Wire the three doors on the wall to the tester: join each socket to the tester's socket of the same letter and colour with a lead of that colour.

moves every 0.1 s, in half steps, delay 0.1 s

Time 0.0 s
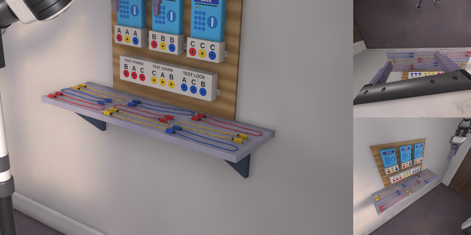C521 R477562594500600500409500541110e437540523

hold
B499498500
B497492500
B495483500
B493475500
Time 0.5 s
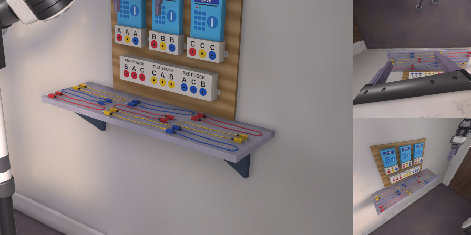C521 R479562593500600500409500541110e437540522

B491468500
B489464500
B488463500
B488463499
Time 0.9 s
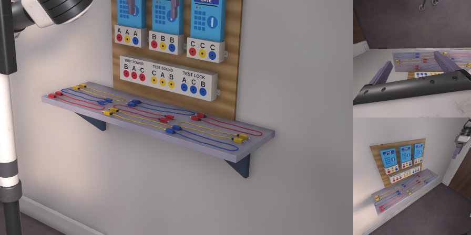C521 R490562583500600500409500541110e448540514

B489464499
B491468500
B492474500
B494482500
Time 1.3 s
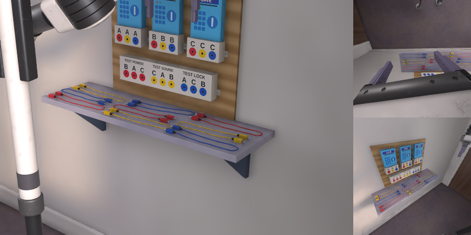C521 R502562573500600500409500542110e460540503

B497490500
hold
hold
hold
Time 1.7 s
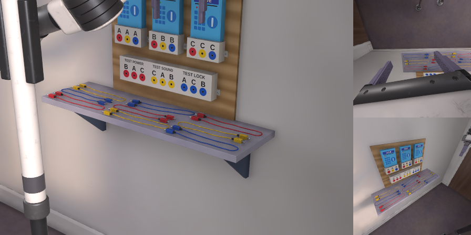C521 R505562570500600500409500542110e464540499

hold
hold
hold
hold
R502502501
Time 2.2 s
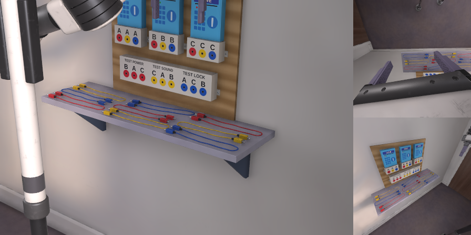C521 R505562571500600500409500542110e464540499

R513514506501506496500
R531534515505516491500
R553558527507528485500e521540506
R570580541511536480500e530558511
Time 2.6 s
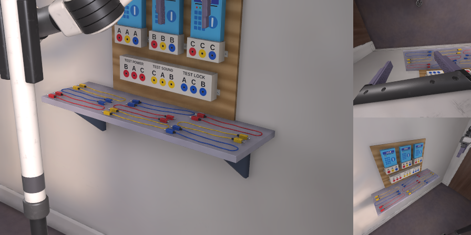C521 R509567573504600502413503549110e465542500

R581596553516542474500e531570512
R583604565520544470500e533578519
R577608576524542471500
R567604586528536472500
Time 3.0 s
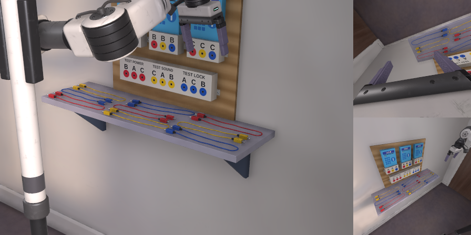C521 R526588585525597509433510574110e471556503

R552592589530530473500
R534576585529522477500
R519558572525516482500
R510540554519510487500e506542515
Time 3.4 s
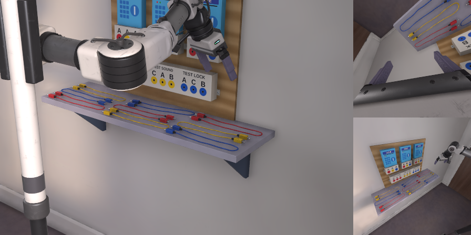C521 R536606603544588521451504587110e477573509

R503522531511506493500e502522507
R501508511505502497500e500508503
Re498504499
hold
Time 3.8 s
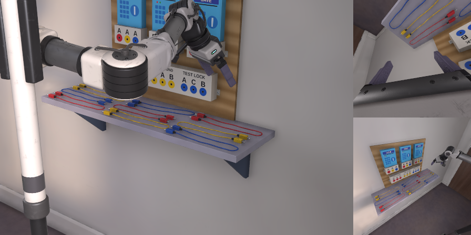C521 R537611608549584525455500589110e477579511

hold
R491504508500504500460
R482512516500510500460
R468522530500516500460
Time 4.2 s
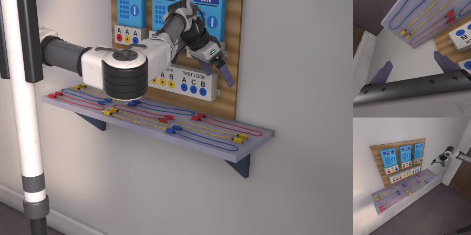C521 R536611609549584524456500590110e478579511

R454530540500524500460e521506538
R440538552499530502460e528508557
R433544556499534502460e532516575
R431546562500536500462e532522588
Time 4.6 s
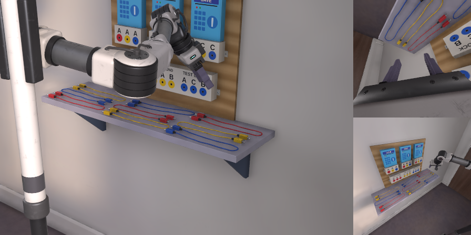C521 R525618619552584514474500597054e482581520

R429548561500536500500e527528597
R429546561502538501500e522524603
R429546561502538501500e521496607
R428546563500536500500e520468612
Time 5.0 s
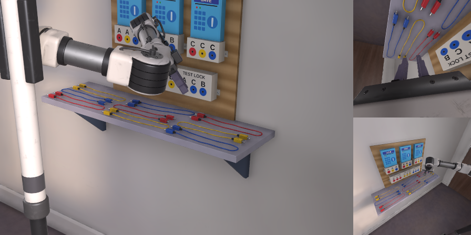C521 R510628632554584500501500600023e488586540

R429546561500536500500e513456617
R436546556499536502500e504454615
R445546548500536503500e495460607
R461548532502538501500e490480585
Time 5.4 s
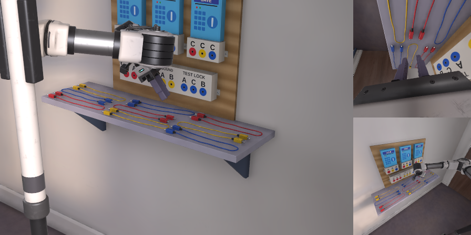C521 R496638645552584484528501596023e490578565

R478548518502536501500e489496561
R496544505502532501500e491510536
R508536496500528500500
R508526494500520500500
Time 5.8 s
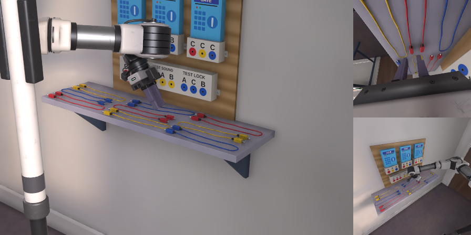C521 R492648648547584472551500586023e488576579

R507518495502512501500
hold
R501502498
hold
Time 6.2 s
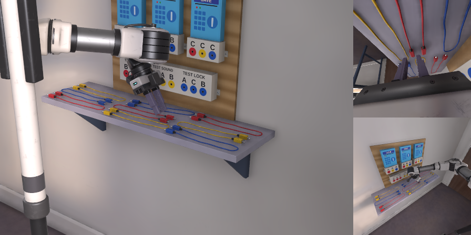C521 R493651647544584469558500581023e488580580

hold
R502510501498502499495
R504518501498504499500
R506524499
R504526498500502500500
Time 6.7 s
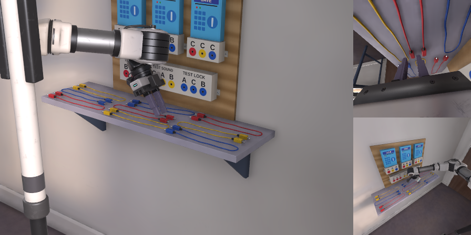C521 R493653647544584468559500581023e487581581

R504524498
R503516500
R500508500
hold
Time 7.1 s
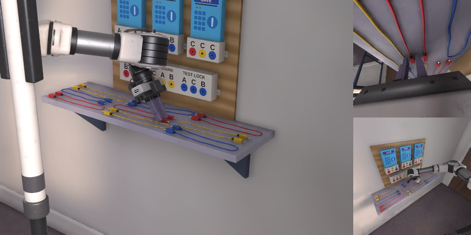C521 R494658647544584467560500580019e487584581

hold
R500506500502500501482
hold
hold
hold
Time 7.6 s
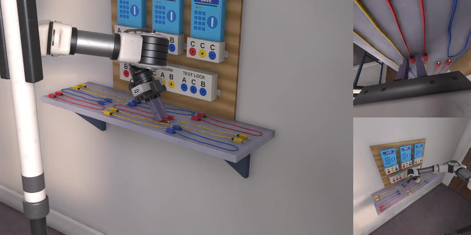C521 R494658647543584467560500580019e487584581

hold
hold
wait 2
R503500503501498498500
R503494503501494498500e504486495
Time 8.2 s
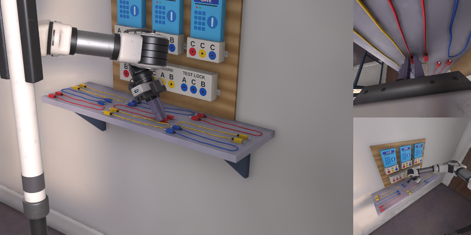C521 R494658647543584467560501580011e487584581

R500482503500488500500
R497470503500482500500
R491466508500472500500
R486466514500466500500
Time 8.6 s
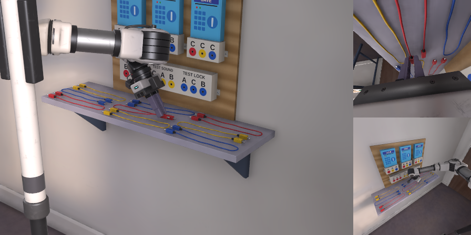C521 R494653647547584472551500586011e488580580

R477468525500462500500e503470500
R471470533500462500500e501468508
R464474538500462500500e499470514
R461476538500462500500
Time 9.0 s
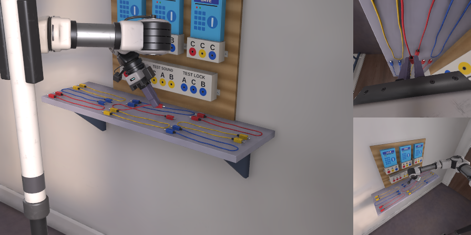C521 R488646654553584488521500598011e488573580

R461476538500460500500
R461476538500460500500
R461476541501462498500
R461476541501462498500e496474515
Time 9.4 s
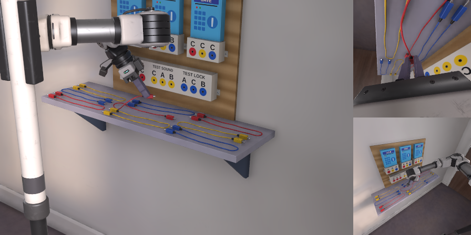C521 R480641662555584502496500600011e488570582

R460478540500462500500
R460478540500460500500
R460478540500460500500
R461476541500462500500
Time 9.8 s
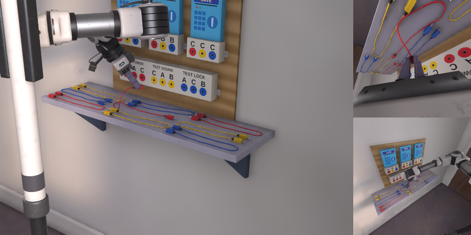C521 R472636670552583518467500594011e487565585

R461478541500462500500e496480507
R466484542500462500500e496480507
R469492544500460500500
R472502547502462501500
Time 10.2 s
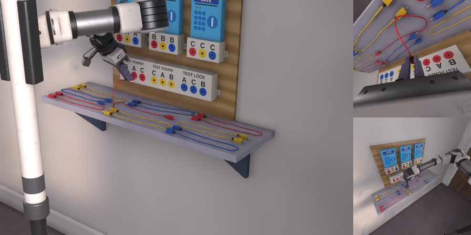C521 R464632679545583532442500581011e486562587

R478512549503464500500
R486516548501468498500
R494516542500476500500e495506516
R498514534502484501500e496504512
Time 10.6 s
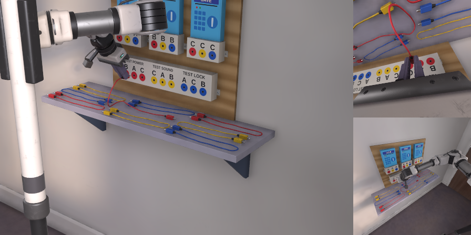C521 R460635690536583543423500564011e485563590

R502510523502490501500
R506508512
R505500507
hold
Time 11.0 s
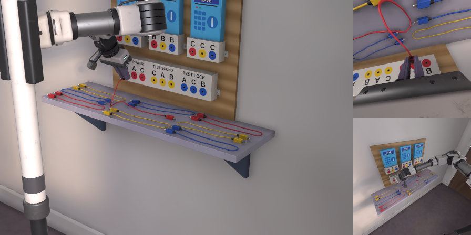C521 R460637694532583545419499559011e485564592

hold
hold
R503500505498500499500
R507500511
R510500513
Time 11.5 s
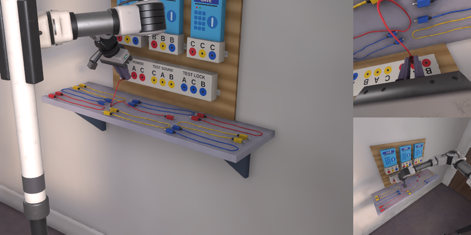C521 R461637695533583545419500559011e484564592

R510500516
R512498517
R510498516
R511500514500502500500
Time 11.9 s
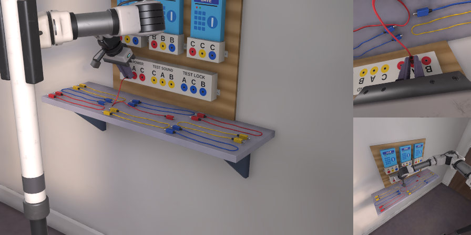C521 R463637698533583544419500559011e484565594

R512498517
R510498516
R510498516e496496507
hold
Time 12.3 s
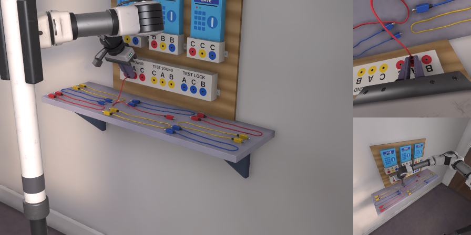C521 R464637700533584543420501560011e483566596

R508498512
R505498507
R502498504
R500498503
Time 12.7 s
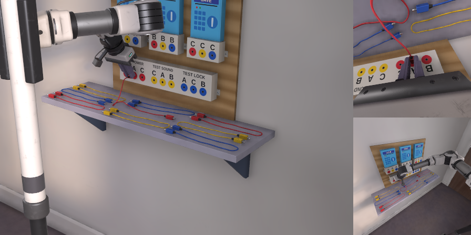C521 R464637700533584543420501560011e483565596

hold
hold
hold
R502498501501500498512
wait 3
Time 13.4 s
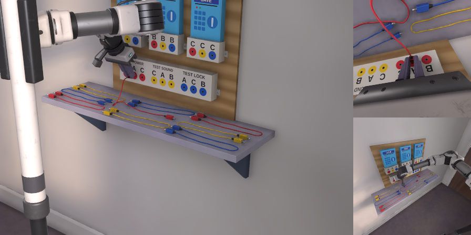C521 R464637700533584543420501560019e483565596

R498500499
R495496496
R494488492
R491480482500502500500
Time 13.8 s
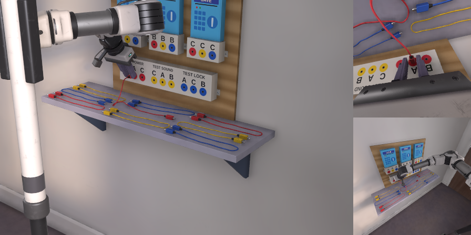C521 R464636700533583544420501560023e483565595

R487474471500506500503
R489474460500514500500e505480484
R494478451500522500500e504478485
R501488444500530500500e504484485
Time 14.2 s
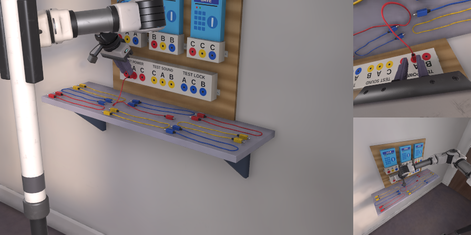C521 R462631694536583542423501564025e484562592

R508496442500536500500
R518504443499540502500
R527508447499540502500
R539514455498540499500e504508493
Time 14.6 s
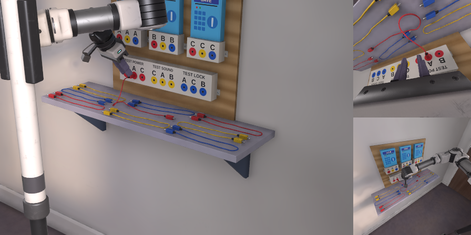C521 R463630682545583532441500581026e485560589

R547518461498540499500e504506493
R552520465499540502500e504508488
R552520465499538502500
R552518465500538500500
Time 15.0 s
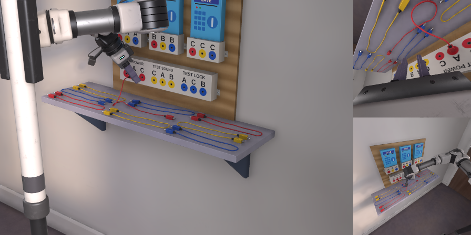C521 R473633673552584517468501595026e486562587

R552520465500540500500
R553522466500540500500e504516493
R553520466500538500500e504514488
R549520468500538500500e504518493
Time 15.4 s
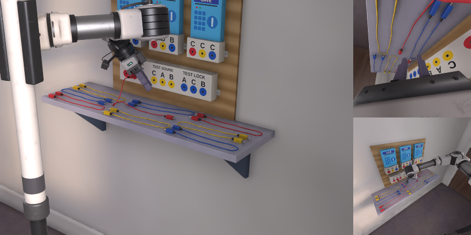C521 R484637665554584501497501600026e487566584

R544524469500540500500e503518497
R536524475500540500500
R529524480500538500500
R520528485500538500500
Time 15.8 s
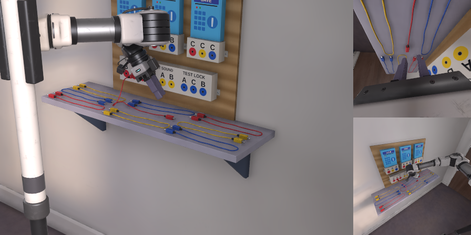C521 R494642658552584486526500597026e488570583

R514532489500538500500
R509528492500534500500
R508524494500530500500
R507516495500522500500e494512513
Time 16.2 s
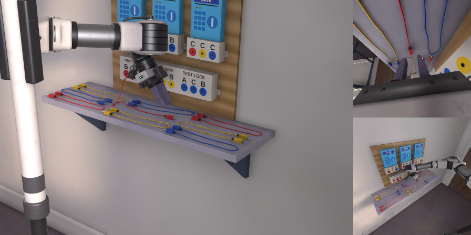C521 R497649656546584472551501586026e486577586

R503510497500512500500e496504507
R501504498500506500500e499500502
hold
hold
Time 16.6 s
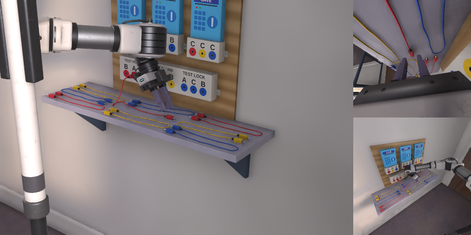C521 R498651655543584467561501579026e485578588

hold
R500508500500494500500
R500518497500488500500
R500526497500488500500
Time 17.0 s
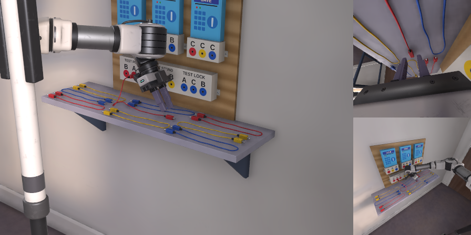C521 R498652655544584468559501581026e485579588

R503528497500490500500
R503524500
R503516500
hold
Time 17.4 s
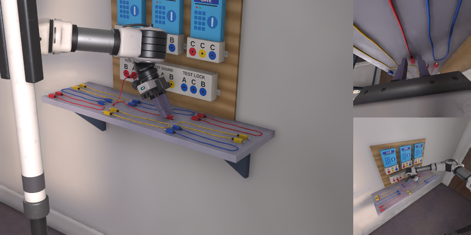C521 R499658654545584470554501584026e486581587

hold
R500502500500500500474
hold
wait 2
R500502497
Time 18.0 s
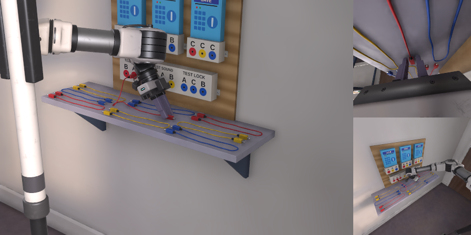C521 R499658654546584471554500584014e485581587

hold
hold
hold
R500496500500498500500
R500488500500494500500
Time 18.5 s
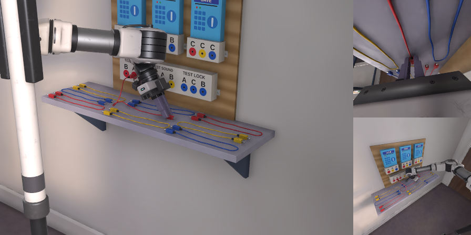C521 R499658654546584471554500584011e486581586

R497474500500488500500e506476492
R492462504500482500500
R483452512500476500500
R472446521500468500500
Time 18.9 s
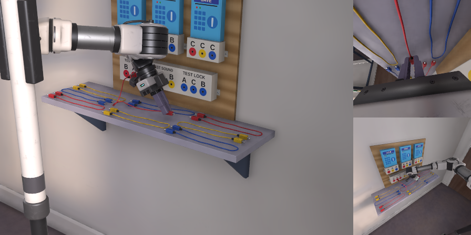C521 R498653655548584474547500588011e487577585

R460444530500464500500e502462501
R452444533500464500500e498458512
R447446537500464500500
R447446537500462500500
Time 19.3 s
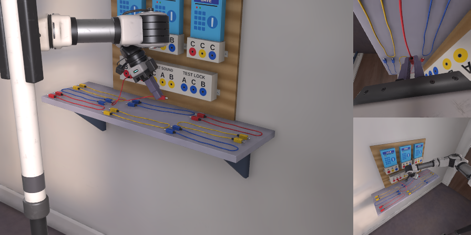C521 R490641660553584487523500597011e487569585

R447446537500462500500
R447446537500464500500e493466515
R446446538500464500500e490460518
R447446539500462500500
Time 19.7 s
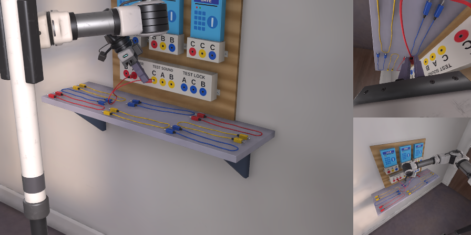C521 R477628669554584504492500600011e485560589

R447448537500462500500
R447446537500462500500
R446446538501462498500e490466512
R448446538501464498500
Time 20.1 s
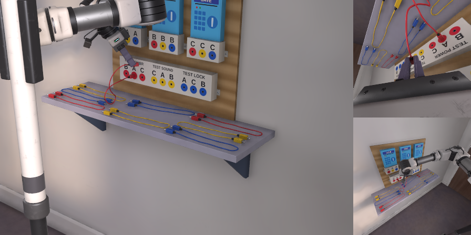C521 R467618677551584518467500595011e484556591

R447448539500464500500
R447454542500464500500
R451464548500462500500e487488523
R456474554500462500500e487490523
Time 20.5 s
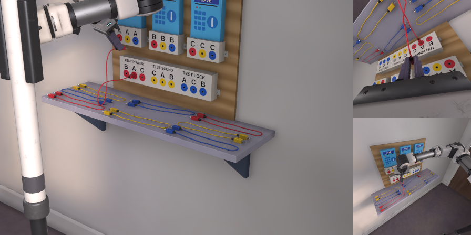C521 R455607685545584531443500582011e482550594

R462488562500466500500e487502528
R472498563502470501500e486508530
R483504556502478501500
R493506543502484501500
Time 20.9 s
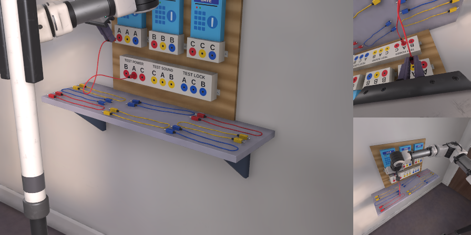C521 R447603698536584541424500565011e478550600

R501506527
R504506514501496498500
hold
R502502501500500500500
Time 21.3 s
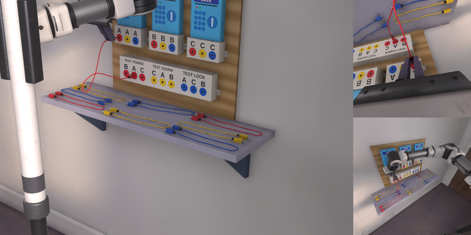C521 R447605705533583545419500559011e477552603

R500500500
hold
hold
hold
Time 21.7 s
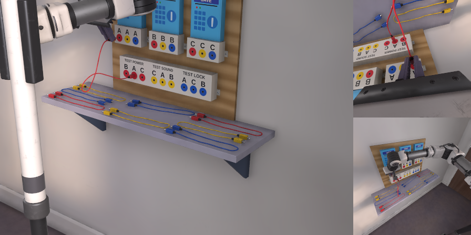C521 R447605705533583544419500559011e477552603

R505500504
R508500509
R510502513
R511502514500502500500
R511500514
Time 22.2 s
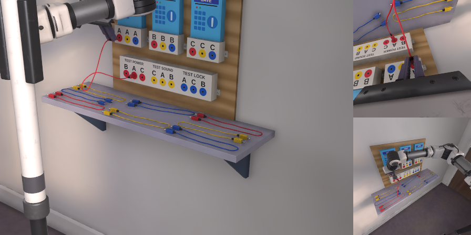C521 R448605707533584544419500559011e477553604

R510498516
R510498516
R513498519e495494506
R513500519
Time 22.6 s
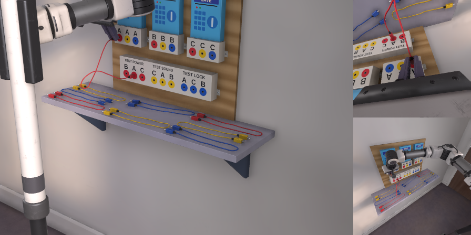C521 R450605709532584543420500560011e476554606

R515500520
hold
hold
R506500508
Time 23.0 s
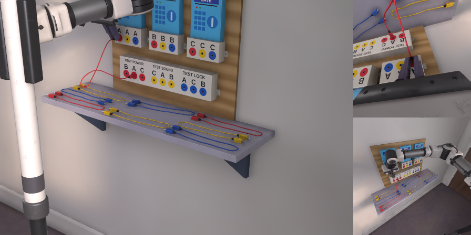C521 R451605710532585542420501560011e475553606

R503500505
R502500504
hold
hold
R503498503
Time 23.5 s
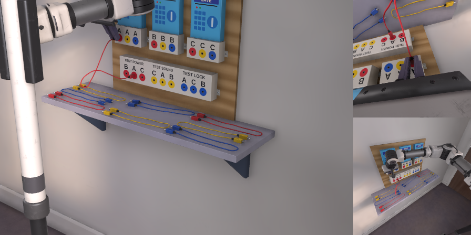C521 R451605710532584543420500560011e476553606

R502498501501500498512
hold
hold
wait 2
R497496495
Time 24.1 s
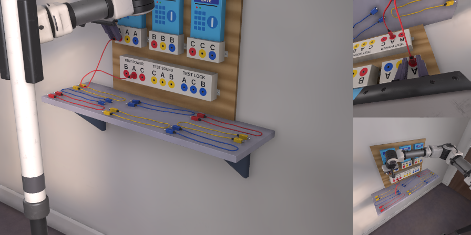C521 R451605710533584544420501560023e476553606

R493488489
R490480481500498500500
R487478474500494500485
R486482460500486500500
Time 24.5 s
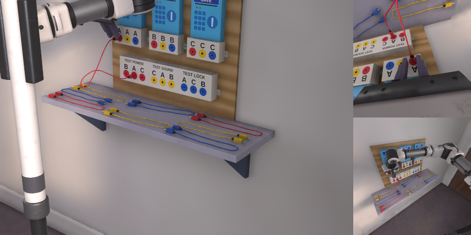C521 R449602708533584544419501559023e476551604

R489488450500478500500e527494447
R494502444500470500500e533498431
R503518443499466502500
R514534452499462502500
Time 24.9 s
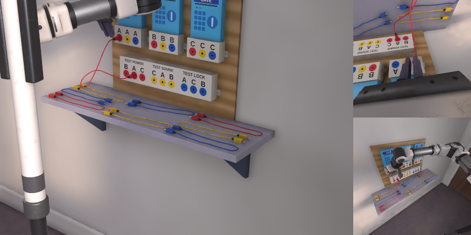C521 R447600698526583549411501546006e482550594

R523542462500462500500
R532550470500462500500e523540434
R537556476499462502500e518540440
R539558480499462502500e514542445
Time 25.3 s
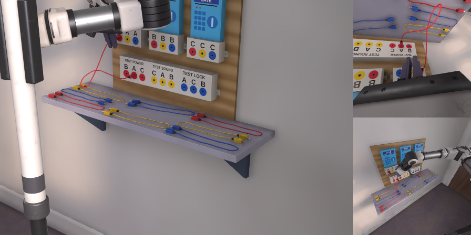C521 R452609689511584554402501519006e488558578

R541558482500462500500
R541558482500460500500
R539558480500460500500
R541558479500462500500
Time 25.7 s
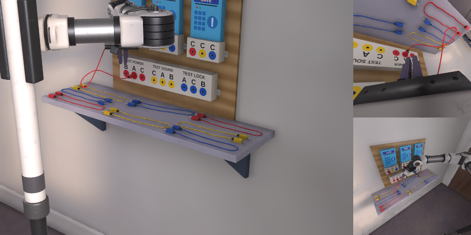C521 R460621685495584554400500491006e491568567

R541556482500462500500e500540472
R540556483501460498500
R534556484500460497500
R526552487498462499500
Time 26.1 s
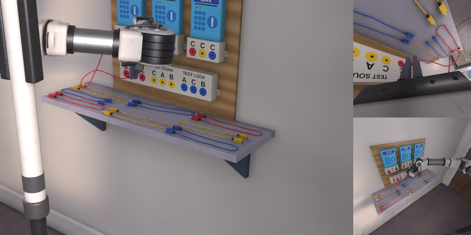C521 R469634680479584551407500463006e491578561

R516548493500462500500
R503542500500460500500
R493538505501462498500e493522533
R490532510501466498500
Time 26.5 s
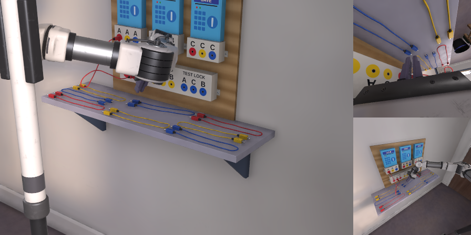C521 R472644679466584542422500438006e489587564

R491526508500472500520
R492518506500480500500
R495512503500486497500
R497506500
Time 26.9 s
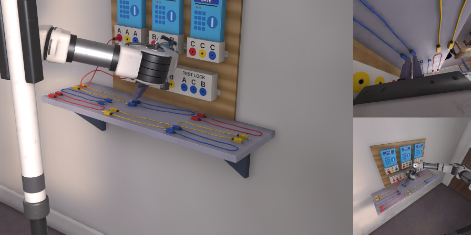C521 R470650680458584535437500423006e488590571

R500502500500498500500
hold
R500500500
hold
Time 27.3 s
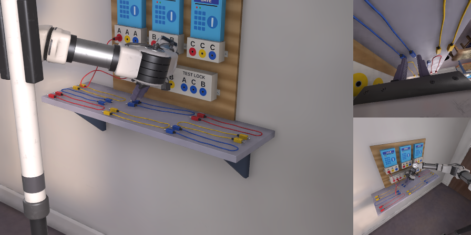C521 R470651680457584533439500420026e487591572

hold
hold
R496510502500502500500
R492520504
R488528508498502499500
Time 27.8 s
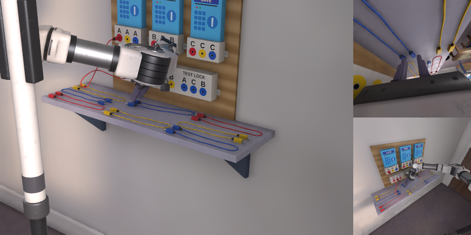C521 R469652680457584533439500421026e487591572

R488530511
R490526510499502502500
R493518505e498504506
R496508502
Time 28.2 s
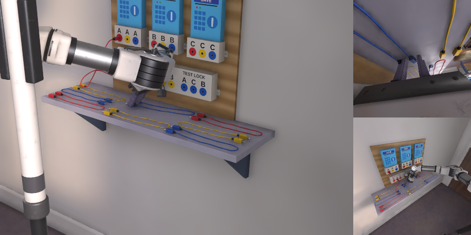C521 R467658682457584533438499422026e486594574

hold
hold
R499502502500500500474
hold
hold
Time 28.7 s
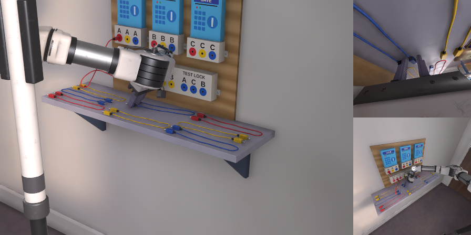C521 R467658682458584533438500422025e486594574

hold
hold
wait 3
R500496497
R504490493500502500500
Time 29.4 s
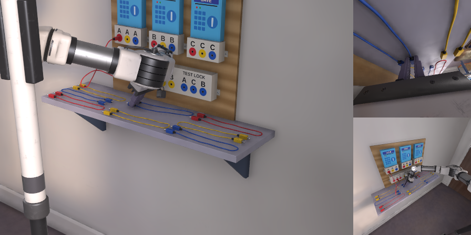C521 R467658683458584533438500422011e486594574

R511476486500506500500
R519462477500510500500
R529452464500514500500
R535446457500516500500e513468443
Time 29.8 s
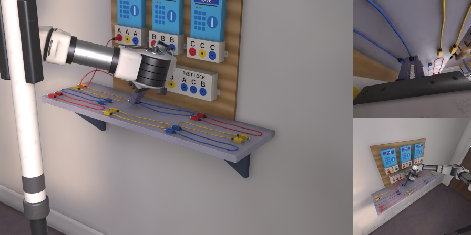C521 R470652679460584536433500425011e488591567

R541442453500516500500e512460438
R541440453500518500500
R534438458499522502500
R530436463499526502500
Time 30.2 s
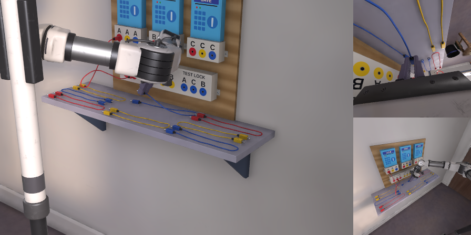C521 R477641670464584540425500434011e490585557

R524434471500530500500
R520430475500532500500e500452453
R513428477500534500500e499442458
R512428476500536500500e496444461
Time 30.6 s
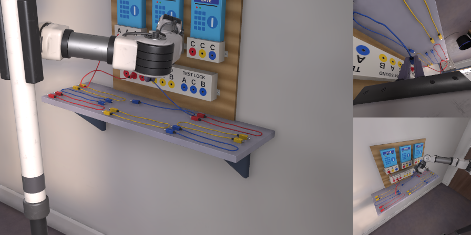C521 R483627663474584547412500452011e490576546

R510430475500536500500
R510430475500536500500e490444461
R510438472500536500500e488442464
R510450472500536500500e487450466
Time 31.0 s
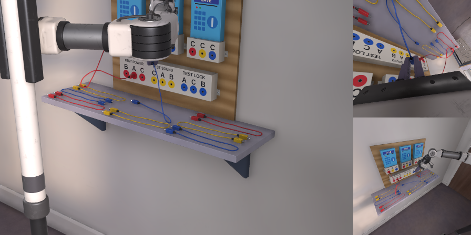C521 R485611658488584552403500477011e489564537

R513476475499536502500e487460471
R518504481500536503500
R523532493502536501500
R528554500500536500500
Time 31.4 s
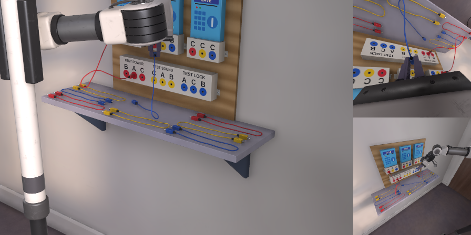C521 R488605653502584554400499504011e486556531

R531566510500536500500
R531568515500538500500e511512534
R532568518500538500500
R533568517498536499500
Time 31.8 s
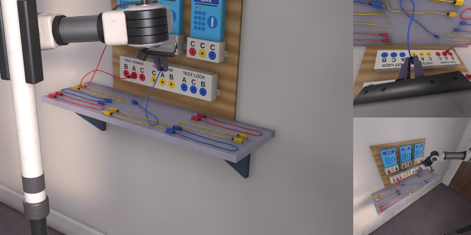C521 R495618654516584552405499531011e487558534

R533564517498534499500
R530558520501530498500
R526546519501522498500
R520532519500514500500e506520528
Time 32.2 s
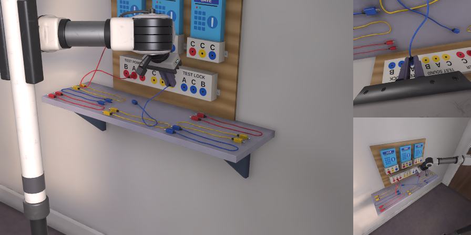C521 R502632658529584546416500554011e490565543

R514518514500508500500e503506518
R508510509
R505504504
hold
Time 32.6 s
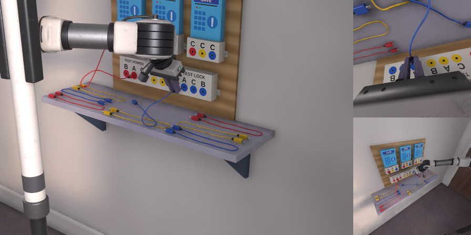C521 R505637661532584544419500559011e491568547

hold
hold
R502498504
R505498509
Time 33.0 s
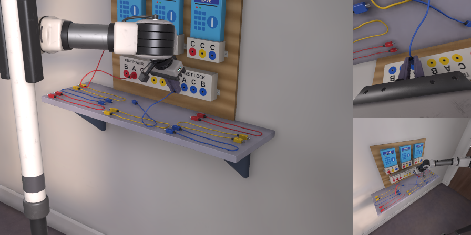C521 R505637662532584544419500559011e491568548

R510498513
R510498516
R512498517
R511500514
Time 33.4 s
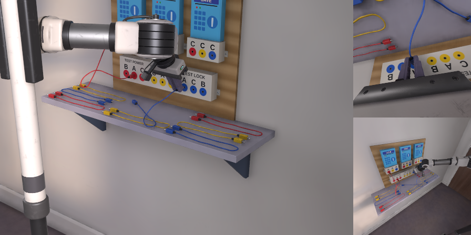C521 R507637664532584544419500559011e491569550

R511500514
R512500517
R512500517
R510500516
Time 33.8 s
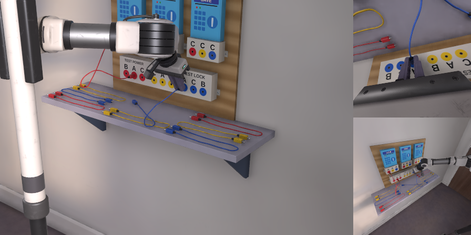C521 R509637666532585543420500559011e491569553

R510500513
hold
R505500509
R503500505
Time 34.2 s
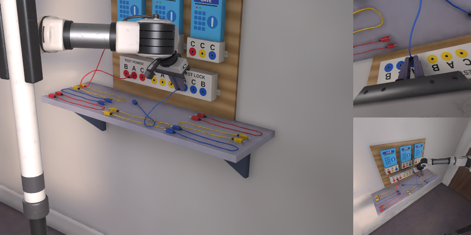C521 R509637666531585542420500559011e491569553

R502500504
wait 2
R500500503
R500500503501500498512
R500500500
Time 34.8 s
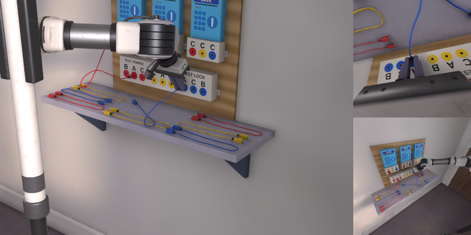C521 R509637666532584543420500559011e491569552

Re500494503
R500500500
hold
R498494496
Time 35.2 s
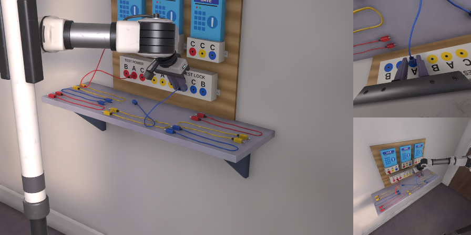C521 R509637666532584543420501559023e491568553

R492488491
R483480483500498500500
R474474478500492500485
R458476476500484500500
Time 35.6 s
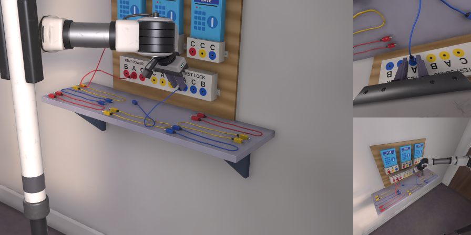C521 R506634664532584544419500558023e491566549

R445480479500478500500e495480465
R434492492500470500500e496486479
R429506511499464502500e500498500
R432520535499462502500e504508527
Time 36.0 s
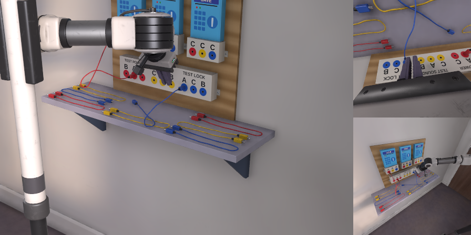C521 R496630661525584549411500545006e490564544

R437526552500462500500e506512546
R439530562500460500500
R441532566500460500500
R447534562499462502500
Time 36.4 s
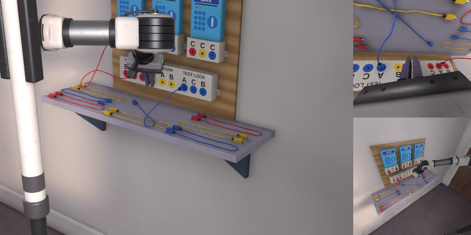C521 R482635670510584553402501518006e491566553

R454536556502462501500
R465538546502460501500
R474540535500462500500e496522543
R484536526500466500500
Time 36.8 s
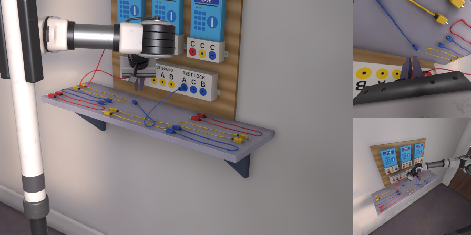C521 R472643683494584554401500489006e491573565

R490532518500470500521
R496524512500478500500
R498516506500486500500
hold
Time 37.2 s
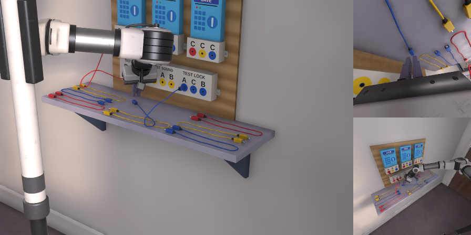C521 R469650687482584551405500467006e490578570

hold
hold
hold
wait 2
R500510503501504498500
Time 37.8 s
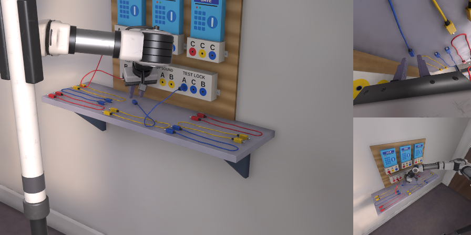C521 R469651687481584550406500465027e490579571

R499520504501506498503
R498526506500506500500
R499528504500506500500
R499524504e498506506
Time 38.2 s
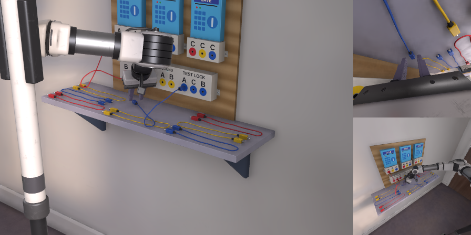C521 R469655688483584551405500468027e489581572

R500516503500502500500
R499508502
hold
R500504500500500500470
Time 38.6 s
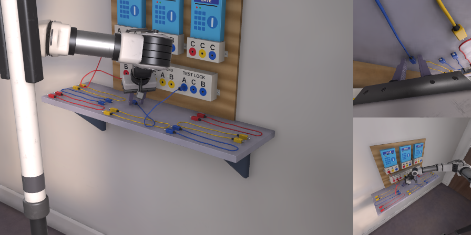C521 R469658689484584552405500470030e489582573

hold
hold
hold
hold
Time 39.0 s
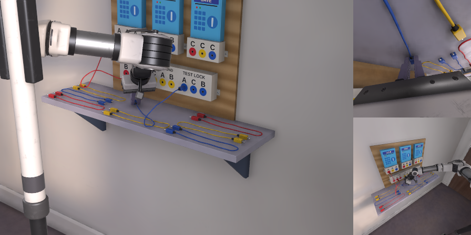C521 R469658688484584552405500470011e489582573

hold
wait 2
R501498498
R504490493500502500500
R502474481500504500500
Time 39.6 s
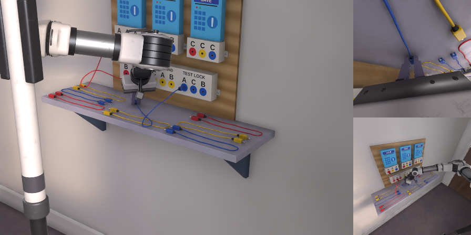C521 R469658688484584552405500470011e489582572

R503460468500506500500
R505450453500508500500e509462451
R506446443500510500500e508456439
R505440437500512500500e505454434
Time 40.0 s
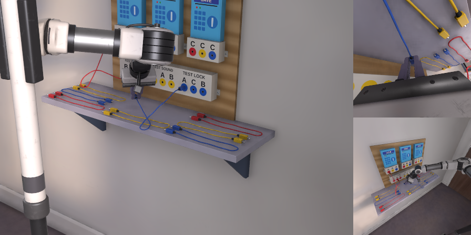C521 R470649680487584553403500475012e491577565

R505436437500514500500e503454433
R506432443500516500500e497452438
R504428454499522502500e495448449
R496422471499528502500e494448469
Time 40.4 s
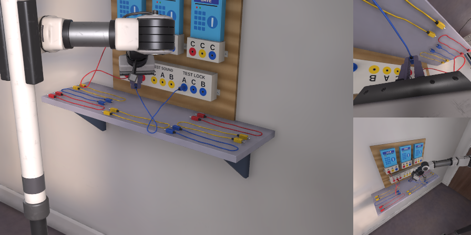C521 R471635667494584554401501487011e491566551

R487418487500532500500e494444488
R476420504500536500500e493442518
R468420520500538500500
R462426531500538500500
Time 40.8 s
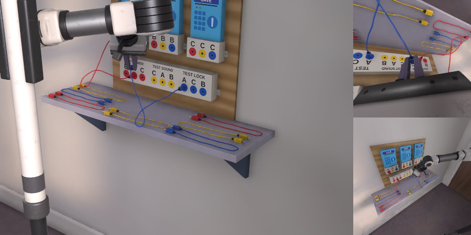C521 R466615667509584554401500515011e489551550

R463434539500538500500
R470450553501538498500
R480466566501538498500e483464600
R493484575502534501500e480480600
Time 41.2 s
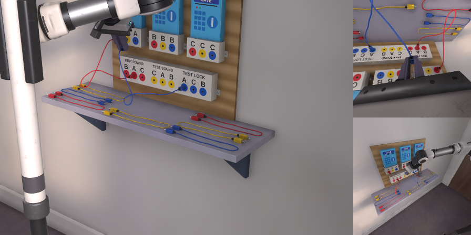C521 R460604676522584550408501539011e488545563

R504500578502530501500e480496594
R510508567501524498500
R509508552501516498500
R510506532500508500500
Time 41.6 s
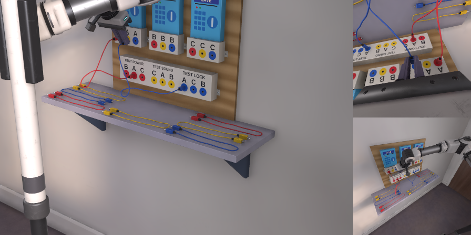C521 R461604692533583544419501558011e483543586

R509504515
R505504507
R502502501
hold
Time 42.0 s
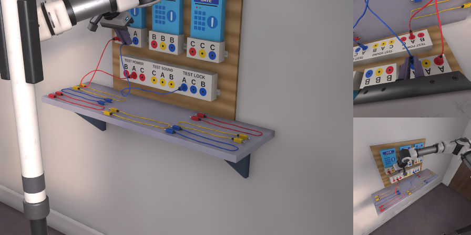C521 R462605694533584544419501559011e483544588

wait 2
R503500505
R508500509502502501500
R510500513
R511498514
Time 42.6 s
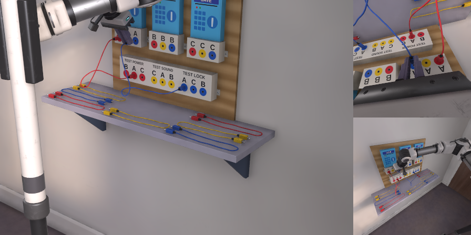C521 R463605695533583544420500559011e483544588

R511498514e495496509
R511500514
R510500516500500500500
R512498517
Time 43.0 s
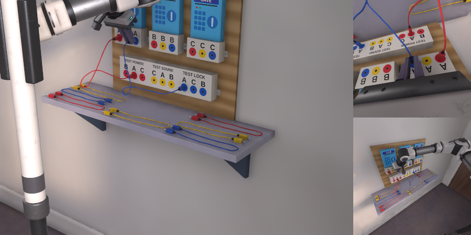C521 R465605697532584544420500560011e482545590

R513500519
R513500519
R511500514
hold
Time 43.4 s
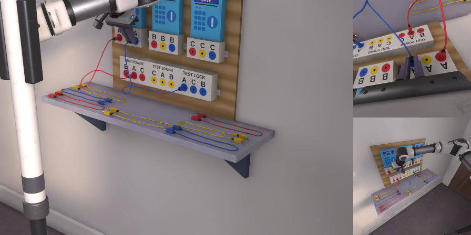C521 R466605699532585542420500560011e482545591

R507500511
R503500505
hold
hold
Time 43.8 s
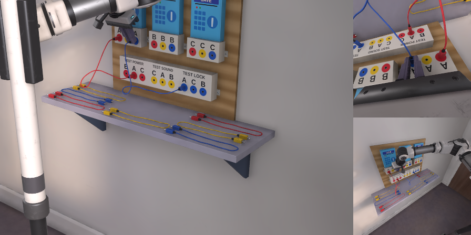C521 R466605699532585543420500560011e482545591

R503500503
R502500501501500498512
hold
hold
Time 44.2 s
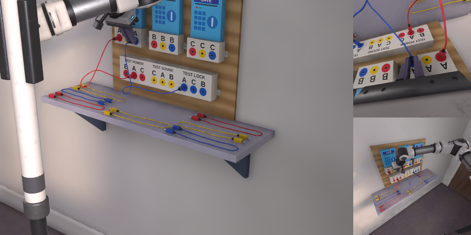C521 R466605699532584543420500559011e482545590

hold
R498498499
R497494495
R495488491
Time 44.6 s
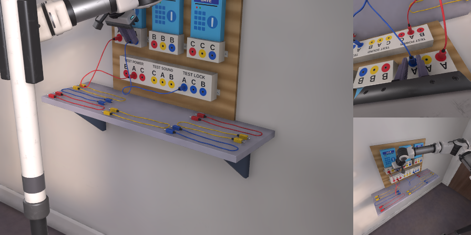C521 R466604699533584544420500560023e482545591

R488482483500498500500
R482478475500494500485e503482477
R478480464500486500500e509482461
R478490454500480500500e513490449
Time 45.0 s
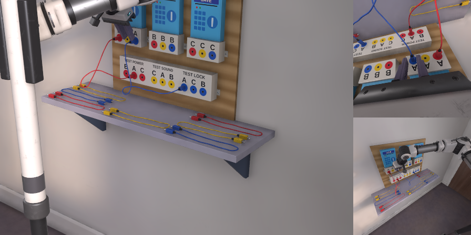C521 R462600693530584545417500555023e483542585

R478506448500472500500e519504438
R481522448500466500500e520516434
R482536452500462500500e520526434
R487544456499462502500e519534438
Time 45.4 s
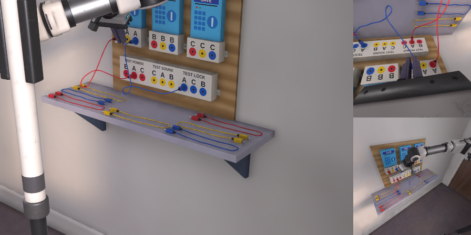C521 R459603683521583551407500537006e486543575

R492552460499462502500e518540440
R492558462500462500500e514542445
R492560462500462500500e509540451
R493558464499462502500e508540452
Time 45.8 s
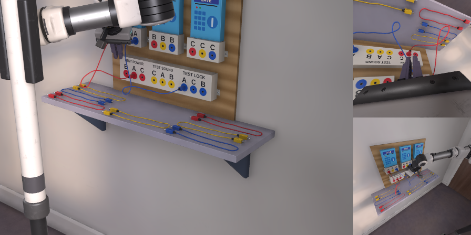C521 R456614675505584555400500510006e489551562

R493558464499462502500e505538455
R493558464500462500500e503534458
R493560464500462500500e502534463
R493558464500462500500
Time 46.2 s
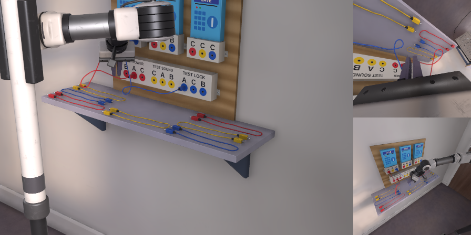C521 R455627667490584554402500481006e491559553

R494558467500462500500
R494556469500462500500
R492550478500460500500
R490546487498460499500
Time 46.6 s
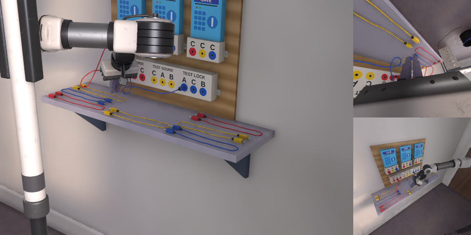C521 R453639660475584549411500454006e491568547

R487542497498462499500
R486536504500462500500
R489530507500466500500e501526527
R492524506500472500518
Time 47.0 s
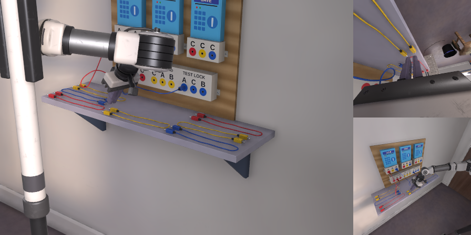C521 R451648659462584539428499431006e490576550

R493516505501480498500
R495510503501486498500
hold
R499502502
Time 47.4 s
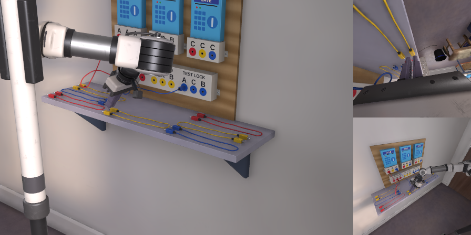C521 R449651660457584534438500422020e490580554

hold
hold
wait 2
R500510500500498500500
R498520499
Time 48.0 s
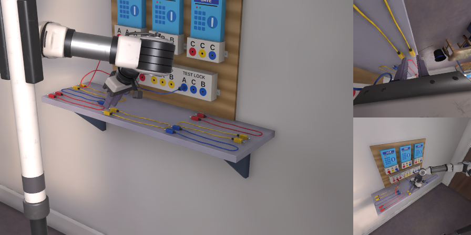C521 R449651661458584534438500422024e490580554

R497526500497498500500
R496528502498498499500
R496524502500498500500
R499516502
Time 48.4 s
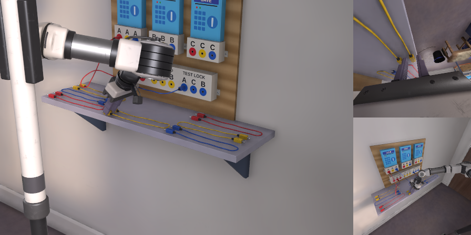C521 R448657661457584532439500421024e490583556

R500508500e500498503
hold
hold
R500504500500500500476
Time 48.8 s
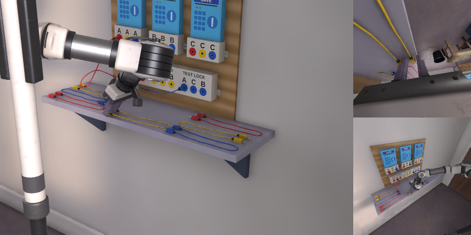C521 R448658661457584533439500420024e490584556

hold
hold
hold
hold
hold
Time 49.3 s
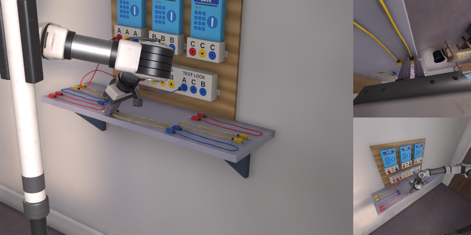C521 R449658661457584533439500420011e490584556

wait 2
R500496497
R504488495498502499500
R510472488500508500500
R516456480500512500500
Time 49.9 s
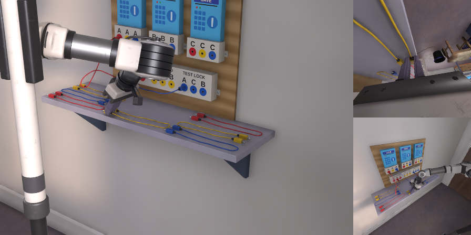C521 R449656660458584533438500421011e490583556

R526442472500516500500e501460454
R532434464500520500500e498448442
R533432463499524502500
R529432467499528502500
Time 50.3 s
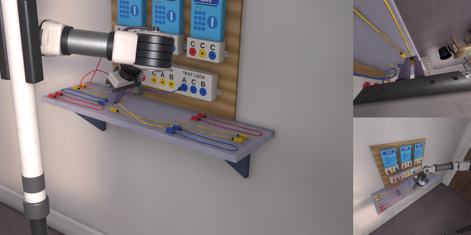C521 R455644653463584539428500430011e490575546

R524440473500530500500
R519444480500532500500e488450454
R516450487502536501500e488448464
R516458493502538501500e488452477
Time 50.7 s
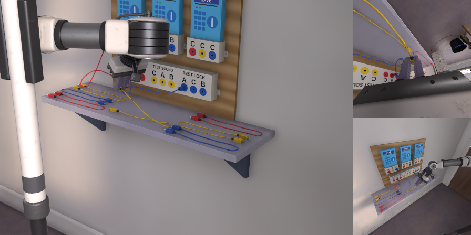C521 R460630648472584546414500449011e488565534

R522472502500538500500e492456488
R528484510500538500500e495464503
R533496519500538500500
R538506523500538500500
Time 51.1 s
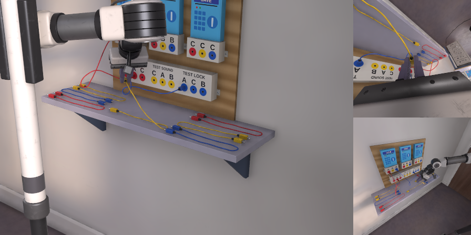C521 R465625649486584553403500476011e486555531

R541510529500538500500
R543512530500538500500
R543512530500540500500
R544512528500540500500
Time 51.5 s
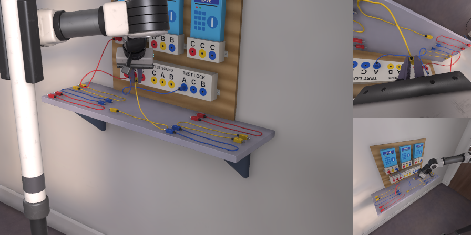C521 R474627655502584554400499504011e487553537

R541512529501538498500
R541514529501538498500e508512540
R543516527500540500500
R542518524500538500500
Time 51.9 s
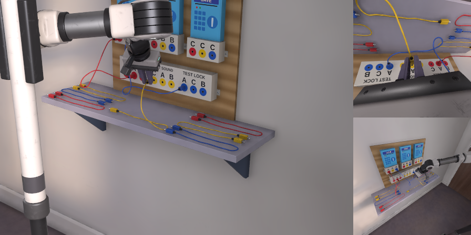C521 R484630662519584551407500536011e490557546

R539522524500536500500
R536522522500532500500
R529522521500524500500
R525518520501516498500
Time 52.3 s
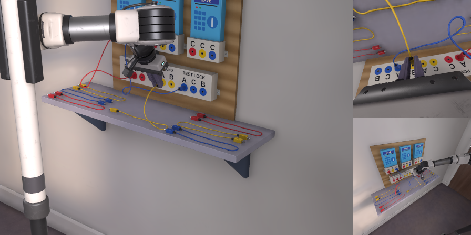C521 R491635666529584546416499555011e491561553

R516512515
R511506509500502500500e500498513
R503502505
hold
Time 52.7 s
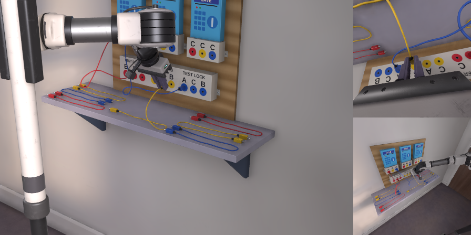C521 R494637669532584545419500559011e491564557

R500500500
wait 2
R502500504500502500500
R505498509498502499500
R510498513
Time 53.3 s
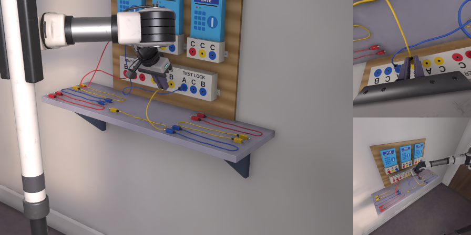C521 R495637670532584544420500560011e491564558

R511500514
R510500516
R510500516501500498500
R511498514
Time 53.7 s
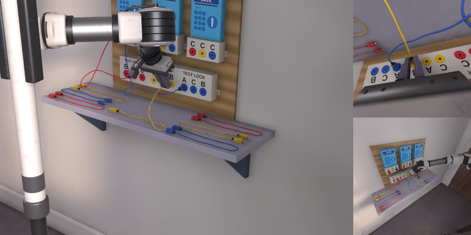C521 R497637673533584543420500560011e491564561

R513500516
R513500519
R513500516
R510500513
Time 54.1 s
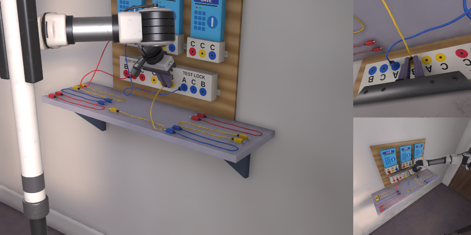C521 R498637674533584543420501560011e491564563

hold
R506500508
R503500503
hold
hold
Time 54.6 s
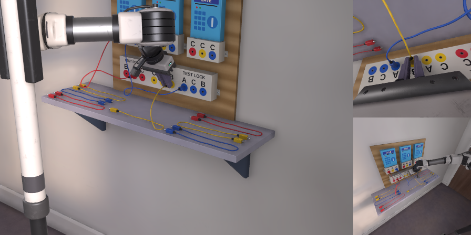C521 R498637674533584543420501560011e491565562

R502500501
R502500501501500498512
hold
R500498500500500500500
R500500500e500494500
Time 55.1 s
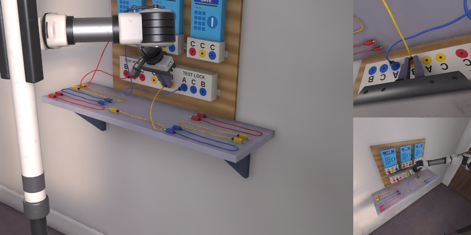C521 R498637674533584544420501560018e491565562

R498500499e500492497
R497494495
R494488492
R487478484500498500500
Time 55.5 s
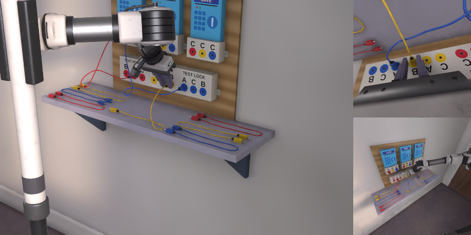C521 R498637674533584544420501560023e491564562

R478476477500494500485
R469474472500486500500
R459478471500476500500e498478462
R452490474500470500500e497480459
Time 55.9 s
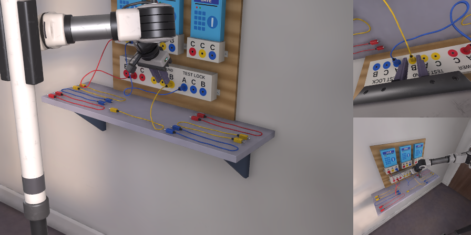C521 R493631669531584545417501555023e491561557

R445502479500464500500e497486466
R441512483499462502500
R439516489499460502500
R440522495499460502500
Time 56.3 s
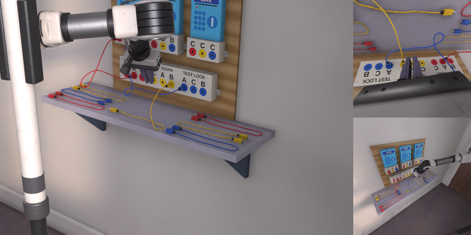C521 R482631665519584552405501533006e490558550

R440524498500460500500
R439526499500460500500e502504504
R439528499500460500500e502502510
R443528500499462502500e502504517
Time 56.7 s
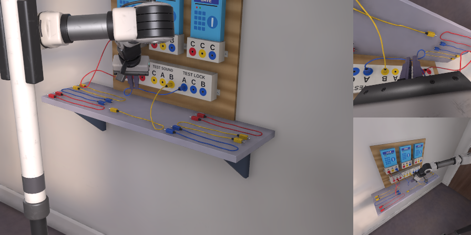C521 R469636664502584554400501503006e490559549

R450528501499462502500e502508517
R461528504500460500500e502508520
R471528507500460500500e502510523
R480530509500460500500e502520523
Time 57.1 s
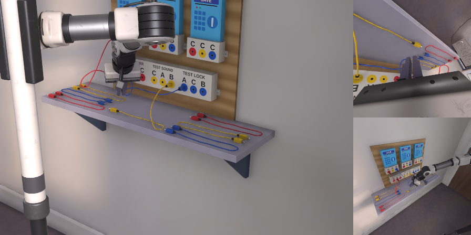C521 R457643664484584552404501470006e491561554

R486532511500462500500e503532518
R491528511500466500500e503538515
R491522508500470500527e503532515
R493516505500478500500
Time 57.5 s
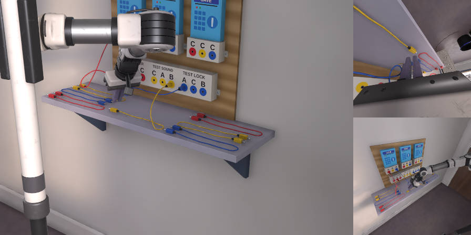C521 R454649666472584547414500449006e491567557

R497512503500486500500
hold
R500502500500498500500
hold
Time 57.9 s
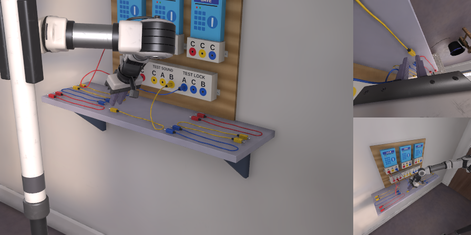C521 R453651667467584543421500439026e491571559

hold
hold
hold
R499508502500494500500
R499518504500488500497
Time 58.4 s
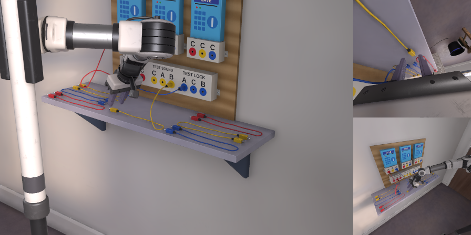C521 R453651667467584543421500439033e491571559

R498526506500488500500
R499528504498492499500
R499524502498496499500
R499516502
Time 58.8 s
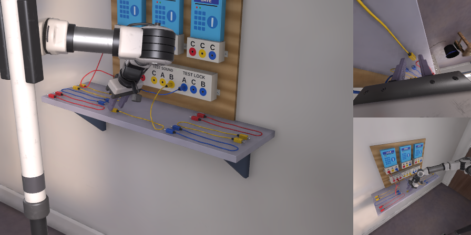C521 R453656668464584540426500433030e491576561

R499508502
Re500496503
R500502500500500500470
hold
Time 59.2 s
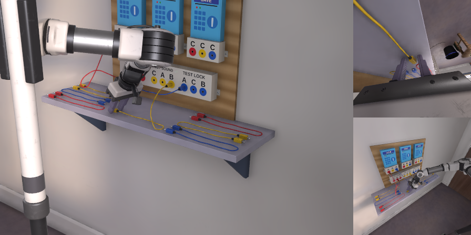C521 R453658668464584540426500432030e491577562

hold
hold
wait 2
R501496498
R504488495500502500500
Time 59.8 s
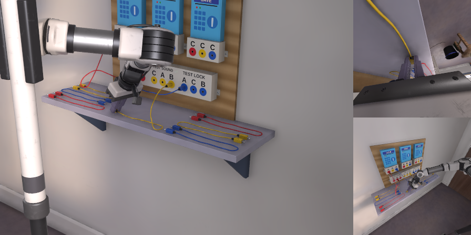C521 R453658668464584539426500432011e491576562

R510476485500504500500
R516464474500508500500
R524452461500512500500
R529446452500514500500
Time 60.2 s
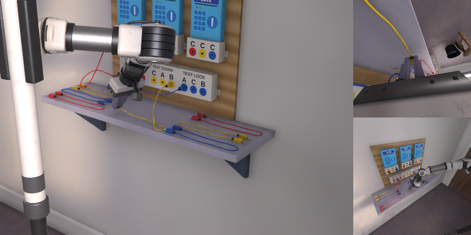C521 R455652664466584541423500436011e491573558

R530442447500516500500e493448432
R529440449500518500500e489442434
R528440453499522502500e485446439
R524440461499524502500e483448445
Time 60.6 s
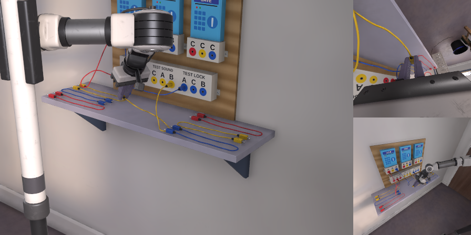C521 R463638652473584546414500448011e489560540

R520440470500528500500e480440455
R515438481500532500500e479436465
R512438492500534500500e479434478
R512438502500536500500e483450486
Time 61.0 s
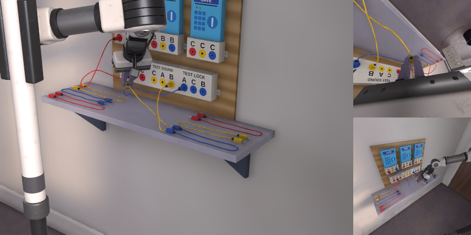C521 R466626647482584550406500466011e486550533

R514438511500536500500e488468496
R515440517500536500500e494482501
R515440523500538500500e500486510
R514442527500538500500e503490518
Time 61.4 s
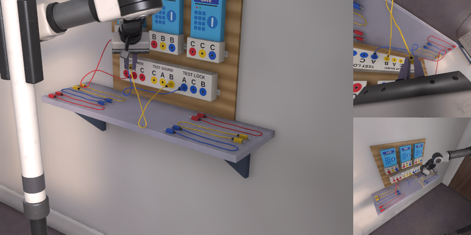C521 R469612650497585553400500493011e483542531

R519448531500536500500e507496526
R525454536500536500500e511504537
R530462542500538500500e515508548
R532474547500538500500e511496556
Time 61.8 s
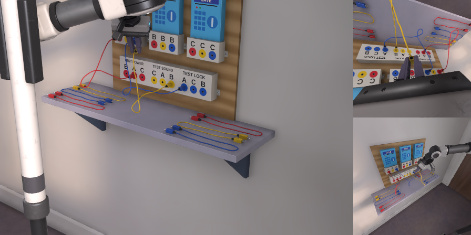C521 R474601657511585552402500520011e484541537

R533488548501536498500e508494563
R536500548501536498500e513516563
R535514546500534500500e513524563
R531522544500530500500
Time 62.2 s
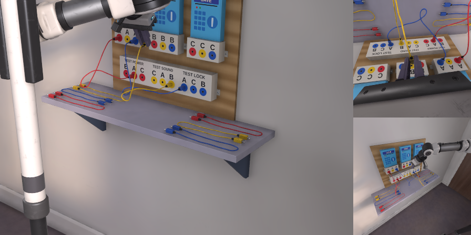C521 R481600667525584547411500546011e487542550

R526522537500522500500
R520518529500514500500
R515512520501508498500
R508508512
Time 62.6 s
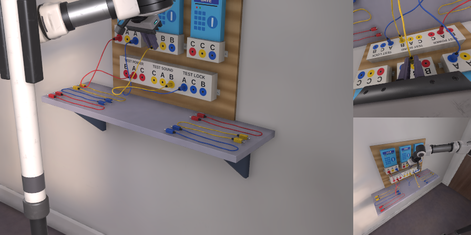C521 R486604675531585543419500559011e488545561

R503502505
hold
R500500500
hold
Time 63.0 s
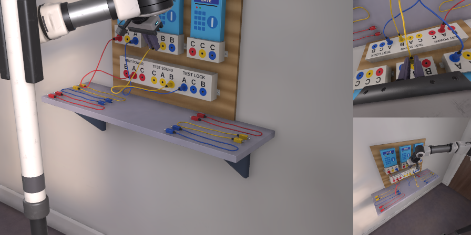C521 R487605676532584543419500559011e488546563

hold
hold
hold
hold
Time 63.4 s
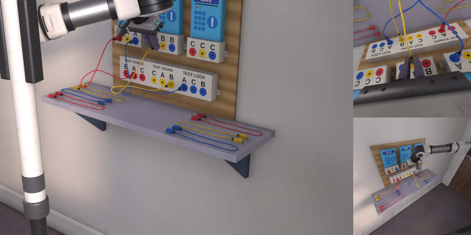C521 R487605676532584543419500559011e488546563

hold
R503500505
R508500509
R510500513
R511500514502502501500
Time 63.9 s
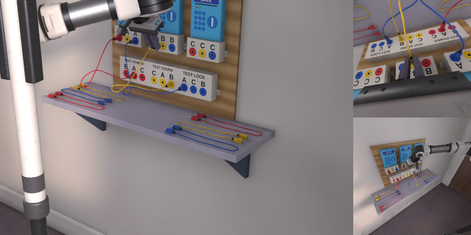C521 R488605677532584543419501559011e488546564

R511500514e498498512
R511500514
R510498516
R513500516
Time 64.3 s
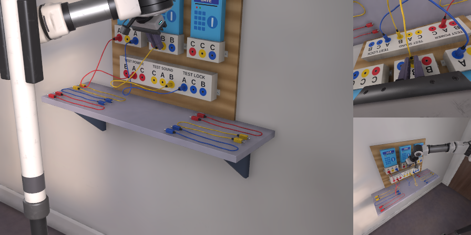C521 R490605679532584543420500560011e488546566

R513500516
R511500514
hold
R510500513
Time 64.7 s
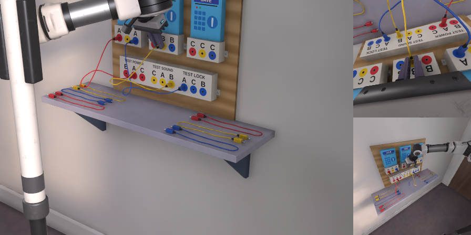C521 R491605680531585542420500560011e488547568

R508500509
R503500505
hold
hold
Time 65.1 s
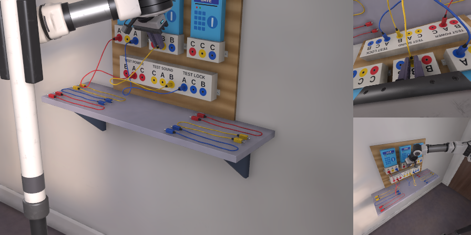C521 R491605680532585542420500560011e488547567

hold
hold
hold
R503500503
R502500501501500498512
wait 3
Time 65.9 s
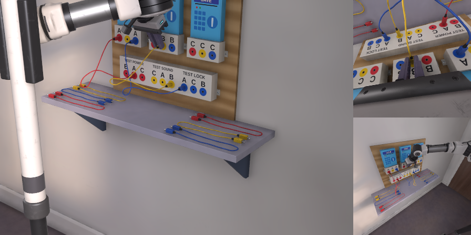C521 R491605680532585543420500560011e488547567

hold
hold
R498498499
R497494495
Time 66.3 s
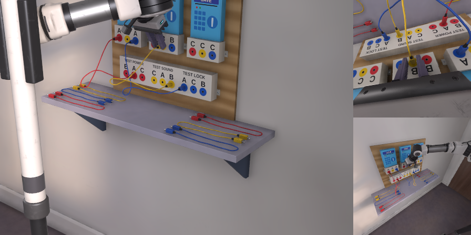C521 R491605681532584543420500560023e488547567

R495488491
R492482481500502500500
R493478471500504500500e496480476
R498480455500512500500e496476461
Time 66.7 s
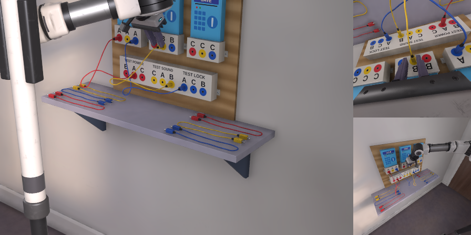C521 R489602678533584543421500561023e488545565

R507488438500518500500e495478452
R521502424500526500500e496486445
R536514418500532500500e495492447
R548528423500534500500e496500451
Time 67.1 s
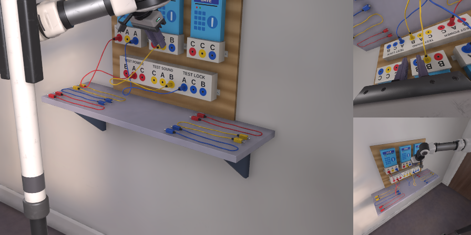C521 R492600664539584538431500572023e487541555

R557538430499536502500e499508460
R565546439499536502500e502516473
R571550444500536500500e502520481
R575552450500536500500
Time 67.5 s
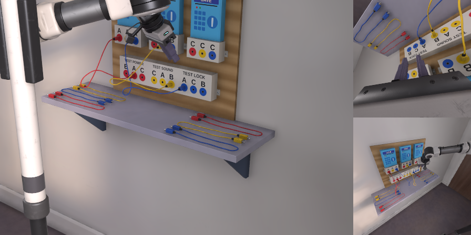C521 R505609649547584526452500588023e487543546

R575552450500536500500
R575554450498536499500e506528492
R573554449498536499500e505526494
R573552449500536500500e505530497
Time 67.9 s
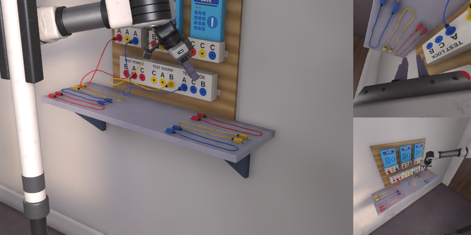C521 R521620638553584512478500597023e488549543

R575552450500536500500e506532499
R575552450500536500500e506534502
R572554450500534500500e506538505
R569552453500534500500e505534509
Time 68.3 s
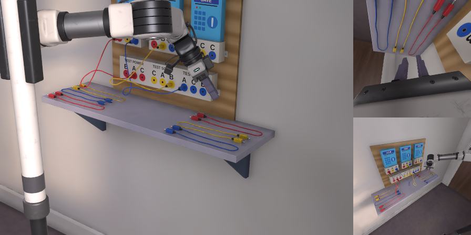C521 R537632627553584498504500600023e489556543

R564552457500536500500
R553552463500536500500
R543550473500534500500
R531544481500532500500
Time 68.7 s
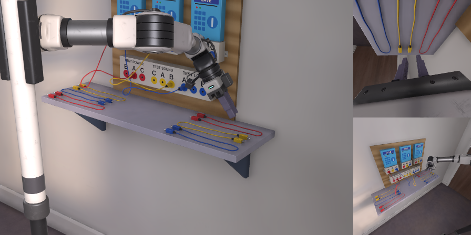C521 R551645617550585482533500594023e491567548

R519538487500528500500
R511526493500518500500e503516525
R507516498498512499500
R504508498
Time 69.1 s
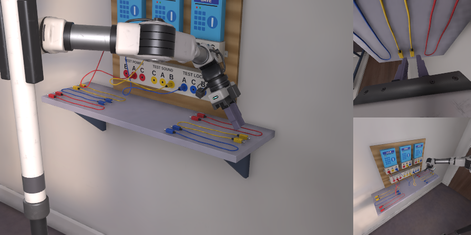C521 R554651616547585475547501588023e491571552

hold
hold
hold
R502506501501506498500
R504516501501512498500
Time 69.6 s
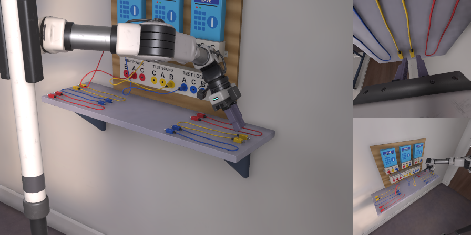C521 R554651615547584474548501588023e491571553

R504524501500512500500
R506526499500510500500
R504522498
R503516500
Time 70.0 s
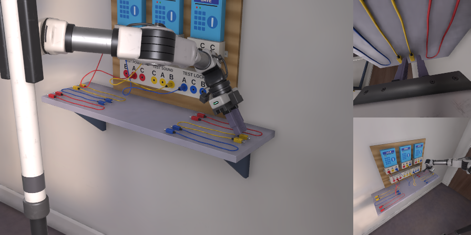C521 R555656615545584470555500583023e491575557

R503508500
hold
hold
R500502500500500500477
hold
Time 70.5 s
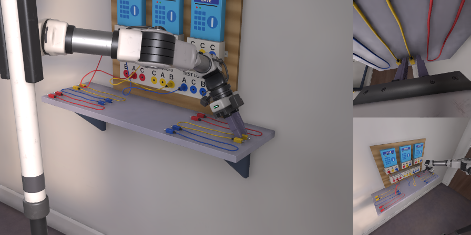C521 R555658615545584470556500583023e491577557

hold
hold
hold
hold
R500496500502498501500
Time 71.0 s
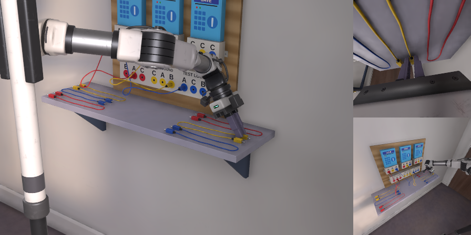C521 R555658615545584470556500583011e491577558

R500488500502496501500
R500476500500490500500e501478486
R496466502498482499500e501468477
R489454507498474499500e500462469
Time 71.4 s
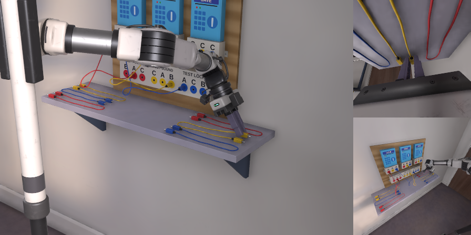C521 R555655615546584472552500585011e491575556

R483448512500468500500e499460460
R473448517500464500500e496458461
R468446520500462500500e495460462
R463446524500462500500e492458462
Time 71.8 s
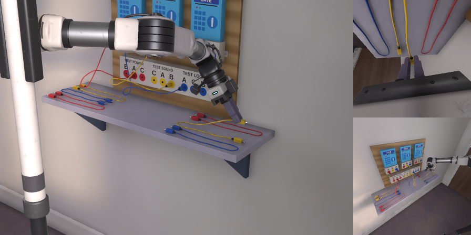C521 R552645618551584483532500595011e491566548

R460446524500462500500e491458464
R460446524500462500500e491464470
R461446525500462500500e490464471
R461448525500464500500e489464473
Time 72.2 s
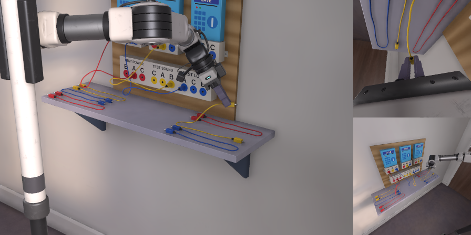C521 R543633623554584498504500600011e489557541

R461448525500462500500e487466474
R460446524500462500500e486466473
R460446524500462500500
R461446525500462500500
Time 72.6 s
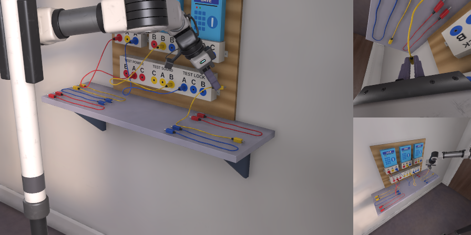C521 R535621628553584513475500597011e486550535

R461448525500464500500
R461448525502464501500e487476481
R462450528502462501500e489478486
R464458535500462500500e495488493
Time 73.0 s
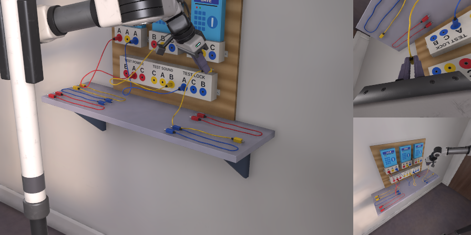C521 R526610634547584528450500587011e483544530

R469470542500462500500e500496503
R476486548500466500500
R484496551500470500500
R491504549500476500500
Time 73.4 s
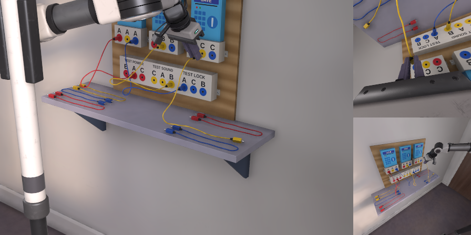C521 R520603642538584539428500570011e483543531

R498506540503484500500
R504506527501492498500
R507506514
hold
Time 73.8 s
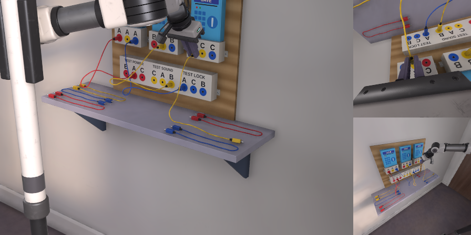C521 R519604651533583545420500560011e486547536

hold
hold
hold
hold
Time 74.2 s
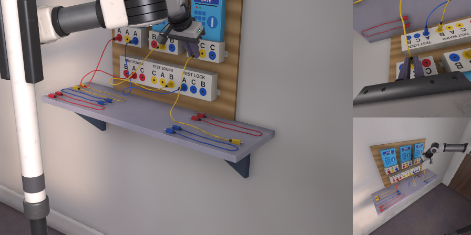C521 R519605652533583544420500560011e486547537

hold
hold
R503500505
R505500509
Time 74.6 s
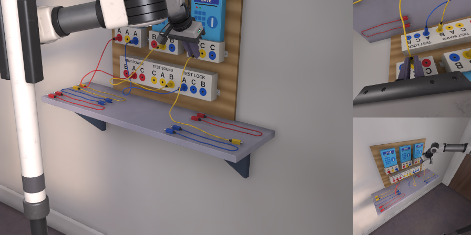C521 R519605652533583544420500560011e486547537

R508500512e503498515
R510500516e503496518
R510500516
R511500514
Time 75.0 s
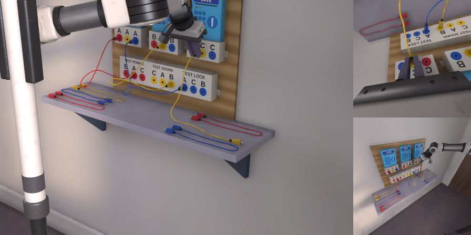C521 R521605654533583544420500560011e487547540

R511500514
R512498517
R512498517
R511498514
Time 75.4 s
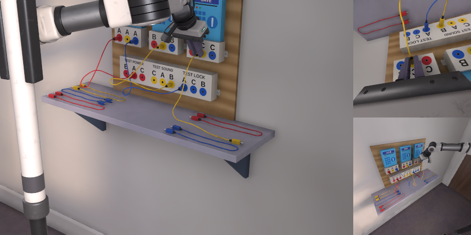C521 R523605656532584543420500560011e488548543

hold
hold
R505498509504500498500
R503498505
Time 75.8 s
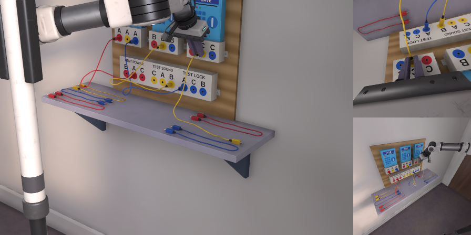C521 R523605656532585543420500560011e488548543

hold
R503498505
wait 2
R500498503
R499498502503500497512
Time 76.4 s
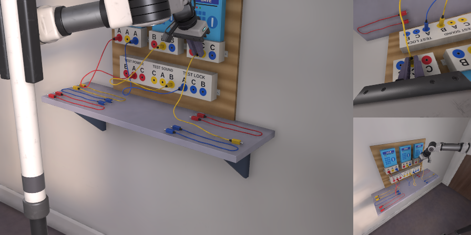C521 R523605656532584543420500560011e488548543

hold
hold
hold
R501500498
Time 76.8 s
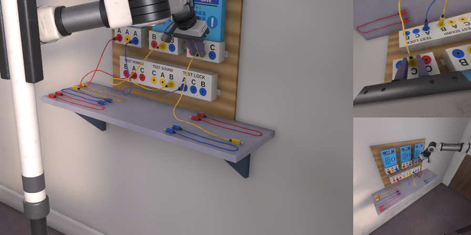C521 R523605657533584544420500559023e487548542

R499494494
R495488491
R490482481500502500500e491480482
R487478471499506502504
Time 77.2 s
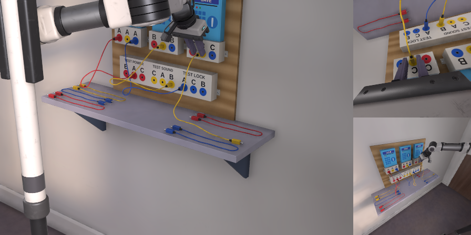C521 R522603656533583544420500559023e487547541

R489482457499514502500
R494490444500520500500
R503508436500528500500
R513524433500534500500e484484466
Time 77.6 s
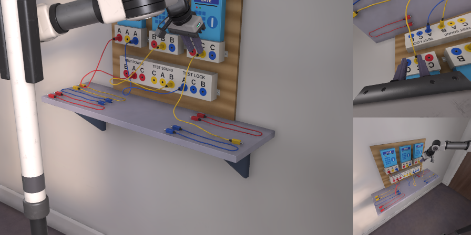C521 R520600647537584541426500567027e484543534

R522540438499538502500
R527550445499538502500
R530558450500538500500
R535562451500538500500
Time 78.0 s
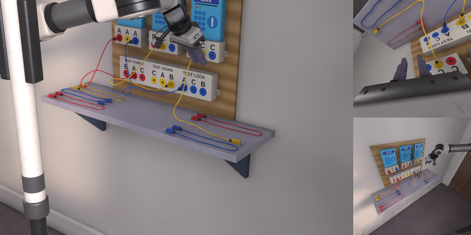C521 R524607633546584530446500584027e482542528

R537562455500538500500e509524505
R537564455499538502500e509524508
R537562455500538500500
R538562454500538500500
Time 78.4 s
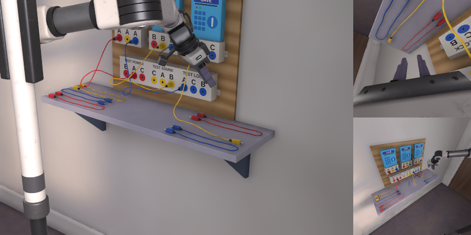C521 R532621623552584516472500596027e484547529

R537562455500538500500
R535562457499538502500e512536517
R532560461499538502500e510530519
R529554467500538500500
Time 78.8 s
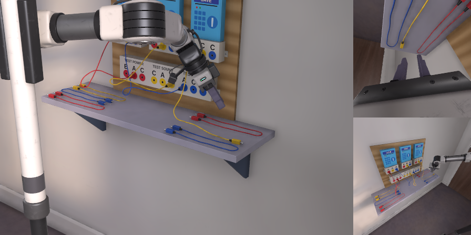C521 R540636612554584498504500600027e487557532

R526550475500538500500
R522546479500536500500
R517540488500532500500
R512532492500528500500
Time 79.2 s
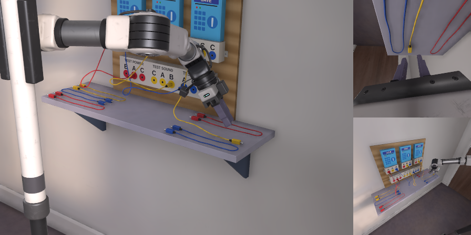C521 R545646607551585485528500596027e488564536

R508522496500520500500
R505514497498514499500
hold
R501500498500502500500
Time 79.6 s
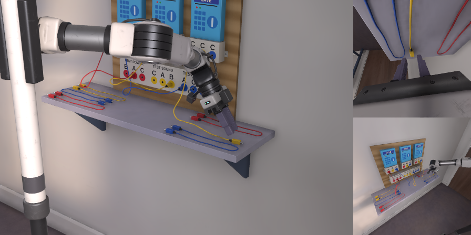C521 R547651606548584477543500590027e490569541

hold
hold
R503510500500504500492e502498510
R506520499500508500500e503506518
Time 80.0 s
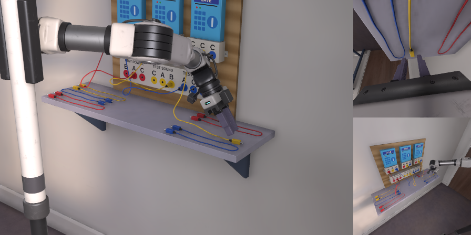C521 R547651606548584476544500590027e490569541

R508526499500510500500e503520518
R507528498500508500500e501522511
R505524497
R504516498
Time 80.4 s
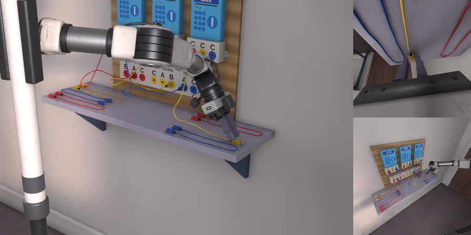C521 R549656606547584473550500587019e490572544

hold
R502506501
R502506501500500500481
hold
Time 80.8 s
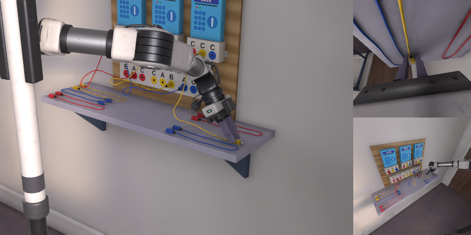C521 R549658605547584473550500587019e490573544

hold
hold
R502506501
hold
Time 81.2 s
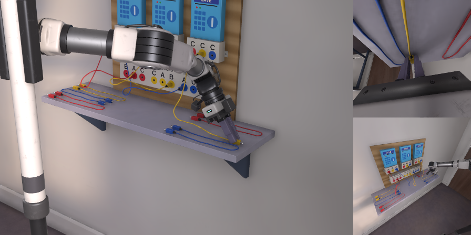C521 R549658605547584472550501586011e490573545

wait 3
R502498501
R500490503502496501500
R495470503500490500500
R487448503500486500500e498462477
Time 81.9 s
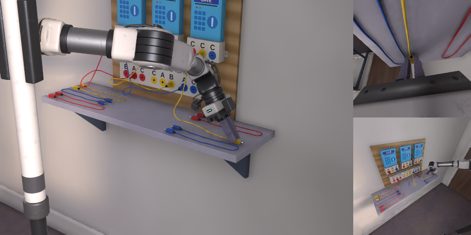C521 R549657606547584473549500587011e490573544

R475428505500482500500e494446472
R464416512500478500500e491438470
R455410517500476500500e488438470
R450404521500474500500e486438470
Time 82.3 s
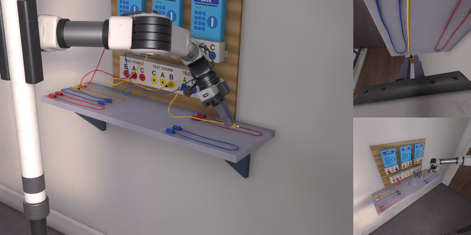C521 R544643607550584480537500593011e489562538

R445406520500474500500e483440473
R445406520498474499500e482442475
R444408521499474502500e481444479
R441412524499474502500e480448484
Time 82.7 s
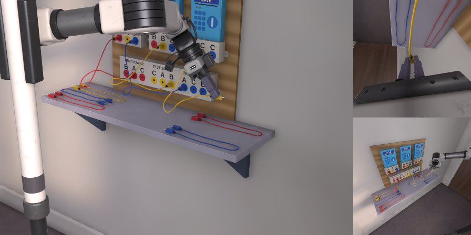C521 R533622611554584490518500598011e485549532

R439426530500474500500e482454490
R435442542500474500500e496486499
R430462554500474500500e510516513
R424482565500474500500e514514530
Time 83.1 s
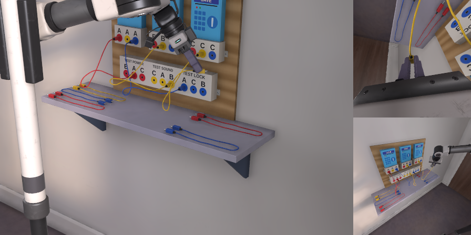C521 R520605618554584500499500600011e482541529

R419492571500474500500e515502545
R418498572500474500500e513496557
R416500574500474500500e513498560
R416502574500474500500e511498566
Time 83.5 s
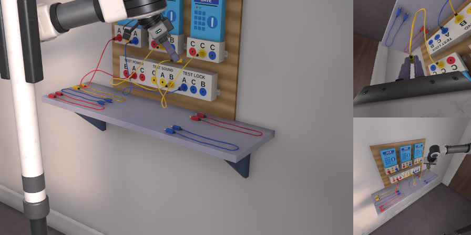C521 R503603633554584511480501598011e485542538

R416500574500474500500e510498570
R415500575500474500500e509500572
R415500575502474501500e503500575
R419502574502472501500e499502574
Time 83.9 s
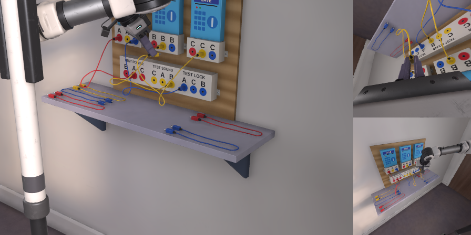C521 R484603649551584521461501592011e487542554

R429508571500472500500e499506571
R441520566500474500500e499514564
R466540557502474501500e502528545
R491558549502474501500e505538525
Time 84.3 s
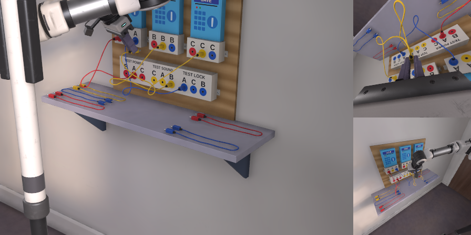C521 R469605665546584530444501583011e487543569

R518576541501474498500e511546506
R535588536501474498500e513556497
R540590533502476501500e512556492
R540582530502478501500e507554498
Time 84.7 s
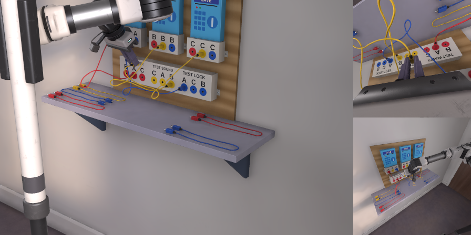C521 R471620674539583539429501570011e489553573

R535564526500482500500e504542501
R529548524500488500500e502526504
R519528518e501518506
R511512512e499512507
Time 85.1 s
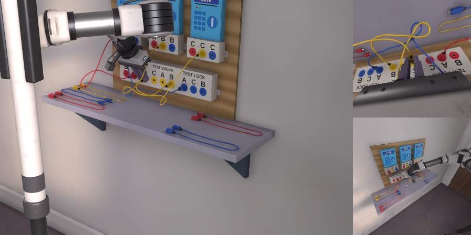C521 R478635680533584544420500560011e490562573

Re499500504
R502502501
hold
hold
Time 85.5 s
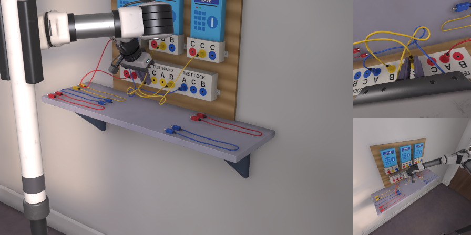C521 R480637682533583544420500560011e490563574

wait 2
R502498504
R505498509501498498500
R508498512
R510500513
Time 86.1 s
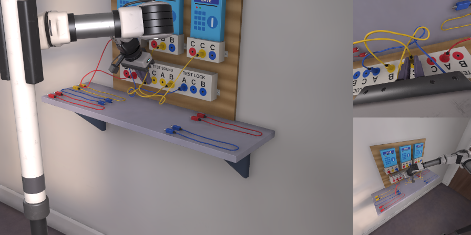C521 R480636683533583544419500559011e489563575

R511500514
R511500514
R511498514
R512498517
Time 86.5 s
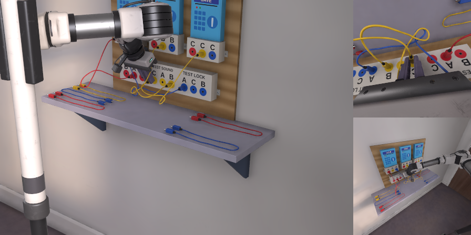C521 R482637685533583544419500559011e489564576

R512498517503500500500
R512498517
hold
hold
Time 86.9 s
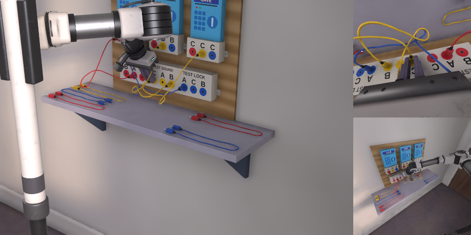C521 R483637686532584543419500559011e489564577

R506498508
R502498504
hold
R502498504
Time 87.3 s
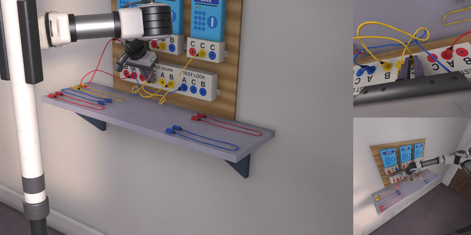C521 R483637686532584544419500559011e489564577

hold
hold
R500498503
R499498502503500497512
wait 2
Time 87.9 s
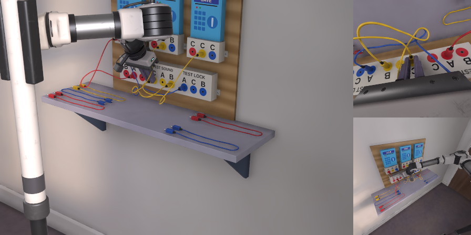C521 R483637686533583544419500559011e489564577

hold
hold
hold
R501500498
R498494496
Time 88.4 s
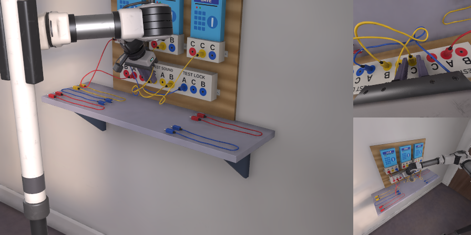C521 R483636687533583545419500559023e489564577

R495488491e501484493
R490476481500498500500
R484462472500494500485
R480448461500488500500
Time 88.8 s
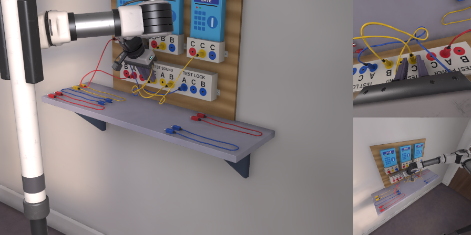C521 R482634684533583545419501559023e489561575

R478436451500482500500e502452437
R478426441502476501500e498444421
R481420435502470501500
R488424433501468498500
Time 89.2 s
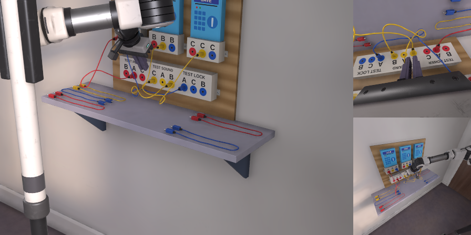C521 R477620674527583550412500548006e490552562

R496432432501466498500
R513448428502466501500
R531464424502468501500e475502389
R549482421503468500500e472524392
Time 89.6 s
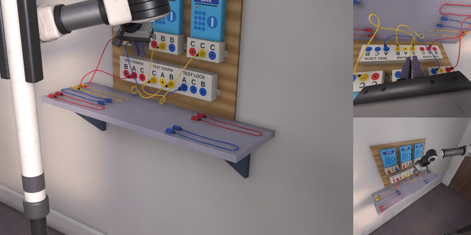C521 R478605657513582556403500523006e485546533

R562496424503466500500e475546404
R570514436502466501500
R572530453500468500500
R573548474501468498500
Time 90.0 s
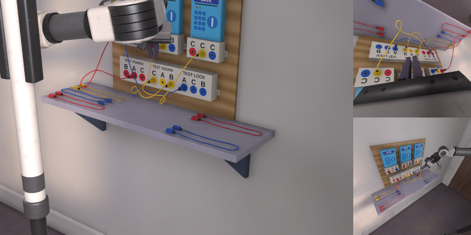C521 R489604643501581559400500502006e481554519

R576560492503466500500e513578516
R577570504503466500500e518570538
R578574509501468498500
R576578511501468498500
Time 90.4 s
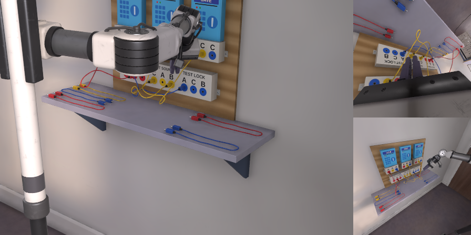C521 R505616640486580559403499477006e483571521

R575578512501468498500
R571574514503468500500
R564572513501468498500e516534585
R545568514501468498500e513524585
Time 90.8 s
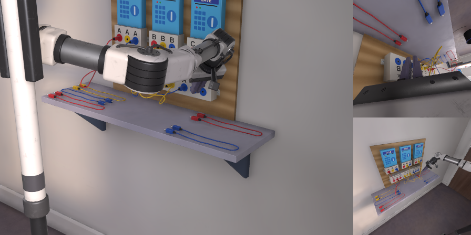C521 R521633643471579555411499454006e487584536

R527560517501468498500e505522582
R507550516501472498500e503518569
R494542513500476500519
R492528509500482500500
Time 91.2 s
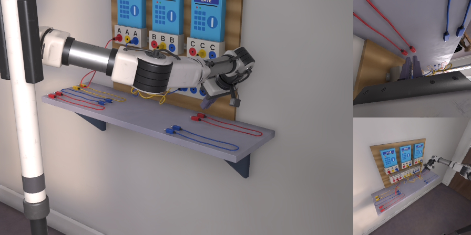C521 R527648646458578546426500433006e489590556

R494518508500490500500
R496508505501496498500
hold
hold
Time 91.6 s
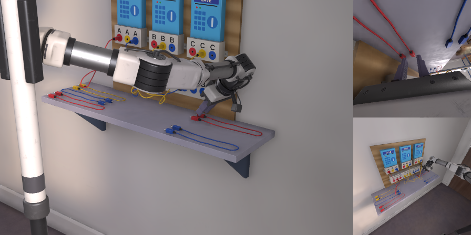C521 R525651647455578544430500428025e488592559

hold
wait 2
R497502503
R495506506
R490510510
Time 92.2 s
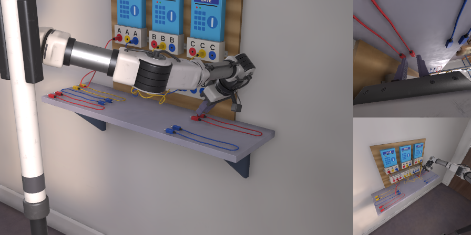C521 R525651648455578544430500428025e488592559

R488514511
R488518511
R490522510497500500500
R492522506
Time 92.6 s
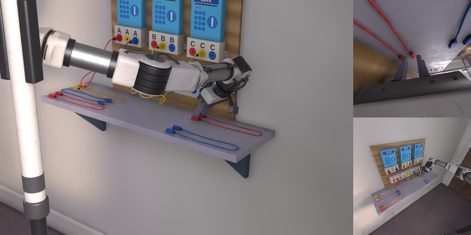C521 R523654650455578544430500428025e488593560

R496518505500500500500
R499512502
R500508500
hold
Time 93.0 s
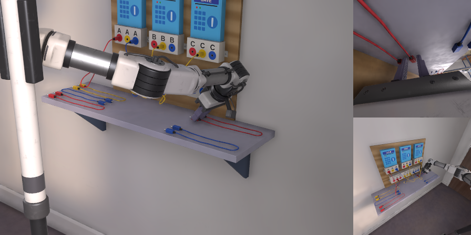C521 R522658651455578543430500428025e487595561

R500502500
R500502500500500500475
hold
hold
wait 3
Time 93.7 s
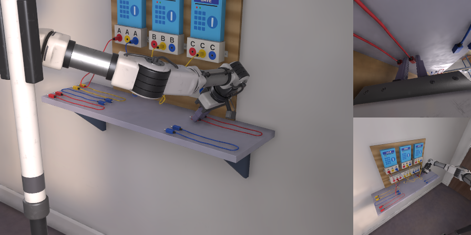C521 R522658651455578543430499428011e487595561

hold
hold
R501496498
R505488494500502500500
R511474483500506500500e505482475
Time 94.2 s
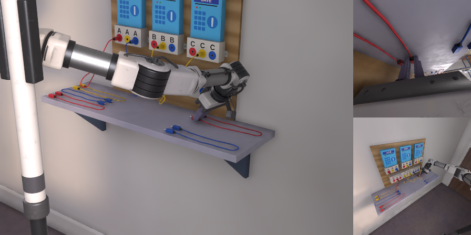C521 R522658650455578543430500428011e487595561

R519462474500510500500e506476464
R526450462500512500500
R531444453500516500500
R535438448500518500500
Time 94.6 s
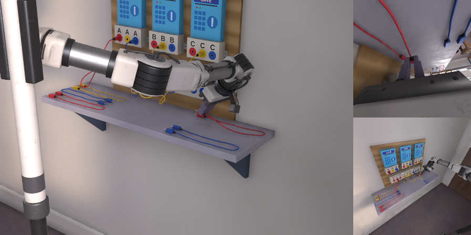C521 R527649644459578547425500434011e488591554

R535438448500518500500e499470445
R531436456500522500500e499468448
R526436462500526500500e496468445
R516434471502530501500e493470442
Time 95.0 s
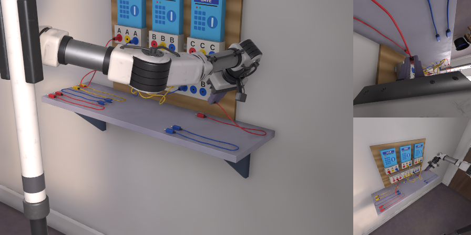C521 R534635634467578553415500447011e488585542

R505434481502534501500e488468439
R490434490499536502500
R478436495499538502500
R466440501500538500500
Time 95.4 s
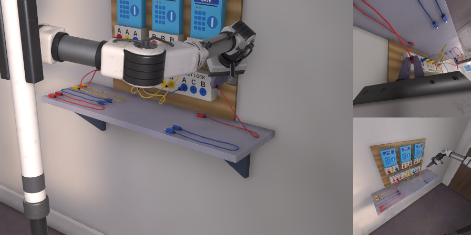C521 R534621630481579559404500471011e486578529

R458442504500536500500e481450448
R452442508500536500500e478440451
R452444508502538501500e481438464
R453450513500538503500e482430475
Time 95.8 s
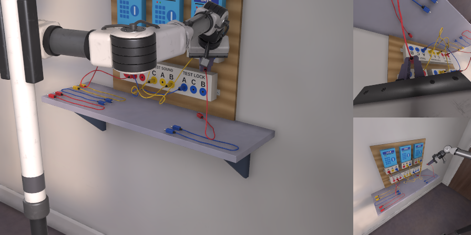C521 R525608631499578562400501498011e482567517

R452456520500538503500
R455466533500538500500
R459474544500536500500
R467490553500536500500
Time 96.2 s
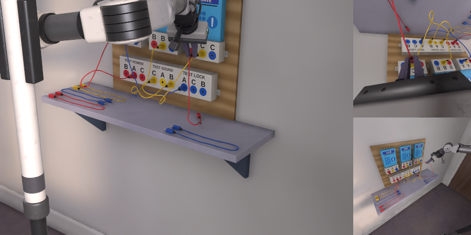C521 R515599637517578560404500526011e478552514

R475506559500538500500e518460561
R483518561502536501500e527492566
R493524556502532501500e528506570
R499524548500524500500
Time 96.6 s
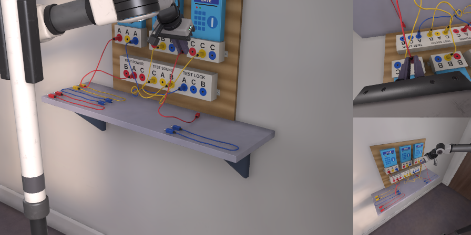C521 R510601649531578554414500550011e482543527

R502520538500516500500
R505512525500508500500
R506508512499504502500
R505504504
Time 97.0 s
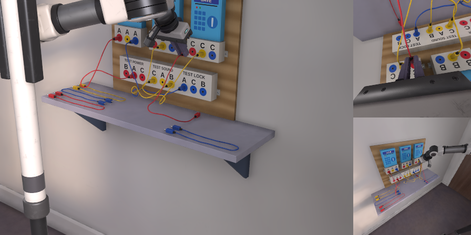C521 R511605656537578550419500559011e486544537

hold
hold
hold
hold
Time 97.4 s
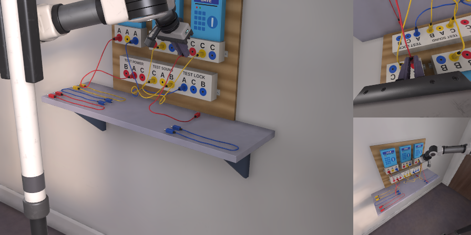C521 R511605657537579550419500559011e486545538

R503498505501500498500
R507498511
R509498515501500498500
R511498514501500498500
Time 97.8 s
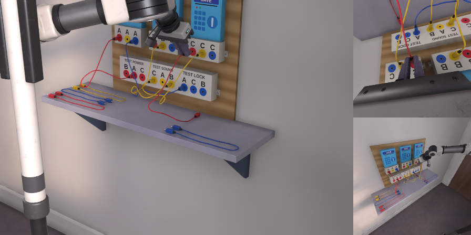C521 R512605658537578550419500559011e486545539

R511498514
R510500516
R510500516501500498500e501498514
R512498517
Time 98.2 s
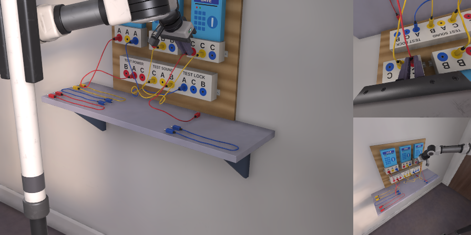C521 R514605661537578550420500559011e487546542

R512498517
R513500519
R511500514504500498500
R508500512
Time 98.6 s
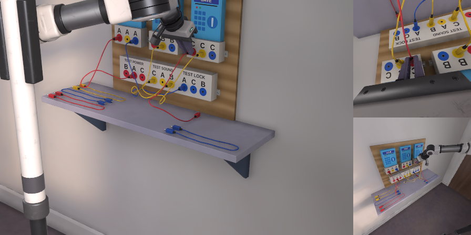C521 R515605662537578550420500560011e487545544

R506500508
R502500504
hold
R502498504
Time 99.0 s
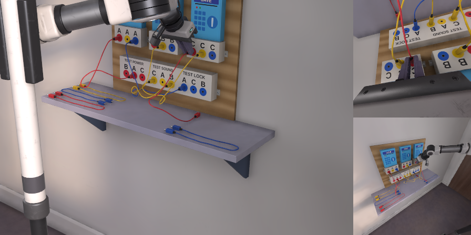C521 R515605662538578550420500560011e487546543

hold
hold
R500498503
R502498501501500498512
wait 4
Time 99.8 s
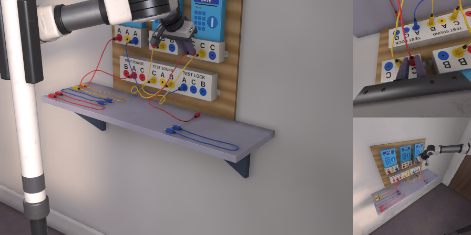C521 R515604662538577551420500560023e487546543

hold
R498500499
R495496496
R492488491
R488482480
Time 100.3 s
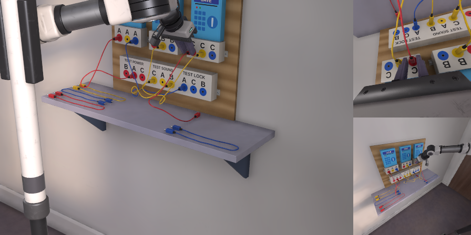C521 R515604662538577551420500560023e487546543

R483480468500498500485e488482464
R481490454500494500500e484486450
R483506445499492502500e484498440
R494536441499490502500e487520440
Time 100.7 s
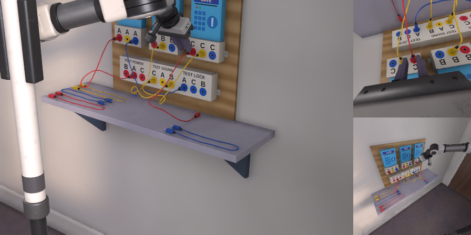C521 R511601655537577552419501558016e485543536

R506560445500488500500e490536443
R519580458500488500500e496548458
R527590473500488500500e502552476
R532594493500488500500e510558498
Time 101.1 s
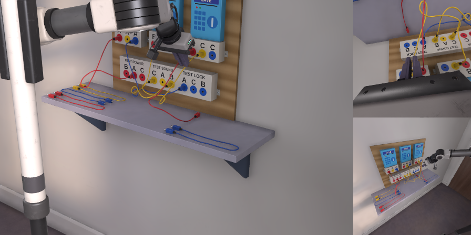C521 R512612644533577554414500551005e482549524

R531592510499486502500e516558518
R524588530499486502500e521556538
R520584545500488500500e522554552
R516576550500488500500e519550552
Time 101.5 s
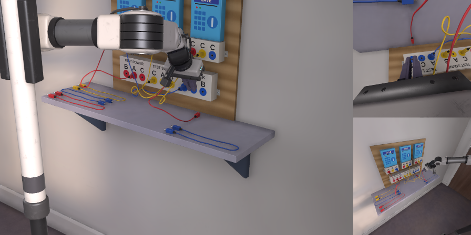C521 R518632645526578557409500542005e485562527

R513566544500488500500e515542551
R511552534500490500500
R508542525500490500523
R506528515
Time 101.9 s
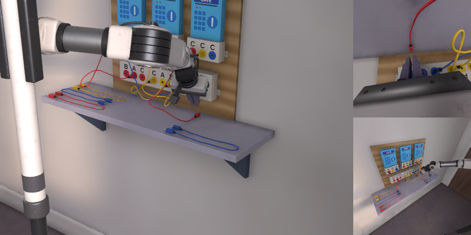C521 R521647655521578559406500534005e489571537

R504516508500496500500
R501506506
hold
R500500500
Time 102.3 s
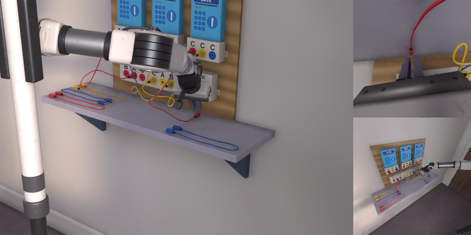C521 R522651657519578560405500530017e489574540

hold
hold
hold
R502510501
R502520504
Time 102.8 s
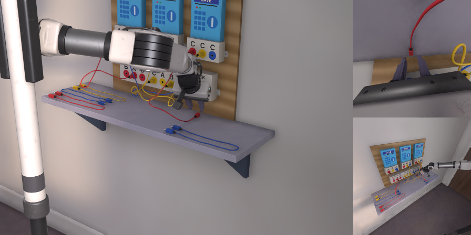C521 R522651657519578560405500530028e489574540

R502528507
R504528508
R503524505e501510511
R502516504
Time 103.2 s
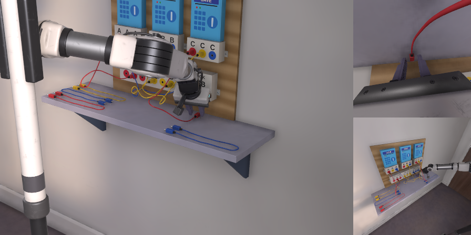C521 R523657659519578560405500530028e489578542

hold
R499504502
hold
R499504502500498500472
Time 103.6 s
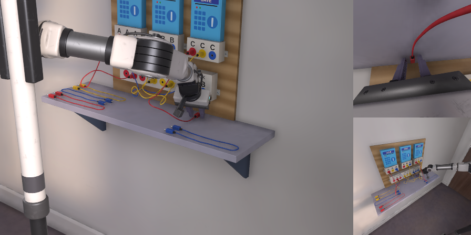C521 R523658659519578560405500531029e490578543

hold
R500504500500500500500
hold
R500504500
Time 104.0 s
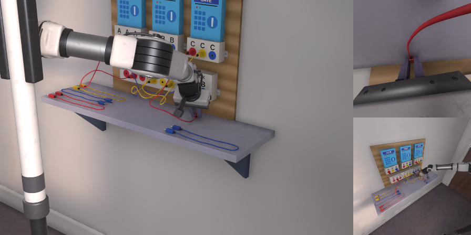C521 R523658659519578560405500530011e489578543

hold
hold
hold
hold
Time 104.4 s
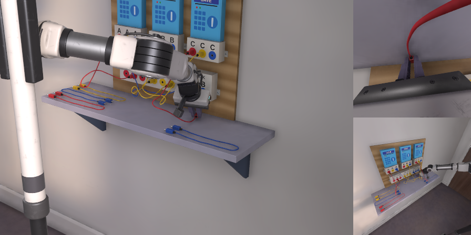C521 R523658659519578560405500530011e489578543

hold
hold
R500498497
R496490492
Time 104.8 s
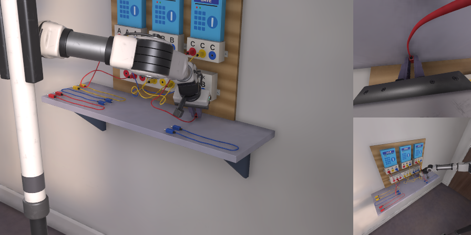C521 R523658659519578560405500530011e489578543

R491474482500502500500
R484462472
R477450458500502500500e491464451
R471444450500504500500e487454443
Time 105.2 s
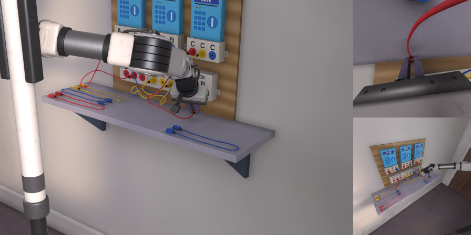C521 R520652654520578560405500531011e489575538

R469440446500504500500
R467436445500504500500
R471428450500504500500
R471422456500504500500e474442450
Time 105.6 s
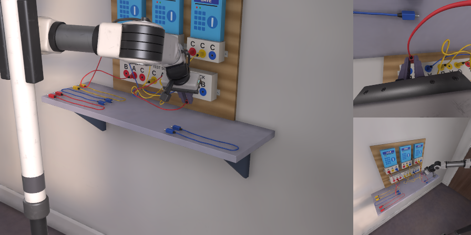C521 R514638643522578559406501535011e485566525

R468416469500506500500e477438465
R462412480500508500500e477442471
R452410489502508501500e476440478
R444416499502506501500
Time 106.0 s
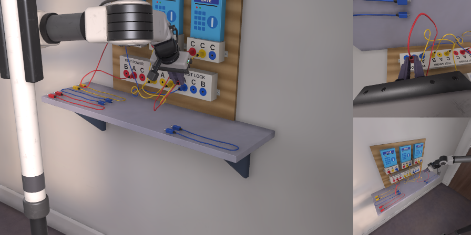C521 R506620636526577558408501540011e480553516

R439428512500506500500
R434442527500508500500
R429460543500508500500e513466547
R428478557500508500500e524474571
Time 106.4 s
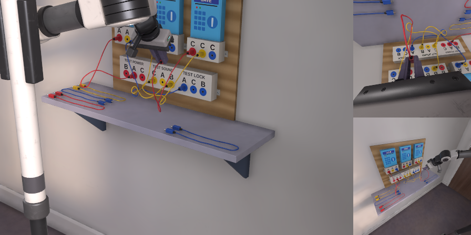C521 R490604641529577557411500545011e478541520

R426490569500506500500e531484592
R424498575500506500500e535500603
R425500576501508498500e538530611
R430504577503508500500e532534616
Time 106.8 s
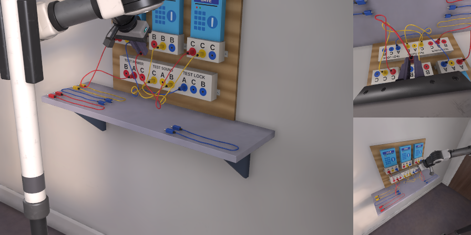C521 R474603657533577555413501550011e486542541

R445516571502508501500
R461534564500508500500
R486554555501508498500
R505572548501506498500e505546566
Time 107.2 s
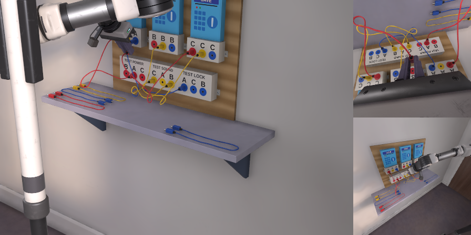C521 R466608670535577554416500555011e488546559

R519582544500506500500e506550549
R524584540502506501500e503554544
R524578540e501552537
R520568539500504500500e499546536
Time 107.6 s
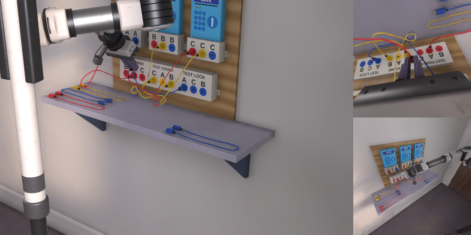C521 R470626679538576552419500559011e489556571

R509550536e497536536
R499534533e494524536
R492520529
R488510524
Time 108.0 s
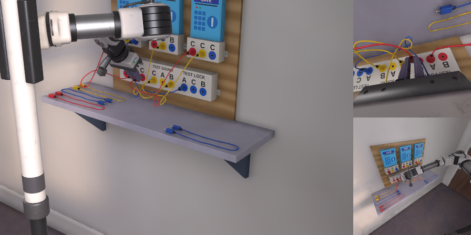C521 R471636687539576551420501560011e489564579

R490506515
R492502509
hold
hold
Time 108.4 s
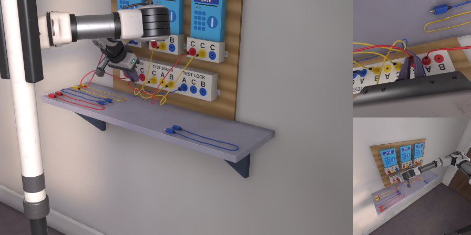C521 R469637690539576551420501560011e488566583

hold
R502500504
R505500509
R510500513
R511500514502498501500
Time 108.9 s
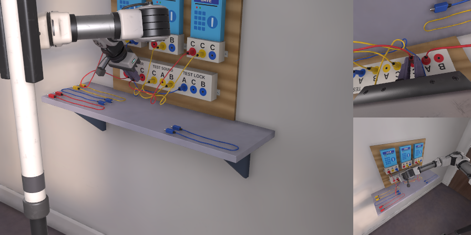C521 R470637691539576551420501560011e487566584

R509500515
R510500513500500500500
R510500516
R513500519
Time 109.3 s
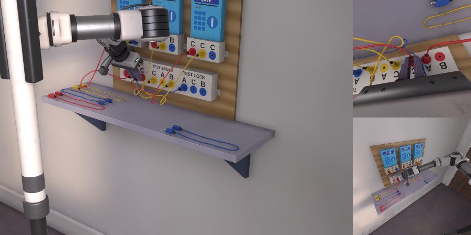C521 R472637693538577551420500559011e487567585

R513500519e501496508
R515500520
R512500517
hold
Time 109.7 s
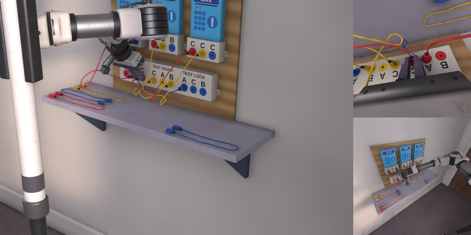C521 R472637695538578551420500559011e487566586

R505500509
R503500505
R502500504
hold
hold
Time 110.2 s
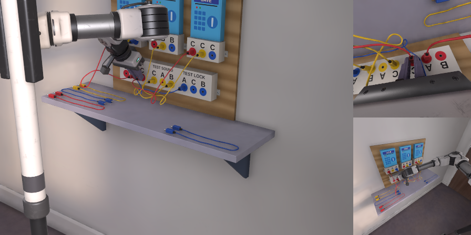C521 R472637695538577551420500559011e487566586

R500500503
R499500502503500500512
hold
hold
hold
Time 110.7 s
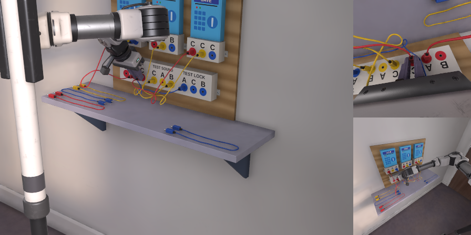C521 R472637695538577552420500560011e487567586

hold
hold
R501498498
R498494496
R495488491
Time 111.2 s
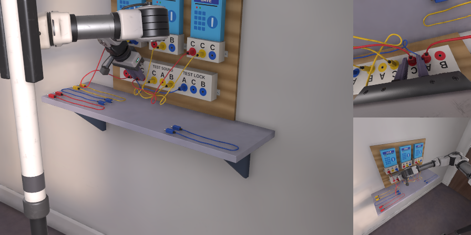C521 R472637695538576552420500559023e487567586

R487476484500496500500
R478462477500492500485e505472478
R468446469498486499500e504458473
R459434464498480499500e505450463
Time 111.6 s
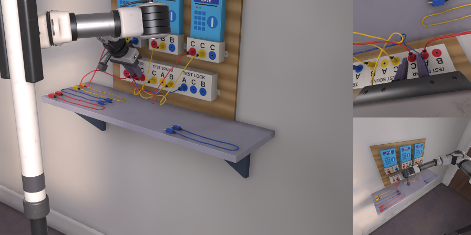C521 R469631692537576553418500557023e488563583

R449426461499472502500e504444451
R442420463499466502500e502442447
R437422467500462500500e497448453
R431430474500462500500e495452462
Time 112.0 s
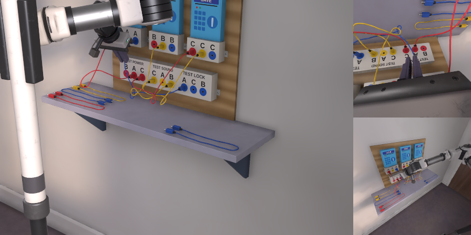C521 R459616684526577559408500540006e488552573

R423448486499462502500e493464484
R415466500499462502500e494480508
R406492514499462502500e495500535
R404516522500462500500e495514550
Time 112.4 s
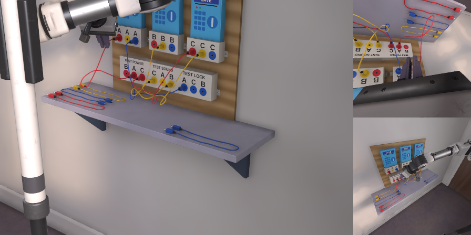C521 R443604680508577563401500513006e487544569

R409538526500462500500e495528560
R414552526500462500500e495536560
R419566527499462502500e493544562
R423574528499462502500e489546561
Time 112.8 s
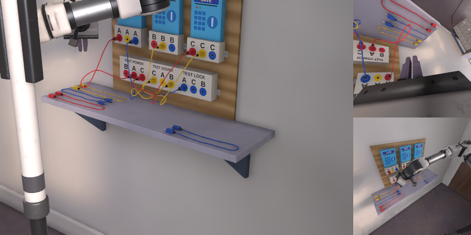C521 R423611686491577563401500485006e486549581

R431578531500462500500e485550563
R435580532500462500500e481546562
R441580534500462500500e479542560
R448580535500462500500e473540558
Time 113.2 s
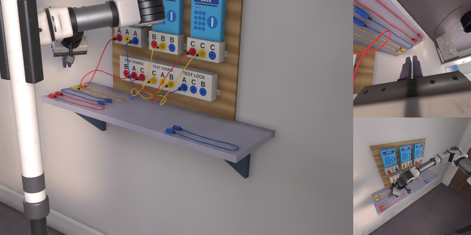C521 R407627692473578557410500457006e483559595

R456574531500462500500e473534555
R462568528500464500500
R471552523500468500500
R479544514500472500518
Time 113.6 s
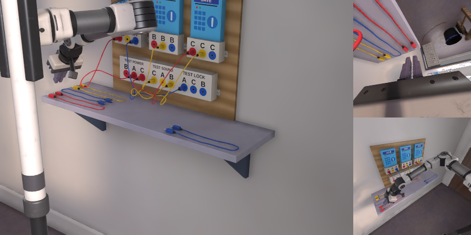C521 R397644699458578547425500434006e477567607

R487528510501478498500
R492518506500486500500
R496508502500494500500
hold
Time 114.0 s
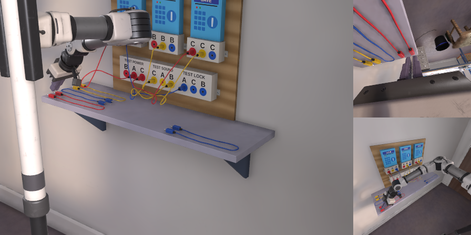C521 R394651702451578539437500422006e474575611

R500498500
hold
hold
hold
R499510502500498500500
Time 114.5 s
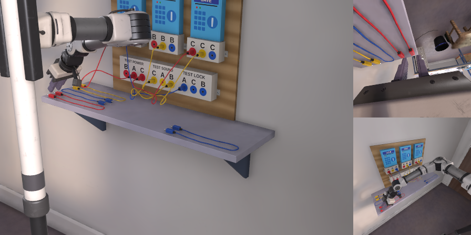C521 R394651702451578539437500422024e474575611

R497518503
R496526502
R495528503
R495524503
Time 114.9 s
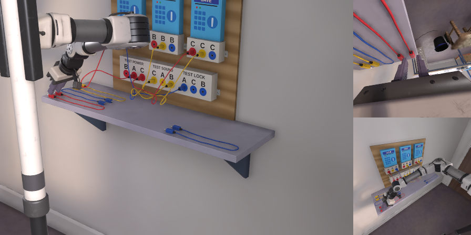C521 R393655702451578539438500422024e473579612

R496516502
R500508500
hold
hold
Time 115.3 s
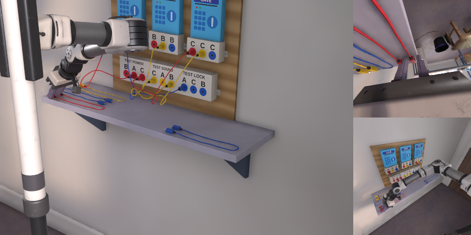C521 R392658702451578539438500422024e472580612

R500502500500500500476
hold
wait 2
R500502500
hold
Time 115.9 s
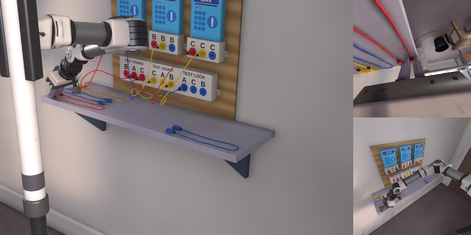C521 R392658702451578539438500422011e472580612

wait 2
R502496501
R503486500498504499500
R504468495500508500500e508464496
R505450491500514500500
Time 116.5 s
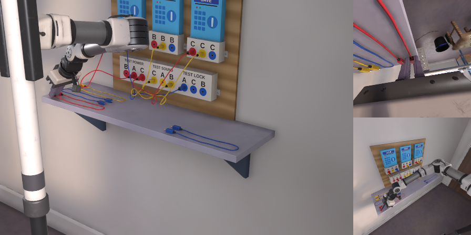C521 R393656702452578540436500423011e472579612

R509434489500518500500
R511422486500524500500
R513416485500528500500e516434477
R513412485500530500500e512436476
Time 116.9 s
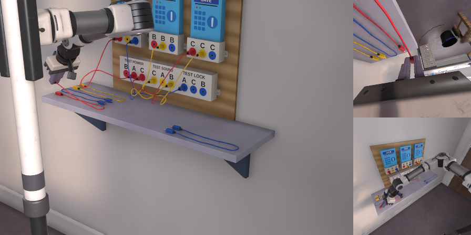C521 R395639699460578548424500436011e476564608

R523414485500532500500e514446470
R534416484499534502500e513448465
R548414485500536500500
R557420484500536500500
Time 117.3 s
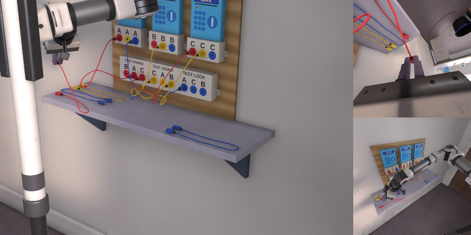C521 R401622696471578556411500454011e479555602

R567426485500536500500
R572434484500538500500e512456450
R579448479500538500500e510458446
R584464473500536500500e511468442
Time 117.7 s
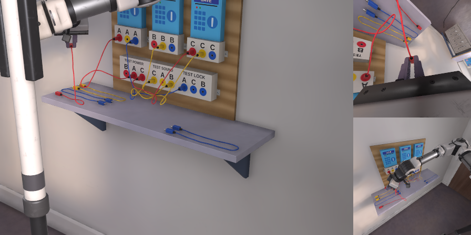C521 R416606693487578562402500480011e482545592

R591482468500536500500e514482439
R593494468500536500500e514490442
R587512476500536500500e511500458
R574528485500536500500e508510481
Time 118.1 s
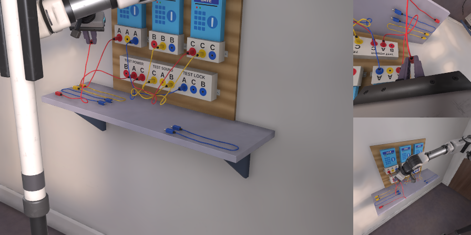C521 R435603686504577563400500507011e485540579

R560548502501538498500e503526515
R544564518501538498500e500538541
R529580534500536500500e494550565
R521586541500536500500e488558575
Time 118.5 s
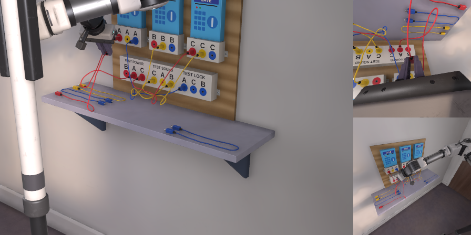C521 R447614688522577560406500534011e486545580

R519586544500534500500e484564577
R518578541500530500500e482560566
R516560534501522498500e484544549
R513544529501514498500
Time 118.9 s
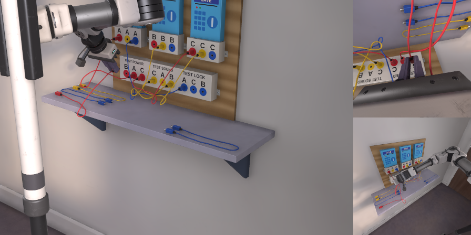C521 R451632696535577553417500555011e483558595

R511524522500508500500
R508510512
R503502505
hold
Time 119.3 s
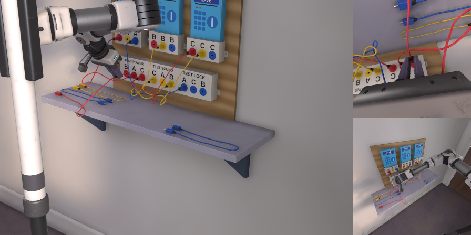C521 R453637700538577551420500559011e481563600

hold
hold
hold
hold
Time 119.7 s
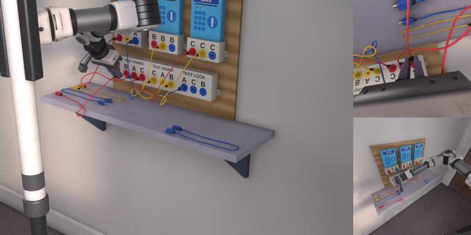C521 R453637700538577551419500559011e481563600

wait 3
R503500505
R507500511
R510500513
R510500513
R509500515
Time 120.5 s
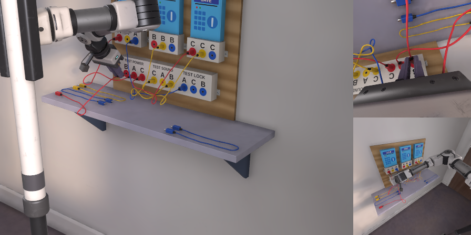C521 R454637702538577551419500559011e480563601

R510500516
R511498514
R515498517
R513500519e496496507
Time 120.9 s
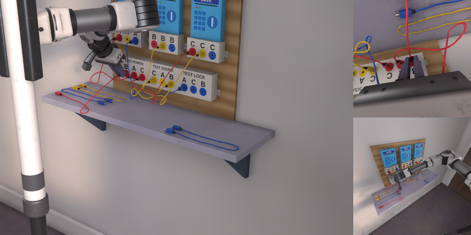C521 R456637704537578551419500559011e480564602

R513500519
hold
hold
R506500508
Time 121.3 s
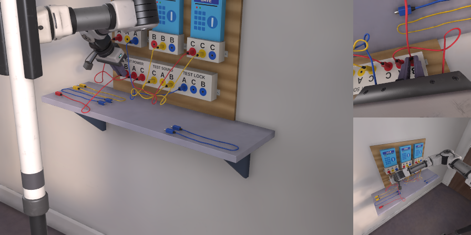C521 R457637705537578550420500559011e479563603

R503500505
R502500504
hold
hold
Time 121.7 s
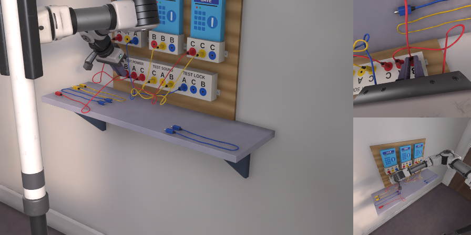C521 R457637705538578551420500559011e480563602

R503500503
R502500501501500498512
hold
hold
hold
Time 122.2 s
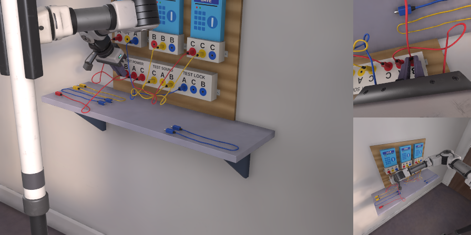C521 R457637705538577551420500559011e480563602

hold
hold
R498498499
R497494495
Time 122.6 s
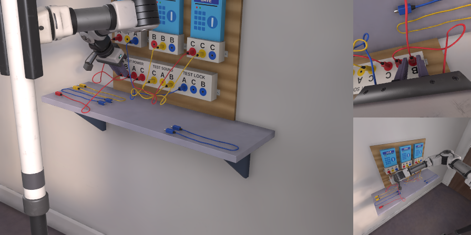C521 R457637705538577551420500559023e480563602

R494488492
R487476484500498500500
R479462475500494500510e507470482
R468446469499486502500e509456474
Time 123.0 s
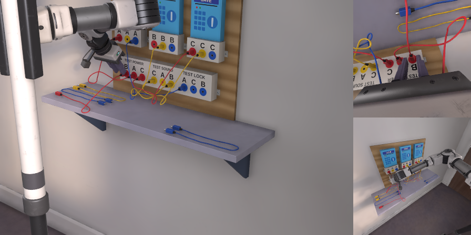C521 R454633703537577552419500558023e480562601

R457434465497480500500e510452469
R451422462497474500500e508448465
R445418463496468502500e506446461
R438422468496466502500e502450466
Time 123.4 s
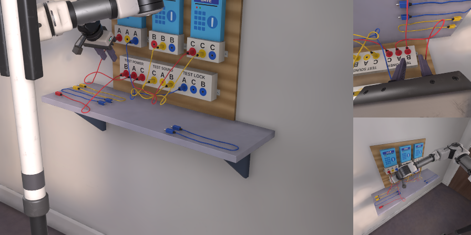C521 R445618695528578556410501544033e482552595

R432432476496466502500e498456477
R424450489496466502500e493468496
R416470501497464500500e487480515
R413500514497464500500e487504535
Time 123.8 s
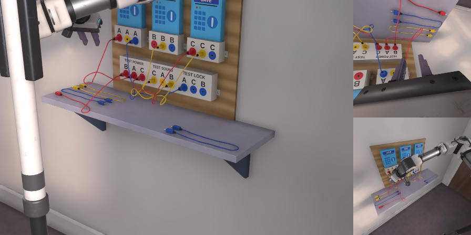C521 R430605691513580559402501520033e482542590

R421528524497466500500e486522545
R432558530496466502500e489542548
R442576530497464500500e488548547
R452588530497466500500e487552544
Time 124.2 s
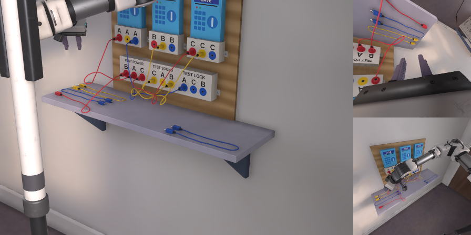C521 R412615697495581558400501491033e478549601

R456594529497466500500e488558540
R460596527497466500500e484558539
R463592526497466500500e482554537
R467582527497466500500e479548535
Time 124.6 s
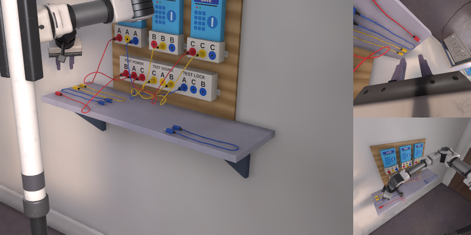C521 R404633703483583554405501469033e475558608

R473572524498466499500e478538534
R481560520498468499500
R486544517498474499500
R490530510498482499500
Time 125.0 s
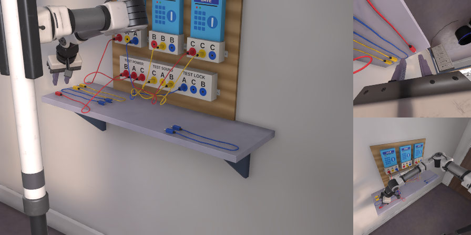C521 R399648708471584546415500447033e471567615

R495518506500488500500
R497508503500494500500
hold
hold
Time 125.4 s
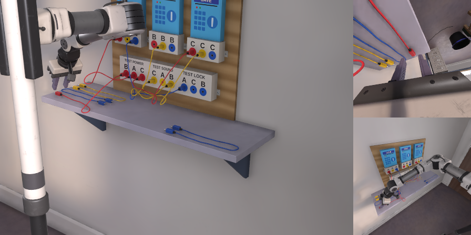C521 R398651709468584544420500440033e469570617

hold
R499508502500502500497
R497518503
R497526503500502500500
R497528503500504500500
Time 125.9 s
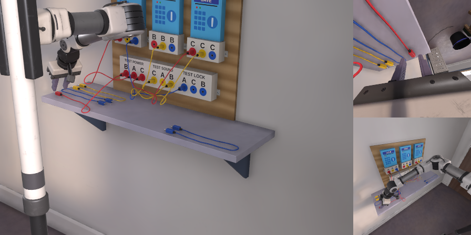C521 R397653709468584544419500441033e469571617

R496524502
R497516503
hold
R500502500
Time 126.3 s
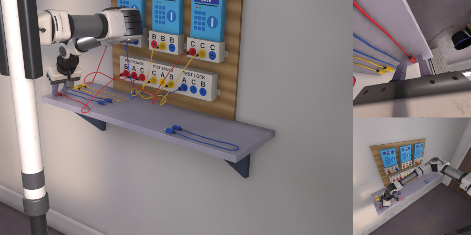C521 R397658710469584544418500442030e468575618

R500502500500500500470
hold
hold
hold
hold
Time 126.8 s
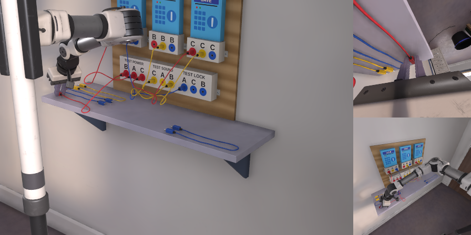C521 R397658710469584544418500442012e467575618

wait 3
R498494499
R498484499500504500500
R504466495500510500500
R508450491500514500500
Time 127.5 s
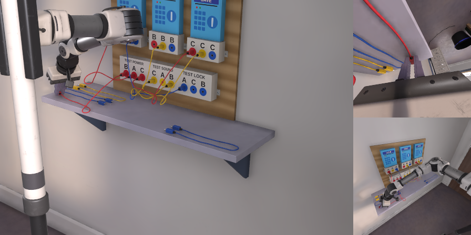C521 R397656709470584545417500444011e468573618

R517432485500520500500
R526420477500526500500e523450472
R536412472500530500500e526442465
R541408469498530499500e526440459
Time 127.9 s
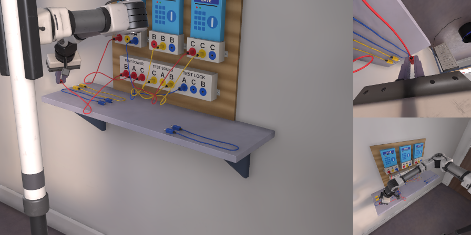C521 R400643706477584549410500456011e472566614

R545406470498530499500e521434458
R545410467500532500500e517438457
R545408470500532500500e515440456
R547412468500530500500e511440455
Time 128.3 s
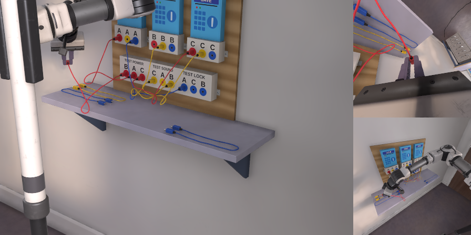C521 R409623700489584553402500478011e477553605

R553422466500530500500e511444449
R563432467500530500500e510452446
R573448467500532500500e520484444
R585464466500532500500e527510442
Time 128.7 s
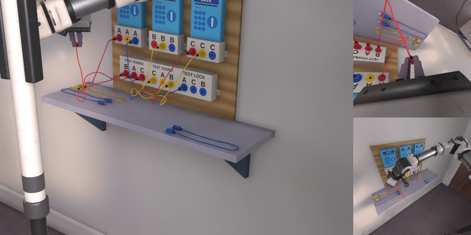C521 R421605692501584554400500501011e479541593

R593478465500530500500
R600484466500530500500
R602488464498532499500e513490436
R602490464498532499500e508486439
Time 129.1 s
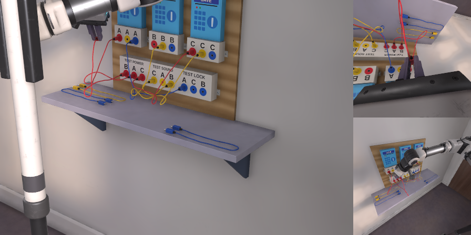C521 R441599685513584553403500524011e485542580

R601496471500530500500e506492448
R599504480500530500500e506500461
R594516492500530500500e505508481
R584524504500526500500e504514498
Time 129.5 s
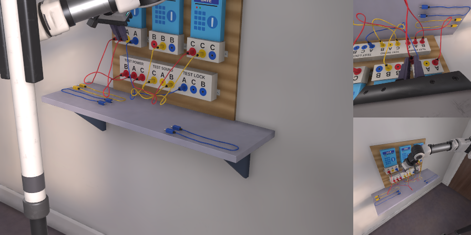C521 R462598678525584548411500546011e486541569

R568526512500520500500e503514505
R548522514501512498500
R528514513500506497500
R514508511
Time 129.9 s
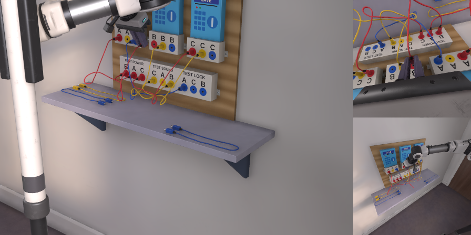C521 R478604680532584544419500559011e487544569

hold
hold
hold
R503498505502500501500
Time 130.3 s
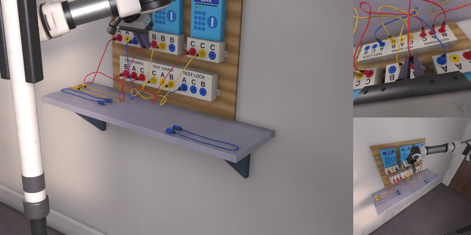C521 R479605681533584543420501559011e487545570

R507498511
R510500513
R509500515
R510500516
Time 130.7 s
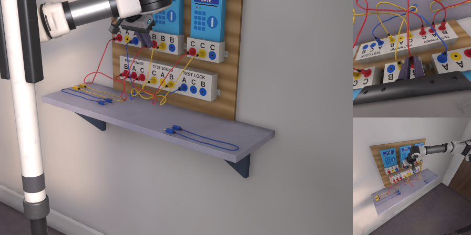C521 R481605684532584544420500559011e487546572

R510500516
R511500514503502500500
R512498517
R513498519
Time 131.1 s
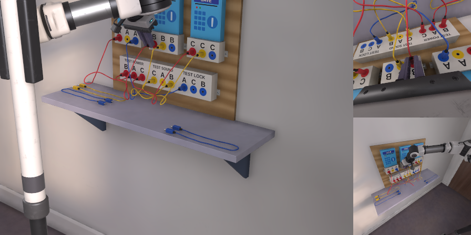C521 R482605685532584543420500560011e487547573

R513498519
hold
hold
R505498509e498494499
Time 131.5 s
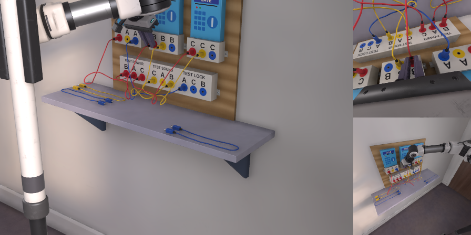C521 R483605686532585543420500560011e487547574

R503498505
R502498504
hold
hold
R502498504
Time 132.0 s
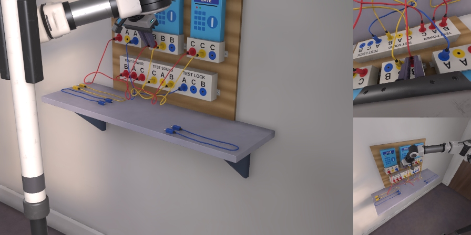C521 R483605686532584543420500560011e487546574

R500498503501500498512
hold
hold
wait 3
R498498499
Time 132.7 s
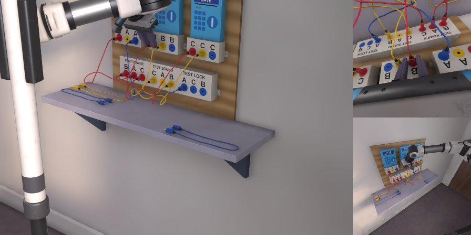C521 R483605686533584544420500560023e487546574

R497494495
R495488491
R487482484
R474480478500504500485
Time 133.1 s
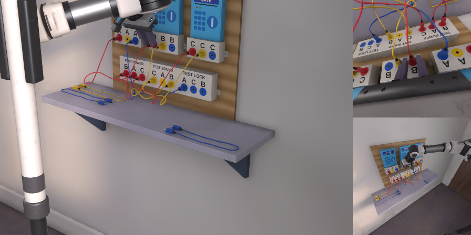C521 R482603685533584544420500560023e487546573

R457484473500512500500e494476498
R442496473500518500500e491474511
R430518479500522500500e488484534
R425540488499528502500e486498558
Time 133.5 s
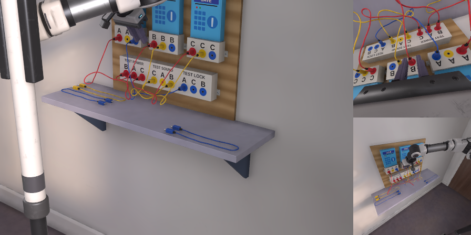C521 R474600680536583542425500566023e486541573

R425558500499530502500e484512580
R429568511499530502500e478524593
R431576516500532500500e473536599
R434578518500532500500e467548600
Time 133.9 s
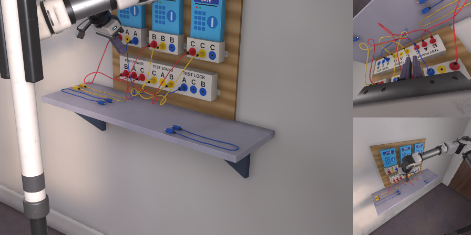C521 R456613680544584531443500582006e481545593

R435580519499530502500e460550596
R435580519499530502500
R439578518500532500500
R448576517500532500500
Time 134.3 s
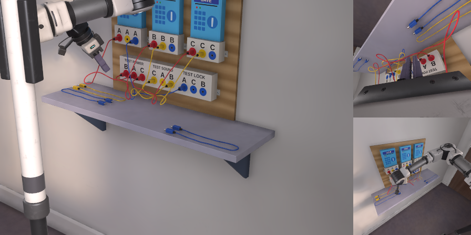C521 R443629684550584521461500592006e474554609

R466570513500530500500e457552555
R484562507500530500500e468544539
R500550503500526503500e482538522
R510540503500522503536
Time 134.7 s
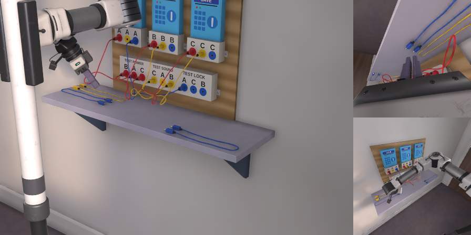C521 R436644687554584509483500599006e465566621

R513532500500516500500
R509518502500510500500
R503506500500506500500
R500500500
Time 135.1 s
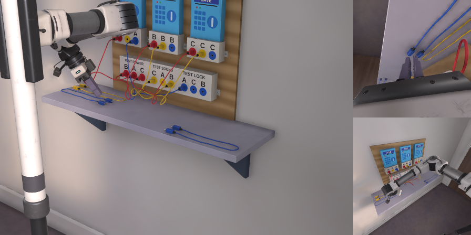C521 R438651687554584502496500600015e464571623

R500500500
hold
hold
hold
R500500500500504500484
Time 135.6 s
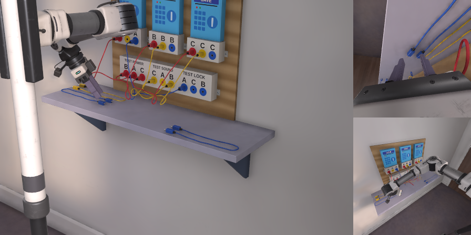C521 R438651687554584501497500600042e463571623

R500500500500508500500
R499502502500516500500
R500502503500524500500
R500504500500528500500e483510515
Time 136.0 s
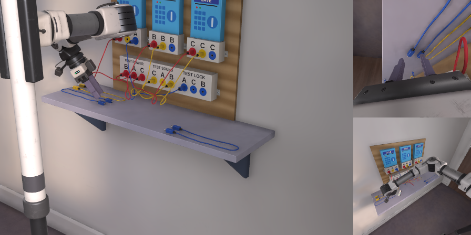C521 R438651687554584496506500600038e462573624

R500504500500532500500
R500504500500534500500
R500504503500534500500
R499504502500532500500
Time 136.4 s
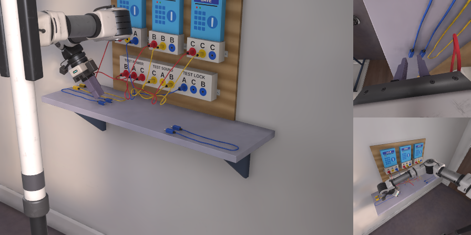C521 R438652687551584484530500595026e459576627

R500506500500530500500
R503512500500524500500e489512507
R503518500500516500500e492508506
R503520500500508500500
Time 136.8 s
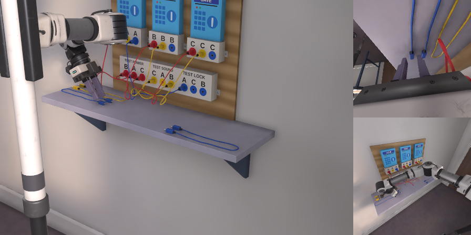C521 R438654687547584474548500588026e456579629

R503518500500504500500
R503514500
R501510498
hold
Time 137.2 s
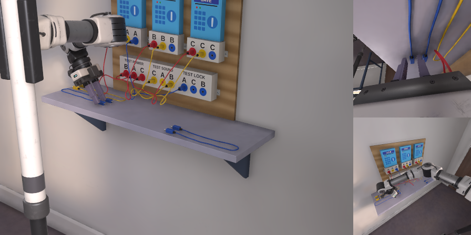C521 R438658687546584472551500586026e455581629

hold
R500500500500500500474
hold
hold
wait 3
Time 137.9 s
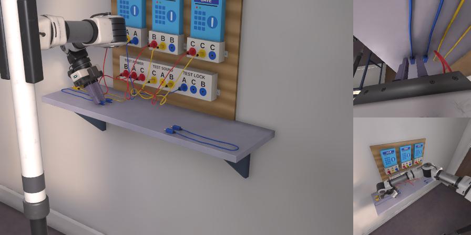C521 R438658687546584472551500586013e455581629

hold
hold
R497496500
R493488502500498500500
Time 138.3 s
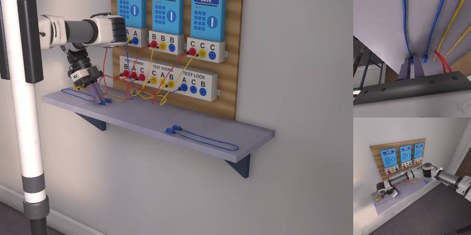C521 R438658687546584472551500586011e455581629

R482474506500494500500
R471462510500490500500
R457452514500486500500
R446446518500484500500e473450524
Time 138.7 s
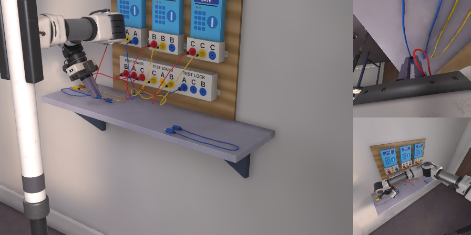C521 R434652689548584475546500589011e454579630

R442442520500482500500
R441438519500482500500e460424527
R446434515500480500500e466426519
R456424513500476500500e474426510
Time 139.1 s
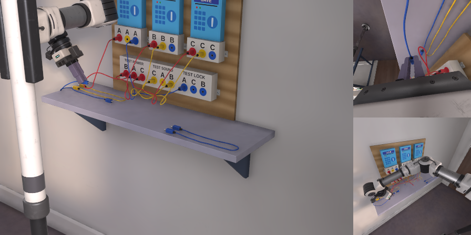C521 R421639693551584482534500594011e448567635

R476422504498472499500e492424494
R498420493498468499500e512422479
R525424476500466500500e541430459
R545430464500466500500e561438441
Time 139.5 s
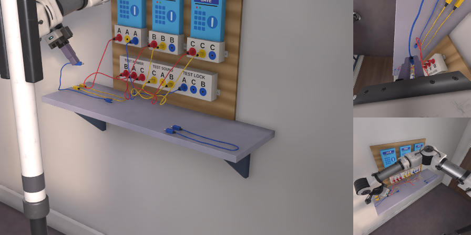C521 R418622693554584494512500599011e445551635

R561436457500466500500
R568440455498466499500e574458419
R574446454498466499500
R578454455498466499500
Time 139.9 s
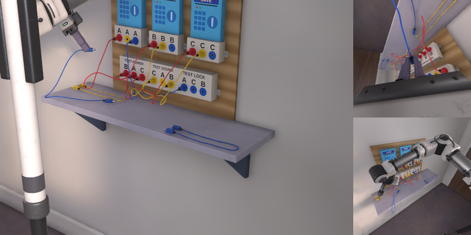C521 R431608683554584508486500599011e460539620

R585464459500466500500e576500397
R592474464500466500500e574514390
R596482468500466500500e565516385
R597484466500466497500e559532383
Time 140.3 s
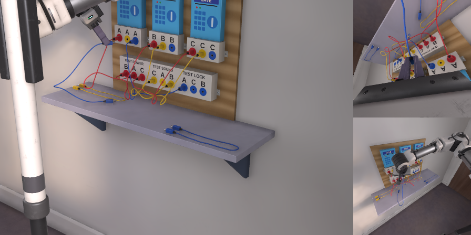C521 R450601675550584521461500592011e476537597

R597486466501466498500e551540381
R599490470500466500500e536528380
R599496477500464500500e523524390
R595504485501466498500e516528402
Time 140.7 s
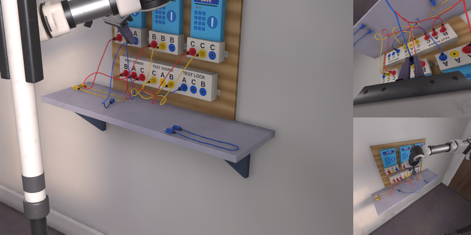C521 R471598668543584534439500579011e487543571

R589516495501468498500e511534426
R581524505500472500500e508536452
R564524513500478500500e506530474
R547522515501486498500
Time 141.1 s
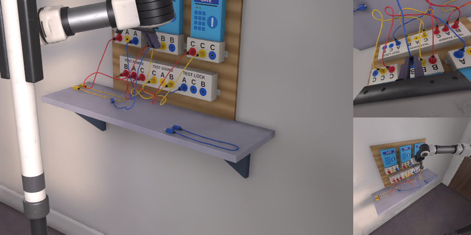C521 R489602667535584543423500563011e489550555

R527516514501492498500
R512508510
R503502505
hold
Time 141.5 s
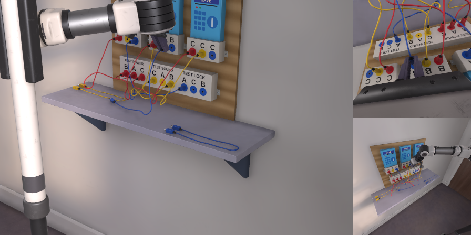C521 R495605670533583545419500559011e490554554

hold
hold
hold
hold
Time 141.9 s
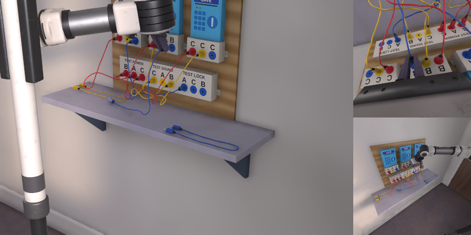C521 R495605670533583545419500559011e490554555

hold
hold
hold
hold
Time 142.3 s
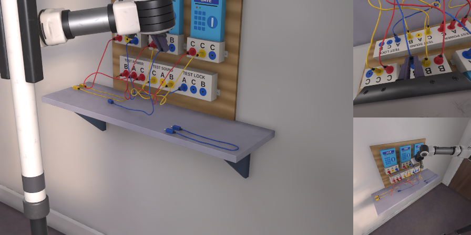C521 R495605670533583545419500559011e490554555

hold
hold
R503500505
R506500508497500500500
R510502513
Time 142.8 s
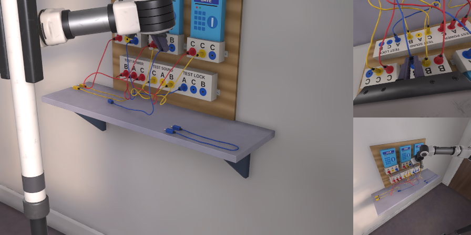C521 R495605670533583545419500559011e490554555

R511502514
R511500514
R509500515
R510498516
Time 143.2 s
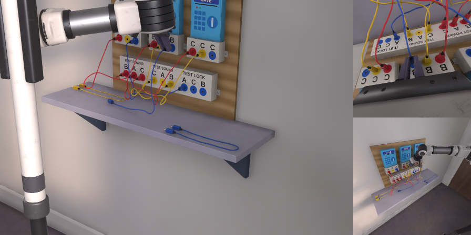C521 R497605673533584544419501559011e490555558

R513498519
R515498520504500498500
R513500519e499496507
Re499496504
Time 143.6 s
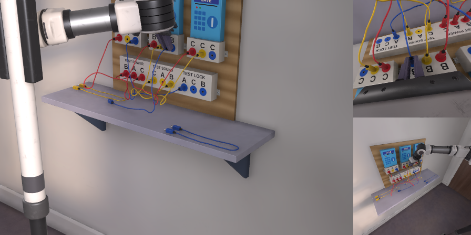C521 R498605675532585542420500560011e490554560

hold
R507498511
R503498505
hold
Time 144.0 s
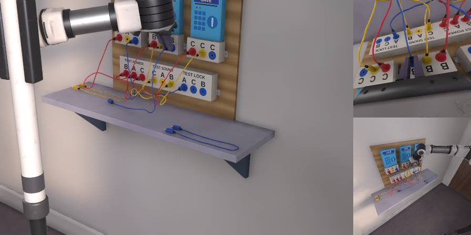C521 R498605675532585542420500560011e490554560

R503498505
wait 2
R502498504
R500498500503500497512
hold
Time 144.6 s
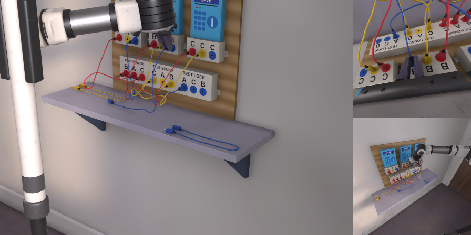C521 R498605675532584543420500560011e490554560

hold
hold
hold
R497496497
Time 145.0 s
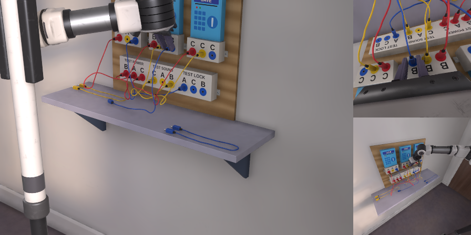C521 R498605675533584544420501560023e490554560

R492490491
R484482485
R476478478500498500485
R459484474500492500500
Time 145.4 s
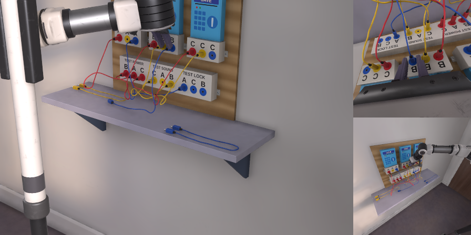C521 R496602672533583544420501560023e490553558

R443494472500488500500e497490472
R427512476503486500500e498494477
R416528486503484500500
R413544496503482500500
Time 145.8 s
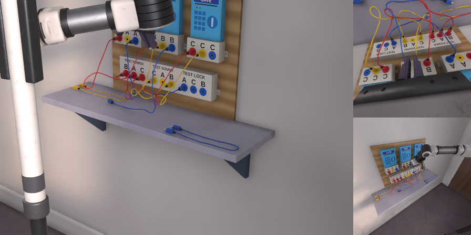C521 R482602667530583548415500552006e489551552

R411552505501480498500
R411556508501480498500e506528528
R411556510503480500500e502530538
R418558515503482500500e504532539
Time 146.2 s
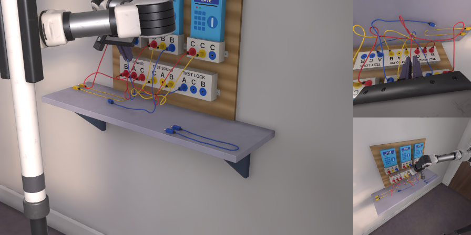C521 R463613668523582553408501539006e491557556

R427562520503482500500
R443566528502480501500
R458570538503480500500
R479574548503480500500e494544542
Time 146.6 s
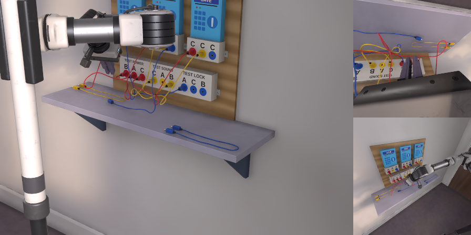C521 R448629675515580558403500524006e491569568

R491574552503482500500e495542535
R499570548503482500500e493536531
R500564541503480500500
R502550533503482500500
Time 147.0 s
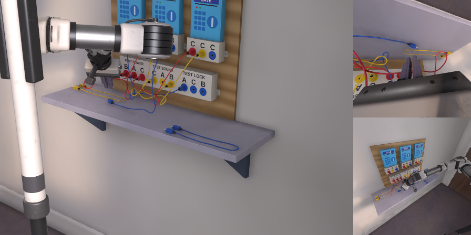C521 R447643684508579560401501512006e490575573

R501538524503486500534
R502526517503490500500
R500516510502494501500
R499508504
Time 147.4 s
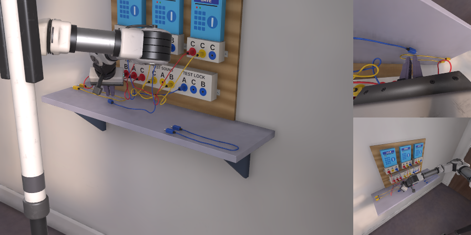C521 R447651689501578562400500502013e489580576

hold
hold
hold
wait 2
R502504501500494500495
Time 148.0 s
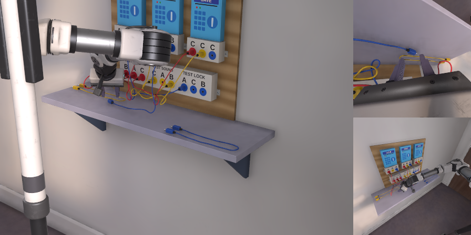C521 R447651689501578562400500502040e488580576

R500508503500488500500
R501516506500482500500
R499520507500478500500e501480508
R499522504500484500500e498488512
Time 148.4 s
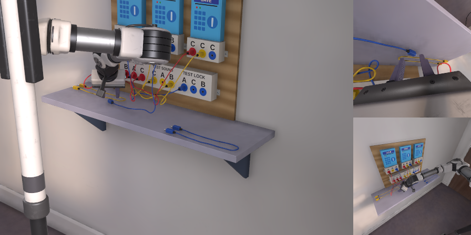C521 R447653690496578562400500494035e489579577

R499520504500492500500e499502504
R499518504e498510506
R500514503e498508506
hold
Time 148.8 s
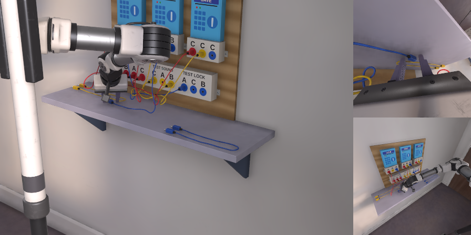C521 R447657691491578561401500486035e488578579

hold
hold
R500504500500500500465
hold
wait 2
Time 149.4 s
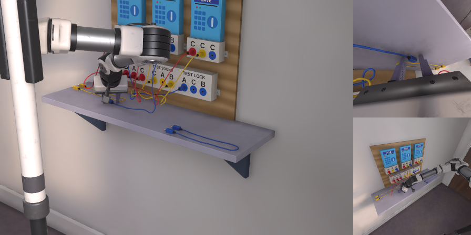C521 R447658691491578562401500486035e488579579

hold
hold
hold
hold
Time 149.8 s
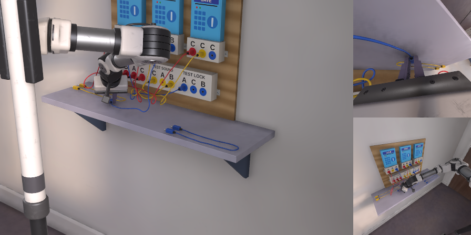C521 R447658691491578562401500486011e488579579

hold
hold
hold
hold
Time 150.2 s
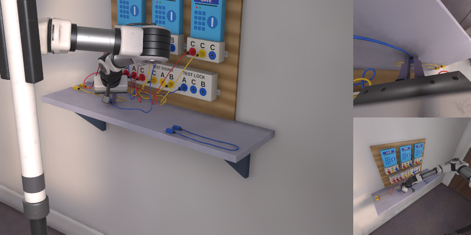C521 R447658691491578562401500486011e488579579

hold
hold
hold
R500496497
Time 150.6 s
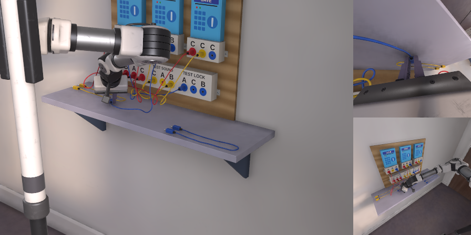C521 R447658691491578562401500486011e488579579

R499488492500502500500
R498474480500504500500
R499462466500506500500
R498450452500506500500
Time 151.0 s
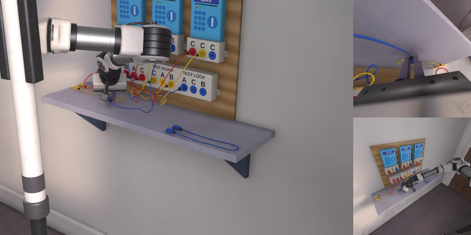C521 R447654688493578562401500488011e489578576

R497442441500508500500e510468444
R496436435500510500500e508462439
R496434435500510500500e507458441
R498428442500512500500e503450443
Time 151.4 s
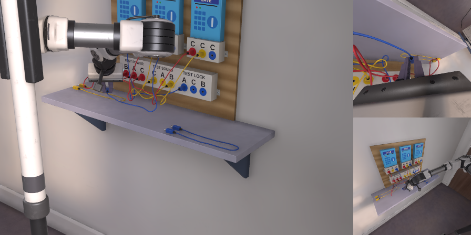C521 R446641675497578563400500494011e491571565

R505422450500514500500
R518418456500514500500
R537418461500514500500
R556424463500516500500
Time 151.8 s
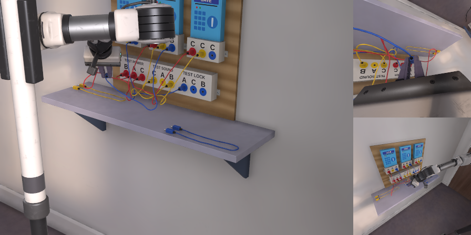C521 R448624664503578563400500504011e491560552

R570430464500516500500e479438431
R578436465500516500500
R584442463500516500500
R588454461500516500500e473472434
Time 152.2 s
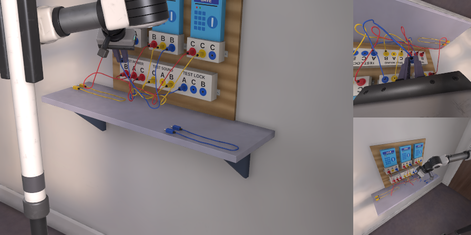C521 R464609656511578562401500516011e487548537

R593466459500516500500e474480437
R598482456500518500500e476494441
R599492454500518500500e479506447
R600496453500516500500e480506452
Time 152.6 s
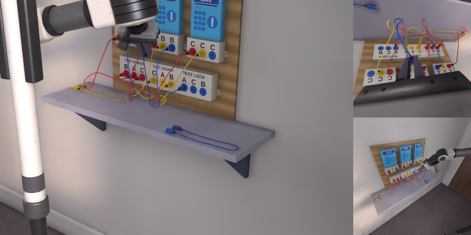C521 R484603647518578560404500529011e481544524

R599500452501516498500e480506458
R595508456501516498500e487512469
R586518467500516500500e497520485
R570538487500518500500e509524505
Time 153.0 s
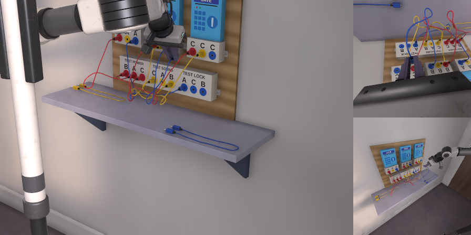C521 R505603637525577558408500540011e477546515

R555558506500518500500e519530524
R537578525501516498500e528540538
R525590539501516498500
R519592544500516500500
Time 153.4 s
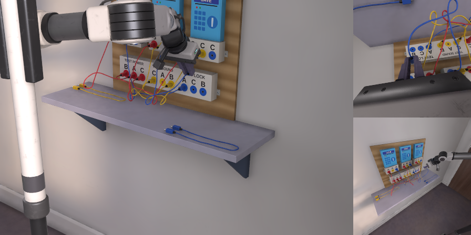C521 R516617639532577555414500550011e481553518

R519584544500514500500
R517568540501510498500e521550550
R513548531500508500500e516536541
R511528522e510520529
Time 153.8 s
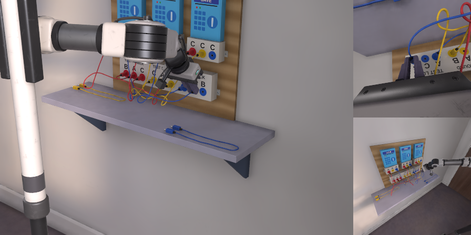C521 R519634648537577552419500558011e487566530

R507512514
hold
hold
R500500500
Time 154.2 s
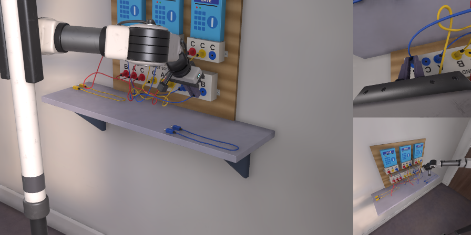C521 R521637650537577551419500559011e488569534

hold
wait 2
R503500505
R506500508
R510500513498502499500
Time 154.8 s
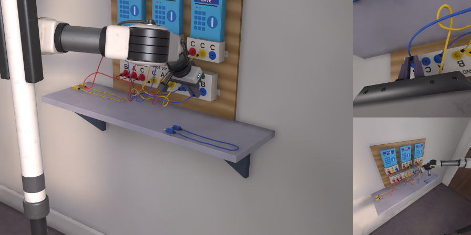C521 R521637651537577551419500559011e488569534

R510500516
R510500516
R511500514
R511498514
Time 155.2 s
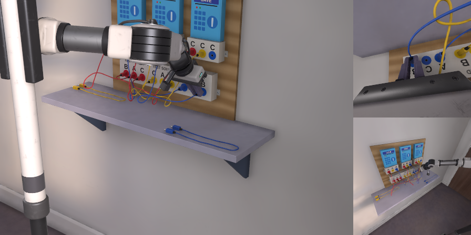C521 R523637654538578550420501560011e489569537

R513500519
R515500520
R513500519
R511500514
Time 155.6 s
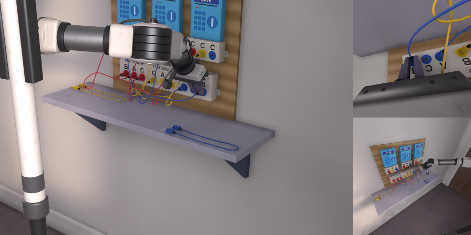C521 R524637655537579549420501560011e489569540

R510500513
R508500509
R503500505
hold
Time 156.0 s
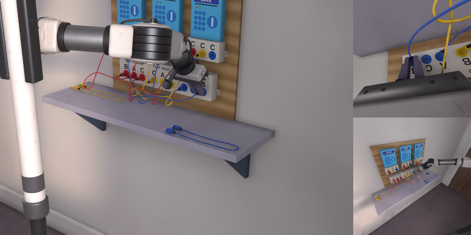C521 R524637655537578549420501560011e489569540

R503500505
hold
hold
R502500504
R502500501503500497512
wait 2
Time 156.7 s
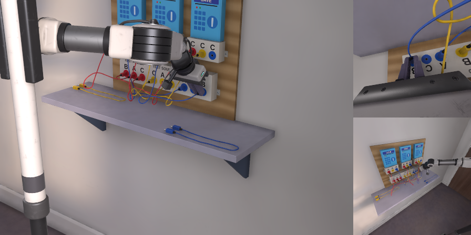C521 R524637655538578550420501560011e489570539

hold
R500500503502500501500
hold
R498498499500500500500
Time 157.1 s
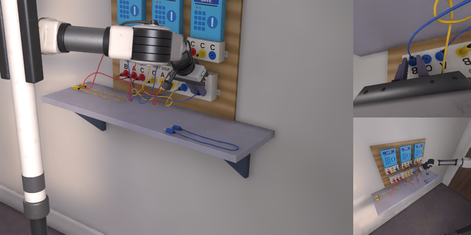C521 R524637655538577551420501560023e489570539

R497494495
R495488491e499486492
R490480484500498500500
R483476476500492500485
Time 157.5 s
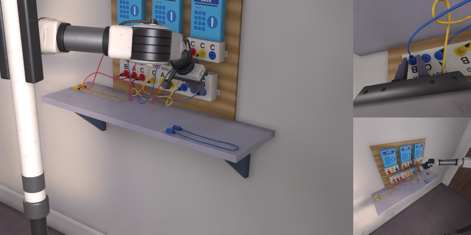C521 R524636655538577551420501560023e489569538

R478476469500486500500
R478478464500478500500e484466453
R478486461500470500500
R477496458500466500500
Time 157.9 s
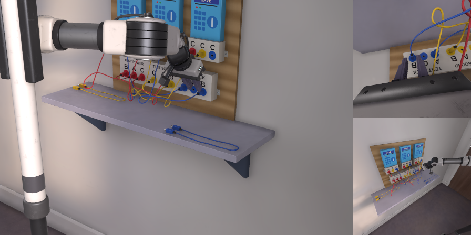C521 R520630648533577554414501551023e487563530

R480504458500462500500
R483512458499462502500
R483516458500462500500
R483520458500460500500
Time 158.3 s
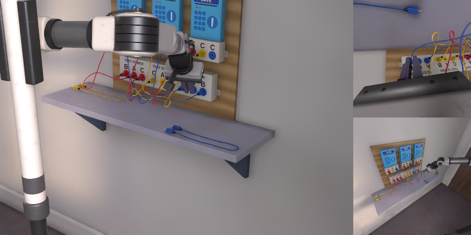C521 R515631639517577561404501527006e482561520

R484522459500460500500e485548467
R483524460500460500500e484548472
R484524459498460499500
R484524459498460499500
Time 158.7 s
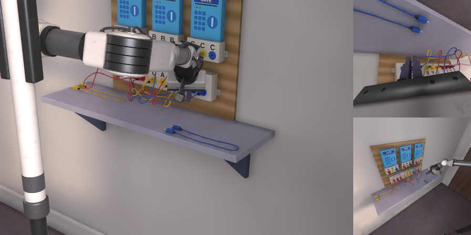C521 R512635630499577563400500498006e478570512

R485522462500460500500
R485524465500462500500
R486524476500462500500e501528508
R487524484498462499500e509520520
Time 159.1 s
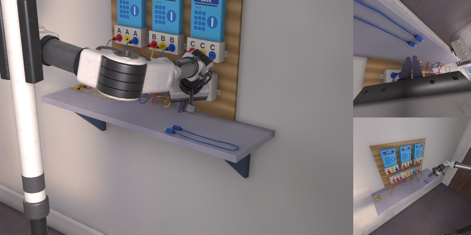C521 R508641622481578560405500470006e476580509

R488524496498460499500e514518530
R487524503500460500500e520518539
R488524508500462500500e520516542
R488524508498464499500e518512541
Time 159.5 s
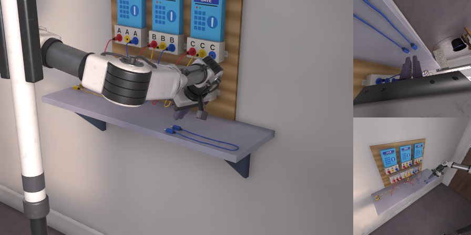C521 R505646620465578552418501443006e478585515

R489520507498466499500e517510540
R491518505500470500518e513508534
R495512503500480500500
R497508503500488500500
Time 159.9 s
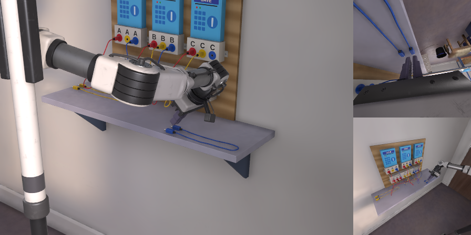C521 R503650622453578542435501424006e482587523

R499504502500494500500
hold
hold
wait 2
R498508499498498499500
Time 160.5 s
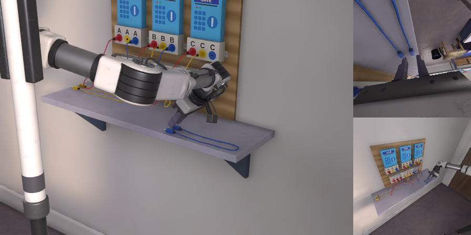C521 R503651622451578539439501421024e483588525

R496518502498496499500
R495526503499496502500
R495528503
R495524503500498500500
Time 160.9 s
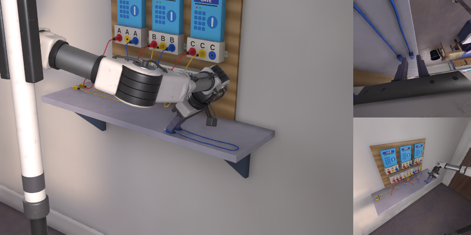C521 R502655622449578537441500419024e483589527

R496516502
R499508502
hold
R500502500500500500476
hold
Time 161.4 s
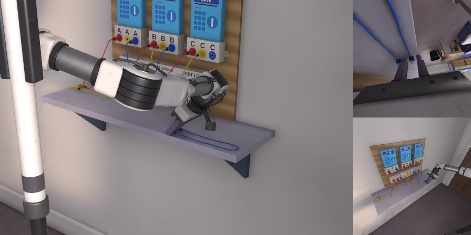C521 R501658623449578536442500419024e483591528

hold
hold
hold
hold
hold
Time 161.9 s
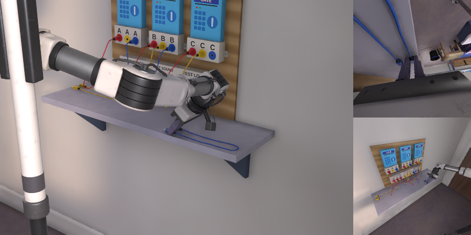C521 R501658623449578536442500419011e483592528

hold
R503496500500502500500
R507486495500504500500e502486494
R513470487500506500500
R519458477500510500500
R529446467500516500500
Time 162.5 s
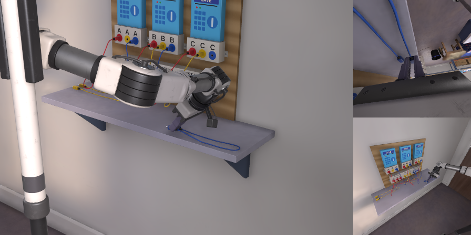C521 R503654621451578538439500421011e483589526

R536434462500522500500e489464457
R536430459500524500500e487460456
R534428461500526500500e484462456
R531428468500530500500e481462456
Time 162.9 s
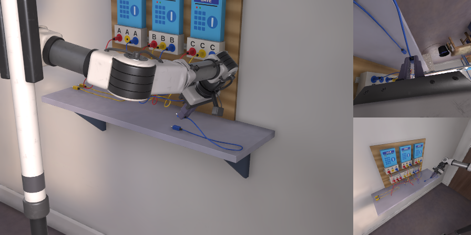C521 R510640613458578546427500432011e480582517

R523426478500532500500e480460458
R514428493500534500500e482456465
R504428511502538501500
R494432529502538501500
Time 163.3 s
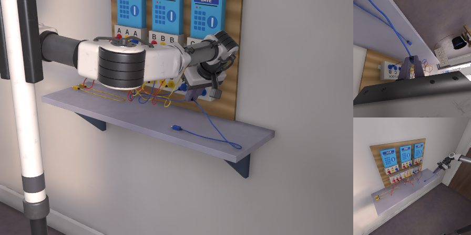C521 R515624609471578555412500452011e476573508

R490436541500538500500e490446487
R486440548500540500500
R484442551500540500500
R482452557500538500500
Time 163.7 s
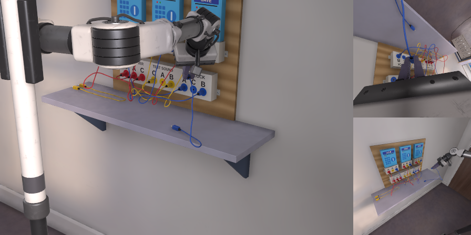C521 R513610618488578561402500480011e474562505

R481464562502538501500e503418528
R482484563502540501500e504416537
R486504561500540500500e510436547
R494528555500540500500e519472549
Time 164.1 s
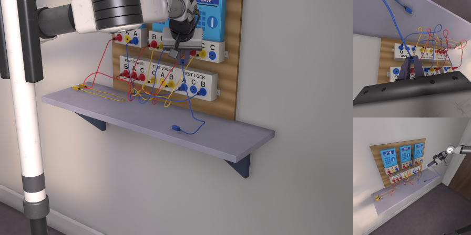C521 R509604631506578562400500509011e474545510

R505544545500540500500e525496546
R515560535500540500500e526502550
R520568529502540501500
R523572529502538501500
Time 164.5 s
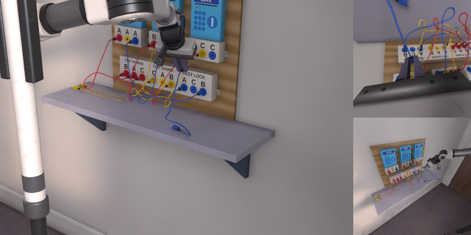C521 R510615641523578558407500537011e479542521

R524570527500534500500
R522566531498526499500
R517560532500520500500e525552546
R509548533
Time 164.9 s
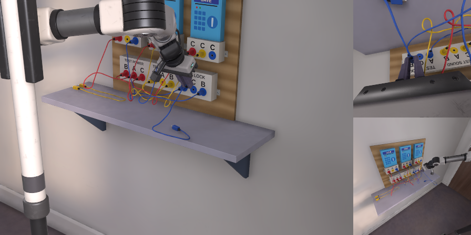C521 R515629647535578551418500557011e486551531

R501536534500504500500
R492522529
R487512523
R490504515
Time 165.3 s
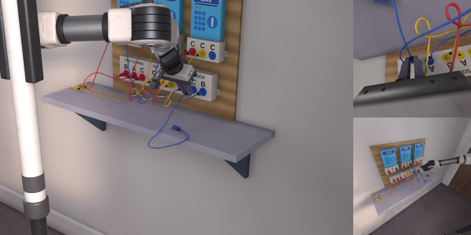C521 R515636654537578550420500559011e489559540

R492502509
hold
hold
hold
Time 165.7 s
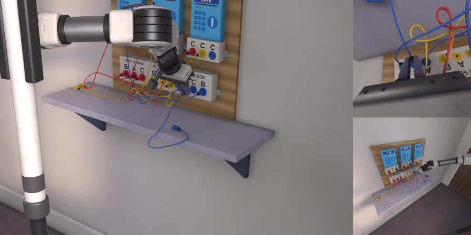C521 R513637656537578550419500559011e489560542

hold
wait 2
R503500505
R507498511
R509498515500500497500
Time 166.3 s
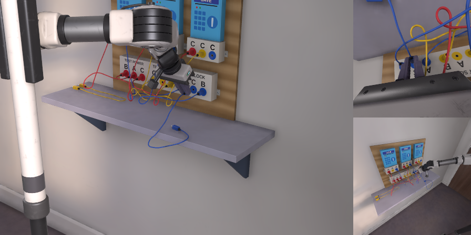C521 R514637657537578550419500559011e490560543

R510498516
R510500516
R511500514
R511500514e502494517
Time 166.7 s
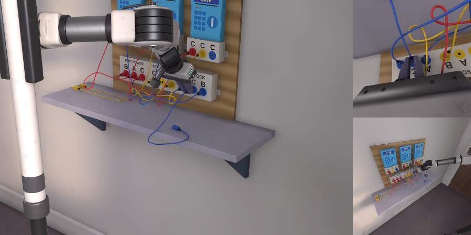C521 R515637659538578550419501559011e490561545

R512498517
R512500517
R510500516
hold
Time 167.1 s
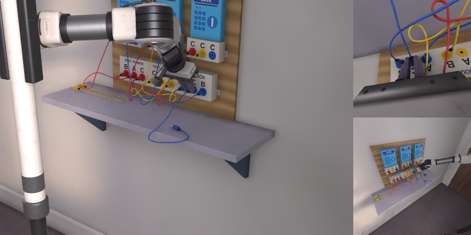C521 R517637661537579549420501560011e490560548

hold
R505500509
R503500505
R502500504
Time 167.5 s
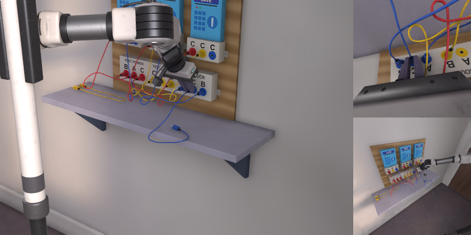C521 R517637661537579549420501560011e490560547

hold
R503500505503500500500
hold
R502500504
hold
R500500503501500498512
R500500500
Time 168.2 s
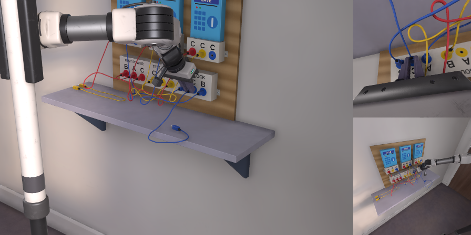C521 R517637661537578549420501560011e490560547

hold
hold
R500500500
hold
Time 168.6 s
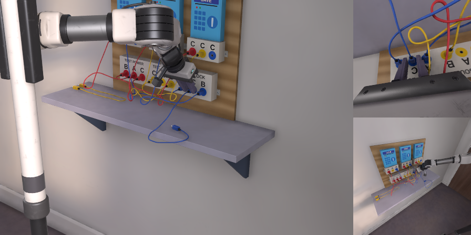C521 R517637661538578550420501559023e490560547

R500498500
R498494496
R495488491
R490480484500498500500
R484474479499492502485
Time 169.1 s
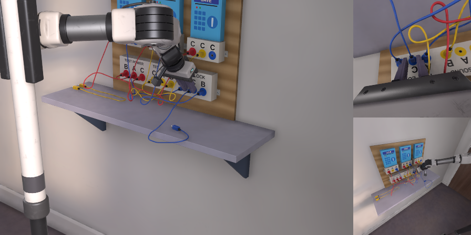C521 R516635660538578550420501560023e490560545

R481474469499486502500e489466463
R481478464499478502500e486462457
R483488460499470502500e483462455
R486496457499464502500e481466456
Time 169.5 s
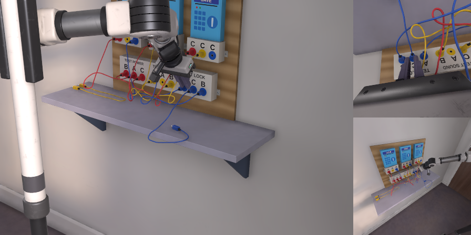C521 R512630654532579553414501551006e488553538

R489504457497462500500
R493510458497460500500
R499516460497460500500
R503520458497460500500
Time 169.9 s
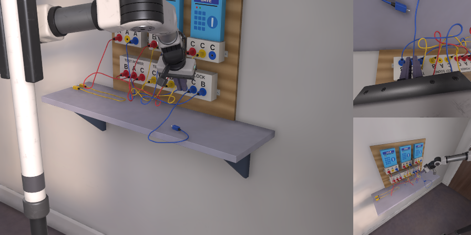C521 R510630645516580558403501526006e484548529

R504524460497460500500
R503524461499460502500
R503524461497460500500
R503524461498460499500
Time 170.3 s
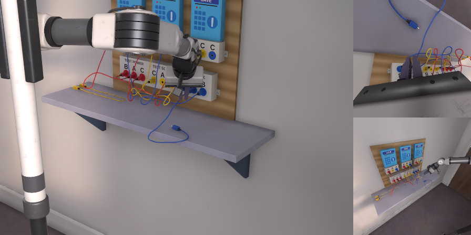C521 R511635636498581559400500497006e483561520

R503524464498460499500e496544492
R503524471498460499500
R500524482497460497500
R496526489497460497500
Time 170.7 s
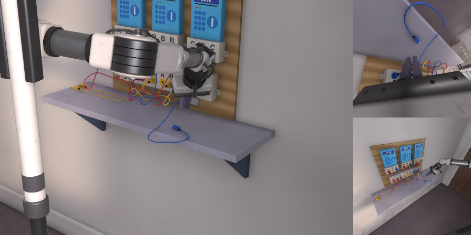C521 R511641628480582554406500465006e482574519

R491524498497462497500
R492524504497462497500e515514538
R491524505497460497500e517510545
R491522505498462499500e514514543
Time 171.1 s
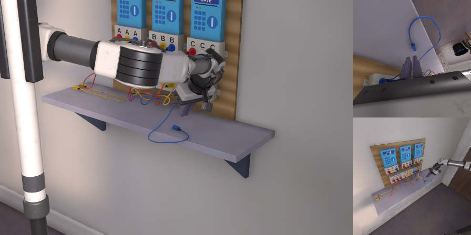C521 R510646627468583546418501442006e484578524

R492520506498466499500e513512541
R493518505498472499520
R495512503498480499500
R497506500498486499500
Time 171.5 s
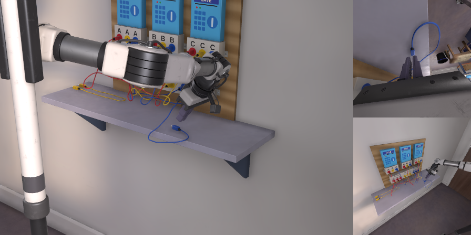C521 R508650629458584535436500423006e487580533

R500504500
hold
hold
hold
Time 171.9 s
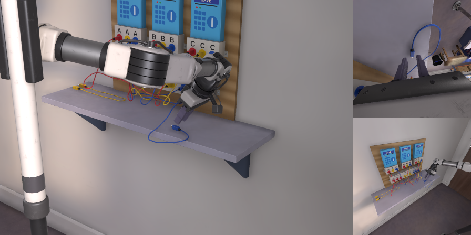C521 R508651629456584532441500419026e487581535

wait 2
R500500500500504500500
R497502500500508500500
R496504499500514500500
R496506499500518500500
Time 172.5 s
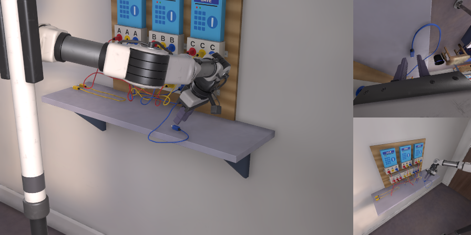C521 R507652629458584534438500422026e487581534

R496508499500522500500
R494512501500522500500e494496479
R496516502500518500500
R496518502500512500500
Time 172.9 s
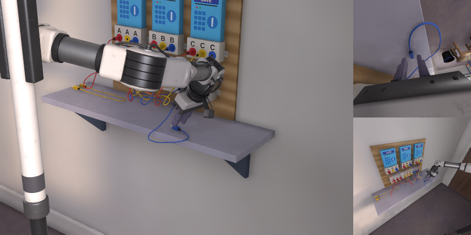C521 R506654629464584540425500433026e485581529

R497520503
R499518502
R499514502
R499510502
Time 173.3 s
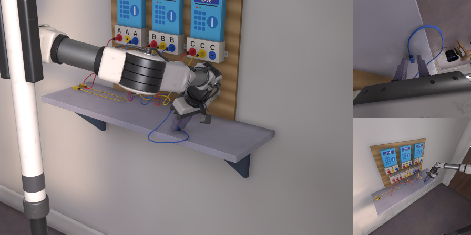C521 R506658629465584541424500435026e485583529

hold
hold
R500502500500500500474
hold
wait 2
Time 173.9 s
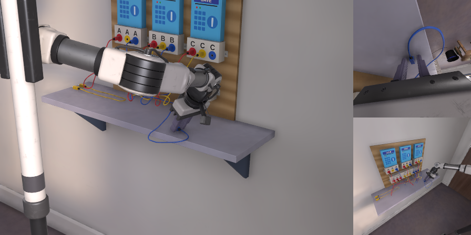C521 R506658629465584541424500435026e485584529

hold
hold
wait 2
R501496498
R505488494500502500500
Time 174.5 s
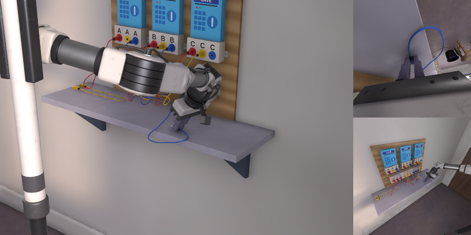C521 R506658629465584541424500435011e485584529

R510474482500506500500
R515460469500510500500e493472468
R524448458500512500500e489464460
R529442449500514500500e484464453
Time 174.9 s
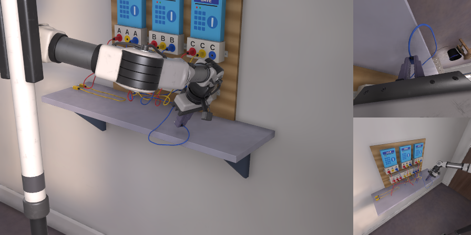C521 R508652624468584543421500439011e484580525

R530438444500518500500e479466450
R530436444499520502500e476462450
R526434452499524502500e477458455
R522434461500526500500
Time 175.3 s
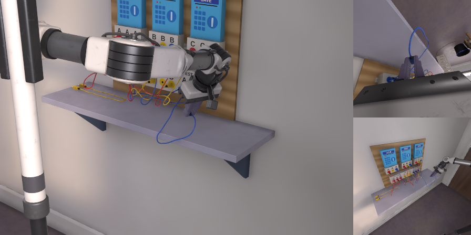C521 R515638613474584547413500451011e480572514

R516430477502532501500
R510430490502536501500e479448472
R506430508500538500500e483436483
R502432523500538500500e488436496
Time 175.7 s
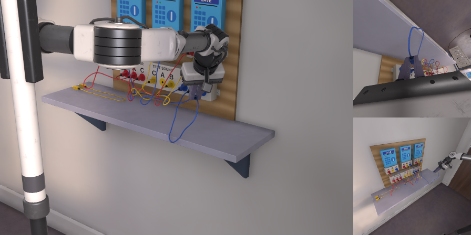C521 R518623609486584552403500474011e475563506

R499432533502538501500e489434501
R500434538502538501500e493428515
R505440545500538500500
R509446549500540500500e502440533
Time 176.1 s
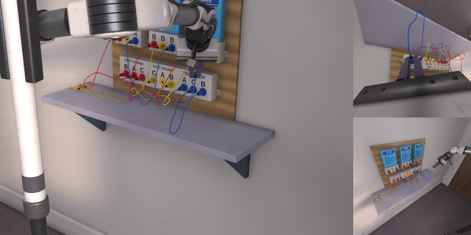C521 R518608616501584554400500503011e472548506

R514454555500540500500e511466534
R520462558501538498500e521488541
R522480562501538498500e526498547
R521494563500540500500e531508554
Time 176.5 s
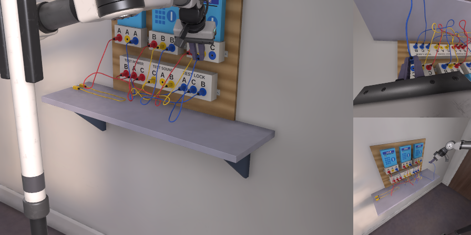C521 R522599629519584551406500534011e476539517

R515510564500538500500e533512558
R512522559501534498500e528500561
R509526549501526498500e518490556
R510520539502516501500
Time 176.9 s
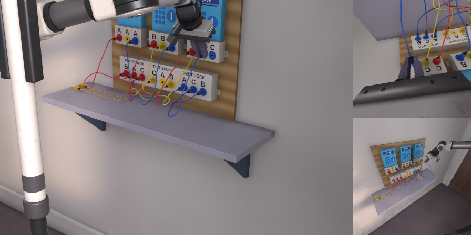C521 R525602641530584546416501554011e481540527

R510514526502508501500
R507508514500504500500
R503502505
hold
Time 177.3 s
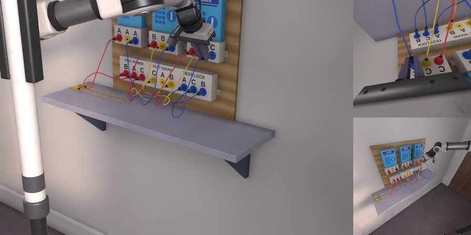C521 R527605646533583544420500559011e483540534

hold
hold
hold
hold
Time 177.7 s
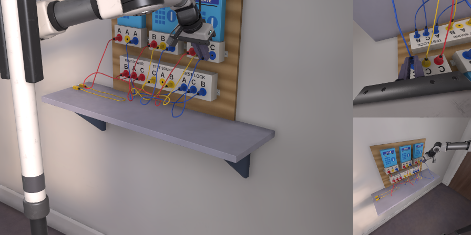C521 R527605646533583544420500559011e483540534

hold
R503500505
R508500509
R510502513
R511500514
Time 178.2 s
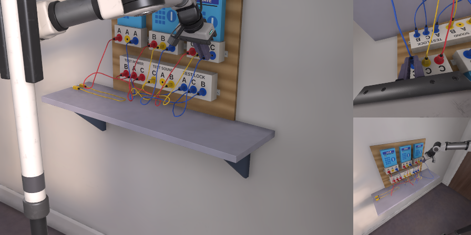C521 R528605647533584544420500559011e484541535

R510500516
R511500514
R511500514
R510500516
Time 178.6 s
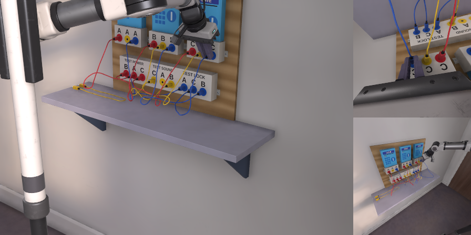C521 R530605650532584544420500559011e485542539

R512500517e503498515
R510500513
R510500513
hold
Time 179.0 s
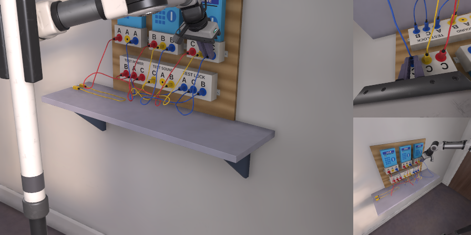C521 R531605651532584543420500559011e486542541

R505500509
R502500504
hold
R502500504
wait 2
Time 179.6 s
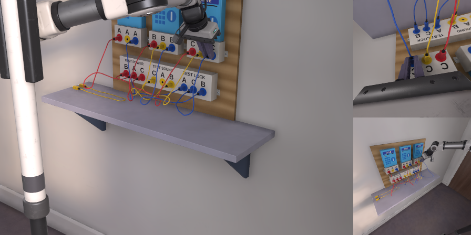C521 R531605651532584543420500559011e486542540

hold
R500500503
R500500500501500498512
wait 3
R498500499
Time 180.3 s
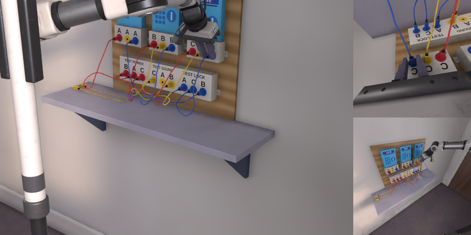C521 R530605651533584544420501559023e485542540

R497494495
R494488492
R484480485
R471474479500498500518
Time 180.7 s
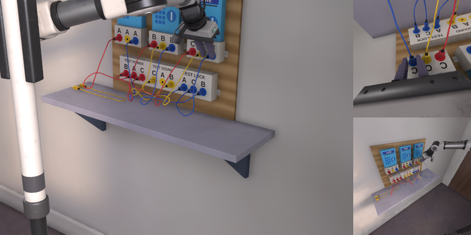C521 R530604650533584544420501559023e485541538

R452472474500494500500e487498459
R433474474500492500500e492520452
R418482487500490500500
R408492505499486502500
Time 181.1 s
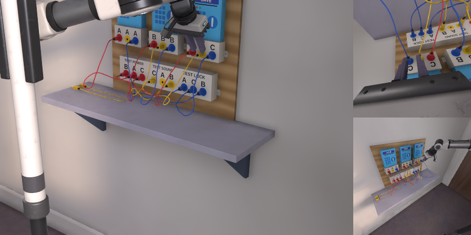C521 R518597644531583546417500556034e482541529

R404498525499486502500e500488510
R403502542500486500500e504484529
R405504554500486500500e512492546
R407504561499484502500e523522557
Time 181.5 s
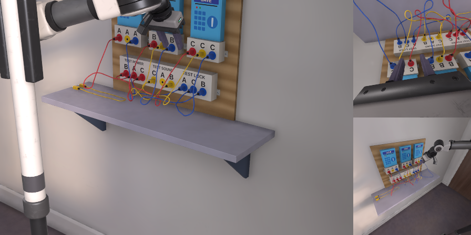C521 R500597649527583548412501548041e482539531

R408504562499484502500e524526566
R408506562500486500500e517510571
R408502562500486500500e510498576
R407504561500486500500e505494579
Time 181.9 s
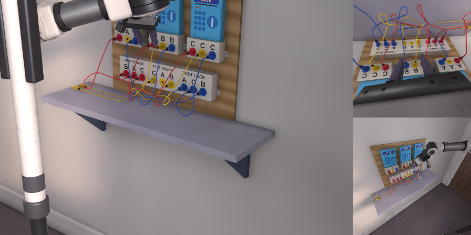C521 R480598663521584550408501538041e486542545

R408504562500486500500e501494584
R408504562500486500500e497494586
R409502560500486500500e492496589
R408504559502486501500e488498588
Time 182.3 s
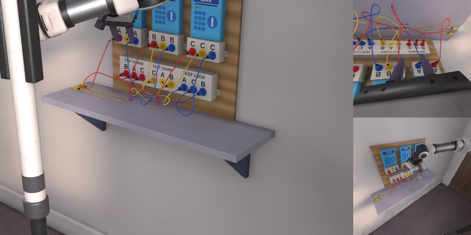C521 R460598676516584552404501529041e487541564

R407504561502486501500e482500591
R408504562500484500500e478502590
R415512560500484500500e475508588
R424524559500486500500e474516582
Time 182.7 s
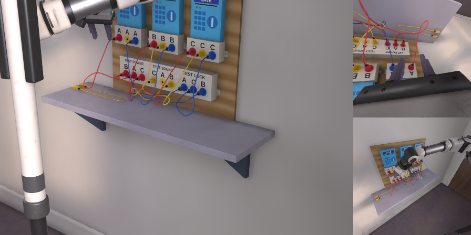C521 R440599689510584553402501518041e483540583

R434542559500486500500e475528578
R443560557500486500500e477540572
R454574556502486501500e479548563
R461584554502486501500e479556558
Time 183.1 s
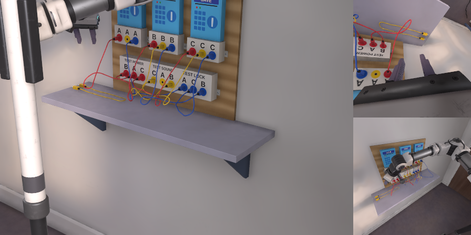C521 R425608702505584554400501508041e477546600

R466588555500486500500e476558555
R466588555500486500500e473560553
R468586552502486501500e471560548
R470584550502486501500e469558544
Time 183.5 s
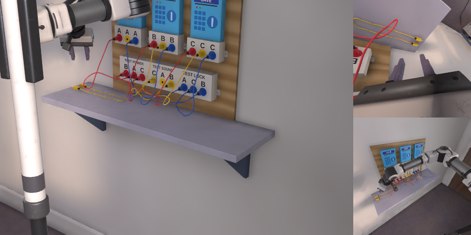C521 R417627714499584554400501497041e472558613

R476578545500486500500e471552536
R481570539500486500500
R489558530502488501500
R494542523502490501500e486526511
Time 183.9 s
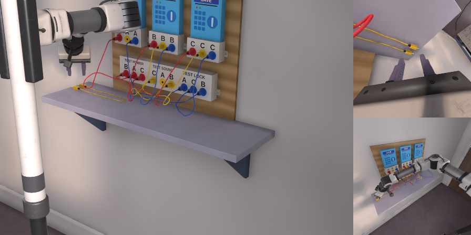C521 R411644724493585553401501486041e465570621

R499530514500492500500e488514511
R498518509
R500510503500498500500
hold
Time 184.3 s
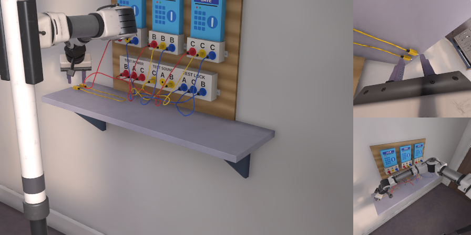C521 R410652727490584553402500481041e463574624

hold
R500500500
R500502500500500500504
R499508502500502500500
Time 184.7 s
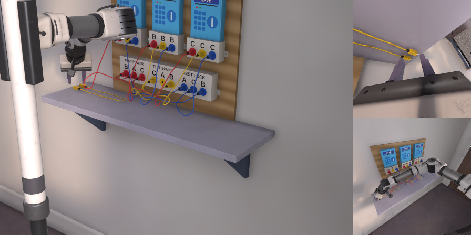C521 R410651727490584553402500480041e463574624

R497518503500506500500
R496526505500506500500
R498528506500504500500
R498522506
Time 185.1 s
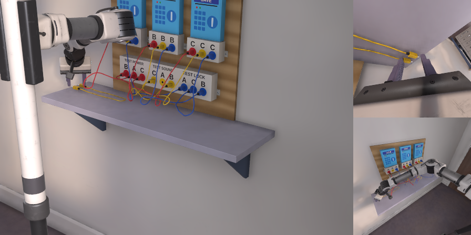C521 R410655728491584553401500483045e461577625

R497516503
R500508500
hold
hold
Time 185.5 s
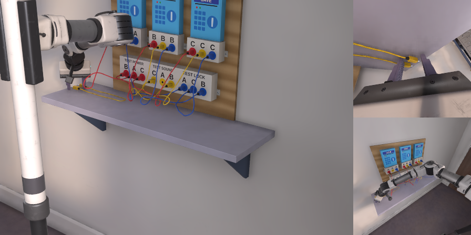C521 R409658729491584553401500484045e460579625

R502502501500500500460
R502502501500500500460
R502502501500500500460
hold
R500502500500500500468
hold
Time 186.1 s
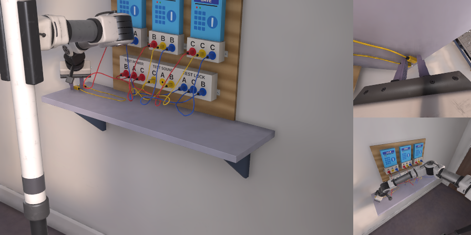C521 R410658729491584553401500484018e460579625

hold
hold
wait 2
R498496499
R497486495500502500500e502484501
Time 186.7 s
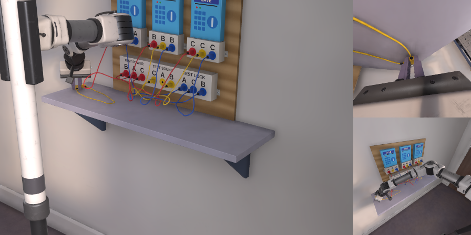C521 R410658729492584554401501484011e460579625

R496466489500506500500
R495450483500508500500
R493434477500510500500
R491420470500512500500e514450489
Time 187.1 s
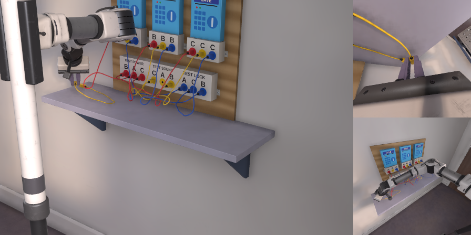C521 R409652726493584554401501487011e462575624

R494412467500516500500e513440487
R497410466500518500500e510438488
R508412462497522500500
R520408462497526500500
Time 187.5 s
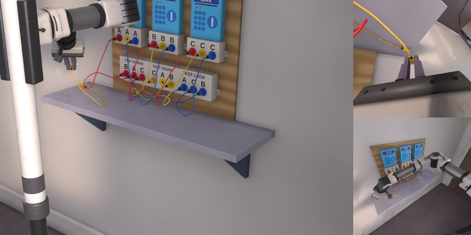C521 R408631719501584555400501501011e466560620

R531412456500526500500e518444468
R542412452500526500500e523442459
R550416451500528500500e521442455
R555424452500528500500e522448451
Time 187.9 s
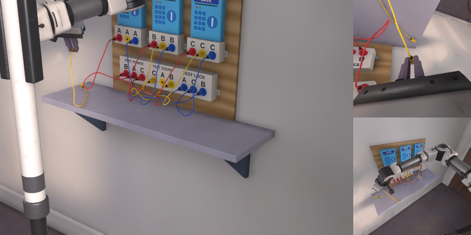C521 R414614710510584553402500518011e470551614

R565436452498528499500e522456448
R575450455498528499500e523464447
R587474463500528500500e525480448
R594494473500528500500e524492452
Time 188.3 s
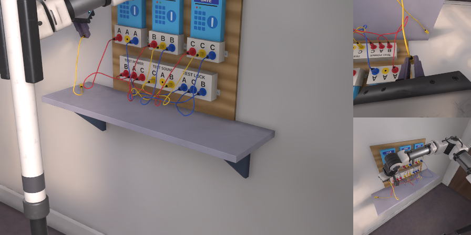C521 R428600700521584550407500538011e474541603

R593512488500526500500e518502466
R584522501500522500500
R568526512500518500500
R551524516500512500500
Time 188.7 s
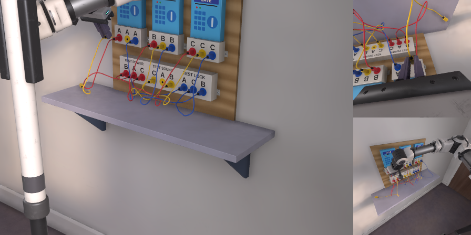C521 R447601697530584545416500555011e479541595

R531516515500506500500
R515508510
hold
R502500501
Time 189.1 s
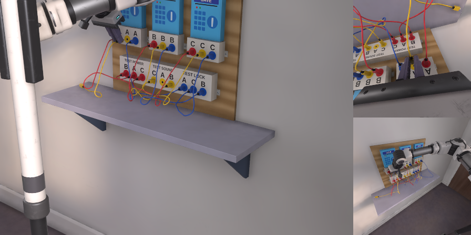C521 R455605699532584543420500559011e480545596

hold
hold
hold
hold
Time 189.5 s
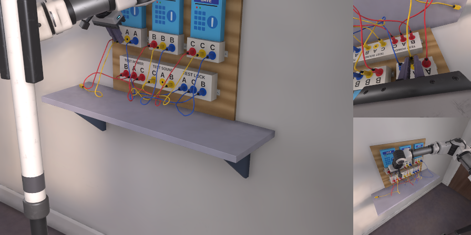C521 R455605700532584544420500559011e480545596

hold
hold
R502500504
R505500509501500498500
R510500513
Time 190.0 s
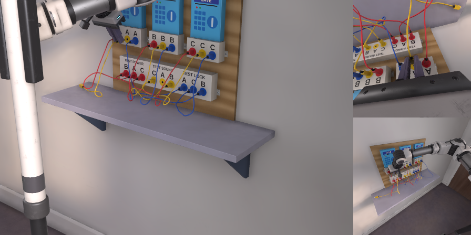C521 R455605700532584544420500559011e479545596

R511498514
R511498514e495498509
R509500515e494496511
R509500515501500498500
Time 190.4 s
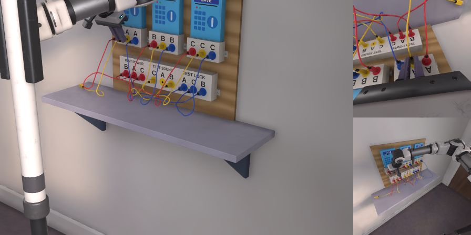C521 R457605703533584544420500559011e479545597

R510498516
R512498517
R510498516
hold
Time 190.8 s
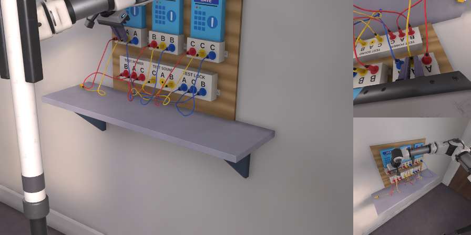C521 R458605704533584543420501560011e478545599

R507500514
R505500509504500498500
R502500504
hold
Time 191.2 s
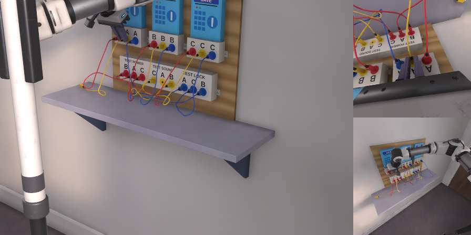C521 R458605704533584543420501560011e478545599

R502498504
hold
hold
R500498503
R499498502503500500512
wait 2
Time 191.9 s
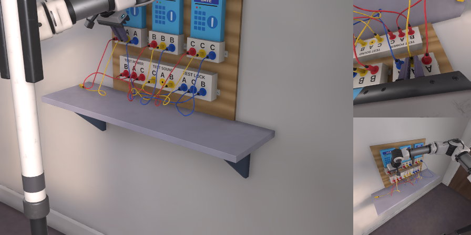C521 R458605704533584544420501560011e478545598

hold
R500500500
hold
R501500498
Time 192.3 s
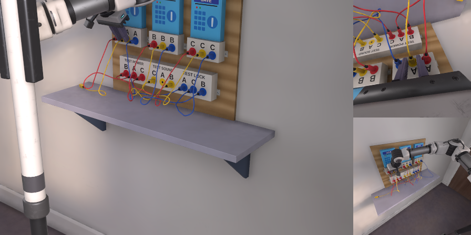C521 R458605704533583544420500560023e479545598

R498494496
R492488491
R483482483500498500500
R471480479500494500511e499480489
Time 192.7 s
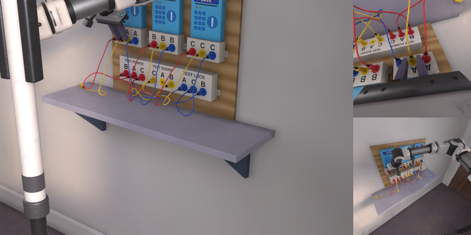C521 R457603703533583544420500560023e479545597

R454484478500490500500e496478492
R440496479501486498500
R431518493501480498500
R427540510501474498500
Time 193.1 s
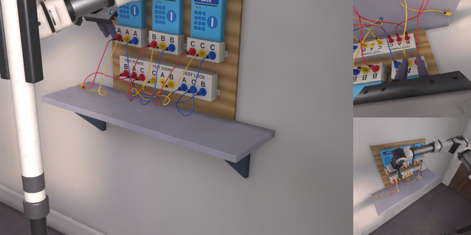C521 R446601699530583548415501552028e478541596

R433560531503472500500e490532538
R442570546503472500500
R447574555503472500500
R449578559503472500500
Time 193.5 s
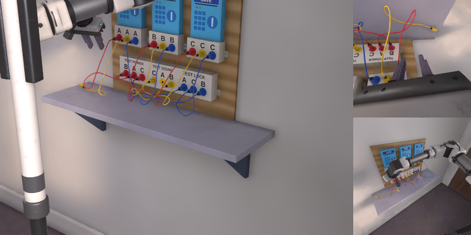C521 R433614706520582554406501534034e476548603

R452580562503472500500e476552548
R452578562503472500500
R455576559504472501500
R459574557506472499500e472554537
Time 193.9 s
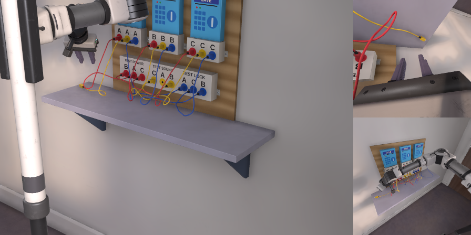C521 R422631719508581558401501513034e471560614

R467570553506472499500e472544534
R473562545503472500500
R485552534503474500500
R493540525504478501500
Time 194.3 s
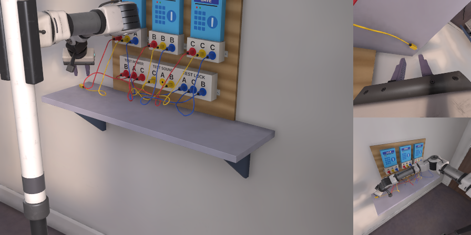C521 R415645730496579561400501493034e465570621

R498528519503486503500
R498516512502492501500
R499508504500496500500
hold
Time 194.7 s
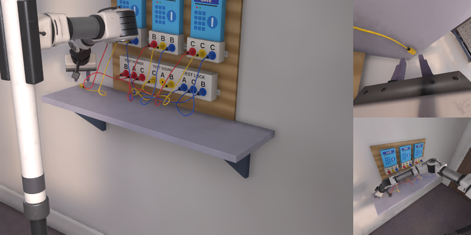C521 R414651733490578562401501483034e463575623

R500500500
hold
R500502500
R499510502
R497518503500502500500
R496526505500504500500e491512505
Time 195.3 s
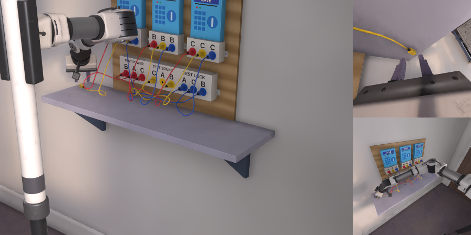C521 R414652733490578561401501483034e463576623

R498528506e488514508
R498524506e492516504
R499516504e495512503
R500508503e496504505
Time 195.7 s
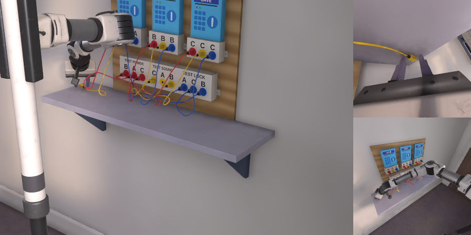C521 R414657734491578561401501484034e461579625

Re499500502
hold
R500504500500502500466
hold
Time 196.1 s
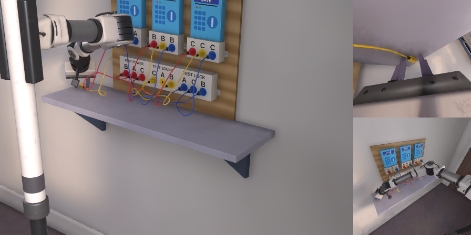C521 R414658734491578562401500484034e461580625

hold
hold
hold
R499504502
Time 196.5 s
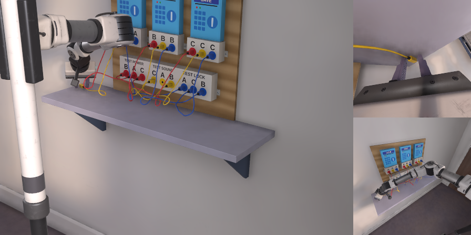C521 R414658734491578562401500485023e461580625

hold
hold
hold
hold
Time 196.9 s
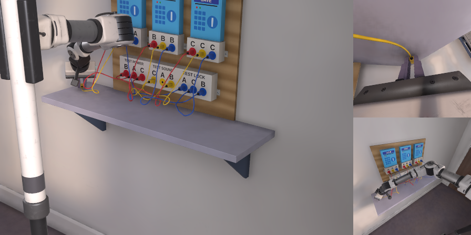C521 R414658734491578562401501485011e461580625

hold
hold
hold
hold
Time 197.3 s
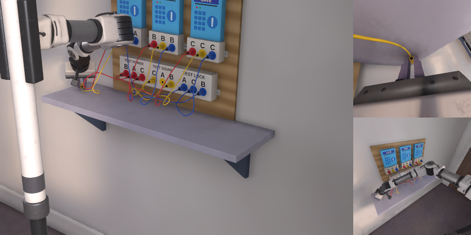C521 R414658734491578562401501485011e461580625

hold
hold
hold
hold
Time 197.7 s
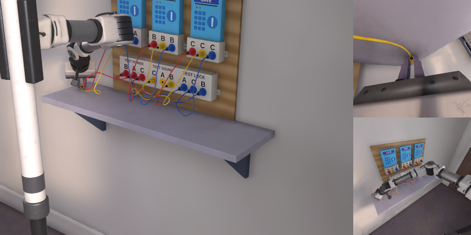C521 R414658734491578562401501485011e461580625

R498496499
R498486496
R499468492500504500500
R501450483500508500500
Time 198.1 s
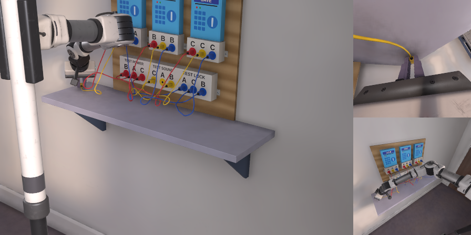C521 R413657734491578562401501485011e461579625

R504432470500510500500e525456479
R509422458500512500500e531446474
R513414449500512500500
R518414443497514500500e536446459
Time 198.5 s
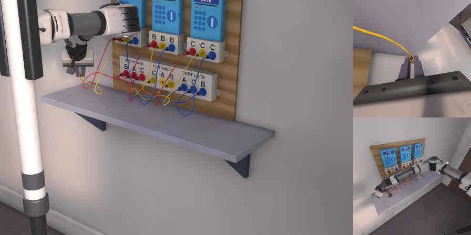C521 R414643728496578563400500493011e466571620

R521406442499514502500e533436457
R520410441500514500500e528438456
R521412442498514499500e524440455
R523412444498514499500e521436452
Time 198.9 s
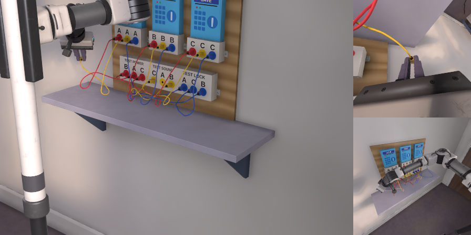C521 R418624716502578563400500503011e473559611

R525416441500514500500e519440448
R531424440500514500500e518444443
R545442439500514500500
R556460437497514500500
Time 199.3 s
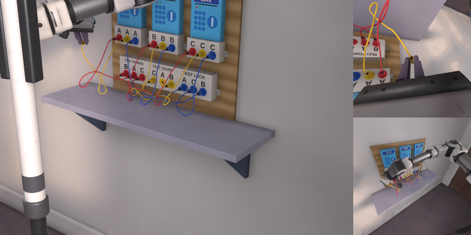C521 R424606703509578562401500513011e478546600

R570480436499514502500e527482419
R580496434500514500500e528490412
R586504433500514500500e525494407
R587506434498516499500
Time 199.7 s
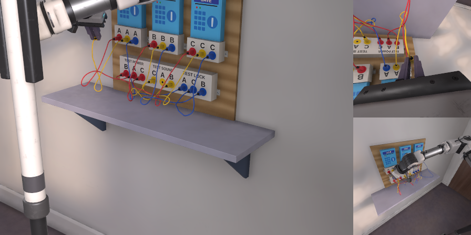C521 R438600689515578561403500524011e484542582

R588504433498516499500
R586504433500514500500e510502402
R586506433500514500500e504502403
R586508433500514500500e498506411
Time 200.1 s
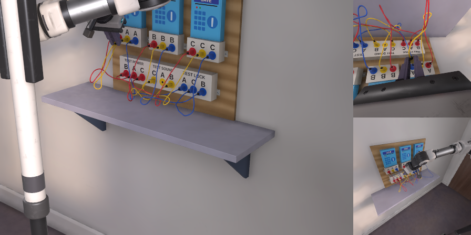C521 R457601674521578559406500534011e487542562

R580514444500514500500e497510425
R574524457500514500500e497514443
R560542480500514500500
R546560501498514499500
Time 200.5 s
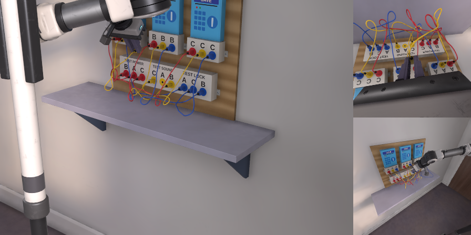C521 R474604662527578556410500544011e487544545

R531580522498514499500
R524590537500516500500e516558560
R519590544500514500500e513558563
R517582542500512500500e510556554
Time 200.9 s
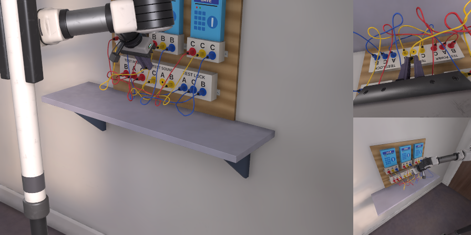C521 R482621666533578552415500553011e490555551

R517566537500508500500e505548545
R514546530500506500500e501538537
R511524522e501518521
R507512514
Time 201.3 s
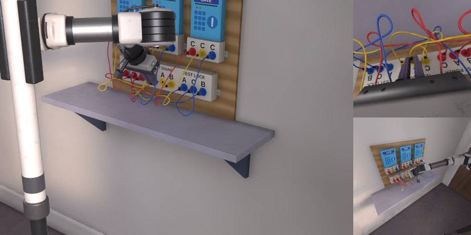C521 R486635674537579550419501559011e491565561

hold
hold
hold
hold
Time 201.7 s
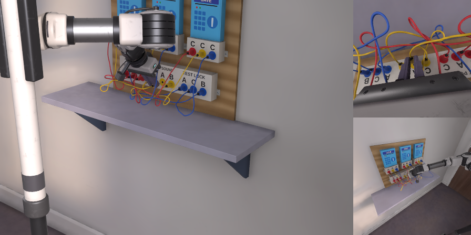C521 R487637675537579550419501559011e491566563

hold
R505498504503500500500
R508498509
R510500513501502498500
R510500516
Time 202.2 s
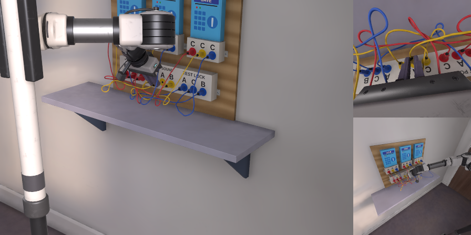C521 R487636676537578551419500559011e491566563

R511500514
R510500513
R511500514
R513498519
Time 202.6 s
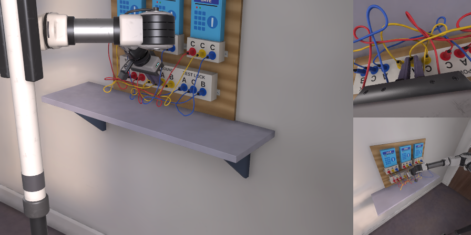C521 R489637679538578550420500560011e491567566

R513498519
R515498520
hold
hold
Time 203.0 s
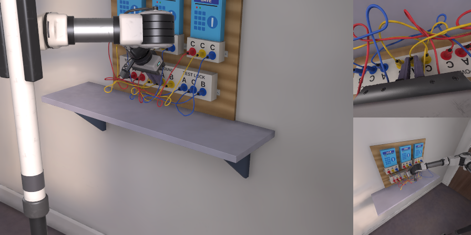C521 R490637680537579549420501560011e491567567

R506498508
R505498504e500498497
R503498503e500496497
hold
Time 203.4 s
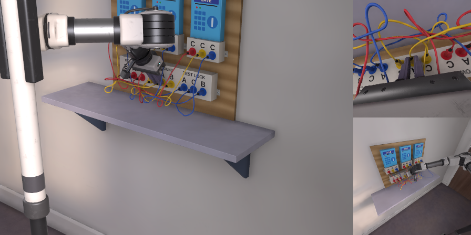C521 R490637680537578550420500560011e491567567

R503498505503500500500
hold
hold
R503498503
R502498501501500498512
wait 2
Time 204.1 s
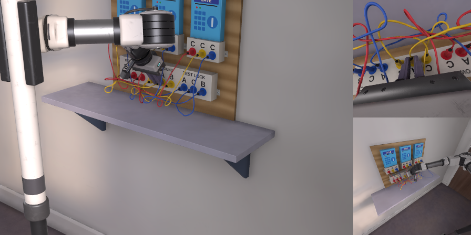C521 R490637680537578550420500560011e491567567

hold
hold
hold
hold
R498496496
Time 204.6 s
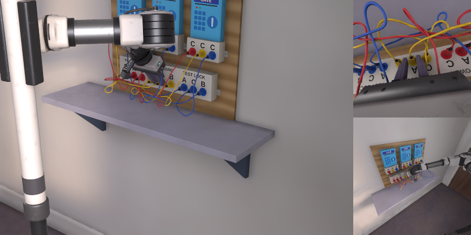C521 R490636680538578550420500560023e491567567

R494488492
R489478486
R484468479500500500517
R480454471e500468472
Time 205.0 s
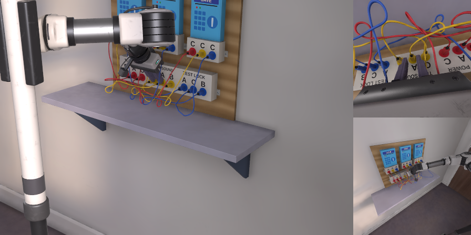C521 R489633678538578550420500560023e491565565

R475444464e497454469
R470436460
R469432459
R470428458
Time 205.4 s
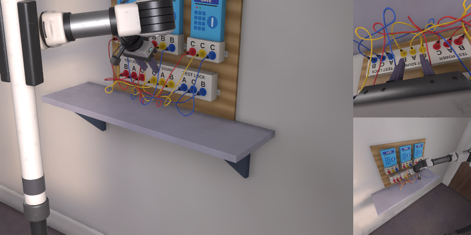C521 R483620670538577551420500560040e490557558

R470428458e489450460
R469428456e486446457
R467428458e483450460
R469430459e482456459
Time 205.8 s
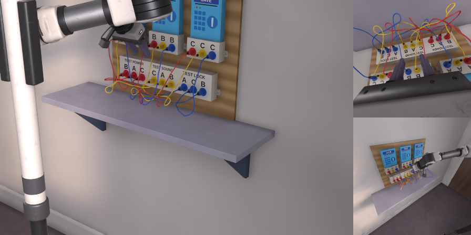C521 R476605661538577551420500560040e488547549

R469430459e483464460
R472436462e493496468
R477446468e499512476
R485464477
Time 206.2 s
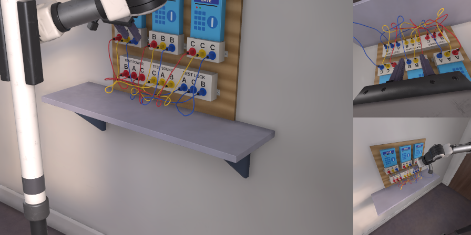C521 R470590652538577551420500560040e485540541

R490476487
hold
R498498499
hold
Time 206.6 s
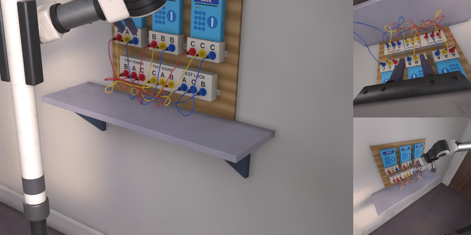C521 R468586650538578551420500560040e484541538

hold
hold
hold
hold
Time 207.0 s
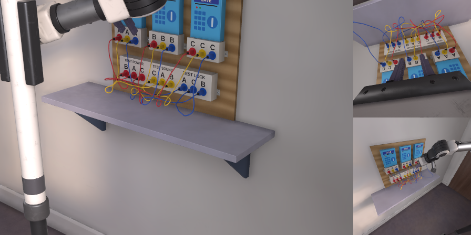C521 R468586650538578551420500560040e484541538

hold
hold
hold
hold
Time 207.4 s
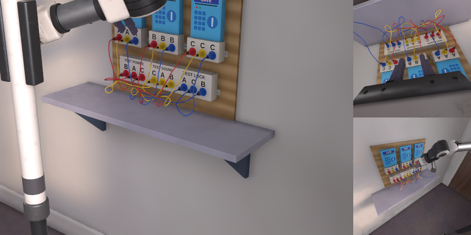C521 R468586650538578551420500560040e484541538

done
